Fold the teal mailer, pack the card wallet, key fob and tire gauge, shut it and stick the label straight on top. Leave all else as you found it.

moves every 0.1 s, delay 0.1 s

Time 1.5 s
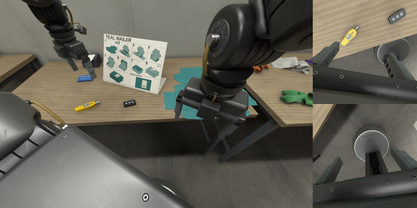C548 R532570290500600500587500451110e590489266 L425570355500600500587500451110e391488302 E529548

hold
R500499500 L500499500
R500496500e500496500 L500496500e500496500
R500492500e500492500 L500492500e500492500
R500489499e500488500 L500488500e500488500
R500486499e500486500 L500485499e500486500
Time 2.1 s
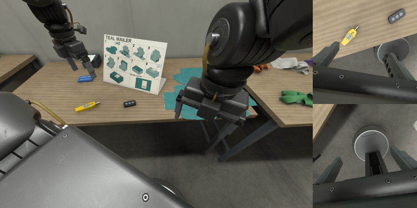C548 R532569290500600500587500451110e590489266 L425570355500600500587500451110e391488302 E529548

R500482500e500482500 L500482499e500482500
R500478500e500479500 L501478500e500479500
R500475499e500477499 L500475500e501477499
R500473499e500476498 L500474500e502476498
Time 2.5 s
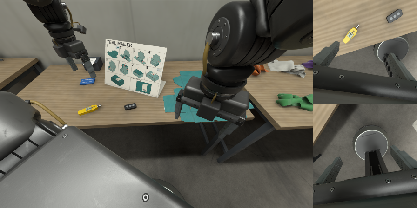C548 R532569290500600500587500451110e590489266 L425569355500600500587500451110e391488302 E529548

R501475500e500477498 L500475499e501477499
R501478500e500478500 L500478499e500478500
R500480500e500479501 L500479500e499479501
R500478500e500478500 L500478501e500477500
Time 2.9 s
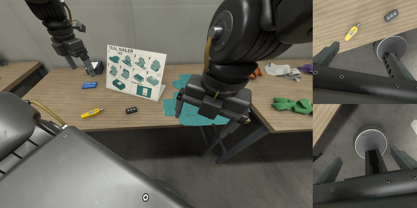C548 R532568290500600500587500451110e590488265 L425568355500600500587500451110e392487302 E529548

R500479500e500478500 L500479500e500478500
R500478500e500478500 L500478499e500478500
R500478500e500478500 L501478499e500479500
R500478500e500478500 L501478500e500478500
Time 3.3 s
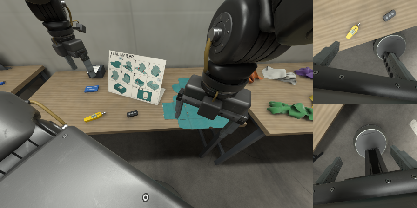C548 R532568290500600500587500451110e590488265 L425568355500600500587500451110e392488302 E529548

R500478500e500478500 L500478500e500478500
R500479500e500479500 L500478500e500478500
R500479500e500479500 L500479500e500479500
R500480500e500480500 L500480500e500480501
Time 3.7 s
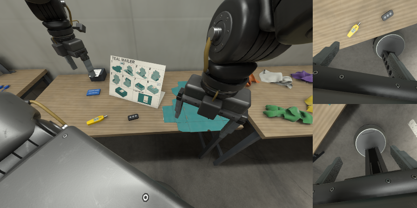C548 R532568290500600500587500451110e590488265 L425568355500600500587500451110e392487301 E529548

R500479500e500479500 L500479500e500480500
R500479500e500480500 L500479500e500480500
R500479499e500479500 L500479500e500479500
R500480499e501479501 L500480499e500479500
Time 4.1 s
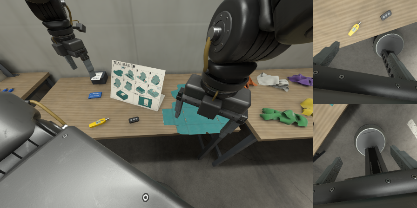C548 R532568290500600500587500451110e590488265 L425568355500600500587500451110e392487302 E529548

R501478500e500478500 L500478499e500478500
R501478500e500478500 L500478500e500478500
R500477500e500478500 L501477500e500478500
R500479500e500479501 L500478500e500478501
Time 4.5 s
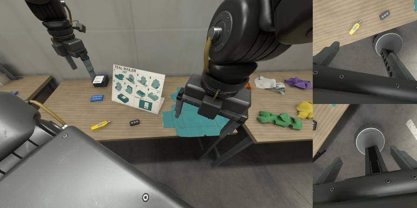C548 R532568290500600500587500451110e590488265 L425568355500600500587500451110e392487301 E529548

R500478500e500478500 L500478500e500478500
R500478499e500478500 L500478500e500478500
R500478499e500478500 L500478500e500478500
R500479500e500479500 L500479499e500479500
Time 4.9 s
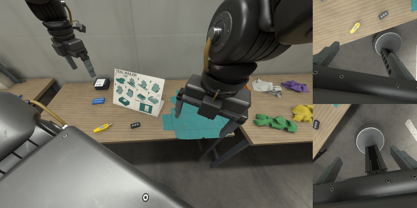C548 R532568290500600500587500451110e590488265 L425568355500600500587500451110e392487302 E529548

R501480500e500479500 L500480499e500480500
R500479500e500479500 L501479500e500479500
R500478500e500479500 L501478500e500478500
R500479500e500479501 L500479500e500479500
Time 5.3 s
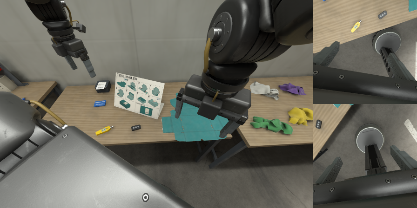C548 R532568290500600500587500451110e590488265 L425568355500600500587500451110e392487302 E529548

R500479499e500479500 L500478500e500479500
R500479499e500479500 L500478500e500479500
R500479500e500478500 L500479500e500479500
R501481500e500480501 L500482499e499480501
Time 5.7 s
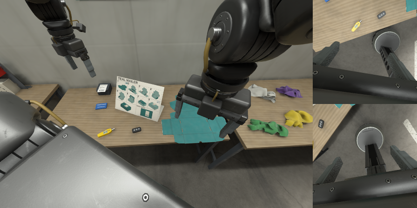C548 R532568290500600500587500451110e590488265 L425568355500600500587500451110e392487302 E529548

R500485500e501482503 L500485499e498482502
R500489500e501486503 L500488500e498486502
R500492500e500491501 L500492500e499491501
L501496500
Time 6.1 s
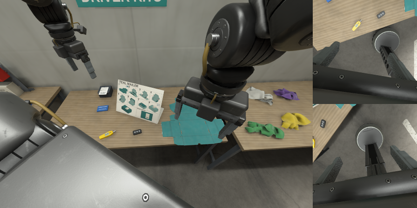C548 R532570290500600500587500451110e590489266 L425570355500600500587500451110e391488302 E529548

hold
hold
L500499500
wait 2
B500500498
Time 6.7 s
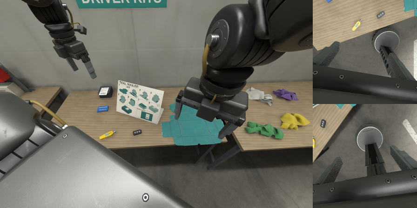C548 R532570290500600500587500451110e590489266 L425570355500600500587500451110e391488302 E529548

B500500490
B500500477
L502499500 B500500463
R503500499 B500500452
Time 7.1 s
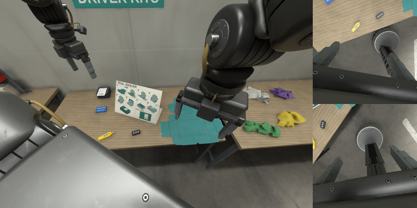C548 R532570290500600500587500451110e591489266 L426570355500600500587500451110e392488302 E529548

L504499500 B500500442
B500500433
B500500428
R501499499 L501499500 B500500425
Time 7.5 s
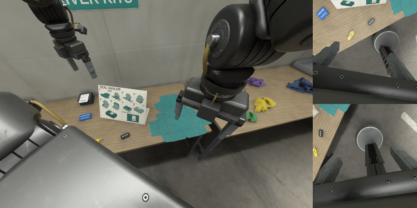C548 R532570290500600500587500451110e590489266 L426570355500600500587500451110e391488302 E529548

B500500424
B500500425
B500500429
B500500436
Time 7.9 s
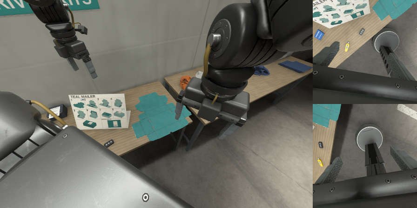C548 R532570290500600500587500451110e590489266 L426570355500600500587500451110e392488303 E529548

B500500446
L498500498 B500500455
B500500467
R498500500 L497500499 B500500480
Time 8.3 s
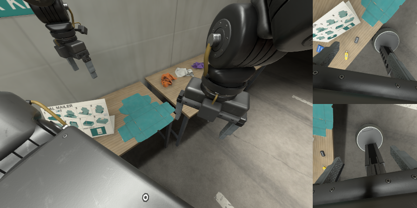C548 R532570290500600500587500451110e590489266 L426570355500600500587500451110e391488303 E529548

R498500500 B501500493
L498500500 B507500500
B516500501
B526500500
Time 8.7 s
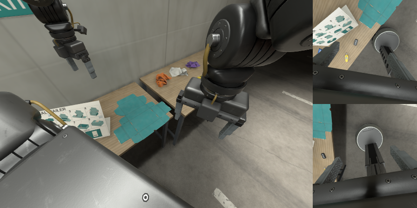C548 R532570290500600500587500451110e590489267 L426570355500600500587500451110e392488303 E529548

R503501505 B536500500
B545500500
B552500500
B559500499
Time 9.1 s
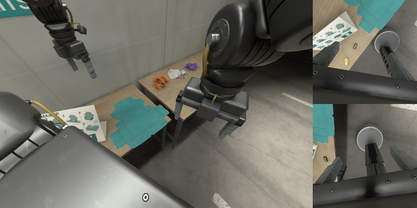C548 R532569290500600500587500451110e590489267 L426570355500600500587500451110e392488303 E529548

B564500499
L500500500 B567500499
B569500500
B568500500
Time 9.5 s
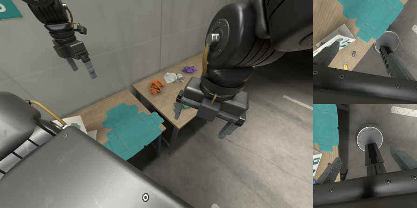C548 R532569290500600500587500451110e590489267 L426570355500600500587500451110e392488303 E529548

B567500499
B565500499
B561500499
B555500500
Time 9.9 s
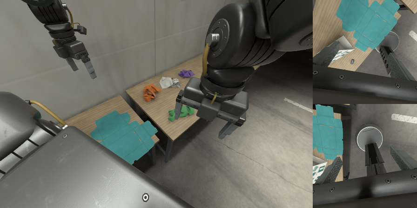C548 R532570290500600500587500451110e590489266 L425570355500600500587500451110e391488302 E529548

B548500500
B540500500
B531500499
B520500500
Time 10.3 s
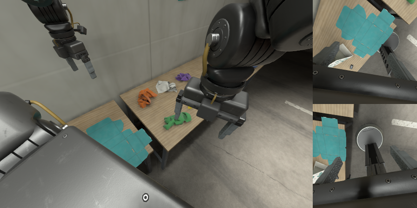C548 R532570290500600500587500451110e589489265 L425570355500600500587500451110e391488301 E529548

B510500500
B503500502
R498499496 B500500508
B500500517
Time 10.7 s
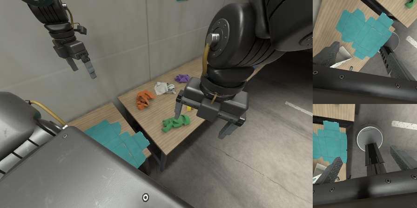C548 R532570290500600500587500451110e589489265 L425570355500600500587500451110e391488301 E529548

B500500526
L499501502 B500500533
B500500541
B500500549
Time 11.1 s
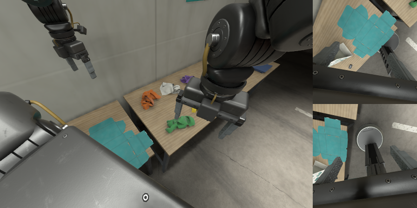C548 R532570290500600500587500451110e590489266 L425570355500600500587500451110e391488302 E529548

R498499498 B500500555
R498499498 L498499497 B500500561
B500500565
B500500571
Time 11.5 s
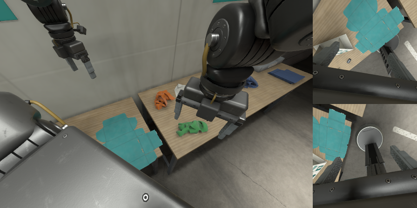C548 R532570290500600500587500451110e590489266 L425570355500600500587500451110e391488302 E529548

B500500576
B500500578
B500500580
R499500499 B500500583
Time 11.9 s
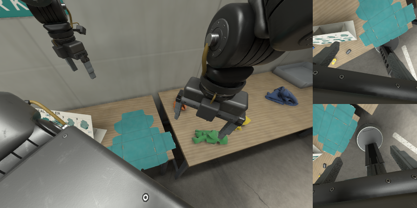C548 R532570290500600500587500451110e589489266 L425570354500600500587500451110e391488301 E529548

B500500585
B500500584
B500500584
B500500581
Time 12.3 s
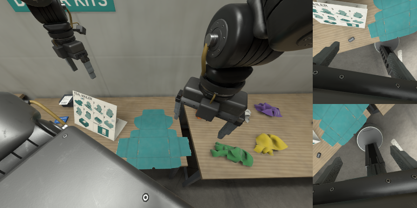C548 R532570290500600500587500451110e590489266 L425570354500600500587500451110e391488302 E529548

B500500579
B500500577
B500500572
B500500568
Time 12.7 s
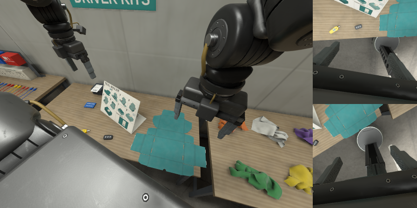C548 R532570290500600500587500451110e590489266 L425570354500600500587500451110e391488302 E529548

B500500563
B500500557
B500500549
B500500542
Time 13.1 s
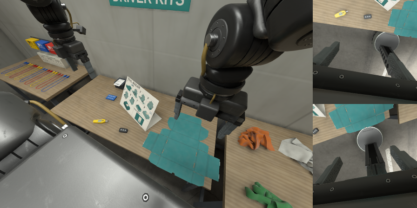C548 R532570290500600500587500451110e590489266 L425570354500600500587500451110e391488302 E529548

R502500499 L502499500 B500500535
B500500526
L502500500 B500500518
L502500500 B500500510
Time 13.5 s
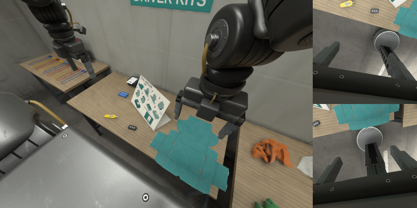C548 R532570290500600500587500451110e590489266 L425570355500600500587500451110e391488302 E529548

R502500500 L502500501
hold
hold
hold
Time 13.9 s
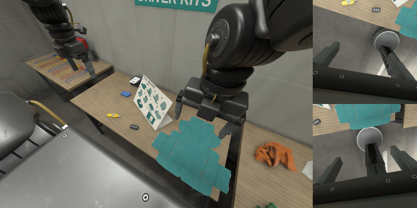C548 R532570290500600500587500451110e590489266 L425570355500600500587500451110e391488302 E529548

hold
hold
E493502
E470508
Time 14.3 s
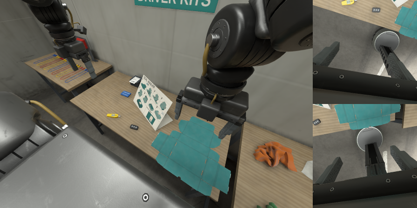C548 R532570290500600500587500451110e590489266 L425570355500600500587500451110e391488302 E529548

E439517
E411525
E401528
E413524
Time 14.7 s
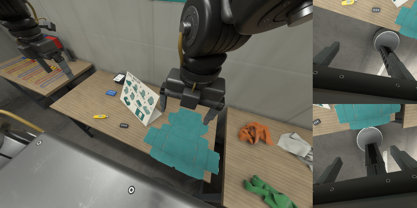C551 R519569295500600500595500469110e581488283 L402569337500600500595500470110e379487279 E518551

E443516
hold
hold
hold
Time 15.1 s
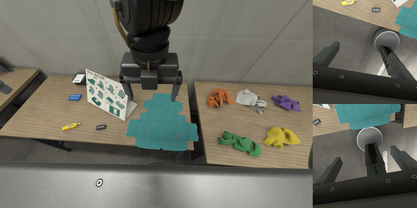C556 R499567298500600500600500499110e562487305 L375567304500600500600500499110e370486241 E501556

hold
hold
hold
R502521506495512504460 L498519489505502497460
R504542513490523507460 L496538478509504495460
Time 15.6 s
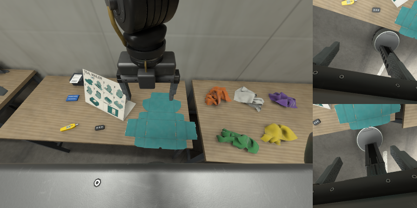C556 R499567298499600500600501499110e561486306 L374567302500600501600500500110e370486240 E500556

R505552514488529508460 L493550478512506494460
R505551512488531507460 L488552483512506495460e468558458
R507548508488531504460 L487553488512506496460e479550464
R509545506488531503460 L487552490511506497460e488539469
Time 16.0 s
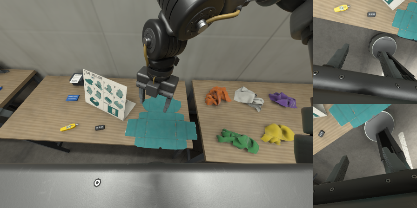C556 R501588303486598485590507458070e571506320 L371588294509598517599492491063e356507223 E500556

R511543504489531501460 L488552493511507498460e493531475
R511541503489532500467 L488553495510507499500
R511539502490531498500 L490555497510507500500
R511538502490531497500 L493556499509508501500
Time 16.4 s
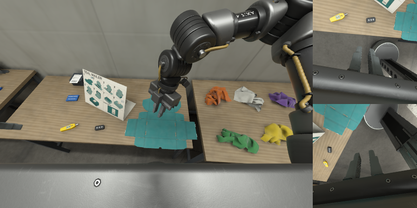C556 R505606305477595478563497422016e580526328 L365610292514594531598492480015e352521213 E500556

R511536501490531496500 L499556501508509502500
R513535501490531495500 L505556502507510503500
R515534501490531494500e515528499 L514555504507511504500
R516533502490531493500 L521552505506512505500
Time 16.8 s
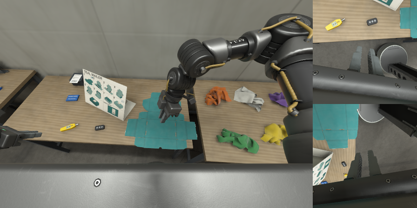C556 R510621306473593475522481404016e588541329 L366633293517590539594497466015e349530215 E500556

R516531502491531493500 L527548506504513506500
R516530501492531492500 L532545507502514506500
R517529501492531491500 L538541507501515507500
R517528502492531491500 L542537508501516508500
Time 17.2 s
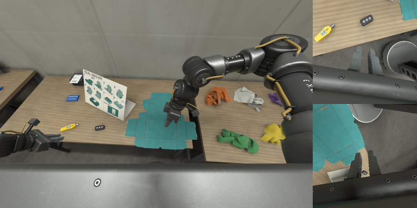C556 R516634306472593476477469408016e594553328 L377653296517590541585507448015e344543227 E500556

R518527502493531491500 L546533507499518509500
R519526502493531491500 L549530507498519509500
R520525502493531491500 L550527507497520509500
R520525502494531491500e511514494 L551524507496521510500
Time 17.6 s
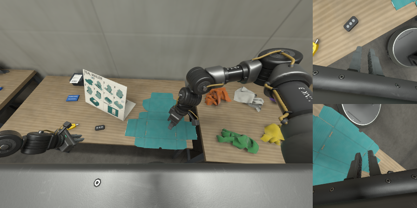C556 R524645307474594478436466431016e600562326 L396667299516592535568516428015e344560243 E500556

R520524502495531490500 L552522507494522510500e520544557
R519524502495532490500 L553520507493523510500e529542566
R520523503495532491500 L552518507492523510500
R521522502495531491500 L553516506492524510500
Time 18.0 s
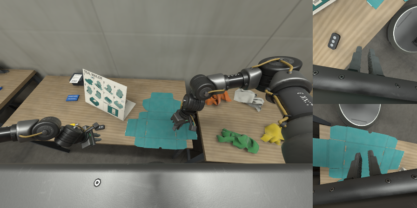C556 R532655308478596481409473470016e604567323 L418675302512597523539516409015e352577266 E500556

R521521501496531491500 L554514506491524510500
R520522500497532491500 L554513506490524509500
R520522500498532491500 L554513506490524509500
R520521500498532492500 L553513505491521507500e574510555
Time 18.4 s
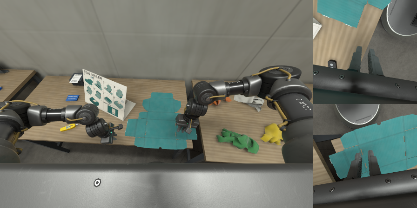C556 R540664308482597485402484515016e608573320 L440681304505600508504507400015e374590294 E500556

R520521499498532492500 L549519504494513505500e567507542
R519521498499532492500 L541525503497505502500e551512522
R519521496499533492500 L525519500
R518520495500533493500 L508507499
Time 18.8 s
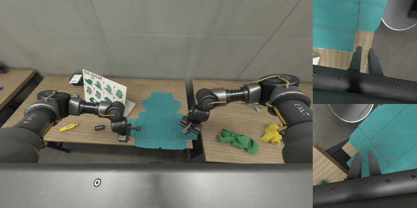C556 R548673308488599490418496558016e611579316 L458690306500600499488499401015e400596311 E500556

R517520494500532493500
R517521493501532493500e506514491
R518521492502533494500e505513491
R518521490502533495500
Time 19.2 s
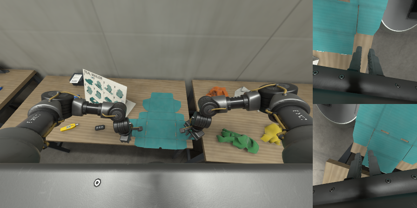C556 R556682306494600495453502588016e615586312 L459691306500600500488500401015e404597312 E500556

R517521488502533495500
R516520488503530495500 L500500500
R510512492502519497500
hold
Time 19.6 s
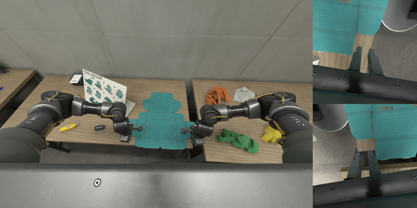C556 R562690301500600500495500600016e617592307 L459690306500600500488500401015e403597312 E500556

R500500500500501500500
hold
hold
R499516500 L500516500
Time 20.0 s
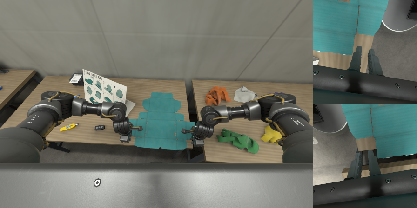C556 R563691301500600500498500600016e618593306 L459691306500600500488500401015e403597311 E500556

R498532500 L499532500
R499540500 L498541499
R499538501e490519493 L498538501
R499529501 L499529500
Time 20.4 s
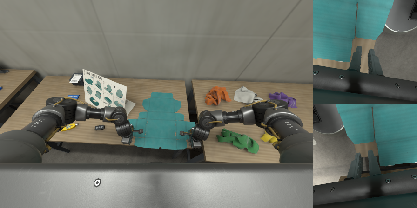C556 R562703301500600500498500600016e616599303 L459703306500600499488499401015e404603308 E500556

R499518500 L500518500
R501511500 L500511500
R501509499 L500509500
R500505500
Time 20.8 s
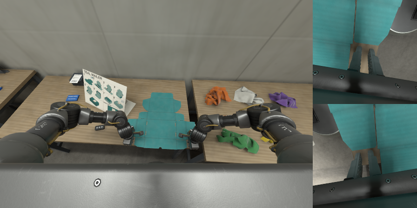C556 R562711301500600500498500600016e614604302 L459711307500600500488500401015e406608305 E500556

hold
hold
R493503500 L507503499
R487501500 L513501499
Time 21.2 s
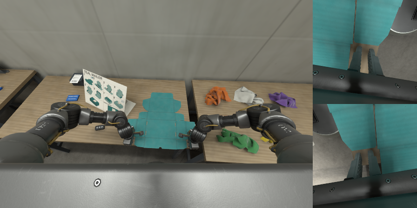C556 R562711302500600500498500600016e614604302 L459711307500600500488500401015e406608306 E500556

R484501500 L515501499
R490500501501500500500 L510500500501500499500
R490499501505500502500 L510499499505500498500
R490498501510499503500 L509498499510500497500e495502496
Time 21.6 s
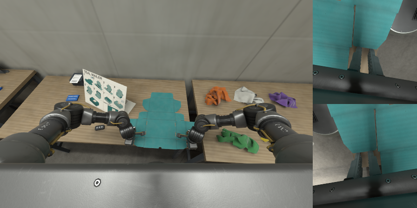C556 R560710301503600501498499600016e611605303 L461710307498600501488501401015e408609306 E500556

R490498501513499503500 L509498499513500496500e491502494
R490497501513501503500 L509497499512500495500
R490496500509507503500 L509496499508494496500
R490495500504512503500 L509495499503489497500
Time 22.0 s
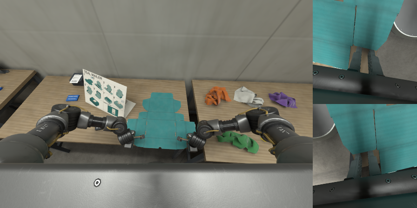C556 R560710302503598517499483598016e614607300 L460710307499598518490518402015e405609304 E500556

R491495500501509503500 L509495499501491497500
hold
hold
hold
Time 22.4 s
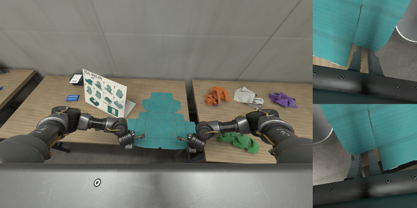C556 R560709301504598519509481598016e614608298 L461709306497598520499520402015e405611302 E500556

R491499499 L508499497499499497500
R490499498500499503500 L507499494
R488499496 L505499489500498497500
R486498494500498503500 L504498486500497497500
R486498493500498503500 L503498484500497497500
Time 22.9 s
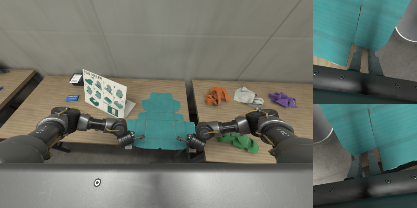C556 R559709300504598519508481598016e613609297 L460709304497598519500519402015e404612301 E500556

R486499494500498503500 L503498485500497497500
R487499495500498503500 L504499488
R488499497 L505499491499498497500
R489498498
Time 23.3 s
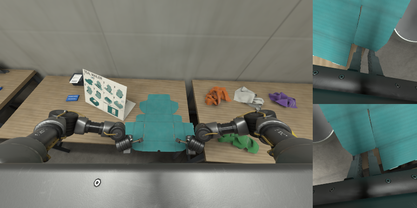C556 R558709298504598519505481598016e612610297 L458709299497598519504520402015e402613298 E500556

R490498499500500503500
hold
hold
R490493500 L510493500500500496500
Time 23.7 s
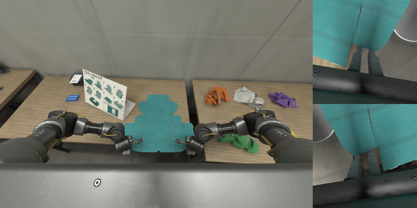C556 R557709298503598519504481598015e612610297 L457709297497598519505519402015e402613298 E500556

R489486500500500505500e503493504 L511486501500500495500
R484476501499498509500e511486505 L516475501499502491500
R478471501497496513500e517482504 L522470501497504487500
R470475501494496515500e512485504 L529475501494504485500
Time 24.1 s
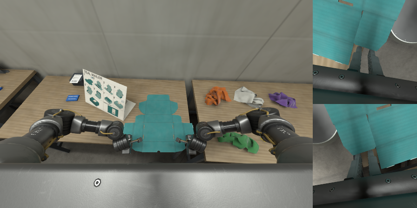C556 R555702298498598518503482598016e614607299 L460702298503598518503518402015e400611299 E500556

R466484501491497515500e504492504 L534485502491503485500
R464493501492498515500e500499501 L536493502493502486500
R461500501496499515500e498507496 L539499501496501485500
R461508500499500515500e495514491 L539508499498501485500
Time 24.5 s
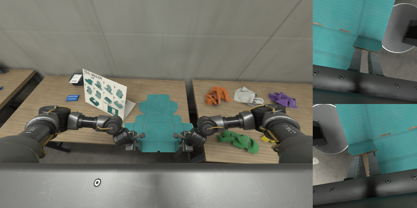C556 R541696298477597508502493600016e616603300 L474697298523597508502508400015e397607300 E500556

R464515499500500513500 L536515499499500487500
R470524499500500508500 L530524499500500492500
R479526500 L521526500e517516494
R496507500500500501500 L504507500e503503499
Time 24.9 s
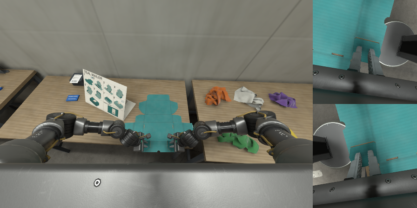C556 R527704298463593507503493600016e612610297 L487704298537593506502506400015e401614297 E500556

R511481502500500500500 L490481503e487487505
R516463514500499497500 L485463513500500503500e489474519
R512458527499498493500 L488458526499501507500
R515466540498498491500 L485466540499502509500
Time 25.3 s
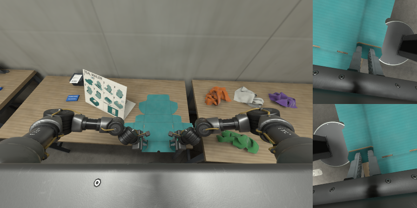C556 R530696302465593507502493600016e614607299 L484696301535593507502506400015e400611300 E500556

R522477549498498490500 L478477550499502509500
R527491551498498491500e493472522 L472491551498502510500
R529498550499498491500e492477518 L471498550498502510500
R532503549499498490500e490482515 L470502550499502510500
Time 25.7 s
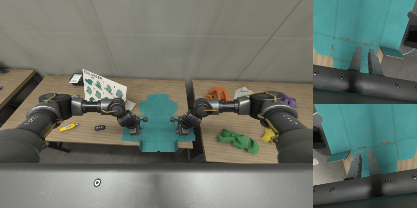C556 R539688320477597503498496600016e611594309 L475688320522597504498504400015e402598310 E500556

R532506549499498490500e486486514 L469506549499502509500
R530513548499499491500 L470514548499502509500
R528523546499499491500 L472523546499502509500
R525534538499498491500 L475534539499502509500
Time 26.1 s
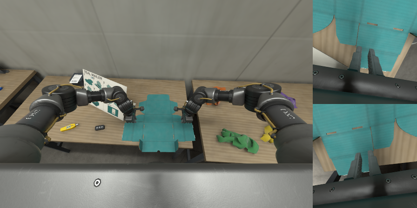C556 R552692341490599501495498600016e606589316 L463692341510599501495502400015e407592316 E500556

R521540530499498491500 L479540530499502509500
R513537517 L488537517500501506500
R504530506 L496529506
R501519499501500499500 L500519500
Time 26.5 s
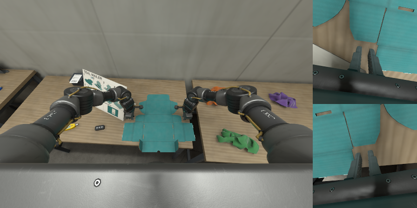C556 R559707351499600499493501600016e591595317 L455707351500600499493499400015e422598317 E500556

R498510499 L501511498
R493504500 L507504499
R487502500 L512502500
R488501500 L512501500
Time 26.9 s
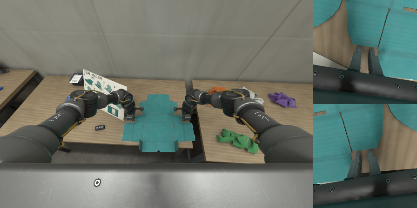C556 R558711351500600500493500600016e587599317 L457711351500600500493500400015e426601316 E500556

R490500500 L510500500
R490500500505499502500 L510500500505501498500
R490499500510499503500 L509499500510501497500
R490498500513499503500e524498495 L509498500513501497500e474499496
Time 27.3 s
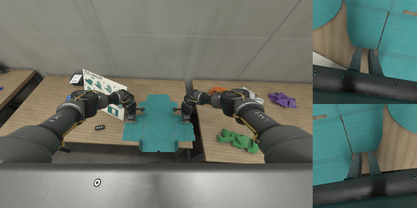C556 R557711351502600505494496600016e587599317 L457711351498600504494504400015e426601316 E500556

R490497500513500503500 L509497500513500497500e477499496
R490496499509506503500 L509496499509494497500e486500496
R491495499504511503500 L510495499504489497500
R491496499501508503500 L509495499501492497500
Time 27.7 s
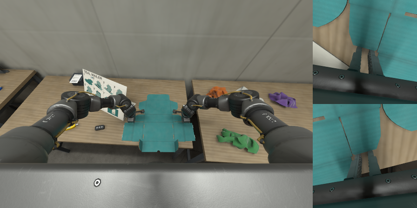C556 R557709351503598519500481598016e595599314 L457709351497598519499519402015e417601314 E500556

R491498499500503503500
R491499499
hold
hold
R490494500500500504500 L510494501500500496500
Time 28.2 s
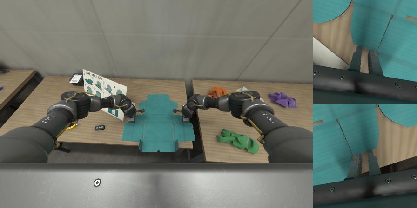C556 R557709351504598519505481598016e595599314 L458709351497598519504519402015e417601314 E500556

R489487501500500505500 L511487502500500495500
R484477501499498509500 L516476502499502491500
R478471501497495513500 L522471501497505488500
R471476501494495515500 L529476500494505486500
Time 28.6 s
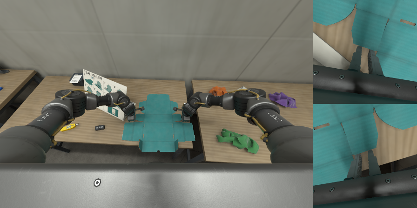C556 R555702352497598518504482598016e599596315 L460702352503598518504518402015e414599315 E500556

R466485501491497515500 L534485500491503485500
R463494501492498514500 L537494501492502485500
R461500501495499514500 L539500500495501485500
R461509499498499514500 L539509499498501486500
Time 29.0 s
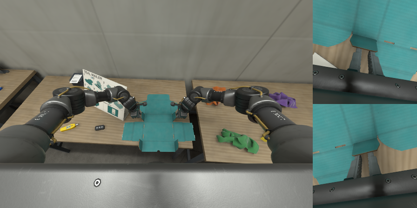C556 R541697351477597508502493600016e599594316 L474697351523597508501507400015e414596316 E500556

R464515499500500513500e485518495 L535515499500500487500
R471524499501500508500e478520495 L530524499500500492500
R479526500e475518496 L521526500
R496507500500500501500e495504499 L505507500
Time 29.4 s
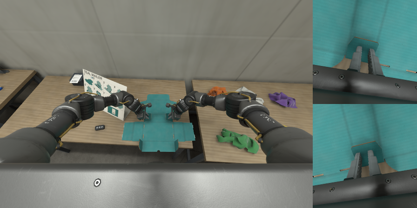C556 R527704352463593507503493600016e592601315 L487704352537593506502506400015e421603314 E500556

R510482498500500500500 L489482498
R517464486500500496500 L482464486500500504500e463478506
R516462470499499493500 L483462470499501507500e465476505
R524468463499498492500 L476468464499502509500
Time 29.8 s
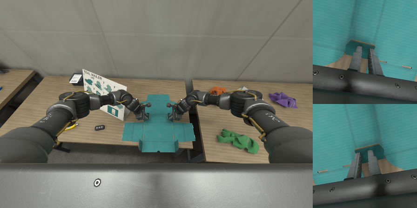C556 R530696347466594507502494600016e596598314 L484696347534594506502506400015e417601314 E500556

R536478464498498491500 L464478465499502509500
R545490469498498491500 L455490469498502509500
R550497474498498490500 L449498474498502509500
R553504477498498490500e527490489 L447505478498502509500
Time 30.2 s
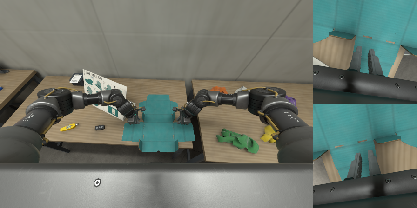C556 R545689334477597504499495600016e610591313 L469689334523597504498504400015e403594313 E500556

R554508481498498491500e524491489 L446508482498502509500
R554514485498498491500 L446514485498502510500
R552520488498498491500 L448520489499502510500e483498490
R545530491498498491500 L455530492499502509500
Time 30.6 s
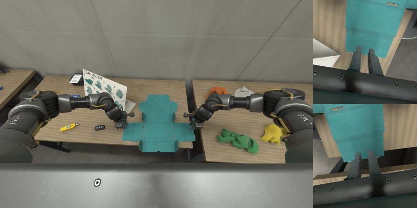C556 R567693327490599502496498600016e620588308 L447693327510600501495502400015e392592308 E500556

R536538494499498491500 L465538495499502508500
R520537497 L480537497499501506500
R507530499 L492530499
R500518500500500499500 L500518500
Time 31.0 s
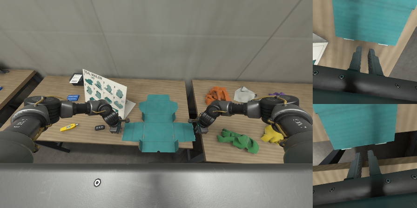C556 R580707325499600500493500600016e620594304 L435707325500600500493500400015e392597305 E500556

R499510499 L502510499
R493503500 L507503500
R488501500 L512501500
R488499501 L514501500
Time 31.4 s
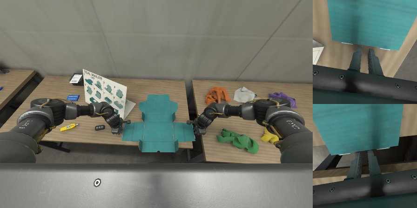C556 R578711325500600500493500600016e617597304 L436711325499600500493500400015e394600305 E500556

R491499501501500501500 L512500500501500499500
R492499501506499502500 L512499500505501498500
R492498501511499503500e511499493 L511499500510501496500
R492496500513499503500 L511498500513501495500
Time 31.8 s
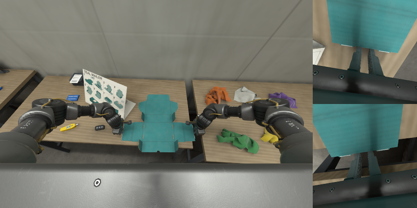C556 R577711325502600505493495600016e617598304 L437710325497600504493504400016e395600304 E500556

R491495500513500503500 L511497500513500496500
R491494500508506503500 L511496499509494497500e493502494
R491494500504511503500 L511495499504489497500
R491496500501509503500 L510495500501491497500
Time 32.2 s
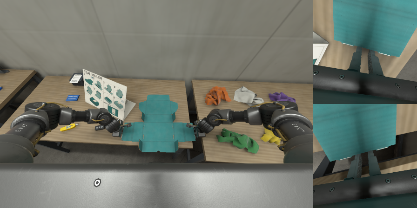C556 R577709325503598519499481598016e622598300 L437709325497598519499519402015e390601301 E500556

hold
hold
hold
R489492499 L511493500
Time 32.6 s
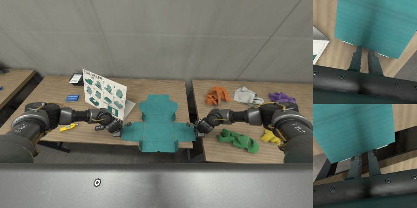C556 R577708324504598519505481598016e622598300 L437708325496598519504519402015e390601301 E500556

R487485498500500504500 L513485500500501496500
R484477499499498508500 L517477500499503491500
R480473499497496513500 L520473500497504487500
R479474500494496515500 L521474500493504485500
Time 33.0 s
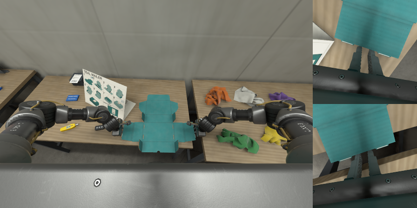C556 R575702324499598518504482598015e624595300 L439702325502598518503518402015e387599301 E500556

R481479500491496514500 L520478500490503486500
R483480501492498515500 L518479500492502485500
R481480501495499516500 L519479500496501484500
R480481500499499517500e514492490 L520481500498501483500
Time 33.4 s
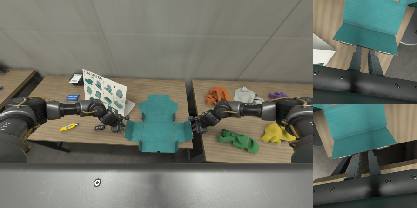C556 R568693324479597508503493600016e629589299 L447693324521597507501507400015e383593300 E500556

R479483500500500517500 L522484499499500483500
R475483500500500516500 L526483499500500484500
R474483500500500513500 L526483500500500487500e495499496
R497489500500500508500 L503488501500500492500e489494493
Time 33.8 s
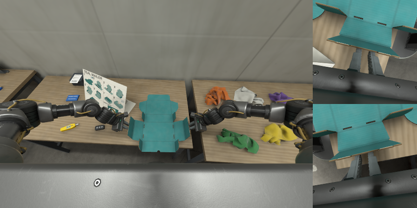C556 R558686324458590507503494600016e634588296 L456686325542590507502506400015e378592297 E500556

R525497500 L474497501e481490486
R541501499 L458501500e477488482
R541501498 L459501499
R527501499 L474500499
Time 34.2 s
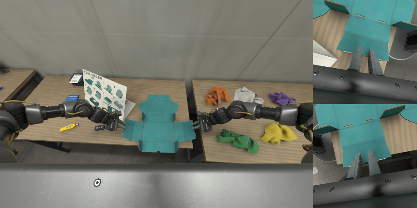C556 R568684324454588507504494600016e639585290 L446684325546588506503506400015e372589292 E500556

R510500500 L490500501
hold
R500500501500500500500
hold
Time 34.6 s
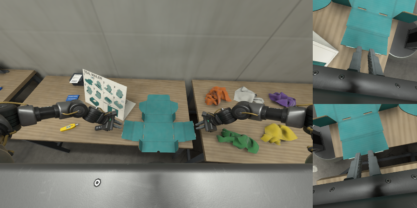C556 R573684324454588507504494600016e642583287 L442684325547588506503506400015e368587289 E500556

R488500498500500500534 L502500487500500502484
R468500496500500498500 L506500466499500505500
R451500495499499497500e475512525 L508500449499501508500
R444500494499499496500e469512530 L509500444499501509500
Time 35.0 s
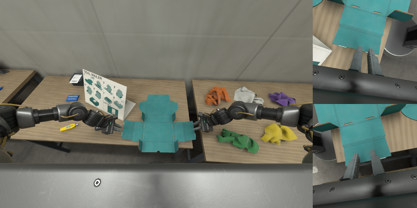C556 R564684323455589507504494600033e640585290 L443684316542590506502505400006e367588288 E500556

R444501495499500496500 L512502445498501510500
R445502495498500496500 L519505448498500510500
R447504496498500497500 L527508454498500509500e528523517
R448506497499499497500 L535510460498501509500
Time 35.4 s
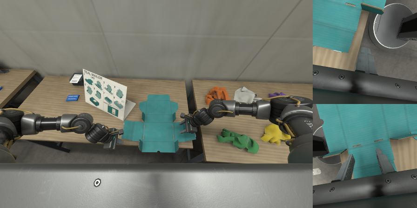C556 R542685321460591505503496600050e626591302 L450685294530595504501503400000e370592287 E500556

R447508498499499497500 L540515468499501509500
R446510499499500496500e444514523 L544521476499501510500
R448514499499500496500e443513519 L542527488498501510500
R451519500499499497500 L539533499498501509500
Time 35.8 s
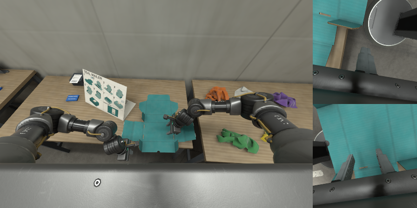C556 R520689320464593503502498600050e605597311 L466693282517599501499502400000e392605298 E500556

R455527500498499497500 L529530504499500507500
R459534500498500496500 L514516503499500504500
R470535499
R485532499 L499499500500500500500
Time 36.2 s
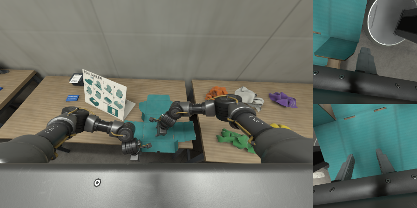C556 R501701320468595500501501600050e581605314 L476702283509600499499500400000e412614303 E500556

R498525500
R502520500
R502513501 L501499504
R500501501 L500500500
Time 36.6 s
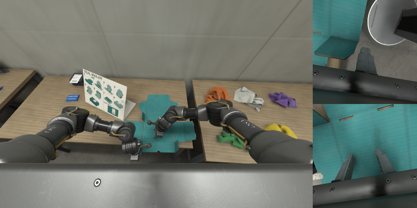C556 R500708320469595500501500600050e574610311 L476702283509600500499500400000e413614303 E500556

hold
hold
hold
hold
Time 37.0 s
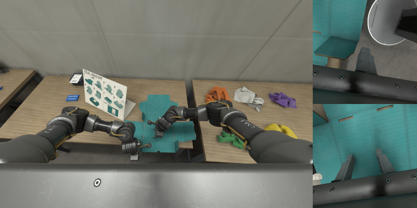C556 R500709320469595500501500600050e575611311 L476702283509600500499500400000e413614303 E500556

R501502500 L501500502
R501504500 L501500504
R500505500 L501500505
R500507500 L500500506
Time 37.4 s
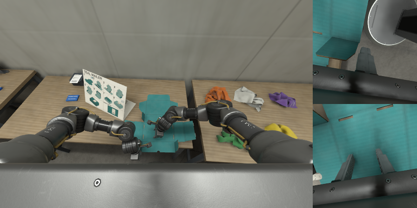C556 R500709320468595500501500600050e574611311 L476702284509600500499500400000e413613304 E500556

L500497508
R500508500 L500494511
L500487514
L499480517
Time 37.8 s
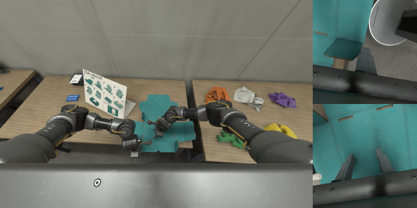C556 R500709321469595500501500600050e574611311 L476700287509600499499500400000e413612305 E500556

L499479523
L499482526
R501508499499499499500 L500487530
L500491532
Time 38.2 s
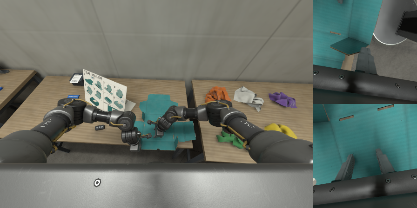C556 R500709321469595501502500600049e574611311 L476692295509600499499499400000e412606310 E500556

L500496533
L500502533e502489508
L502507533e505493506
L504511530
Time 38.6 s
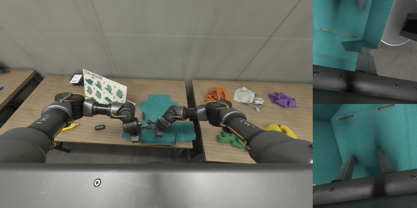C556 R500709321469595500501500600049e574611311 L476690308509600500499500400000e412601314 E500556

L503511518
R501505499
R501487499 L500506500
R501467498
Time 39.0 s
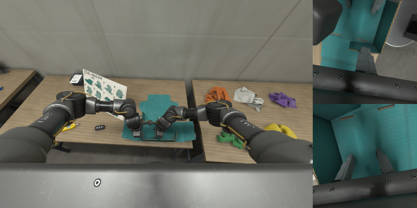C556 R500709320469595500501500600050e574611311 L477692314509600500499500400000e414600314 E500556

R499452497
R500452490e512478514
R500464477500500500500e509486508
R499480466e505498501
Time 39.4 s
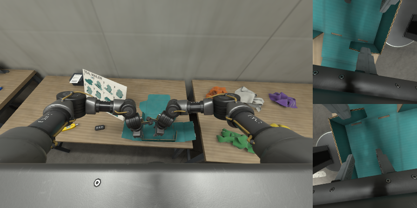C556 R500691317469595500501500600050e579604315 L478692314509600500499501400000e414600314 E500556

R499508467e501513491
R500529477500500500460e498521485
R500529488500500500460
R500517496500500500460
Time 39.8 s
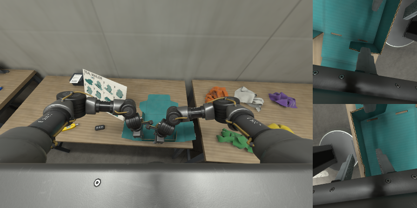C556 R500696306469595500501500600044e580607313 L478692314509600500499501400000e414600314 E500556

R500507500500500500463
R500503501
hold
R500501500
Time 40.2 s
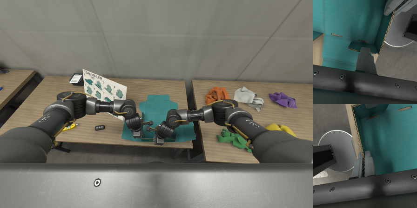C556 R500698305469595501501500600003e580610311 L478693314509600500499500400000e414601314 E500556

hold
R500503500
R500507500
R500512500
R500513500499500500500
hold
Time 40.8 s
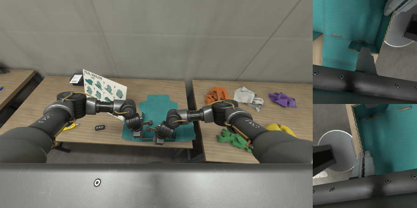C556 R500699306469595501501499600003e579610311 L477693314509600500499500400000e414601314 E500556

hold
L499485514499500500540
L499469529499500500540
L499468546500500500540
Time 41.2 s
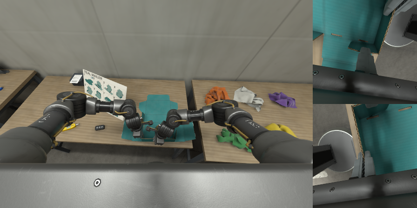C556 R500699306469595501501499600003e579610311 L477691315509600500499500400000e414599315 E500556

L499481554500500500540
L498493559500500500540
L499502560500500500540e520487511
L499517553500500500540e527496508
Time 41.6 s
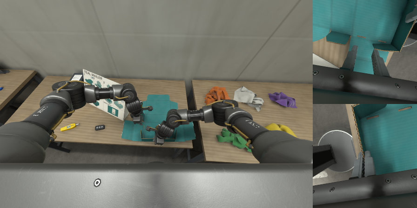C556 R499699306469595501501499600003e579610311 L477682336509600500499500400040e417590321 E500556

L499531545500500500530
L499546527
L499551511
L499534495
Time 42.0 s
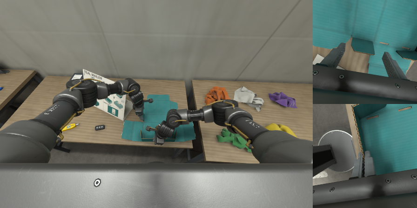C556 R499698306469595501501500600003e579610311 L477693353509600499499499400084e429592322 E500556

L499510485
L498490482
L498482482
L498481479
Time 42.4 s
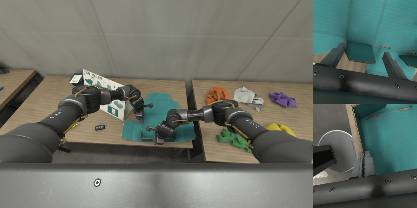C556 R499699306469595501501500600003e579610311 L477699349509600501499501400085e428597320 E500556

L499483476
L499488472
L499493470
L499499468e489503496
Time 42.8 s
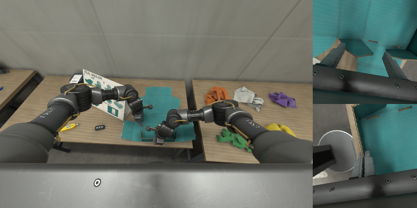C556 R499698306469595501501500600003e579610311 L476691341509600501499501400086e420594319 E500556

L500504468e492505496
L501509468
L502512471497500500490
L502514478496500500500
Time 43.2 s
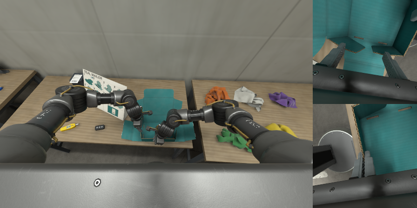C556 R499698306469595501501500600003e580610311 L477690329509600502499502400085e416596318 E500556

L501514485495500500500
L500509493
hold
hold
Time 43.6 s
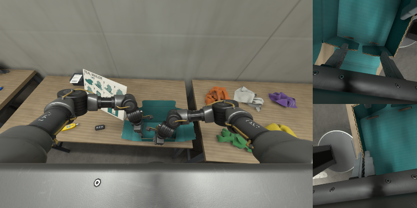C556 R499698306469595501501499600003e580610311 L477693323509600499499500400074e416598317 E500556

hold
hold
R500508501499500499522
R501502501498501500500
R506488501498507502500
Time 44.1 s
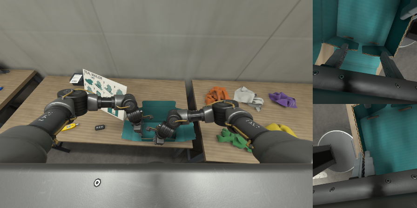C556 R499698306469595501501499600003e580610311 L477693323509600499499499400074e416598317 E500556

R511471502498514505500
R519464502499518506500e537488499
R526467504499519506500
R531475507499519506500
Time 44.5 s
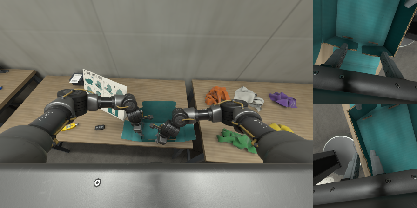C556 R504689306464593505517501599025e590608310 L478693322509600498499498400075e416598316 E500556

R536483508499518506475
R539491509499518506500
R541495510499519506500
R541499510499518506500
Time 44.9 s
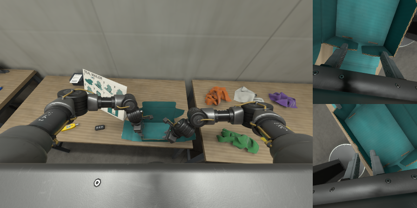C556 R519681309459590514542505590025e610605304 L478693322509600498499498400075e416598316 E500556

R541500510499518506500e545493467
R541501511499519507500e541491467
R540502511499518507500
R540504511499518506500
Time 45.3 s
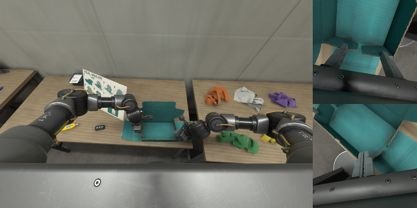C556 R535681313456587524564511576000e628602291 L477693322509600498499498400075e416598316 E500556

R540505511500519506500
R540507512500519506500
R540509512499518506500
R539511513499518506500
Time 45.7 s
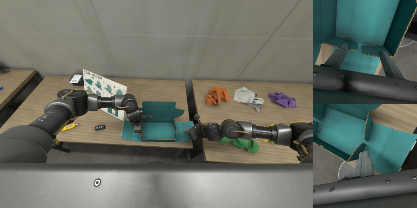C556 R552683317457583535580518557000e640599278 L477693322509600498499498400075e416598316 E500556

R539512513499519506500
R537514513499518506500e509496484
R535517512499518506500e506499487
R531523513500519506500e500507489
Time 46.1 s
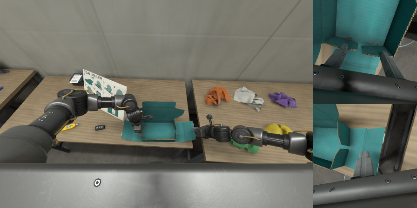C556 R568687322460580544590527534000e645597269 L477693322509600498499498400075e416598316 E500556

R524530511500519506500
R514536510499518506500
R505537508499517505500
R491521505500511503500
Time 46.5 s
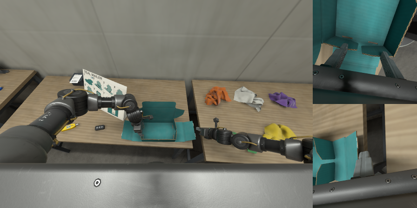C556 R578699327466578553593535509000e643603265 L477693322509600498499498400075e416598316 E500556

R482503502500505501525
R479484501
R480474501
R481468501e506489507
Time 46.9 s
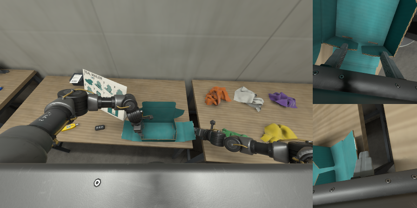C556 R573702328469577556593538499000e639609265 L477693322509600498499498400075e416598316 E500556

R480469501500499500529
R477473501
R472476501500500500500
R469478501
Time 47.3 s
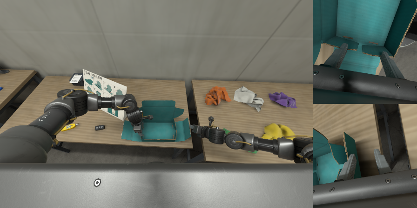C556 R565690328469577556593537500042e640605268 L477693322509600499499499400076e416598316 E500556

R467480501500500500514
R464487501500500499500
R459493502500500497505e474518519
R460501502500500495500e469520521
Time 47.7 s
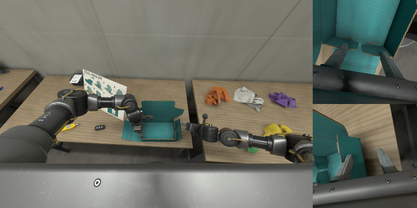C556 R552682328470577556593537499056e635609272 L477693322509600498499498400075e416598316 E500556

R465506502500500493500
R473512501499500491500
R480516500499500490500
R484521500500499490500
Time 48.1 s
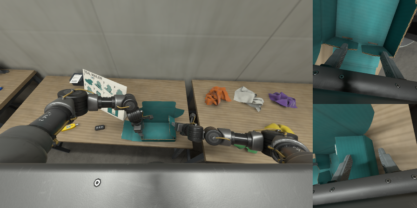C556 R538683328477579556596528499060e622617279 L478693322509600498499498400075e416598316 E500556

R485524500500499490484
R489525500499500489500
R494525500499500488480
R500524500500500489500
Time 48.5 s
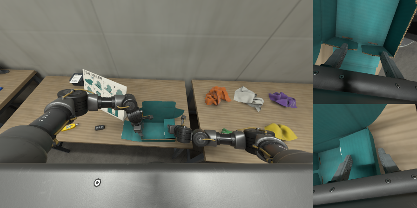C556 R532692329489582556599514499060e610623283 L478693322509600498499498400075e416598316 E500556

R502523501500500490500
R503519501e488503505
R502516500499500498490
R504511500499500499482
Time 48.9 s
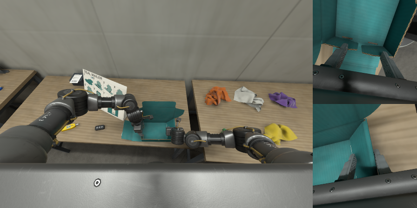C556 R532701329500583556600501499040e603625286 L478693322509600498499498400075e416598316 E500556

R504506500499499500490
R505504500499499500490
R508503500499500500490
R508503500499500499490
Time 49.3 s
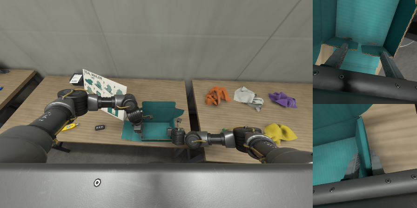C556 R534702329499583556600501500024e604625286 L478693322509600497499498400075e416598316 E500556

R507502500499500498490
R506502500499500497490
hold
hold
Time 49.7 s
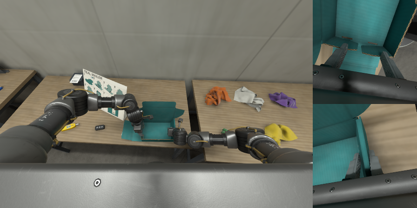C556 R535702328498583556600503500020e606624285 L478693322509600497499497400075e416598316 E500556

hold
hold
R505502500500500497490
hold
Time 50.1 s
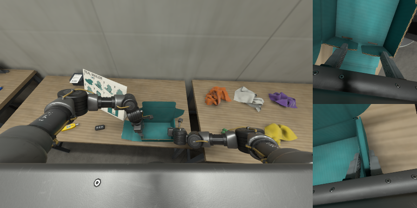C556 R535702328498583556600503500020e606624285 L478693322509600497499497400075e416598316 E500556

R505502501500500497491
R504502501499500497491
R504502501499500497492
R503503501500500497493
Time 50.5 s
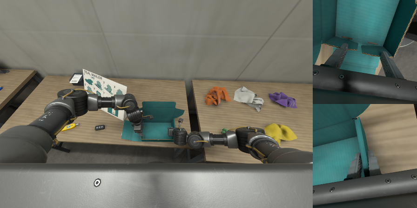C556 R536702329498583556600503500015e606624285 L478693322509600497499498400075e416598316 E500556

R503503501500500497493
R503503501500500497493
R501503501500500498495
R501502501500500500495
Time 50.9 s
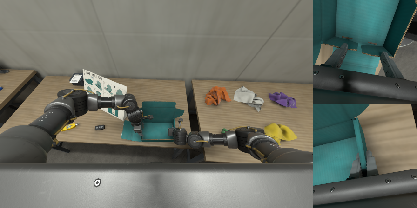C556 R536702329500583556600501499009e606624285 L478693322509600498499498400075e416598316 E500556

hold
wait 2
R500510501499500500507
R500517501
R500522501
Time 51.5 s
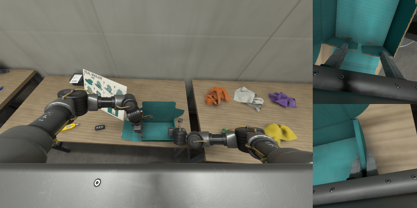C556 R536702329501583556600500499009e605624286 L478693322509600498499498400075e416598316 E500556

R501525501499499500507
hold
R501511502
hold
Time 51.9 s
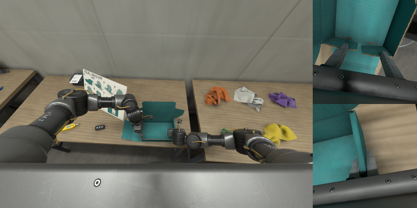C556 R536706329501584555600500499010e604626284 L478693322509600497499497400074e416598317 E500556

hold
L499503499
L498498500500499500500
L494492501500493497500
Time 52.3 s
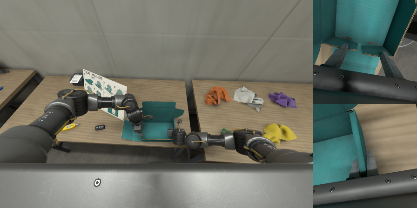C556 R536706329501584555600500499010e604626284 L477693322509600497499498400075e416598317 E500556

L488485504501486494500
L482484504501482492500
L481485505501481492500
L479488505501481492500
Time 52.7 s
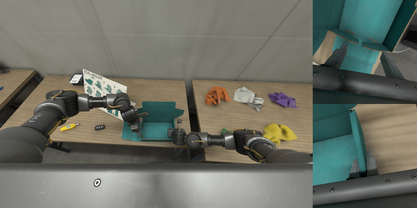C556 R536706328501584554600500499010e604626284 L473687323516599501515498401075e406597314 E500556

R500509502502500501500 L479491506501481492460
L477494505501481492460
L476497505501481492460
L476500504501481492460e466498473
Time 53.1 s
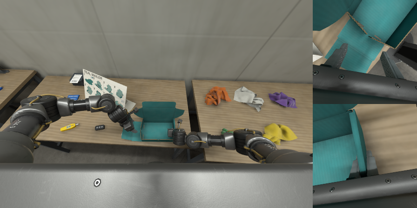C556 R536706328500584554600500499010e604626284 L464683324526596508542497409073e389596305 E500556

L476503504501481492466e468498472
L476505504501482492500
L476506504501482492500
L476506504501482492500
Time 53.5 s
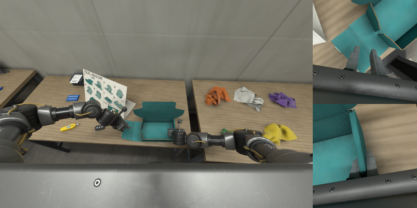C556 R536707328501584554600500499010e604626284 L454684325533593518564492423024e377596293 E500556

L476506505502481492500
L476507505502481492500
L477508504501481492500
L478511504501481492500
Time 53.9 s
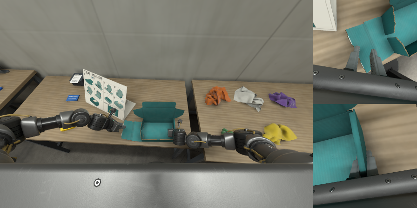C556 R536707328501584554600500499010e604626284 L444686327537588529580485442024e368596281 E500556

L480514505502481492500
L483518505502481492500
L486520505501481492500
L490522505501482493500
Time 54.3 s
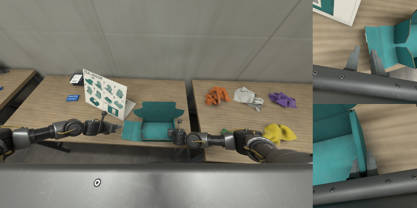C556 R536707328501584554600500499010e604626284 L436691328537583541591476466024e364599271 E500556

L495524504501482493500e508518490
L499525504502481492500e511521491
L502523504502482493500e513522490
L511512502501489495500
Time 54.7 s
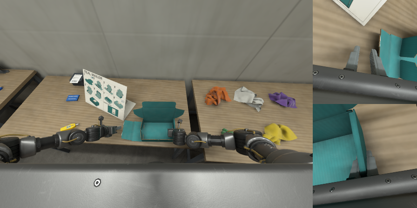C556 R536706328501584554600500499010e604626284 L433700329534579552594466490024e367606267 E500556

L519499501
L522485501500499500500
L524475502
L525470502
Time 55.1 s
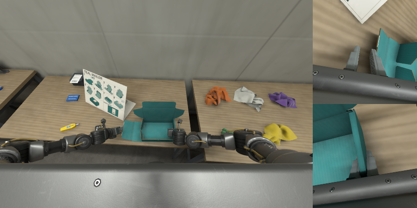C556 R536707328501584554600500499010e604626284 L439701329532577556593462499024e370611265 E500556

L525471501500501500517
L526474501
L529478501e507502512
L530479502
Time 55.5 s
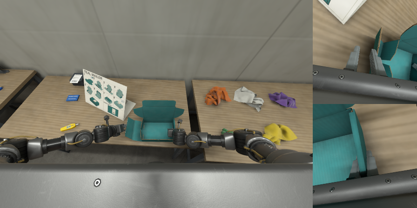C556 R536707328501584554600500499010e604626284 L449689329532577556593462499028e371610268 E500556

L531481501499500500514
L536487501499500502500
L540494501500500503505
L540501501500500505500
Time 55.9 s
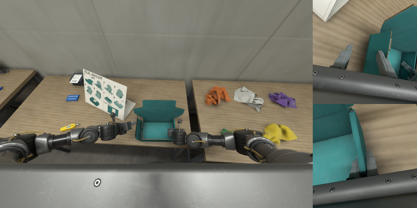C556 R536707328500584554600500499010e604626283 L462681329531577555593463499055e376613273 E500556

L535507501500500507500e535519516
L527512501500500509500
L519517501500500510500
L515522501500500510500
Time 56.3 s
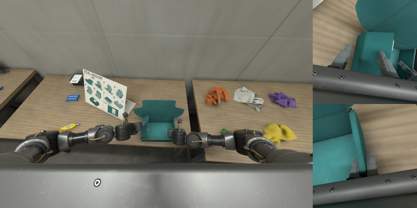C556 R536707328500584554600500499010e604626284 L476683329524579556596472499059e390621279 E500556

L514525501500500511485
L510526501500500511500
L505524501499500511480
L499524501499500511500
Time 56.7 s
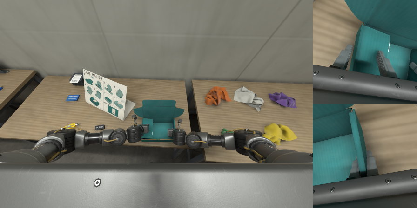C556 R536707328500584554600500499010e604626283 L482692329512582556599486499048e402625284 E500556

L499525500499501510500
L499522501
L498516501500500502482e507501503
L495510501e500499502
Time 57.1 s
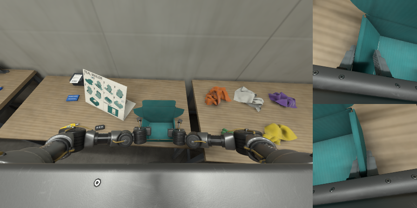C556 R536707328500584554600500499010e604626283 L481701329501583556600499499039e410627286 E500556

L497507501499501499490e497499499
L495506501499500500490
L492505501499500501490
L492504501499500501490
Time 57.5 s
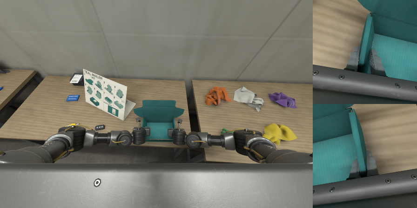C556 R536707329500584554600500499010e604626284 L479702330501582557600499499023e408626287 E500556

hold
hold
L494503501
hold
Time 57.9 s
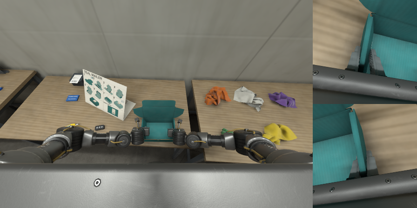C556 R536707328500584554600500499010e604626284 L479702329503582557600497499021e407626286 E500556

L494503501499500503490
hold
hold
hold
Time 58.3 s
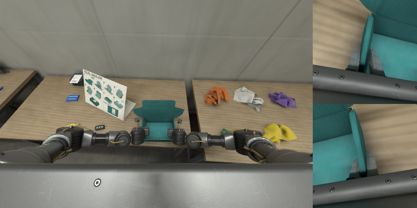C556 R536707328500584554600500499010e604626284 L479702329503582557600497499019e407626286 E500556

hold
hold
hold
hold
hold
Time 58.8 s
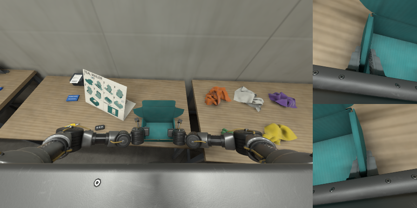C556 R536707328500584554600500499010e604626283 L479702329503582556600497499019e407626286 E500556

hold
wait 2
L500501501500500500500
hold
hold
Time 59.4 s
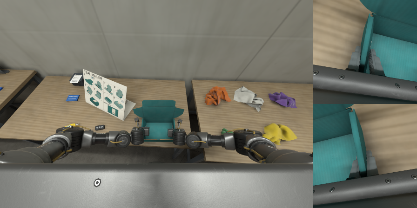C556 R536707328500584554600500499010e604626283 L479702329504582556600496499019e406626286 E500556

hold
L501501501500500500500
hold
hold
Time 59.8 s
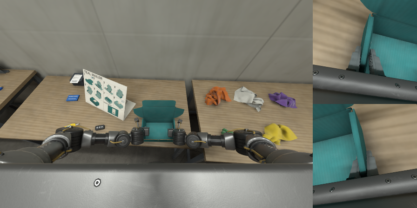C556 R536707328500584554600500499010e604626283 L479702329504582557600495499018e406626286 E500556

hold
L500501501500500501510
L498502501499500503506
L496502501499500505500
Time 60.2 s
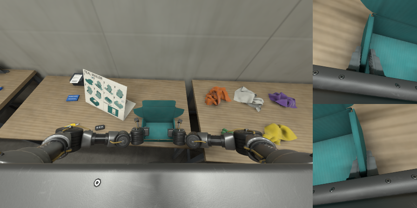C556 R536707328500584554600500499010e604626283 L479702329504582557600496499019e407626286 E500556

L496501502
L497501502500500502500
L497501502
L497501502500500501475
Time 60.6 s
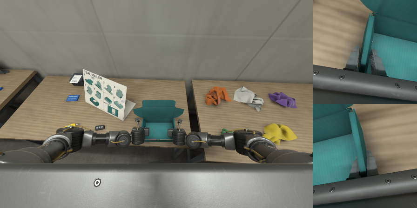C556 R536707328500584554600500499010e604626283 L478702329501583556600499499025e407626286 E500556

hold
hold
hold
hold
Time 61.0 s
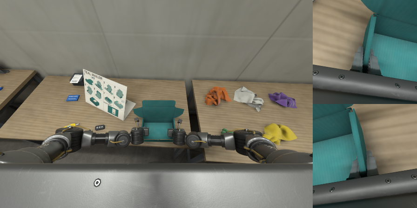C556 R536707328500584554600500499010e604626283 L478702329501583556600499499009e407626286 E500556

hold
hold
hold
L501510502500500500507
L501518502
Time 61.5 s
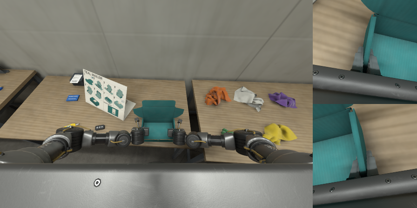C556 R536707328500584554600500499010e604627283 L478702329500583556600500499008e407626286 E500556

L501523502
L500525502
L500516503500501499507
hold
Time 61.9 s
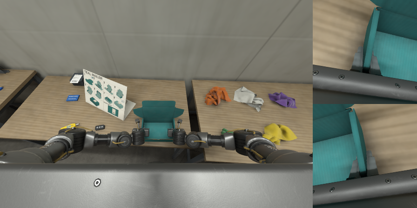C556 R536707328500584554600500499010e604627283 L477706329500583556600500500009e409628285 E500556

hold
R502504503503500500521 L501506502501501500520
R502501503 L501502502
R502499503 L500499503
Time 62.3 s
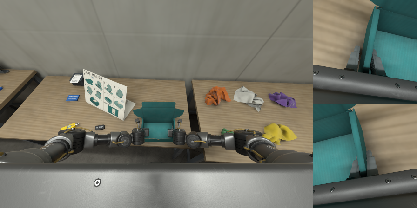C556 R536707328500584554600500499015e604626283 L478706329500584555600500499029e409628284 E500556

R502495503 L500495503
R501480502 L501480502
R500464502 L501464501
R500455501 L500455501
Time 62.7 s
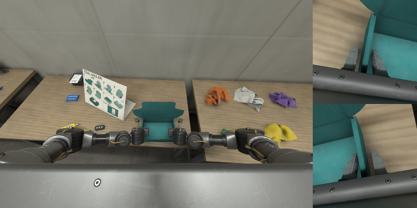C556 R536701328500583556600500499031e605625283 L477701328501583556600500499029e407627284 E500556

R503456499500500500500 L496457501500501500536
R519467496 L480469503498508503500e474500478
R537480493e537482489 L461484506497516506500e463501462
R548487491e544474489 L448496507497521507500e460497460
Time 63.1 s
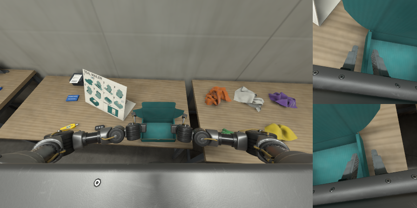C556 R541686327500583555600500500031e613623281 L472686330503584554600503491039e400626280 E500556

R549488491e544473485 L446502505496522507500e461489472
R549489490e542474480 L446505502495522507500e462479488
R546489491e537474480 L447507500495522507500e463472497
R529493494 L447509500494523507500
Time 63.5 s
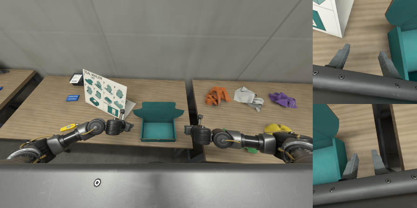C556 R562681323500583556600500500031e631612275 L450687331510588547591511460065e384622269 E500556

L447510500493523506500
R500500500 L446510500492524506500
L446509500492525506500
L446508500491526506500
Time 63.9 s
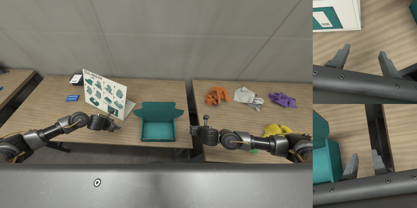C556 R566679322500583556600500500031e637607271 L429690331516593534571513431065e371609269 E500556

L448506500491526505500
L448504500490526505500
L447504501490526505500
L450509502492523504500
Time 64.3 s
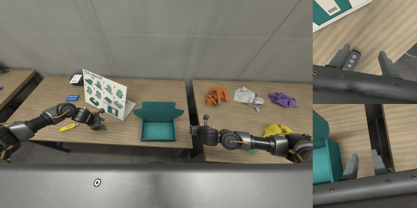C556 R566679322500583556600500499031e637607271 L406693331518597514540506408065e365599272 E500556

L455513502494519503500
L473510501496511501500
L490504500
L500501499500500501500
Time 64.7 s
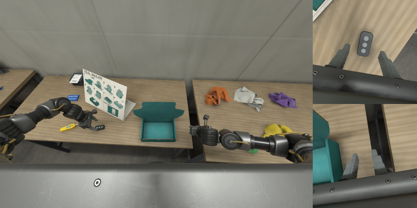C556 R567679322500583556600500499031e637607271 L392697331518598503518499402065e367597278 E500556

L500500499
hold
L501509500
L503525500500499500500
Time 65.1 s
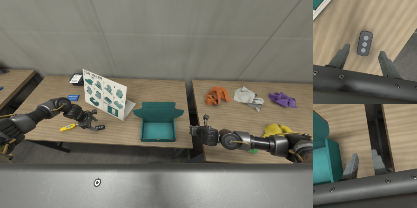C556 R566679322500583556600500500031e637607271 L391697331517599503518500402065e367597279 E500556

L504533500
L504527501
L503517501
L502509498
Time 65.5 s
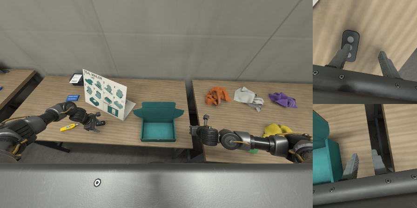C556 R566679322500583556600500499031e637608271 L392707332517598504519501402065e372602281 E500556

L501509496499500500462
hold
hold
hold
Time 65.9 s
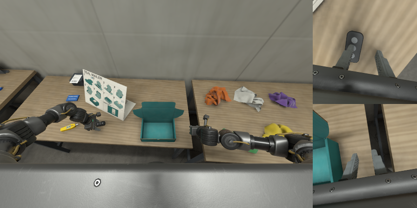C556 R566679322500583556600500499031e637608271 L392707333516598507520503402042e371603280 E500556

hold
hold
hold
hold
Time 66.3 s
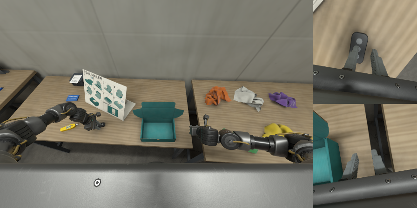C556 R566679322500583556600501500031e636608272 L392707333516598506520503402028e371603280 E500556

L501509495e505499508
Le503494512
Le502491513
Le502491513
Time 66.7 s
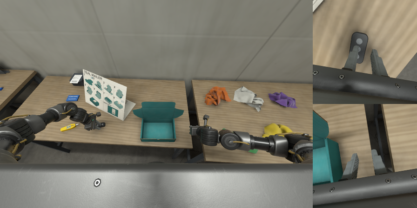C556 R566679322500583556600501500031e636607272 L392707334516598506520503402028e371601282 E500556

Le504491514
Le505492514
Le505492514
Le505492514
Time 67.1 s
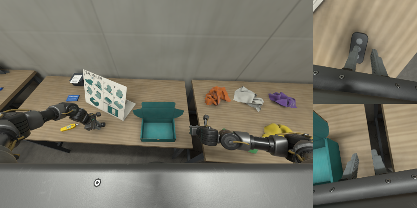C556 R566680322500583556600501499031e636608272 L392707334516598506520503402028e370596287 E500556

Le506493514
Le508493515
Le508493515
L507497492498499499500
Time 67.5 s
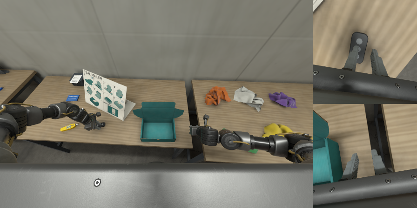C556 R566679322500583556600501499031e636608272 L392707333516598506520503402028e371590291 E500556

L516480489500497498500e487482497
L528474489504493497500
L541481484508488496500
L550489480511485495500
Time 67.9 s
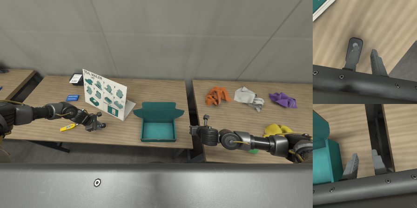C556 R567679322500583556600500499031e637607271 L401700329518598511527505404027e367584289 E500556

L552489481511484495500
L552488483510484494500e497511487
L552487485510484493500e502514492
L554485485509484493500
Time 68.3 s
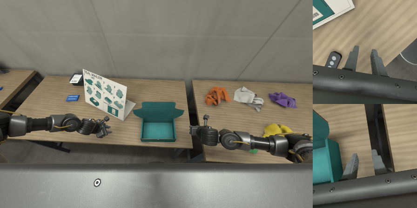C556 R566679322500583556600500499031e637608271 L422696322521593530548517414027e364587282 E500556

L553482486507485493500
L554481489505485493500
L553482493504485494500e522524510
L554483497502485494500e530525517
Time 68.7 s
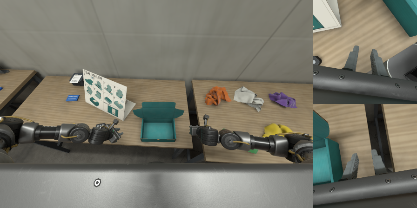C556 R566679322500583556600500499031e637608271 L444688317521588543568518429027e368596282 E500556

L554485501500485494500e536525521
L554488503498486494500e542525523
L552491504497487495500
L547494505497487497500
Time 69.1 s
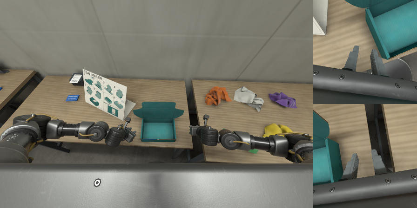C556 R566679322500583556600500499031e637608271 L466682317519587546582512445027e382606289 E500556

L543496506496488497500e562533509
L540497506495488498500e565525515
L542499507493488498500e573513522
L549501509491486498500e580498531
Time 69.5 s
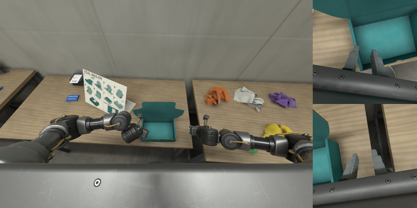C556 R566679322500583556600500499031e637608271 L485681319515588544591505459027e406618295 E500556

L552503510489485500500e579481537
L555503511489484501500e577475531
L554504511488484501500e571480517
L552506510487485501500
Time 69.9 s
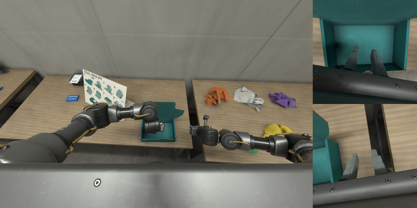C556 R566680322500583556600500499031e637608271 L506682323508594533598500479027e437613308 E500556

L544514508488486501500
L533527506490488502500
L519542504493492501500
L507551502497496500500
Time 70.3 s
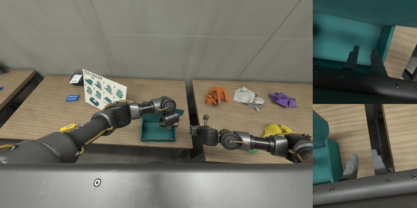C556 R566679322500583556600500499031e637608271 L523690327500598518600500498027e461609308 E500556

L499547501
L497533500
L498520500e503503496
L498513500501500500517
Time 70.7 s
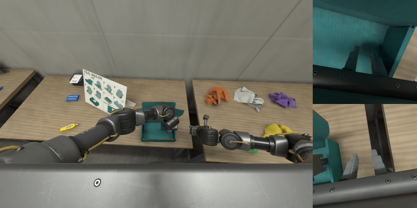C556 R566679322500583556600500499031e637607271 L525706327500599516600500500027e467613302 E500556

L499507501
hold
hold
hold
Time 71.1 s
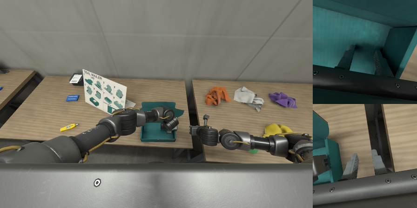C556 R566679322500583556600500500031e637607271 L524708327500599517600500500044e468614301 E500556

hold
hold
R509483513503501499500 L500479500
R517466525506502499500 L500458500500501499500
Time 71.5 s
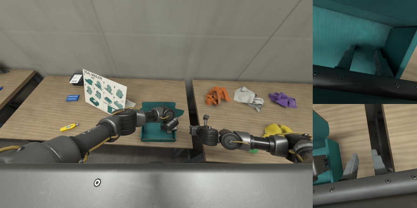C556 R566679322500583556600500500031e637607271 L524708327500599517600500500044e468614301 E500556

R520458531507503499500 L500449501502501492500
R519458531507503499500 L500453501505502485500
R520457532507503498500 L501458501507502478500e439504510
R520457531507503498500 L504461501509502473500e432505504
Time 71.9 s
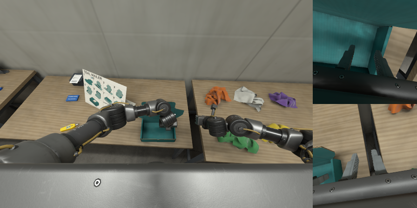C556 R574662335503577564600499496031e641602272 L524688327514597522599486497044e455613307 E500556

R520458531507503498500 L507462501509502471500e431506497
R521459531507503498500 L510461501509501470500e436507491
R522459531507503499500 L511458502510500470500e444507486
R522459531507503499500 L511454504511499470500e453509481
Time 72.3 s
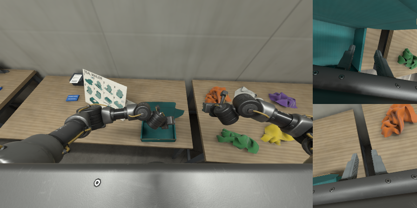C556 R583644348507570571600498492031e642594279 L528673328550580533586449492044e430615306 E500556

R521458531507503498500 L511449507511497472500e465510480
R520458531507503498500 L510446510512496475500e478511481
R520458531507503499500 L509446512512494481500e491510487
R521458531507503499500 L510447513512493486500e502508493
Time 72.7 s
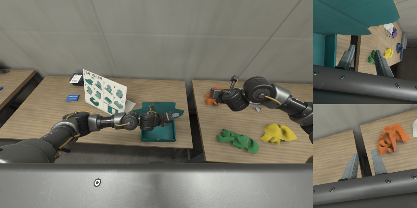C556 R592627361512562578599497487031e644585284 L532652331573552545564424485044e416618300 E500556

R522458531508502499500 L511447515511492493500
R521458531508502499500 L511448517511492499500
R521458530507503498500 L512449520512491505500e530493515
R520457531507503498500 L513454524512491509500e537486521
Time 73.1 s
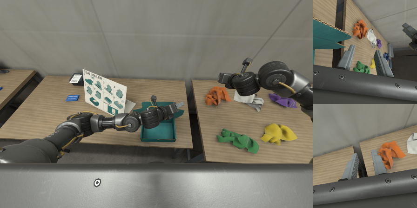C556 R600609374515553583599498483031e646579285 L536631337570538560560423479044e419619300 E500556

R519457532508503499500 L519471528513491513500e546481525
R519460529507503499500 L524488530512492515500e548477525
R513475517505502499500 L518499519508495511500e533483516
L508499508e513491507
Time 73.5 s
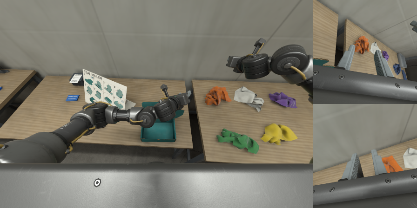C556 R608593386520545587598497479031e646574287 L544621348556538574575439475044e436612309 E500556

R499499500
hold
hold
hold
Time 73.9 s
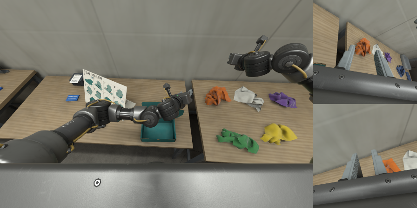C556 R608592387520544588598497479031e646573287 L545621349554538575577441475044e440610311 E500556

hold
R502502500 L502501501
hold
hold
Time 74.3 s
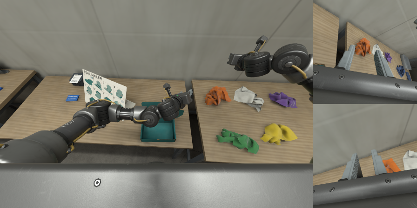C556 R608592387520544588598497479031e646573287 L545621349554538575577441475044e440610310 E500556

hold
hold
R500500500
B498500503
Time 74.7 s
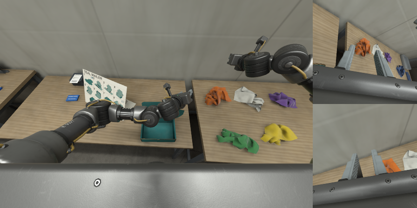C556 R609592387520544588598497479031e646573287 L545621349554538575577441475044e440610311 E500556

B494500513
B488500526
R497498499500499500500 L498499498 B481499540
L497499498 B475499552
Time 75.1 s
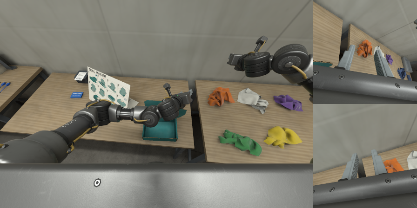C556 R608593386520544588598497479031e646573285 L545621349554538575577441475044e441610312 E500556

R497498498 B470498561
R498498498 L498499498 B467498568
R499499499 L499499499 B464498574
B463497575
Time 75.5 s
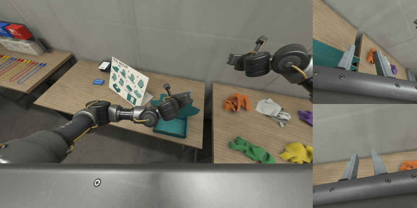C556 R608592387519544588598497480031e648573285 L545621349554538575577441475044e442610314 E500556

R500500500 B463497576
B465497572
B467498565
B470498559
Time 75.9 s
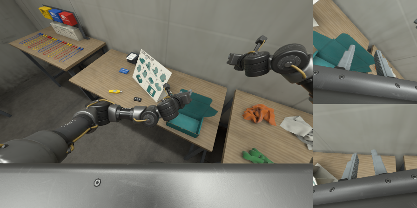C556 R608592387520544588598497480031e648573286 L545621350554538575576441475044e442610314 E500556

B475499550
R502501499 B482499537
L502501501 B488499525
R502502501 B495499512
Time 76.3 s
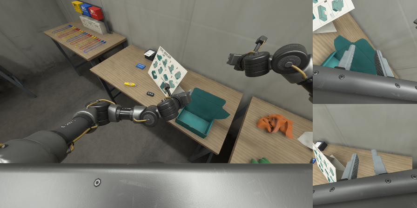C556 R608592387520544588598497480031e647573287 L545621350554538575576441475044e441611312 E500556

R503501501 L502501502 B499500508
B500500513
B500500526
R497499501 B500500537
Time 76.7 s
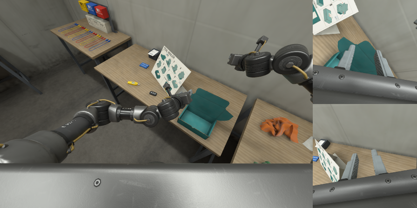C556 R608592386519544588598498480031e646573285 L545621349554538575577441475044e440610311 E500556

R495499501 B500500547
L496500501 B500500556
R498500501 B500500564
B500499570
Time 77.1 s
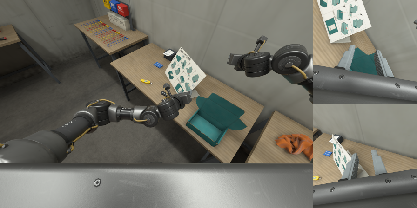C556 R608592387519544588598497480031e648573283 L545621350554538575577441475044e442610312 E500556

R499499500 B500499576
B500499578
B500499580
B500499579
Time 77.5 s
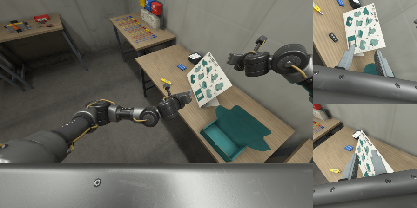C556 R608592387519544588598497480031e647573283 L545621350554538575577441475044e442611312 E500556

B500499578
B501499573
B501499568
B500499561
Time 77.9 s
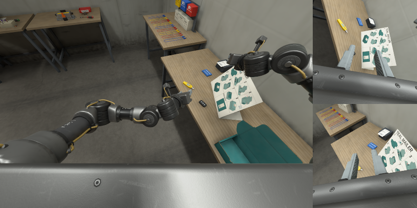C556 R608592387519544588598497480031e648573283 L545621350554538575577441475044e442611312 E500556

B500499552
R501499498 B501499544
B501499534
R502500499 L502500499 B500499523
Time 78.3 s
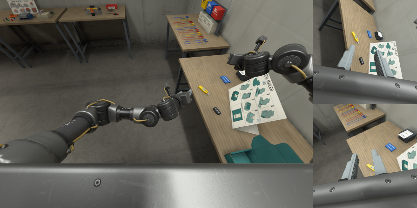C556 R608592387520544588598497480031e647573285 L545621350554538575576441475044e441611311 E500556

R502501499 B500499511
R503500498 B503499501
B508499495
R501500500 B515499491
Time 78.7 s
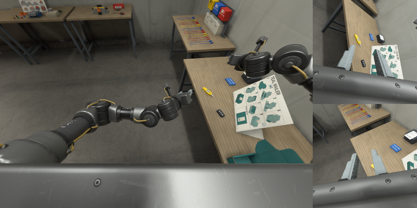C556 R609592387520544588598497479031e646573287 L545621350554538575576441475044e440611310 E500556

B522499489
B530499488
B536499487
L500501502 B542499482
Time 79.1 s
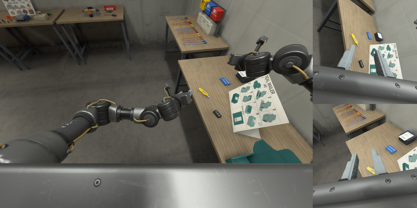C556 R608592387519544588598497480031e646573286 L545621350554538575577441475044e439610309 E500556

B547499478
R502500500500501500500 L502500500 B554499475
B558499472
B561499468
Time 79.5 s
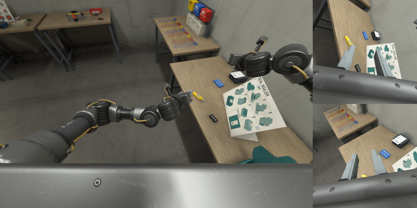C556 R609592387520544588598497479031e645573286 L546621350554538575576441475044e439611307 E500556

B565499465
B568499462
B571498459
B571498457
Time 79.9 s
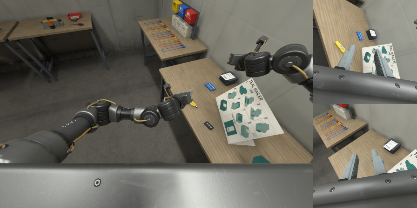C556 R609592387520544588598497479031e645573286 L546621349554538575576441475044e439611306 E500556

B574498456
R501500499 B574498456
B573498456
B571498456
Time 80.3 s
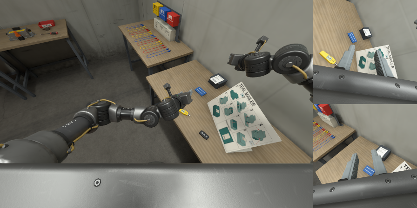C556 R609592386520544588598497479031e645573285 L546621349554538575577441475044e439610305 E500556

R501500499 B568498457
L501499498 B565498459
B563498461
B558498464
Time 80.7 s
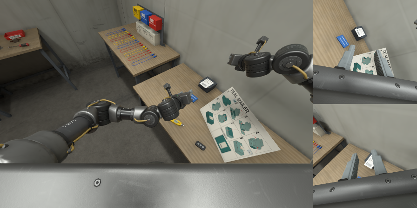C556 R609592386520544588598497479031e645573285 L546621349554538575577441475044e439611306 E500556

B554498467
B549499471
R499499499 B542499475
B537499477
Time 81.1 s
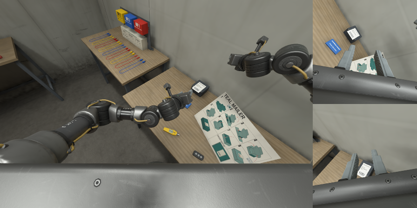C556 R609593386520544587598497479031e646573284 L546621349554538575577441475044e439610307 E500556

B530499481
R499498498 L499499498 B523500487
B516500491
B509500493
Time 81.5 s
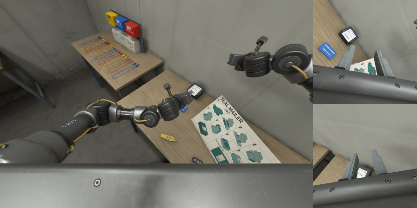C556 R608593386520544587598497479031e645573286 L545621349554538575577441475044e440610309 E500556

hold
hold
hold
hold
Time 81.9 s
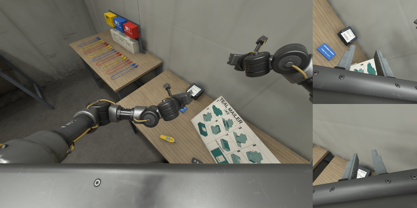C556 R608592387520544588598497479031e646573287 L545621349554538575577441475044e440611311 E500556

hold
hold
hold
hold
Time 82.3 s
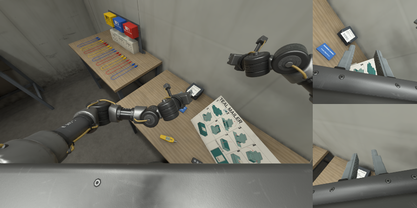C556 R608592386520544588598497479031e646573287 L545621349554538575577441475044e440610310 E500556

hold
R500503500e500503500 L500503500e500503500
R500510500e500510500 L500510500e500510500
R500518500e500518500 L500518500e500518500
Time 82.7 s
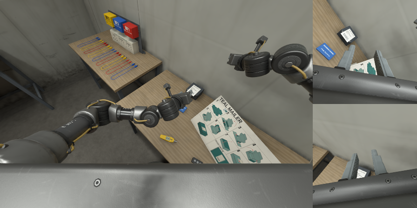C556 R608592387520544588598497479031e646573287 L545621350554538575577441475044e440610311 E500556

R500524500e500523499 L500524500e500523500
R500528500e501526498 L500528500e500525499
R500527500e501525498 L500527500e500524499
R500524500e500524499 L499524500e500523499
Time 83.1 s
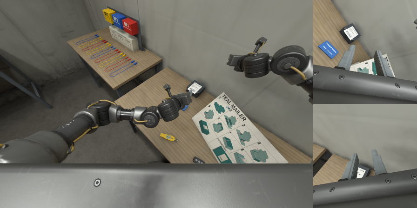C556 R608594386520544588598497479031e646573286 L545623349554538575577441475044e440609310 E500556

R500520500e500521500 L499520500e500521500
R499521500e500521500 L499521500e500521500
R499520500e500521500 L500520500e500521500
R500521500e500521500 L500521500e500521500
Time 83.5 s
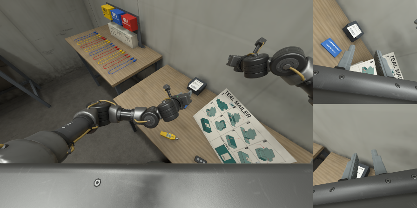C556 R609594387520544588598497479031e646573286 L545623349554538575577441475044e440610310 E500556

R500521500e500521500 L500520499e500521500
R500519500e500520501 L500519499e500520501
R499513499e499517503 L500513500e500518502
Le500511501
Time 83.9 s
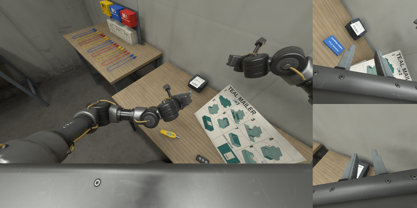C556 R609593387520544588598497479031e646573286 L545622349554538575577441475044e440610310 E500556

hold
hold
hold
hold
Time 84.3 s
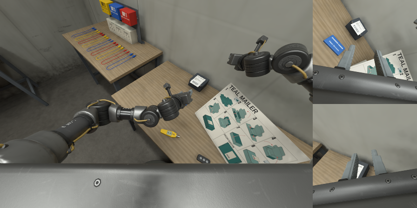C556 R608592386520544588598497479031e646573287 L545621349554538575576441475044e440611310 E500556

hold
R488518499493493498540
R475536496487486496540
R468546495483482495540
R468545495483482495540
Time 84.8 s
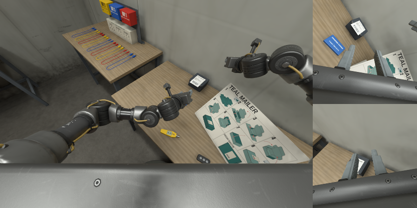C556 R604599386513551585599493488033e645575288 L545621349554538575577441475044e440611311 E500556

R469545495483482495540
R469546494483482495534
R469545494483482494500
R468545495482482494500e478506523
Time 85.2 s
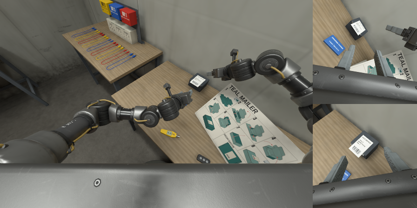C556 R591618384498570572598486516091e639579294 L545621349554538575577441475044e440611310 E500556

R469544495483483495500e475505524
R469545495483483495500
R469545494483482495500
R469544495483482495500
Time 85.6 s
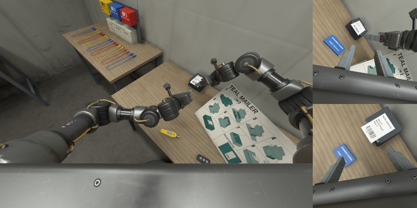C556 R578637381488585551589486544096e629582303 L545621349554538575577441475044e440610310 E500556

R469544495483483495500
R469545495483483494500
R472546495485484495500
R477545496487487496500
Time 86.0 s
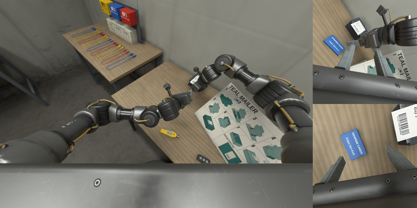C556 R565655379485596525574494567096e612585314 L545621349554538575577441475044e440610310 E500556

R488529497492493497500
hold
R501500500
R502500500501500500500
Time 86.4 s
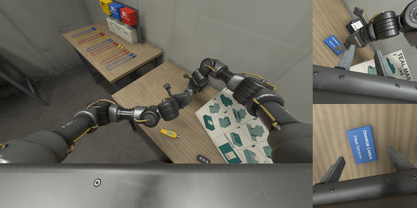C556 R559668378487599511564500576096e598586320 L545621349554538575576441475044e441610310 E500556

R501500500
hold
hold
hold
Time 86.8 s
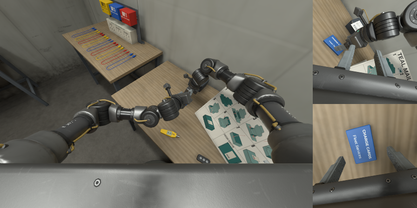C556 R559668378487598511564500577096e598587320 L545621349554538575577441475044e440611310 E500556

hold
R499499499
hold
hold
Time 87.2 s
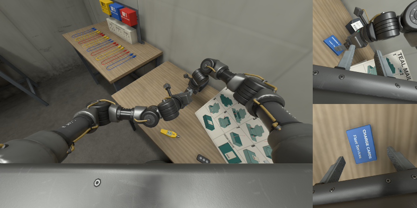C556 R559667378487598512564500576096e598587320 L545621349554538575577441475044e440611310 E500556

hold
R495516501
R490531503500499500500
R490533502
R494522503
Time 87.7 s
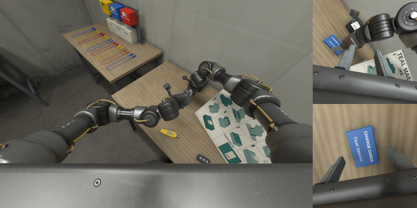C556 R557674379487598511564500577096e594589320 L545621349554538575577441475044e440611311 E500556

R498512501
R500505500
R500501500
hold
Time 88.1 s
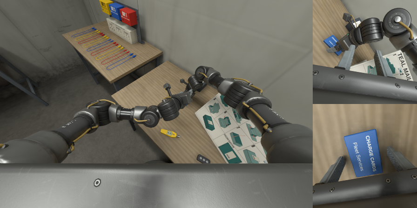C556 R556680379487599511564500577096e590592320 L545621349554538575577441475044e440611310 E500556

R499500500500500500462
hold
hold
hold
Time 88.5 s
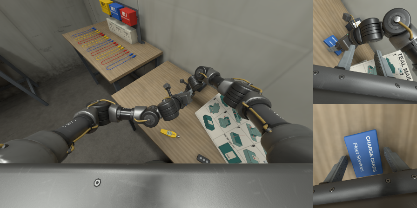C556 R556680379487598511564500577076e590592320 L545621349554538575577441475044e440610310 E500556

hold
hold
R500499500500500500492
hold
hold
R500500500
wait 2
L494509492502511506523
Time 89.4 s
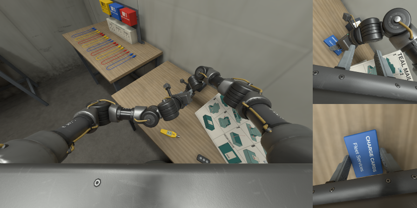C556 R556680379487598511564500577065e590592320 L545621349554538575577441475044e440611310 E500556

L489518483504521512500e463512489
L483524479505526515500e458503494
L483524478505527515500e463490503
L484525478504528516500
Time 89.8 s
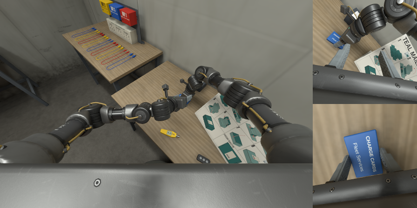C556 R556680379487598511564500577065e590592320 L542627344565543563576453455067e429613308 E500556

L485525478504528516500
L485525479504527516500
L484525479504527516500
L484524479504528516500e493473516
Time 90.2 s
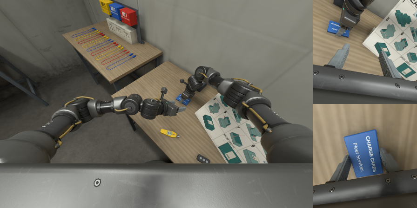C556 R556680379487598511564500577065e589592320 L536637335574554540561472426067e419606311 E500556

L484524479504528516500e498473516
L485524479504527516500e504476515
L486524479505527516500e509479514
L486523478505527516500e513480514
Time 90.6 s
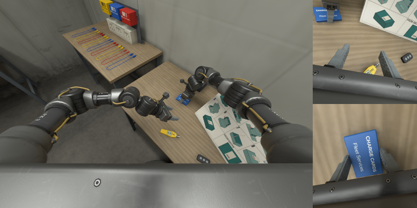C556 R556680379487598511564500577065e590592320 L530647327571569515532488406067e417596317 E500556

L485523479505527516500e517481513
L486523479504527515500e522483512
L486525480504526515500e525486510
L487528482504524514500e527491507
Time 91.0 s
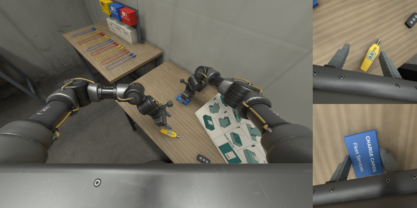C556 R556680379487598511564500577065e590592320 L524656318556583496495498400067e424589322 E500556

L489529485504520512500
L494519491502512508500
L498508496
hold
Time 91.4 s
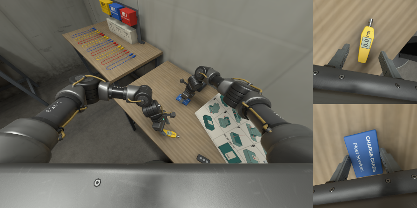C556 R556680379487598511564500577065e589592320 L519667312539591487468500405067e433587324 E500556

hold
hold
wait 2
L500499499
hold
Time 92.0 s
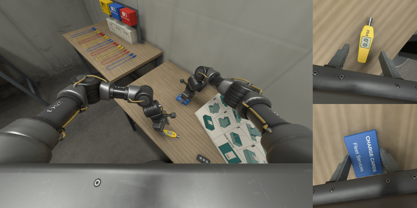C556 R556680379487598511564500577065e590592320 L519667312538591487468500405067e434587324 E500556

L500499499
hold
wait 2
L504508498500501500500
L508517496
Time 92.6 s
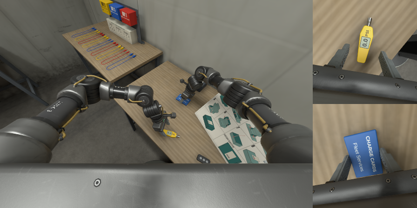C556 R556680379487598511564500577065e590592320 L519667312538591487468500405067e434587324 E500556

L511522494
L511521496501501500500
L510519496
L507516497
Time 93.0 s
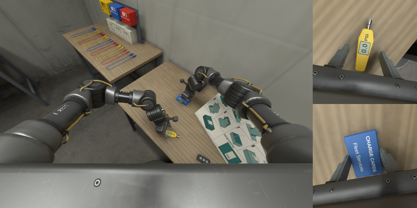C556 R556680379487598511564500577065e590592320 L523675310538591486466500406067e438592322 E500556

L504510498
L502504499
L500501500
hold
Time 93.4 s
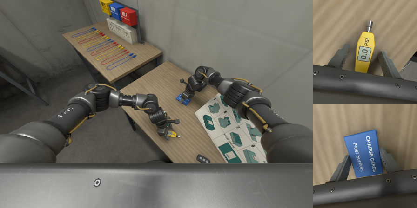C556 R556680379487598511564500577065e590592320 L525679309538591486466500406067e441595320 E500556

L499500500500500500462
hold
hold
hold
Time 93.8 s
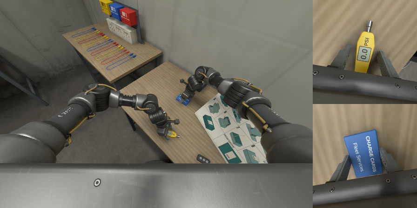C556 R556680379487598511564500577065e590592320 L525680309538591486466500406053e441595320 E500556

hold
hold
hold
L500500500500500500494
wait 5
R498478501505500501500
R496455503512500502500
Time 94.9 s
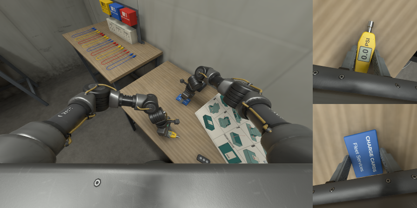C556 R556680379487598511564500577065e590592320 L525680309538591486466500406035e441595320 E500556

R493443506519499503500e550491486
R489445507523498504500e544493484
R486445508526498504500
R486445509526499504500
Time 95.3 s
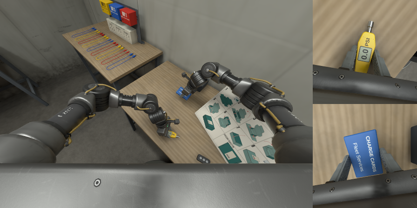C556 R553660382483593534563483576065e607589315 L525679309538591486466500406035e440595321 E500556

R486445509526499504500
R486445509526498504500
R487447508527498504500
R486445510527498504500e518502486
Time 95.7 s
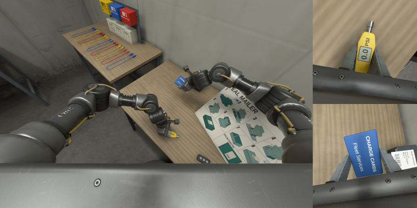C556 R547638385478573564563460567065e618588309 L525679309538591486466500406035e441595320 E500556

R486445510527498504500e514503487
R487449509525498504500e509505490
R493467505517499503500
hold
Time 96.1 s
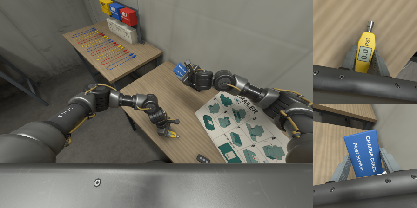C556 R542616389473544585565443550065e624590304 L525680309538591486466500406035e441595320 E500556

R500498501
hold
hold
hold
hold
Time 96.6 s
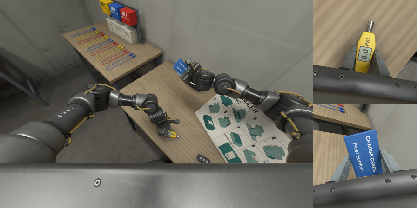C556 R541612389472538588565440547065e624590303 L525679309538591486466500406035e441595320 E500556

R500496500e499496500 L500496500e500494501
R500488500e499489500 L500489500e500487501
R500480500e499481501 L500480500e500480501
R500474499e500477501 L500474499e499477501
R500473499e500476502 L500472499e499475501
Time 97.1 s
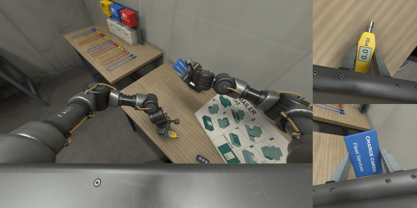C556 R541612389472538588565440547065e624590303 L525679309538591486466500406035e441594321 E500556

R500476500e500478501 L500476500e499477501
R500479500e499479501 L500480500e500479500
R500480500e499480500 L500481500e500480499
R500479500e499479500 L500479500e500479499
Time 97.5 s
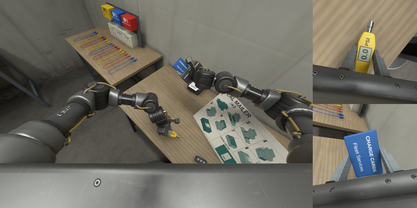C556 R541610389472538588565440547065e624589303 L525677309538591486466500406035e441594321 E500556

R500479499e499478500 L500478500e500478500
R499478499e500478501 L500478499e499478500
R500480500e499480500 L500480499e500480500
R500486500e499483499 L500487500e500483498
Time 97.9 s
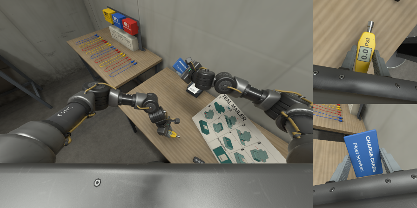C556 R541611389472538588565440547065e624589303 L525678309538591486466500406035e441594321 E500556

hold
L500499500
hold
hold
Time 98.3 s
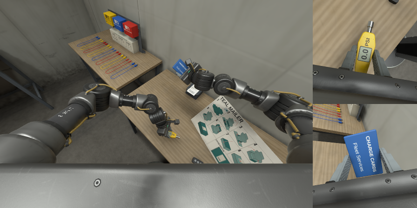C556 R541613389472538588565440547065e624590303 L525680309538591486466500406035e441595321 E500556

hold
hold
B498500503
B492500508
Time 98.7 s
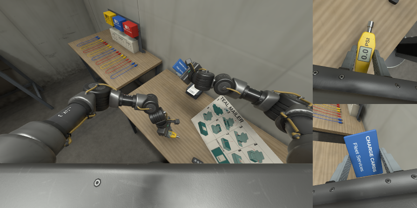C556 R541612389472538588565440547065e624590303 L525680309538591486466500406035e441595321 E500556

B484500517
B476499525
R498497496 L498498497 B469499534
R497497497 B461499540
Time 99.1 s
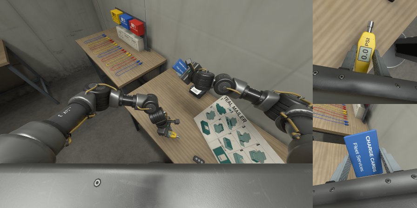C556 R541613389472538588565441547065e625590302 L525680309538591486466500406035e442594322 E500556

R498498498 L499499498500499500500 B455498546
L500499499 B450498553
R500499499 L500499499 B444497559
B440496562
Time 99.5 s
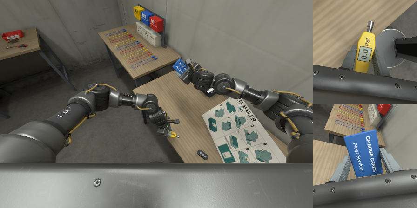C556 R541613389472538588565440547065e626590303 L525680309538591486467500406035e443595324 E500556

R499498498 B435496568
L499499498 B432496569
B430495571
R501500499 B427495575
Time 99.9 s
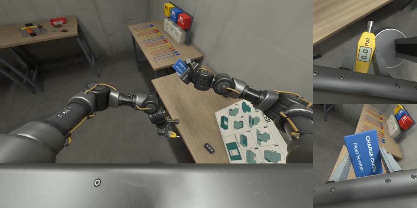C556 R541612389472538588565440547065e627590303 L525679309538591486467500406035e444595326 E500556

B428495574
B428495574
B429495573
B430495571
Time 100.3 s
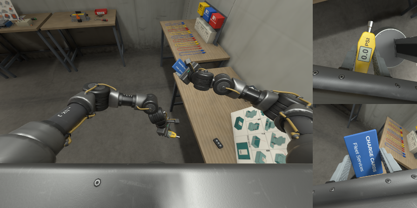C556 R541612389472538588565440547065e626590304 L525679309538591486467500406035e444595326 E500556

B432495569
B435495566
B440496560
B445496556
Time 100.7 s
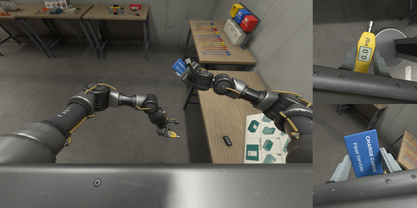C556 R541612389472538588565440547065e626590304 L525679310538591487467500406035e443595326 E500556

R502501501 B451497550
R502501502 B456497543
B462498536
R502500500 L501500500 B470498530
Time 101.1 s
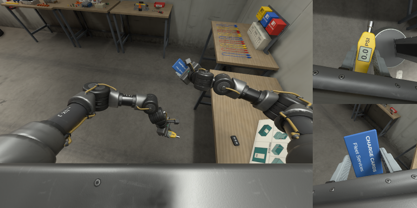C556 R541612389472538588565440547065e625590304 L525679309538591486467500406035e442595324 E500556

B478499522
B485499514
R502502503 L502501502 B492499507
B498499501
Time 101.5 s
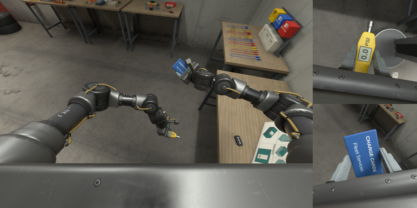C556 R541612389472538588565440547065e625590304 L525679310538591487467500406035e441595322 E500556

L501500501 B500499495
B501499489
B500499483
B500499476
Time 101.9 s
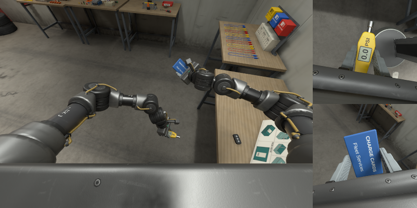C556 R541612389472538588565440547065e624590303 L526679309538591486467500406035e440595320 E500556

R501499498 B500499469
R502499499 L501499499500501500500 B500499462
L501500500 B500499457
R501500500500501500500 B500499451
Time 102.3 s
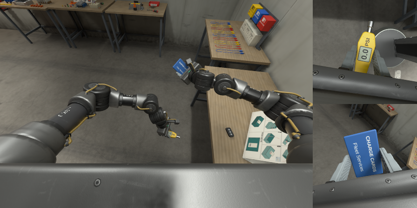C556 R541612389472538588565440547065e623590305 L526679309538591486466500406035e439595320 E500556

B500499445
R500499499 B499499440
L501499499 B499499436
R501499499 B499499431
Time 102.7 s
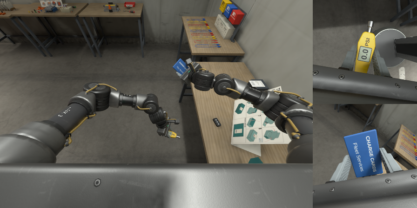C556 R542612389473538588565440546065e622590305 L526679309538591486466500406035e439595319 E500556

B500499427
B500499425
B499499423
B499499419
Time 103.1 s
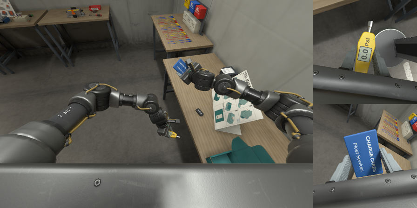C556 R542612389473538588566440546065e622590306 L526679309538591486466500406035e438595319 E500556

R500499498 B499499415
B499499415
B499499414
B499499413
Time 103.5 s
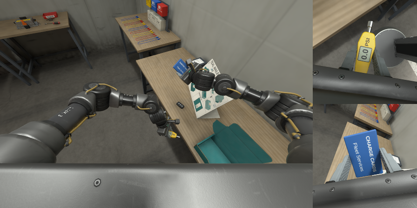C556 R542612389473538588565440546065e622590306 L526679309538591486466500406035e438595319 E500556

B499498413
B499498415
B499498415
B499498417
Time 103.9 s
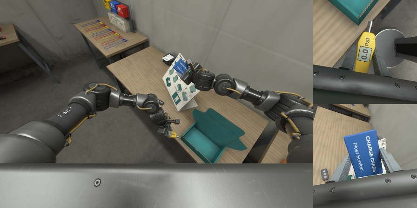C556 R542612389473538588565440546065e622590306 L526679309538591486466500406035e438595318 E500556

B499498419
B499498421
B498498425
B498498427
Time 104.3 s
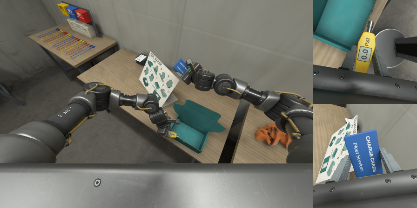C556 R542612389473538588566440546065e622590306 L526679309538591486466500406035e438595319 E500556

B499498430
R499499500 B499498435
B498498442
B498498446
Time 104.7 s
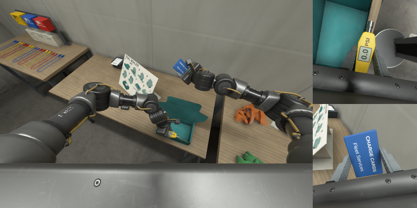C556 R542612389473538588566440546065e622590305 L525679309538591486466500406035e439595319 E500556

B498497450
B498497455
B498497461
R499500500 B498497467
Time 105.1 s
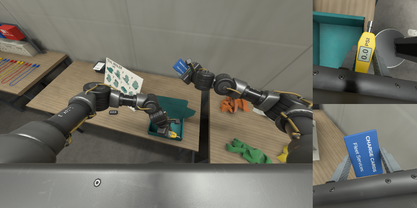C556 R542612389473538588565440546065e623590305 L526679309538591486466500406035e440595320 E500556

L499500500 B498497474
B498497480
B499497486
R498499500 B499497493
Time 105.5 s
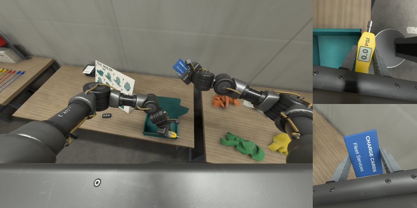C556 R541612389473538588565440546065e624590303 L525679309538591486466500406035e440595320 E500556

R498500500 L499500500
hold
hold
L500499500
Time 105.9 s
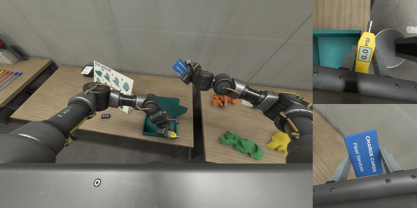C556 R541612389473538588565440546065e624591303 L525679309538591486466500406035e441595321 E500556

hold
hold
hold
hold
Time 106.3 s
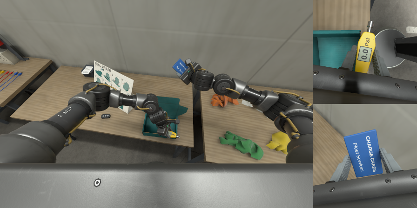C556 R541612389473538588565440546065e624591303 L525679309538591486466500406035e441595321 E500556

L494500504500492500500 B500500500
L489500508500484500500
L486500510500480500500
L487500510500480500500
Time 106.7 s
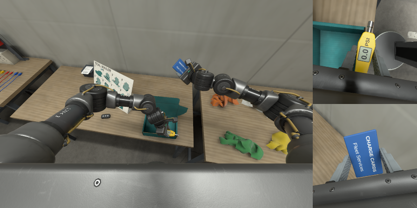C556 R541612389473538588565440546065e624591303 L522679311540591491480500402035e437596320 E500556

L487500510500480500500
L487500510500481500500
L487500510500481500500
L487500510500481500500
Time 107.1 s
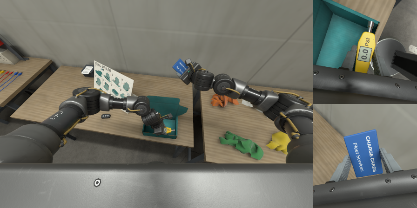C556 R541612389473538588565440546065e624591303 L517679316540591503508500400035e430599318 E500556

L487501510500480500500e488504496
L487500510501480500500e490503496
L487500511501480500500e491504496
L487500511500480500500e492505496
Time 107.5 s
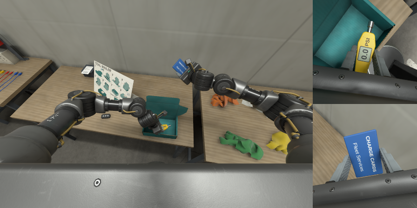C556 R541613389473538588565440546065e624591303 L512680320538591515536500407035e425601316 E500556

L487500510500480500500
L486500510500480500500
L487500510500481500500
L487500510500481500500
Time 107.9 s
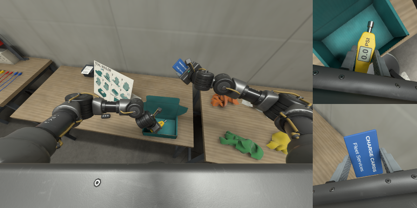C556 R541612389473538588565440546065e624590303 L506680324532591524561500421035e422603314 E500556

L487500510500481500500
L487501510500480500500
L487501511500480501500e503503498
L487500511501480501500e505502499
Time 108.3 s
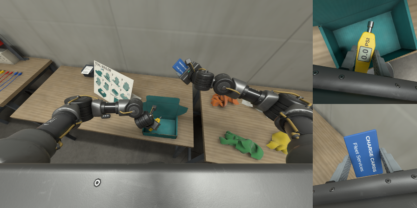C556 R541612389473538588565440546065e624590303 L501680329525591532580499441035e421605312 E500556

L487500510501480500500e505503499
L488501509500480500500
L490503508500481500500
L491506507500481500500
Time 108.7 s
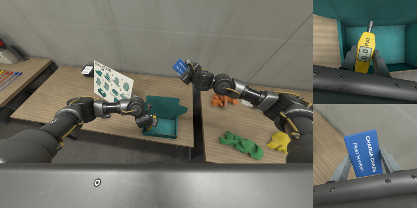C556 R541612389473538588565440546065e624591303 L496680333514591538594500466035e423607312 E500556

L493516505500483500500
L496527503500486500500
L498540501500492500500e505511492
L499548500e504508493
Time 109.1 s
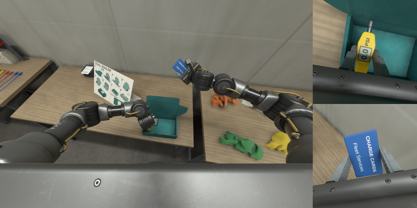C556 R541612389473538588565440546065e624590303 L493689335505592540599500487035e426611309 E500556

L499540500e504506495
L500526500e503504496
L500515499e503502498
L500509499500500500511
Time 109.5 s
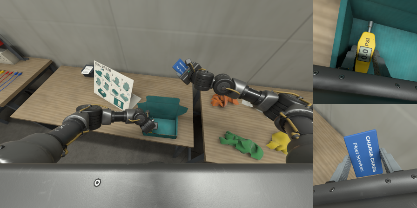C556 R541612389473538588565440546065e624591303 L493703335505591540599500489035e428614306 E500556

L500505499
hold
hold
hold
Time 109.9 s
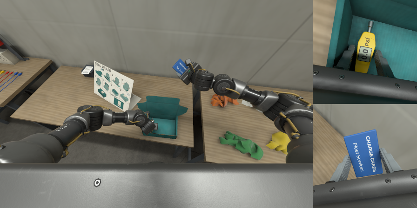C556 R541613389473538588565440546065e624591303 L493705335505591540599500489046e429615306 E500556

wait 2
R485501485497504506500 L500478500
R470502471494508511500 L499456500500501500500e490492506
R462503463492510514500 L495446502500506500500e485486510
R462505462491510514500 L487451503500512500500e477481512
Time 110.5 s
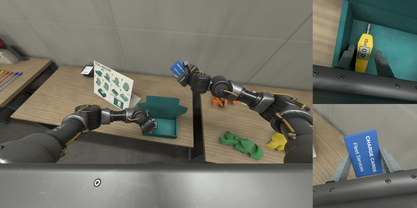C556 R535613384474540588572448545065e620594304 L493697335505592540599500488046e426613307 E500556

R463508462490509514500e462538497 L471469507500517500500e457477508
R464510462490508514500 L456489509500520500520e441476499
R466513461489508513500 L447501511500520500500e435476491
R466516459488509512500 L446503511500520500500
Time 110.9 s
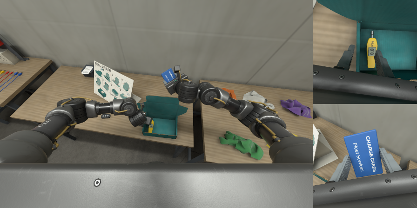C556 R521616368477547585586469540065e605609302 L483684337513591538594500467046e410605309 E500556

R468518458487509511500 L447502510500520500500
R471522458487508510500 L447503510500520500500
R475530459485507509500 L448503511500520500500e457478482
R479532462486507508500 L448503511500520500500e466479485
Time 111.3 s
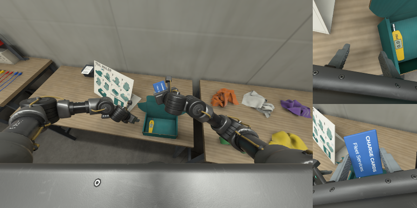C556 R508624351478559578594491533065e588625294 L461685341523592533582500442066e388596303 E500556

R484539463484507506500 L448503512500520500500e471480486
R491542466484507504500 L447504511500520500500e477483488
R500547471483507503500 L448503511500520500500e483484492
R509549478483507501500 L448504510500520500500e488486495
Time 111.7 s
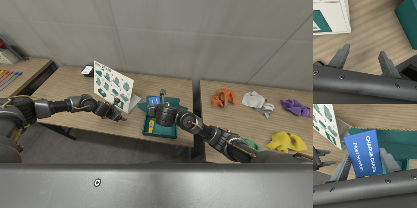C556 R501639336480573566597506523065e580633283 L439687346532591525562500421066e376588297 E500556

R518550486483507499500 L449503511500520500500e493488499
R524549493483508498500 L447504511500520500500e498491503
R528545499483509497500 L448504511500520500500e505493509
R531543503483509496500 L448506511500519500500
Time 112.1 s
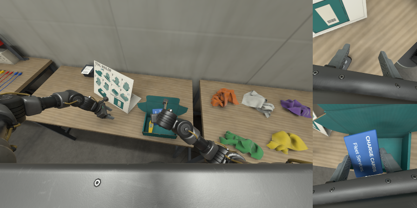C556 R507659330486587548599510511065e575642265 L417688351538591515537500407066e372583297 E500556

R533540506484509495500 L451511510500519500500
R533538509485509495500 L457516509500517500500
R526541508486508495500 L474511506500511501500
R518547506489507496500 L490504503500504501500
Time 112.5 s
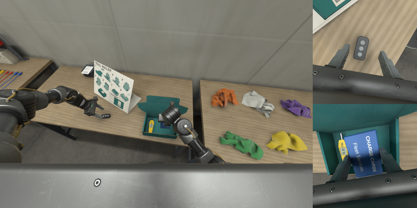C556 R520677331496596527600505496065e568644257 L397692354541591504511500401066e381585303 E500556

R509551503495504497500
R504551501
R500539499500500500500
R499525500
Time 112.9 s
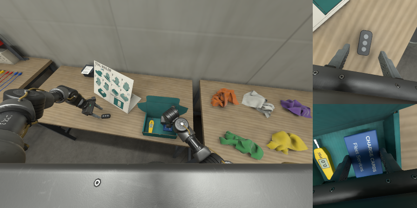C556 R525697333502599517599500489065e567644259 L395693355541591503507500400066e383587305 E500556

R499514501
R500509501501500500510
R500504500
hold
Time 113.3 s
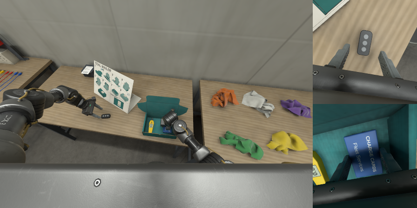C556 R525706333502599517599500490067e567643259 L395693355540591503508500400066e383587305 E500556

hold
hold
hold
L506517500500499500500
L512533500500498500500
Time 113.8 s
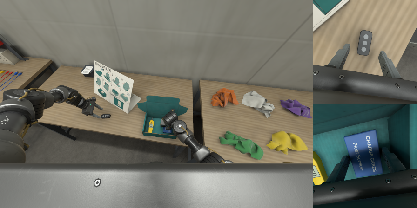C556 R525706333502598518599500489075e567643259 L395693355540591503508500400066e383587305 E500556

L513533500500498500500
L509522502
L505511501
L502505500
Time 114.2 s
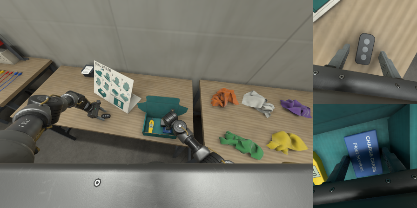C556 R525706333502598517599500490075e567643259 L399705355540591504510500400066e394598305 E500556

hold
hold
hold
L500499500500500500462
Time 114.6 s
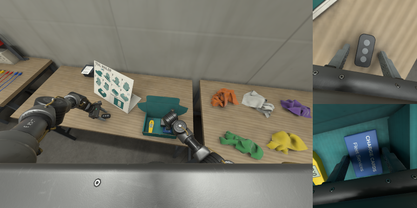C556 R525706333502598518599500490075e567643259 L399706355540591504510500401066e396600306 E500556

L500499500
hold
hold
hold
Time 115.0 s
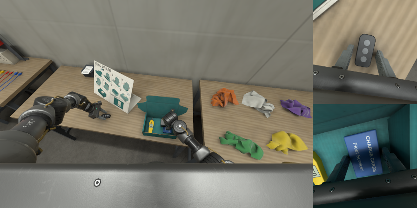C556 R525706333502598518599500490075e567643259 L399706355540591504510500401043e395599306 E500556

hold
hold
L500500500500500500492
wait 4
R500478500 L509487498501498500500
R500456500 L518474497502495500500
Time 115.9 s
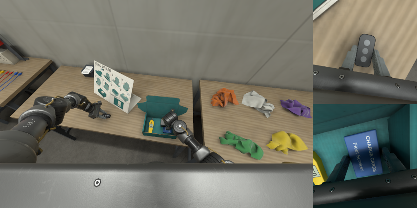C556 R525706333502598518599500490075e567643259 L399706355540591504510500401034e395599306 E500556

R501447499506497502500 L529475496505491501500
R505454495513492504500 L539490492507487501500
R518472490520488505500 L545496489509484500500
R530490486524485506480e574496464 L545495488510484499500
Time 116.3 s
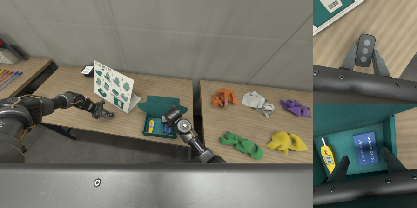C556 R526687332498597526600503495075e572644255 L411699353538591514522506403034e379591298 E500556

R539497484525482506500e590486463 L545492485509483499500
R542492485525479506500e590475463 L546490482508483498500
R539482491524477506500e580468470 L544487480507483498500
R533472497522476507500 L544486479507483497500
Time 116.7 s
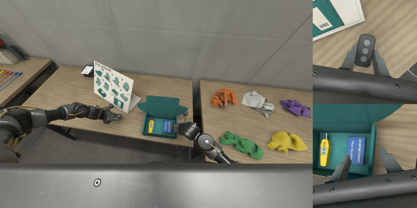C556 R539683327481582554597509521060e603640241 L428696348533588534545517412034e372595288 E500556

R526465505520474507500 L545485480506482497500
R521462511518473508500 L547485482504482496500
R515462516515472509500 L548485484502482496500
R510463519513471510500 L549485486501483496500
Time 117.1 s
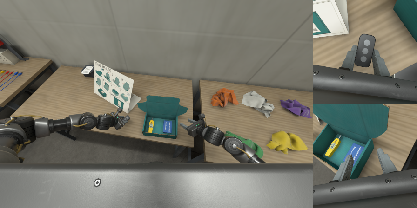C556 R551670328452561563582507556055e630624238 L447690340526583549566521428034e375602285 E500556

R504464522511471511500 L550487488500483496500
R500466524510471512500 L550488491498483495500e539527510
R495470526509471513500 L551490493496483495500
R491476528508472514500 L552491497495483496500
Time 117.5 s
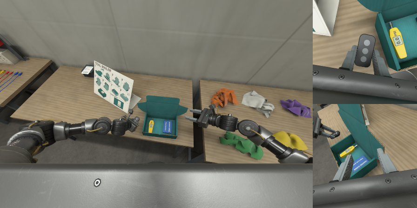C556 R553655336421542545552505585055e639612252 L468684334518582554583516447034e387613287 E500556

R487490527507474515500 L553493500494484496500
R486502524506477514500 L553494502493484496500
R490505515503485509500 L551496503492483496500
L548500503491484497500
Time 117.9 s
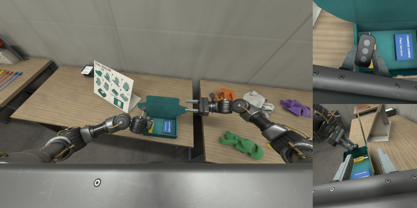C556 R548651347403520516516502599055e630611277 L490681334512586550594507467034e413630283 E500556

R500500499500499500500 L539512502492486498500
L528527501494489498500
R500500499 L514541502496493499500
R498501501 L503549503
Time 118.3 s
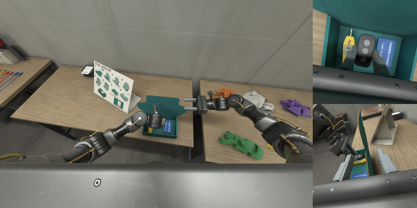C556 R547651349402517511511501599055e627610283 L506686335505591542599501486034e435635282 E500556

L497541502
L496528501
L499515500
L500510500501501500510
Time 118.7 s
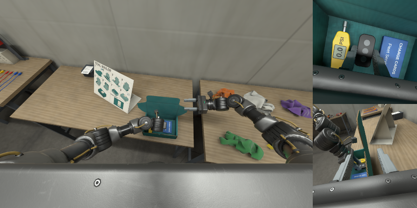C556 R548651348402518511511501599055e628610282 L507702335504592540599500489034e437632286 E500556

Le499497505
L499502501
hold
hold
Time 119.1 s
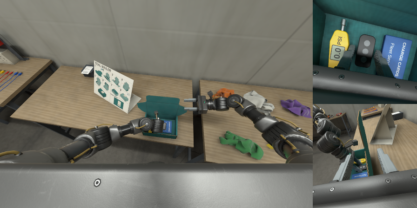C556 R548651348402518511511501599055e627610282 L507705335505591540599500488044e436631288 E500556

hold
L500477499
L500454499500501499500
L498445501504507495500
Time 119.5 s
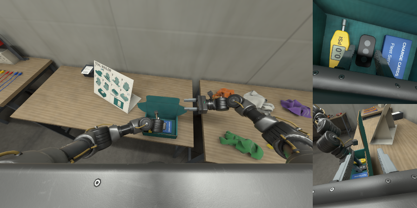C556 R548651348402518511511501599055e627610282 L507702335504591540599500488044e436631287 E500556

L494451501509515491510e462495501
L487459502513521488500
L480465503514525486500
L474469502513527486500
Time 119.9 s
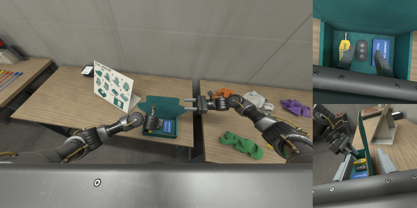C556 R548651348402518511511501599055e627610283 L505682336522585547595492470047e421630287 E500556

L472470500513527486500
L471469499514528485500
L470467500514528485500
L469467501513528485500
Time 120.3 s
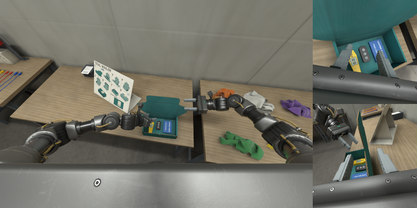C556 R548651348402518511511501599055e628610282 L494670336555569547575484435054e392617286 E500556

L469467503512528484500
L472468510511528484500
L476470518511528484500
L484474529510528484500
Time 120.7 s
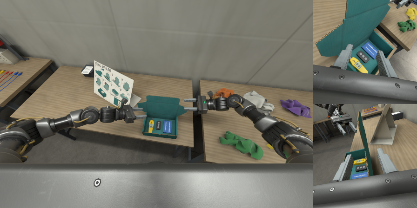C556 R548651348402518511511501599055e628610283 L483657338583547530540485410054e375604283 E500556

L491481536509528484500
L498493537508525485500
L501505532507520487500
L502507521505513492500
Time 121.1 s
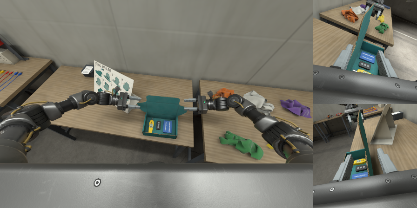C556 R548651348402518511511501599055e628610282 L478649351597525500501494400054e384598298 E500556

L501503509502506496500
hold
hold
hold
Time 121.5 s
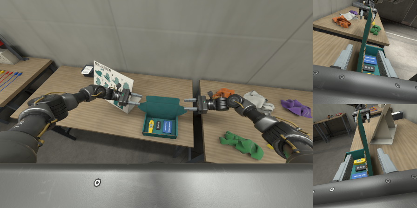C556 R548651348402518511511501599055e627610282 L478651356598517489489498401054e396598307 E500556

hold
hold
L500500501
hold
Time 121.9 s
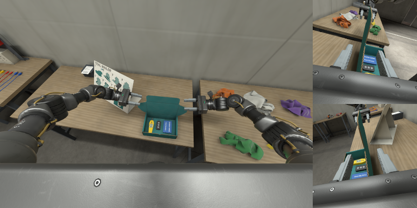C556 R548651348402518511511501599055e628610282 L478651356598517489489498401054e396598307 E500556

L500500500
hold
hold
hold
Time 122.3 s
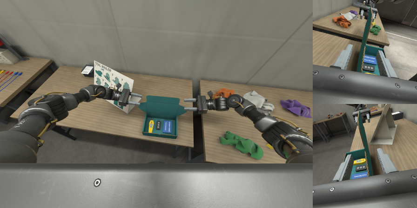C556 R548651348402518511511501599055e628610282 L478651357598517489489498401054e396598307 E500556

R496512500 L504513499
R491525500 L509525498
R487533501 L512533498
R489531502 L511530499
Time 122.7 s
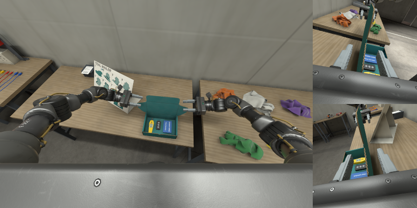C556 R546656349402518511511501599055e625611284 L479656356598517489489498401054e400600308 E500556

R493519501 L507519499
R497507500 L503507499
hold
R500499499500500500460 L500500499501500501460
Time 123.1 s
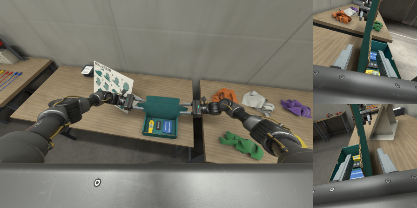C556 R543664348402518511511501599055e619614286 L482665356598517489489498401054e408604308 E500556

R500499500500500500460 L500500500500500501460
R500500501500500500460 L500500501500500500460
L500500500500500500462
hold
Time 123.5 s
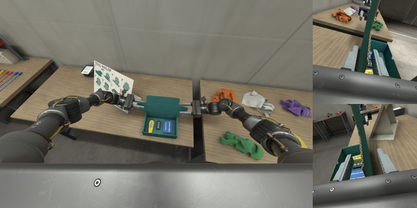C556 R543664349402518511511501599055e619614287 L483665356598518489489499401023e408604309 E500556

hold
hold
R500500500500500500460
R501500500500500500466 L500499501
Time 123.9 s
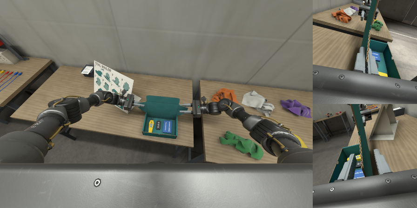C556 R543664349402518511511501599034e619614287 L483665356598518489489499401002e407604309 E500556

hold
hold
hold
R499500499500501500500 L500500499500499499500
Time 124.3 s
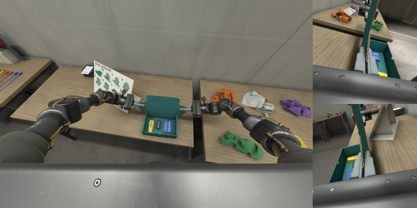C556 R543664349402517511511501599003e619614287 L483664356598518489489499401002e408604309 E500556

R499500499500508500500 L500500498500492499500
R499500498500515500500 L500500498500485500500
R498500496500520500500 L500500496500480500500e462519462
R498500496501521500500 L500500496500479499500
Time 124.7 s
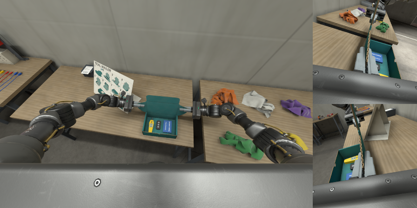C556 R543664348405518524524501597003e622618279 L482665355598518502502499400002e401607303 E500556

R498500497500521501500 L501500497500479499500
R498500499500521501500 L501500499500479499500
R498500499500521501500 L501500499500479499500
R498500498500519501540 L501500498500481499540
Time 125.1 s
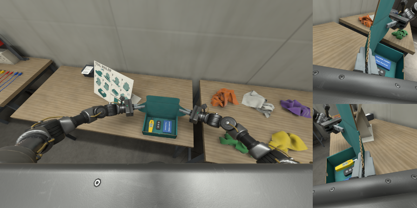C556 R543665348416519550551501586003e622626259 L483665355593519530531499405002e390615287 E500556

R498500499500511501540 L500500498500489499540
R499500500500503501540 L500500500500497499540
R500500502500496501540 L501500502500504499540
R500502503500492500540 L502501503499509499540
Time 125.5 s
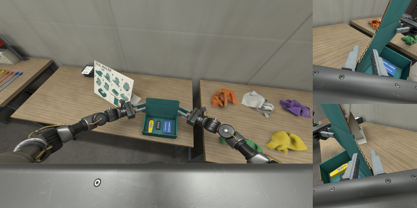C556 R542664347422518560562501579034e619630250 L483665354589518542543499410036e388619280 E500556

R497502506500487500540 L505501505500513500540
R492503509500484500540 L509503507500516500540
R490503512500482500540 L512503510500518500540
R490503513500482500500 L513504511499518500535
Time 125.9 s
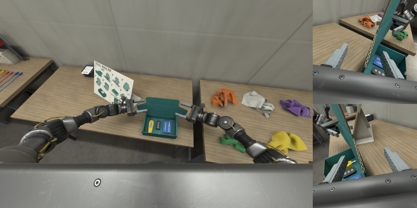C556 R540665350412518545546501589091e620627261 L485665356595518524525499403082e392616289 E500556

R491503513499482500500 L513504511500518500500
R491502510499483500500 L512503508500517500500
R490500500500489500500 L510500497500511500500
R488500488 L509500486
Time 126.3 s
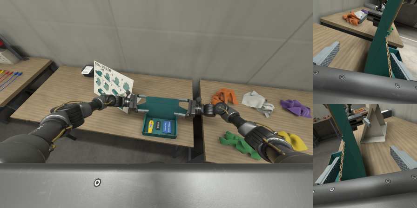C556 R537666354404517523523501597110e615620281 L490667360599517500500499400109e408609305 E500556

R483501481 L511500478
R481501481 L513500478
R480501487 L516500482
R480501491 L518501486
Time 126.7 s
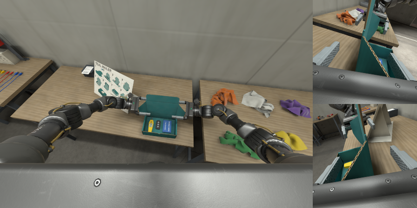C556 R531666349404518521521501598110e615622281 L494666353599517498498499400109e407610304 E500556

R478501493 L519501488
R477500494500500500460 L520501490500499500460
R477500497500500500460 L521500493500499500460
R479500500500501500460 L520500495500500500460
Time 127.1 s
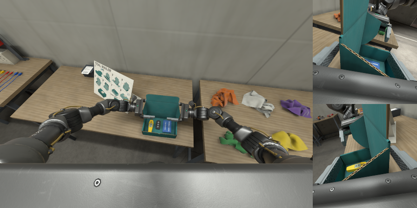C556 R523666345404518520521501598106e612625278 L502666348599517499499498400109e406613301 E500556

R486500500501501500460 L513500497501500500460
R494501498503500500500 L505501497503500500468
R496503491509499499500 L502502491509500499500
R495505486515499498500 L502504485515501499500
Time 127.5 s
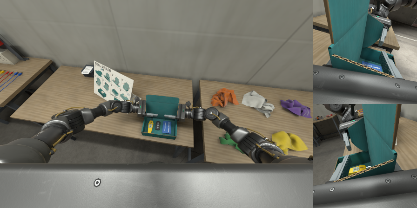C556 R519666345404516522522498598061e610627277 L505667347599517500500502400064e408614300 E500556

R495507484518500497500 L503506483519501499500
R495508485519500497500 L503508484519501499500
R495510486519499497497 L503509485519500498497
R495511486519499497500 L503510485519501498500
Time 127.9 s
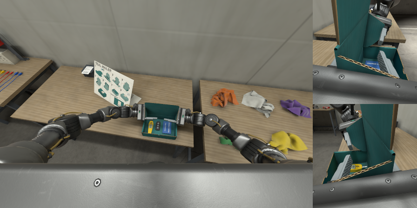C556 R518669339405514526522472593061e612629271 L505669341599514504500528404060e404617296 E500556

R495512487519499498500 L503512486519501498500
R495513488518499498500 L503513487519501498500
R496515490518500498500 L503514488518501499500
R496514491517500498513 L503515490517501499500
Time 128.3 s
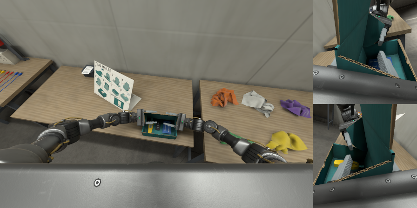C556 R517673334405509529520447582061e612630267 L504673336599509508502554416060e404621292 E500556

R498511494511499498500 L503511494510500499500
R499506498 L504506498503500500500
R502502500
R506500499499500500500
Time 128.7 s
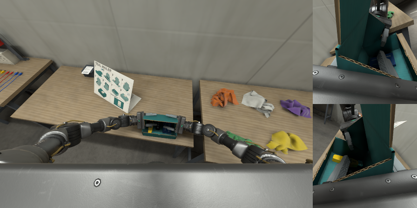C556 R517676332405507530519435574074e611631265 L504675334599506509503565424060e404623289 E500556

R518498493
R531495487
R539493484
R540494484
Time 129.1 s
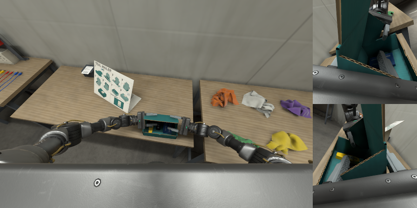C556 R526674328405507530519436574074e617629262 L505675334599507508502564424060e405623289 E500556

R540494486
R536494486
R523495491
hold
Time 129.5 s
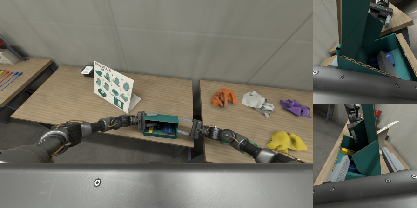C556 R541672322405507530519436575074e628623255 L505675334599507508502564423060e405623289 E500556

R500500500
hold
hold
hold
R504483507494501495500
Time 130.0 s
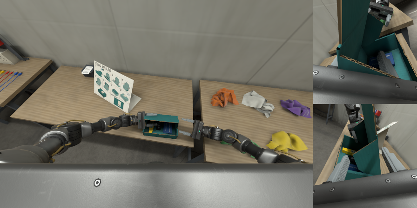C556 R542672322405507530519436574074e629622254 L505675334599507508502564423060e405623289 E500556

R508465513488503491500e526476500
R510455516486504489500
R508456516486504489500
R501456517486503489500
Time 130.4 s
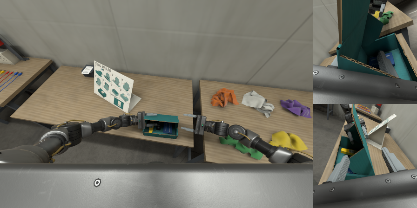C556 R544660326407520531515445582074e637615254 L505675334599507508502564423060e405623289 E500556

R491461516485503489500
R475473514485503489500
R462486510486503488500
R455498506486503489500
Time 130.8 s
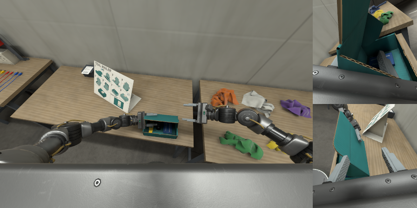C556 R541645332414541529512460591074e640607264 L505675334599507508502564423060e405623290 E500556

R453503504486503489500
R452507503485503488500
R455508501486503489500
R470515492491502493500
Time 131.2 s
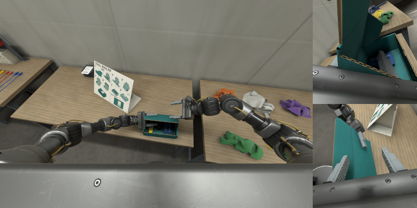C556 R522645334423560522511478597074e625611283 L505675334599507508502564423060e405623289 E500556

R487522483
R498526481
R501527486
R502529493500500499500
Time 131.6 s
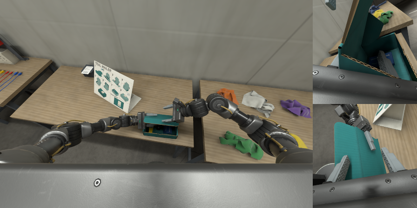C556 R514652329427566519512485598074e618616286 L505676333599507508502565424060e405623289 E500556

R502529500
R502527507
R503524512501500499468
R502517508
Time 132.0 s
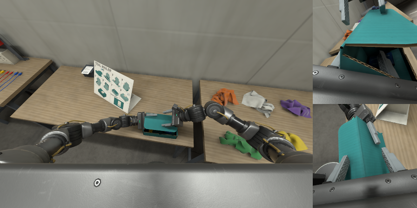C556 R514662328427566518511486598074e617620282 L505676333600506508502565424060e406623289 E500556

R501510498503500499500
hold
hold
hold
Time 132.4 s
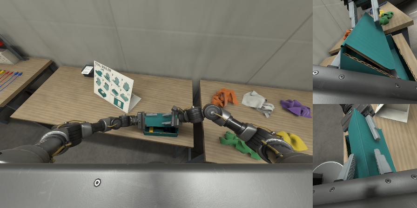C556 R514666329428566519511484598043e616621280 L505676334599506508502564423060e405623289 E500556

hold
L501502500501499502528
L501503501503499504500e497496504
L499501502
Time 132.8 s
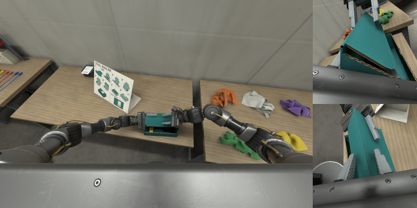C556 R514666329428566519511483598043e616621280 L505676334599508509502565424062e405623289 E500556

L494497503
L480495501
L466494497
L459494494
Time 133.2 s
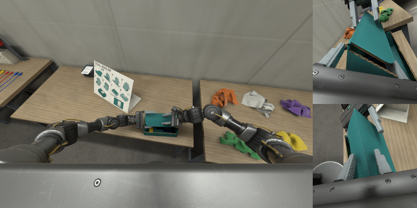C556 R514666329428566519511483598043e615621280 L499675334599510509501566425088e401621290 E500556

L458493494
L459493494
L461493494
L475496496
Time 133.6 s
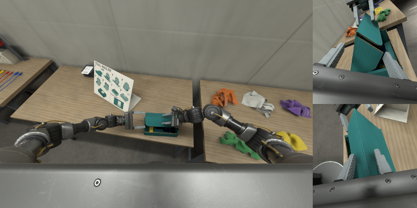C556 R514666329428566519511483598043e616621281 L482672331599510509501566425088e389616285 E500556

hold
hold
hold
R500508495508500500496
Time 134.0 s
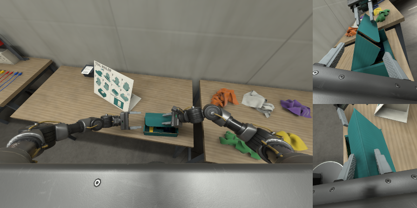C556 R514666329428566520511483598043e616621280 L478671331599510509501566425088e384613284 E500556

R499515490516500500500
R500520486519500499500
R500520488519501499500
R500521489519501499500
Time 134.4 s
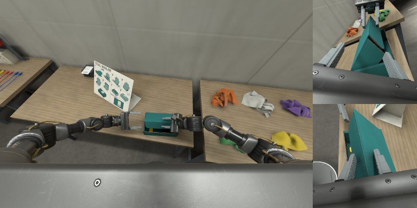C556 R513672325428561532511464593040e617626271 L478671331599510509501566425088e385614284 E500556

R501522491520500499500
R501522493520500499500
R502521494518500499530
R502514498510497498500
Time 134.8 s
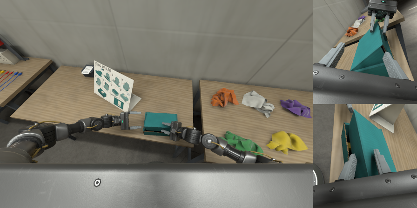C556 R513680322428551547510440580040e615632255 L478671331599510509501566425088e385614284 E500556

R502508501501494496500
R501504500493495497500e505493519
R501505496488498499500e504494517
R501507492485500500500
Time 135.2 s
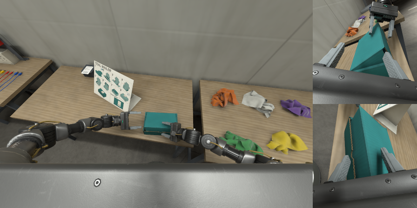C556 R514684320427554542503441581070e615632255 L478671330599510509501566425088e385613283 E500556

R500509490483500500500
R500511491482500501500
R500512495483500501500
R500514497485500500500
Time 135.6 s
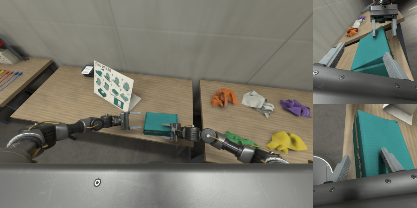C556 R514687318427561529504461592071e615630261 L478671331599510509501566425088e385613284 E500556

R500513498488500500500
R500509499
hold
hold
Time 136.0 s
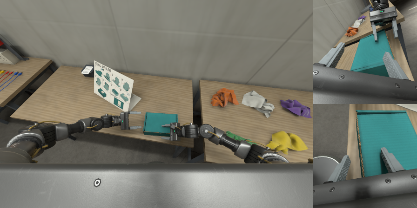C556 R514690317426564521504473596071e613630266 L478671331599510509501566425088e385614284 E500556

hold
hold
R500497499
R503489501
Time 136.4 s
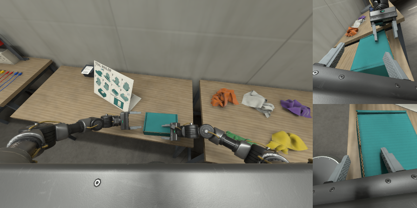C556 R514690317426564522504473596071e613630266 L478671331599510509501566425088e385614284 E500556

R517477510499503500500
R533470519499506500500
R542467522500508500500
R543467522500508500500
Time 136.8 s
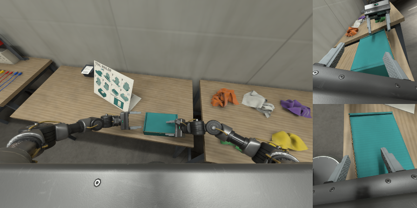C556 R523681322428565525510474596070e620626266 L478671330599510509501566425088e385613283 E500556

R543467523500508500500
R543467524500509500500
R543467523500509500500
R543468523500508501500
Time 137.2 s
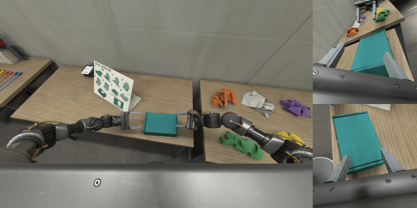C556 R540668331432565533522474594070e632615266 L478671331599510509501566425088e385613283 E500556

R543467523500508501500
R542468523500508500500
R543467523500508500500
R542467523500508500500
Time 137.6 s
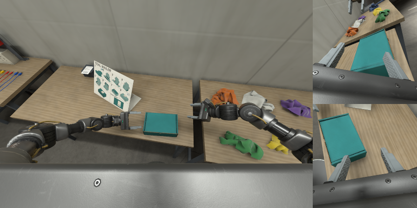C556 R558654341436565541532474591070e642604265 L478671331599510509501566425088e384613283 E500556

R543468523500509500500
R543467524501509500500
R543467523500508500500
R543467523500508500500
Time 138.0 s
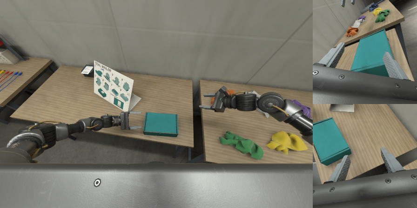C556 R576640350441565549543474586070e649593264 L478671331599510509501566425088e385613283 E500556

R543468523500508500500e511473500
R543468523500508500500
R542468523500509500500
R540469521500508500500
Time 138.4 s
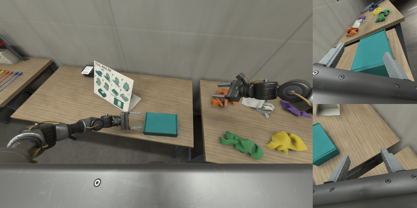C556 R594627360447565555553474581070e654582264 L478672331599510509501566425088e385614283 E500556

R525480513500505500500
R510492505
hold
hold
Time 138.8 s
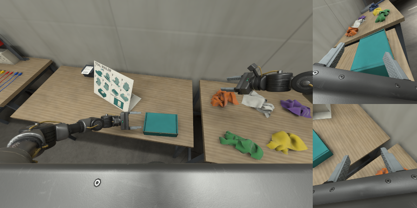C556 R602620364451565558558475577070e655577265 L478672330599510509501566425088e385614283 E500556

hold
B498500503
B493500513
B487500527
R498499499 L498500498500499500500 B480499541
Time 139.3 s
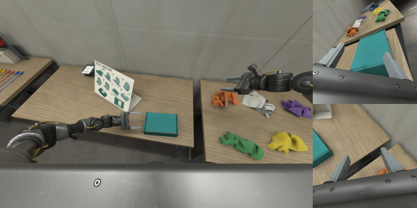C556 R602621364451565558558475577070e655577264 L478672330599510509500566425088e384614283 E500556

R496498499 B473499553
L497499497 B467498562
B464498569
B462497573
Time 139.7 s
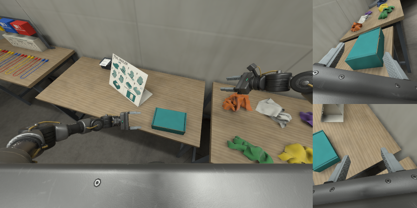C556 R602621365451565558558475577070e655578265 L478672330599510510501566425088e385614282 E500556

B461497576
R500500500 B461497575
L500500500 B464498569
R500500500 B467498563
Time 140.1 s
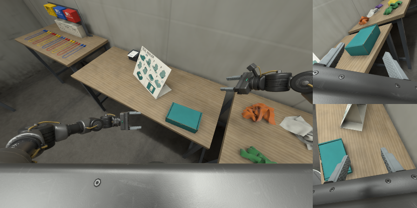C556 R602620365451565558558474577070e655578265 L478672330599510510501566425088e384614283 E500556

B471498555
R502501501 B477499545
B484499530
R502501501 L502500502 B491499517
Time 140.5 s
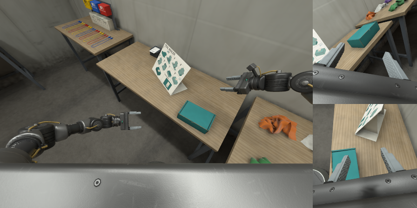C556 R602620365451565558558474577070e655578266 L478672331599510510501566425088e385614283 E500556

R502502501 B498500507
R503501501 B506500504
R502501501 L501501501 B514500507
B521500513
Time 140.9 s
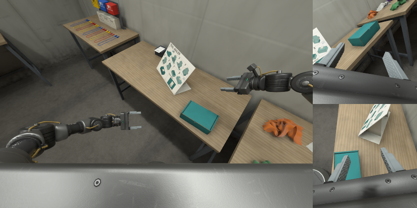C556 R602620365451564558558474577070e655578266 L478671331599510510501566425088e384614284 E500556

B528500518
B535500522
R498500502 B542501525
B547501529
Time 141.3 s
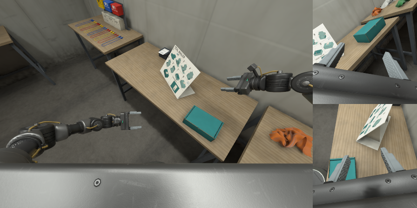C556 R602620365451564558558474577070e655578266 L478671331599510510501566425088e384614284 E500556

B553501531
B558502532
B562502535
B565502537
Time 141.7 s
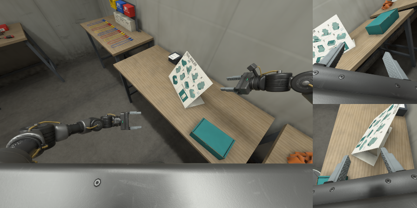C556 R602620365451564558558474577070e655578266 L478671331599510510501566425088e384614284 E500556

B568502538
B571503540
R499500501 B572503541
B573503540
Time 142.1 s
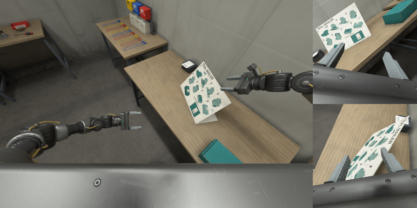C556 R602620365451564558558474577070e655578266 L478672331599510510501566425088e384614283 E500556

L498500500 B573503539
B572503539
B570503539
B568503537
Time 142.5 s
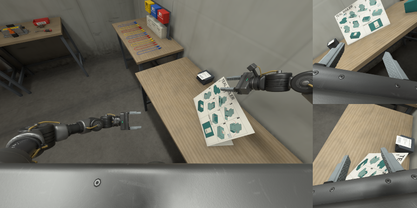C556 R602621365451565558558475577070e655578265 L478672330599510510501566425088e384614283 E500556

L500500500 B564502534
B561502532
B556502531
B552502530
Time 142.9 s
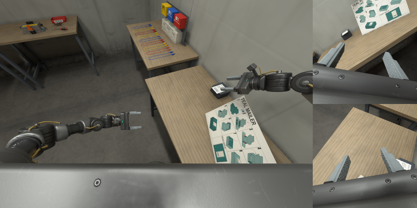C556 R602621364451565558558475578070e655578264 L478672330599510510501566425088e384614282 E500556

B546501524
R500499498 B540501521
B533501518
R501499497 L501499498 B526501515
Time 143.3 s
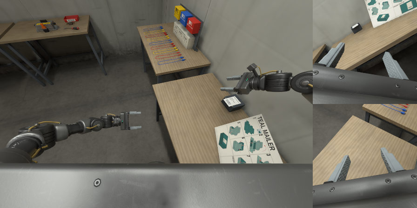C556 R602621364451565558558475577070e655578264 L478672330599510510501566425088e385614282 E500556

B519501509
B511500505
hold
B500500496
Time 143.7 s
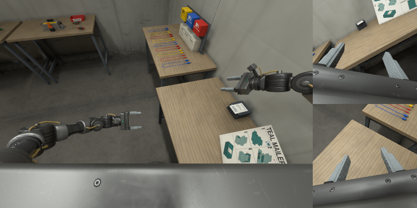C556 R602621364451565558558475578070e655578264 L478672330599510510501566425088e385614282 E500556

B500500489
B500500480
R501500501 B500500471
R502501501 L501500501500501500500 B500500463
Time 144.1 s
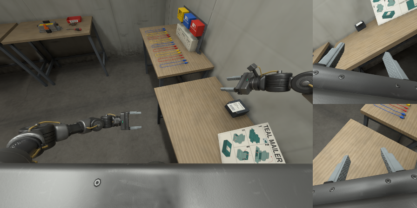C556 R602620365451565558558474577070e655578266 L478672331599510510501566425088e385614283 E500556

R502500499 B500500455
B500500448
R501499498 L501500499 B500500441
L501500500 B500500436
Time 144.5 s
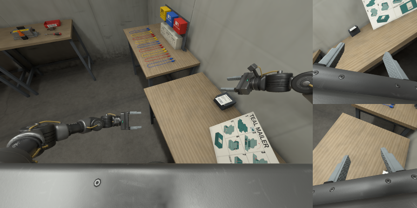C556 R603621364451565558558474577070e655577265 L478672330599510509501566425088e385614283 E500556

B500500431
B500500427
R501500499 B500500423
B500500419
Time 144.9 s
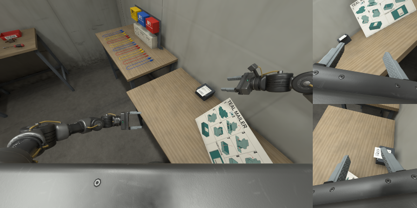C556 R603621364451565558558474577070e655577264 L479672330599510509501566425088e385614283 E500556

B500500418
R500500499500501500500 B500500417
B500500416
L500500500 B500500416
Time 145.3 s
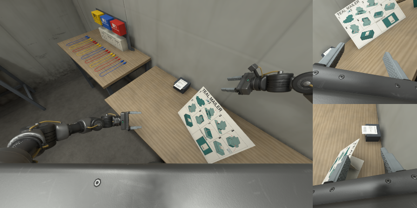C556 R603621364451565558558475577070e655577264 L478672331599510509500566425088e385614283 E500556

B500500418
B500500420
B500500424
R499499500 B500500427
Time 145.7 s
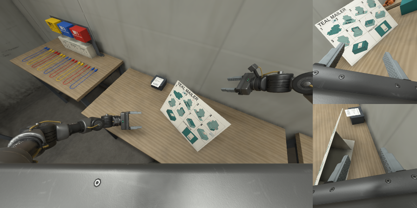C556 R603621364451565559559475577070e655577264 L479672331599510509500566425088e385614284 E500556

B500500432
B500501438
R499500500 B500501444
B500501451
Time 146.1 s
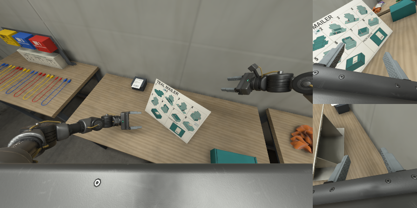C556 R603620364451565559559475577070e655577264 L479672331599510509500566425088e385614284 E500556

R499500500 L499500499 B500501459
B501501466
R498500501 L498500500 B501501474
B500501482
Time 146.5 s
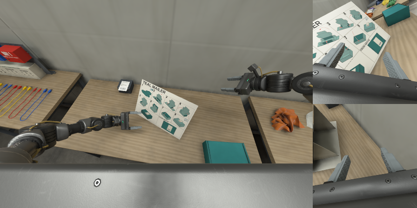C556 R603621364451565559559474577070e655577265 L478672331599510509500566425088e385614284 E500556

R498500501500499500500 L498500500 B500501491
R499499500
hold
hold
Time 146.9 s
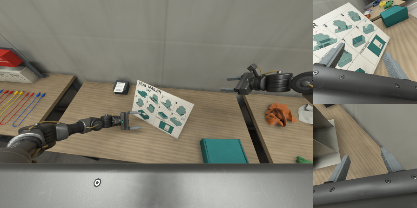C556 R602621364451564558558474577070e655578265 L478672330599510509500566425088e384614283 E500556

hold
hold
hold
R500500500 B500500500
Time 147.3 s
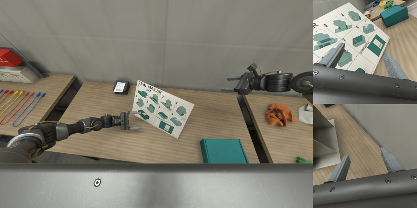C556 R602621364451565558558475577070e655578265 L478672330599510509500566425088e385614283 E500556

R500502500
R500505500e500506500 L500499500e496502500
R500509500e500509500 L500499500e493504500
R500511500e500512500 Le492506499
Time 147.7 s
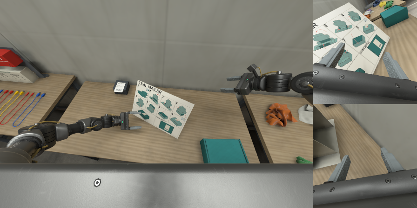C556 R602621364451565558558474577070e655578265 L478671330599510509501566425088e384613283 E500556

R500512500e500513500 Le492506499
R499515499e500516500 Le491507499
R499518499e500518500 Le490509500
R500520500e500520500 L500499500e489510499
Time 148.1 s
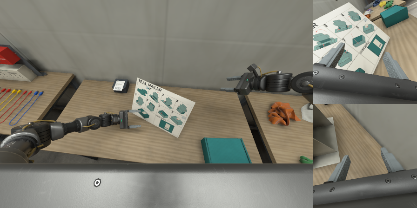C556 R602621364451565558558474577070e655578265 L478665330599510509500566425088e381610283 E500556

R501520500e500521500 Le489510499
R500521500e500521500 Le490510500
R500522500e500521500 Le490511499
R500523500e500522500 Le490512499
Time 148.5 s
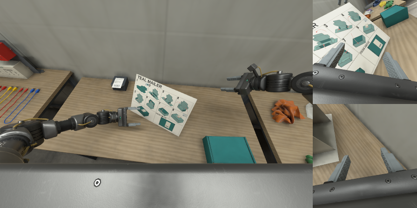C556 R602621364451565558558475577070e655578265 L478657330599510509500566425088e377606283 E500556

R500522500e500522500 Le490512499
R500522500e500523500 Le491512500
R500521500e500522500 Le491512499
R500520500e500521500 Le492512499
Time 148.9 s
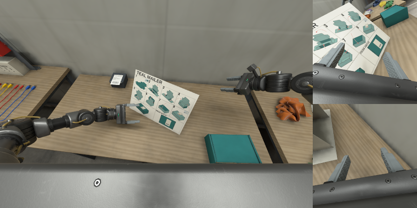C556 R602621364451565558558474577070e655578265 L478647330599510509500566425088e373602282 E500556

R500518500e500519500 L500500500e493510500
R500516500e500517500 Le494509500
R500514500e500514500 Le496508500
R500512499e500512500 Le497507499
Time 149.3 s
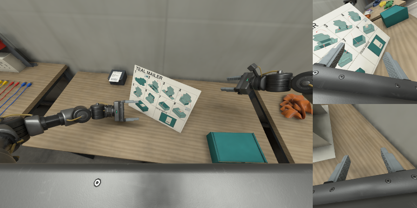C556 R602620365451564558558474577070e655577265 L478639330599510509500566425088e370598282 E500556

R500509499e500509500 L500500500e497505500
R500506500e500507500 Le498504500
R500503500
hold
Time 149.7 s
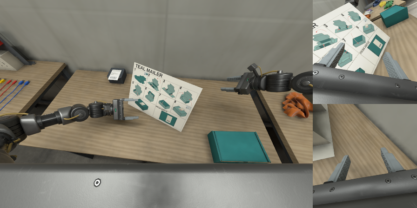C556 R602620364451565558558474577070e655577265 L478635330599510509500566425088e368596282 E500556

hold
L497502502501499501460
L484505516506493503460
L469508532511486506460
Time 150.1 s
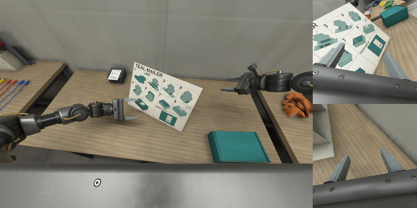C556 R602620364451565558558474577070e655578265 L478635331599510510501566425088e368596282 E500556

L461509539513482508460
R499500500 L459510541514481509467
L459510541514482508500
L460510541514482508500
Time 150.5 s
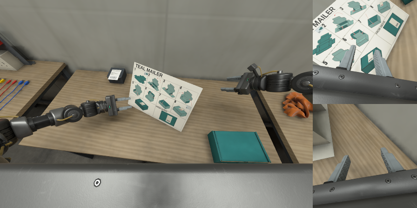C556 R602620364451565558558474577070e655578265 L464639345593516534508578439034e364594277 E500556

L460510542514481508500
L460510542514481509500
L460510541514481508500
L460510541514481508500e508511502
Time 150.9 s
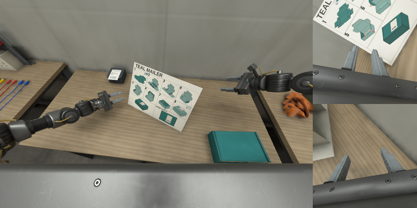C556 R602621364451565558558474577070e655578265 L447643362579517559512590458029e364596274 E500556

L461511541514481508500
L460509542514481508500
L461510541514481508500
L462510542513481508500
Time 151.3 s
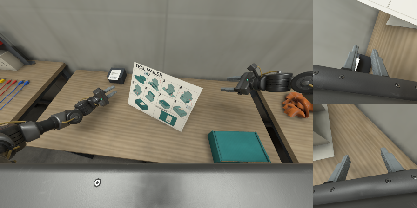C556 R602621364451565558558474577070e655578265 L430647379559511580509598480029e368602276 E500556

L470514544512483507500
L480515544510486506500
L491511529506491504500
L498504512
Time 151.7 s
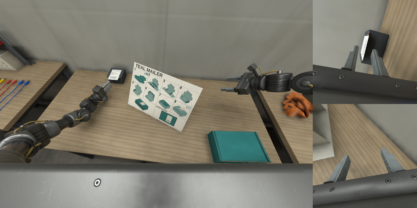C556 R602620364451565558558474577070e655578265 L417652397538501592501600498029e382612283 E500556

hold
hold
hold
hold
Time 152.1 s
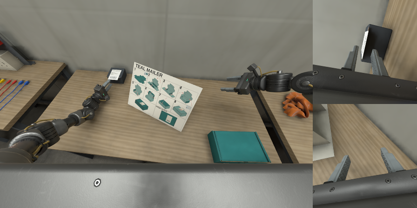C556 R602620365451565558558474577070e655578265 L417653400535500594500600500029e386614285 E500556

L504501510
L507500520
L509499525
L507500523
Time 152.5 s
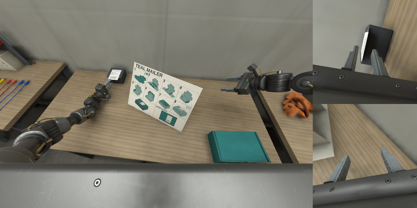C556 R602620364451565558558474577070e655578265 L418653404535500594500600500029e389614288 E500556

L505500515
hold
L499500500500500500500
L499500499500500500470
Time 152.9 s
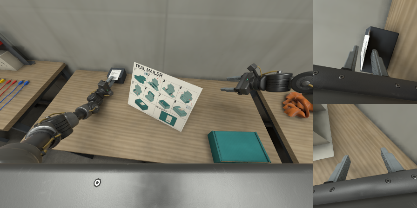C556 R602621364451565558558475577070e655578265 L420653410535500594500600500029e396614293 E500556

hold
hold
hold
hold
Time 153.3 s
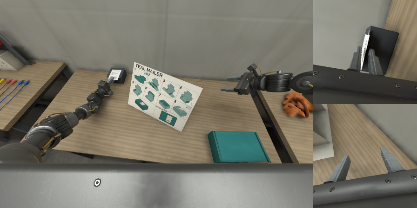C556 R602621364451565558558474577070e655578265 L420653410535500594500600500008e396614293 E500556

hold
L499500499
L499498496
L498494491
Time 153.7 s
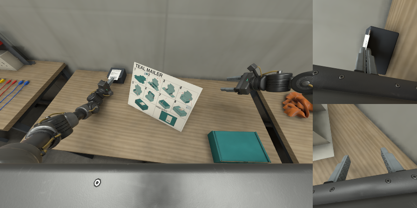C556 R602621364451565558558475577070e655578265 L420653410535500594500600500000e396614293 E500556

L497484482
L497473476
L498467474
L498468477e464478483
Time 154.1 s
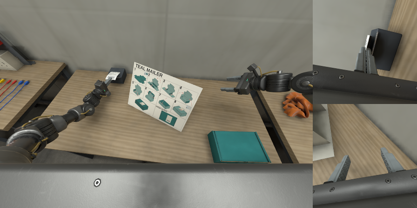C556 R602621364451565558558474577070e655578265 L419645402535500594500600500000e385611287 E500556

L499479486
L500491495
hold
hold
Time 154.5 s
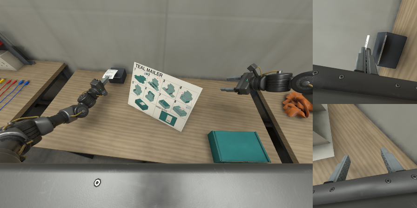C556 R602621364451565558558474577070e655578265 L419638397535500594500600500000e375605282 E500556

hold
hold
hold
L500499500
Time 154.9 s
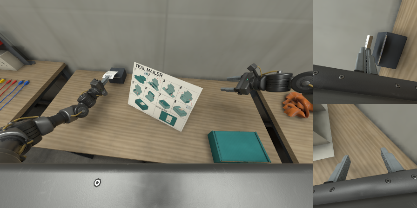C556 R602621364451565558558474577070e655578265 L419638397535500594500600500000e375605282 E500556

hold
hold
hold
R503483511507500498500
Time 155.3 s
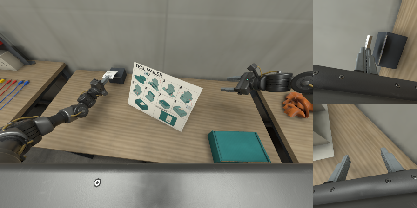C556 R602621364451565558558474577070e655578265 L419638397535500594500600500000e375605282 E500556

R506466521514500496500
R507456527518500495500
R507458526518500495500
R507457527518500496500
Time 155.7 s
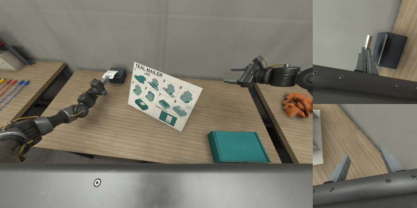C556 R604607373454555570556457571070e655576266 L418638397535500594500600500000e375605282 E500556

R507458527518500496500
R507458527517500495500
R507460525517500495500
R504474516511500497500
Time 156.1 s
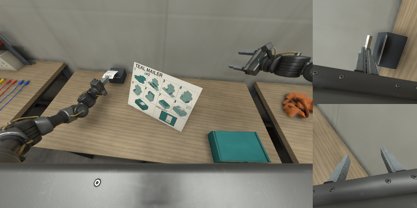C556 R607590384457539581552438558070e654576268 L418638397535500594500600500000e375605282 E500556

R502490506
hold
hold
hold
B500500502
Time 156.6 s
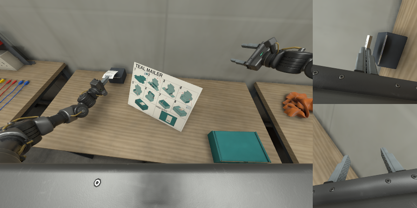C556 R608586387457534584551433554070e654576270 L418638397535500594500600500000e375605282 E500556

B500500507
B500500515
B500500523
R498499500 L498501499 B500500531
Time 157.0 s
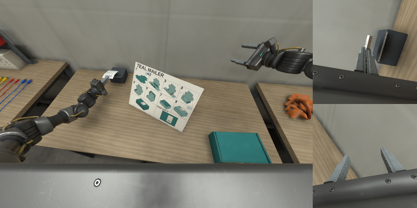C556 R608586387457534584551433554070e654576270 L418638397535500594500600500000e375605282 E500556

B500500539
R498500501 L498500499 B500500546
B500500552
B500500557
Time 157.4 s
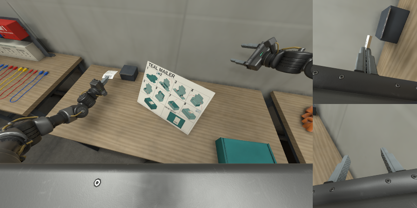C556 R608586387457534584551433554070e654576270 L418638397535500594500600500000e375605282 E500556

R499499500 L499500500 B500500564
B500500569
L499500499 B500500574
L499500499 B500500577
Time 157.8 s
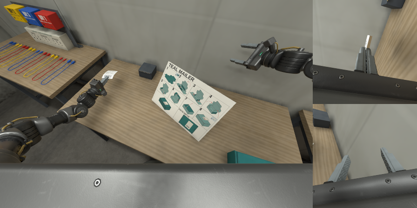C556 R608586387457534584551433554070e653576270 L418638397535500594500600500000e374605282 E500556

B500500579
B500500581
R500500500 B500500584
B500500586
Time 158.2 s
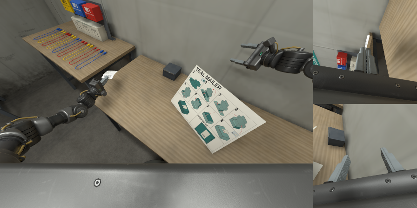C556 R608586387457534584551433554070e654576270 L418638397535500594500600500000e374605281 E500556

B500500584
B500500584
R500499499 B500500582
B499500580
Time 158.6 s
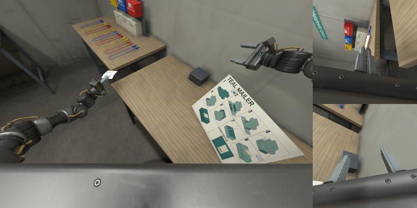C556 R608586387457534584551433554070e654577270 L418638397535500594500600500000e375605281 E500556

B499500577
B500500574
B501500569
B500500565
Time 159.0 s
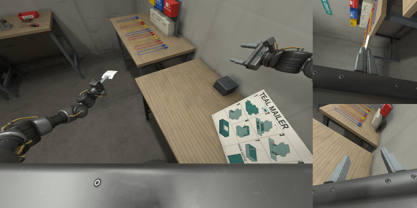C556 R607585387457534584551433554070e654577271 L418638397535500594500600500000e375605282 E500556

B500500558
R501500498 L501499500 B500500551
B500500545
R501500499 B500500538
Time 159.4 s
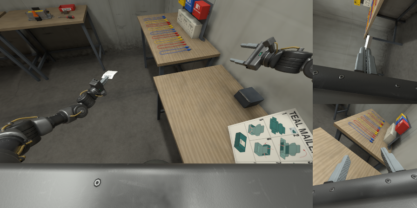C556 R608586387457534584551433554070e654576271 L418638397535500594500600500000e375605282 E500556

L501500500 B500500531
R501500500 L501500500 B500500523
B500500516
R502500498 L502499500 B500500508
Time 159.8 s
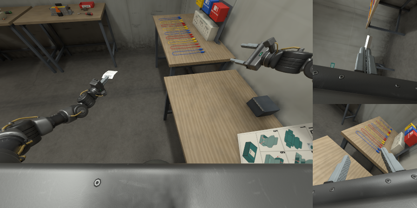C556 R608586387457534584551433554070e654576270 L418638397535500594500600500000e375605282 E500556

R502500499 B498500501
B493500497
B487500496
B481500495
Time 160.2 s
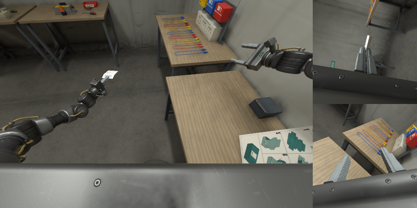C556 R608586386457535584551433554070e654576269 L418638397535500594500600500000e375605281 E500556

B475500493
B470501491
B464501490
B459501490
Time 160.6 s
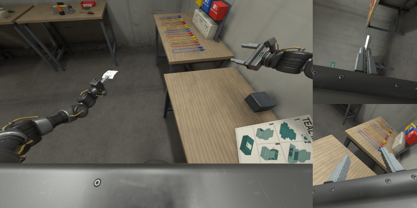C556 R608586387457534584551433554070e654576270 L418638397535500594500600500000e375605281 E500556

B453501490
B449501488
B444501486
B441501485
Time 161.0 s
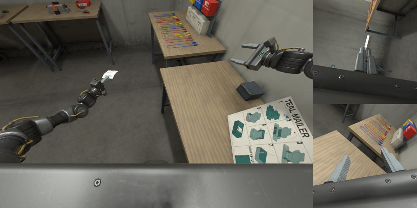C556 R608586387457534584551433554070e654576270 L418638397535500594500600500000e375605281 E500556

B438501484
R500499499 B435501483
B431501482
B429501481
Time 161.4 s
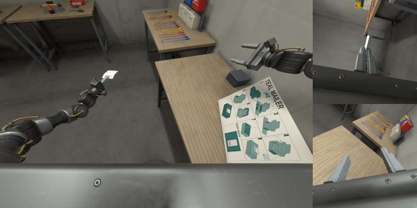C556 R608586387457534584551433554070e654576270 L418638397535500594500600500000e375605281 E500556

B427501480
R501499499 L501499500 B426502479
B424502480
R500500499 B424501481
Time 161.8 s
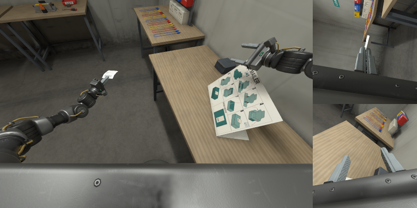C556 R608585387457534584551433554070e654576270 L418638397535500594500600500000e375605282 E500556

R498499498 L498499498 B426501482
B427501480
R500501501 L500501501 B428502480
R501501501 B429501481
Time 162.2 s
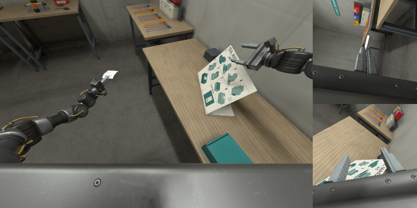C556 R608585387457534584551433554070e654576270 L418638398535500594500600500000e375605282 E500556

B431501482
R499499500 B434501483
B439501482
B442501484
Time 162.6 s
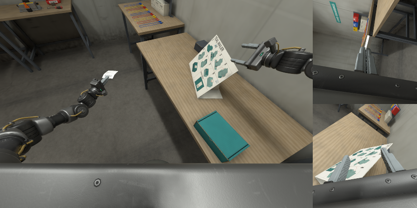C556 R608585387457534584551433554070e654576271 L418637398535500594500600500000e375605282 E500556

L499502502 B445501486
B449501487
B455501488
B460501490
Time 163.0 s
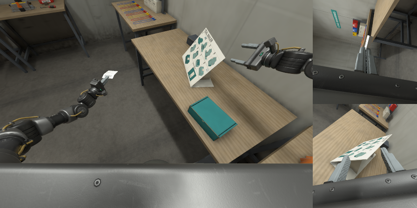C556 R608586387457534584551433554070e654576270 L418638397535500594500600500000e375605282 E500556

B465501492
B470501494
B477500495
B482500496
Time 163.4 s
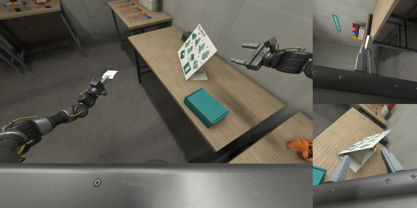C556 R608585387457534584551433554070e654576270 L418638397535500594500600500000e375605282 E500556

B488500496
hold
hold
hold
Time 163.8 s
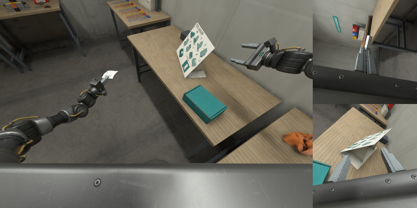C556 R608585387457534584551433554070e654576271 L418637398535500594500600500000e375605282 E500556

hold
hold
hold
hold
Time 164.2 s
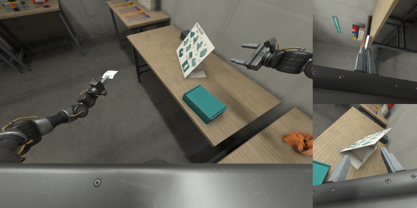C556 R608586387457534584551433554070e654576270 L418638397535500594500600500000e375605282 E500556

hold
hold
hold
R501513485494503502460 L522499493499504500500
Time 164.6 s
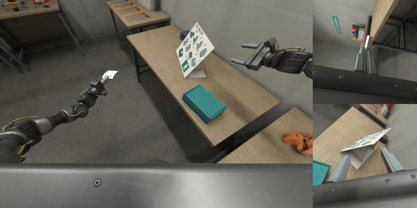C556 R608586387457534584551433554070e654576270 L418638397535500594500600500000e375605282 E500556

R501526471487506504460 L544499486499507501500
R502533464484508505460 L556498482499508501500
R503533464484508505460 L556498482499509501500
R502534464483508505460 L555498483498509501500
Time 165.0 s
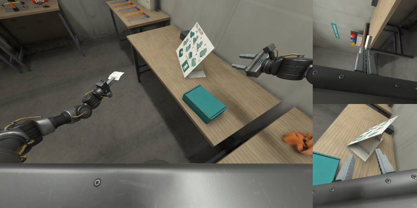C556 R609594377461544581558444559041e657574264 L433637393542502591499600499000e376606282 E500556

R501533465483507505500 L555499483498509501500e509502509
R501533465484507506500 L554499483499509501500e511502511
R502533464484508506500 L555498483499509501500
R502533464484508505500 L555498482498509501500
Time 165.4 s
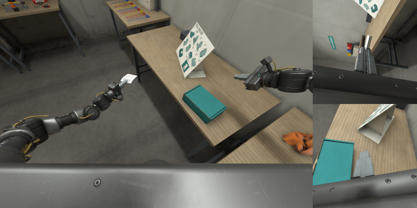C556 R610608363466560573568463563000e660569256 L455637386553504585497600497000e380607285 E500556

R502533465484507505500 L555499482498509501500
R501534465483507505500 L555499483498509501500
R502533465483507505500 L555498483499510500500
R502533464483508505500 L555498483499510501500e523504515
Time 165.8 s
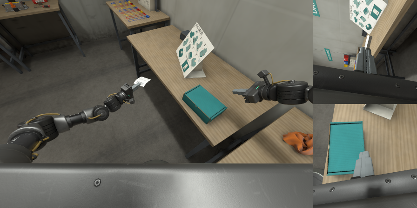C556 R610622348468573561577483561000e661566251 L478636379563507577495600495000e387610290 E500556

R502531466485507505500 L555499483498509501500e524504516
R501520478490504503500 L555498483498509501500e526504516
L555499482498509501500e529505515
L554499483498509501500e530504514
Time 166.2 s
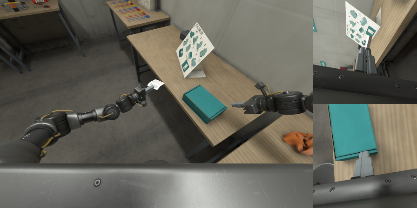C556 R611633335469582549584499555000e662564249 L501635372573509568493600493000e397612296 E500556

L554499483498509501500e532503514
L554498483499509501500e534502514
L555498482499509501500e536501514
L554498483498509501500e537501513
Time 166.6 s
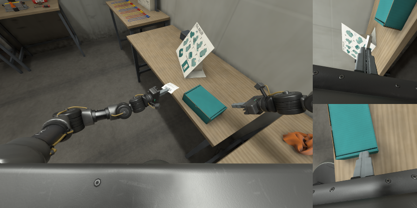C556 R611634335469582548583500555000e662564249 L524635365581512558491599492000e410614302 E500556

L555498483498509501500e540499512
L555499482498509501500e541498510
R500500499 L554499482498508501500e542497509
L554498482499509501500
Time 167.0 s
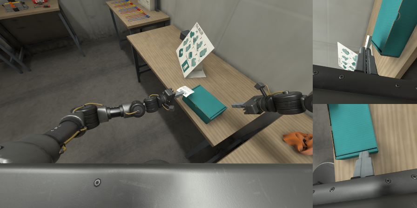C556 R611634335469582548583500555000e662564249 L547635358587514547489599491000e426614307 E500556

L554499483499509501500
L553503483498509501500
L549507484498508501500
L531506490499505501500
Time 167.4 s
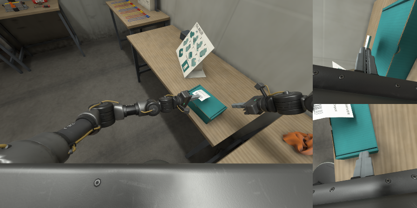C556 R611634335469582548583500555000e662564249 L569635351592516535487599491000e445612309 E500556

hold
L499500500
hold
hold
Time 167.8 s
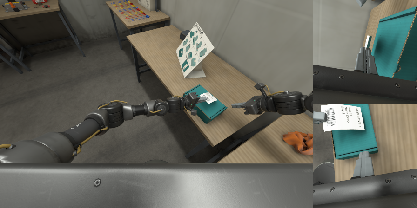C556 R611634335469582548583500555000e662564249 L577636348594517531485598490000e453611308 E500556

hold
R490505517 L502512499
R478509534 L502524498500499500500
R472513544 L502532498
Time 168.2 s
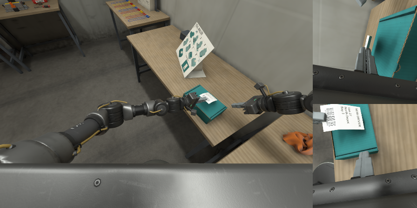C556 R610634337469582548583500555000e661567251 L577637349594517531485598491000e453612308 E500556

R474515543500499500500 L501529499
R476522537 L500518498
R481528528 L500506498
R489528516
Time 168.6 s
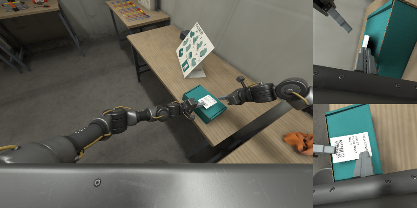C556 R599641354467582547583500556000e651585267 L578649347593517532485598490000e457616303 E500556

R496523506
R500518500e498505499 L501500501
R500514498 L502500501
R501507499
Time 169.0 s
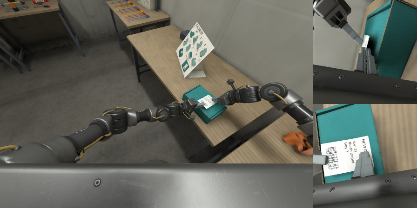C556 R596651358468582547583500556000e647592271 L578649348593517532485598490000e458616303 E500556

hold
hold
L501499501500500500513
L501497501
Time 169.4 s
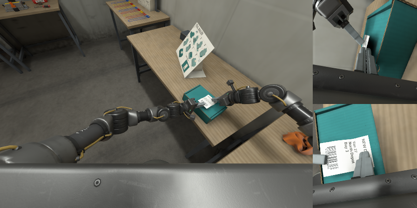C556 R597651359468581549583500556000e648592271 L579649348593517532486598490000e459616303 E500556

L501496501
L500497500
L496498499
L491499498
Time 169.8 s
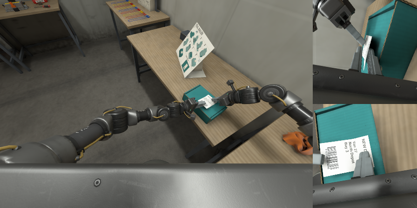C556 R596651359468581549583500556000e648592271 L579647348593517532486599491013e458615304 E500556

L489500498
L489501497
L489501497
L487501497e485500502
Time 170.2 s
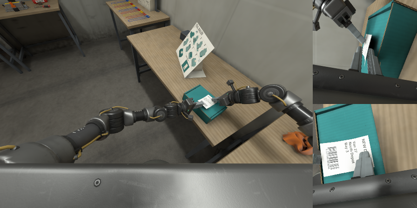C556 R597651359468581549583500556000e648592271 L575647347593517532486599491013e453616304 E500556

R499500498 L482496495e478499503
R495494496 L476491493e470500504
R483494488 L472488491e465500503
R473498482 L471485490500500499540e466498503
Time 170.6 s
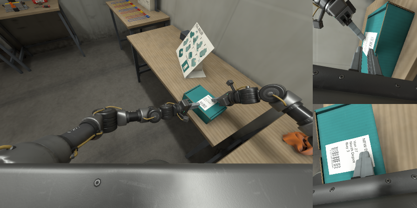C556 R595651358468582548583500556000e647591270 L567646344593517532485598490013e443617304 E500556

R478507484 L470476489500500499540
R491512493 L469468489500500500540
R499510500 L467467489500500500540
R500506500 L463471488
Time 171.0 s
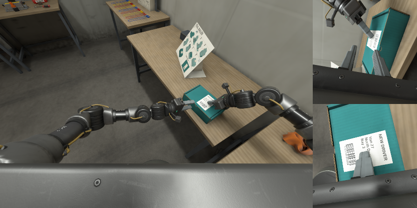C556 R588652353468582548583500556000e647594270 L555636340593517532486599490044e429614307 E500556

R499497499 L460477488
R495489497 L461482488
R483491490 L474489491
R474500482
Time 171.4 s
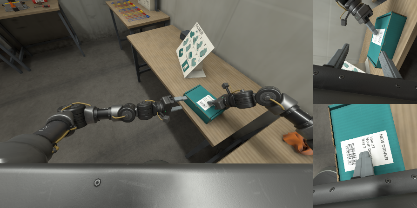C556 R587650352468582548583500556000e647593269 L539626334593517533486598490069e411610305 E500556

R479511485 L499499499
R493513495
R500511500
R501503500
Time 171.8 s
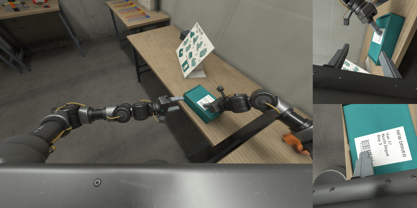C556 R580652347468582548583500556000e646596270 L536625333593517532486599490069e408610305 E500556

R501485500
R502464498499500499540
R508454490500500500540
R514458478500500500540
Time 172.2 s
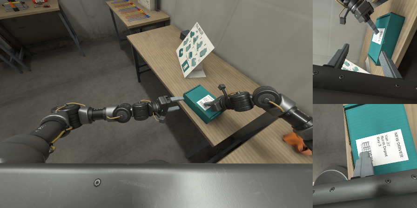C556 R580645347468582548583500556000e646593271 L536625333593517532486599490069e408610304 E500556

R519465470499499500540
R523469466500499500540
R525475463500500500540
R524480464
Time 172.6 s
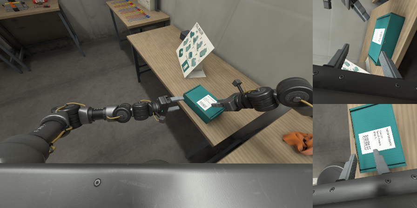C556 R587630336468582548583500556045e655579264 L536625333593516532486599490069e408610305 E500556

R515488477
hold
R500500500
hold
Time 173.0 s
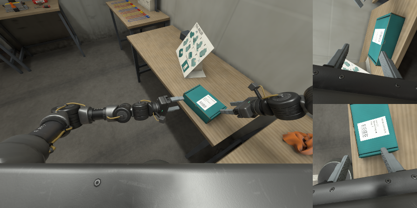C556 R594625327468582548583499556071e661565252 L536625333593516532486599490069e408610305 E500556

hold
L500499499
hold
hold
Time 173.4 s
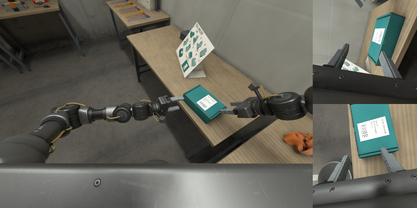C556 R594625326468582548583500556071e661565252 L536625333593516532486599490069e408610305 E500556

hold
hold
hold
hold
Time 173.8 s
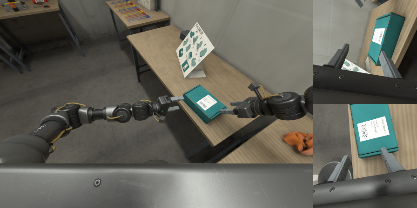C556 R594625326468582548583500556071e661565252 L536625333593517532486599490069e408610304 E500556

hold
hold
hold
hold
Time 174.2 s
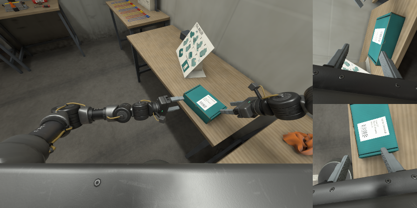C556 R594625326468582548583500556071e661565252 L536625333593516532486599490069e408610305 E500556

hold
hold
hold
hold
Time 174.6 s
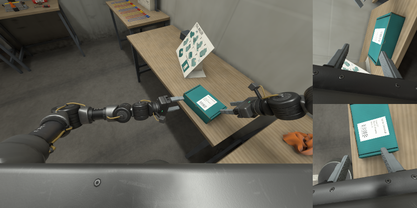C556 R594625326468582548583500556071e661565252 L536625333593516532486599490069e408610305 E500556

done
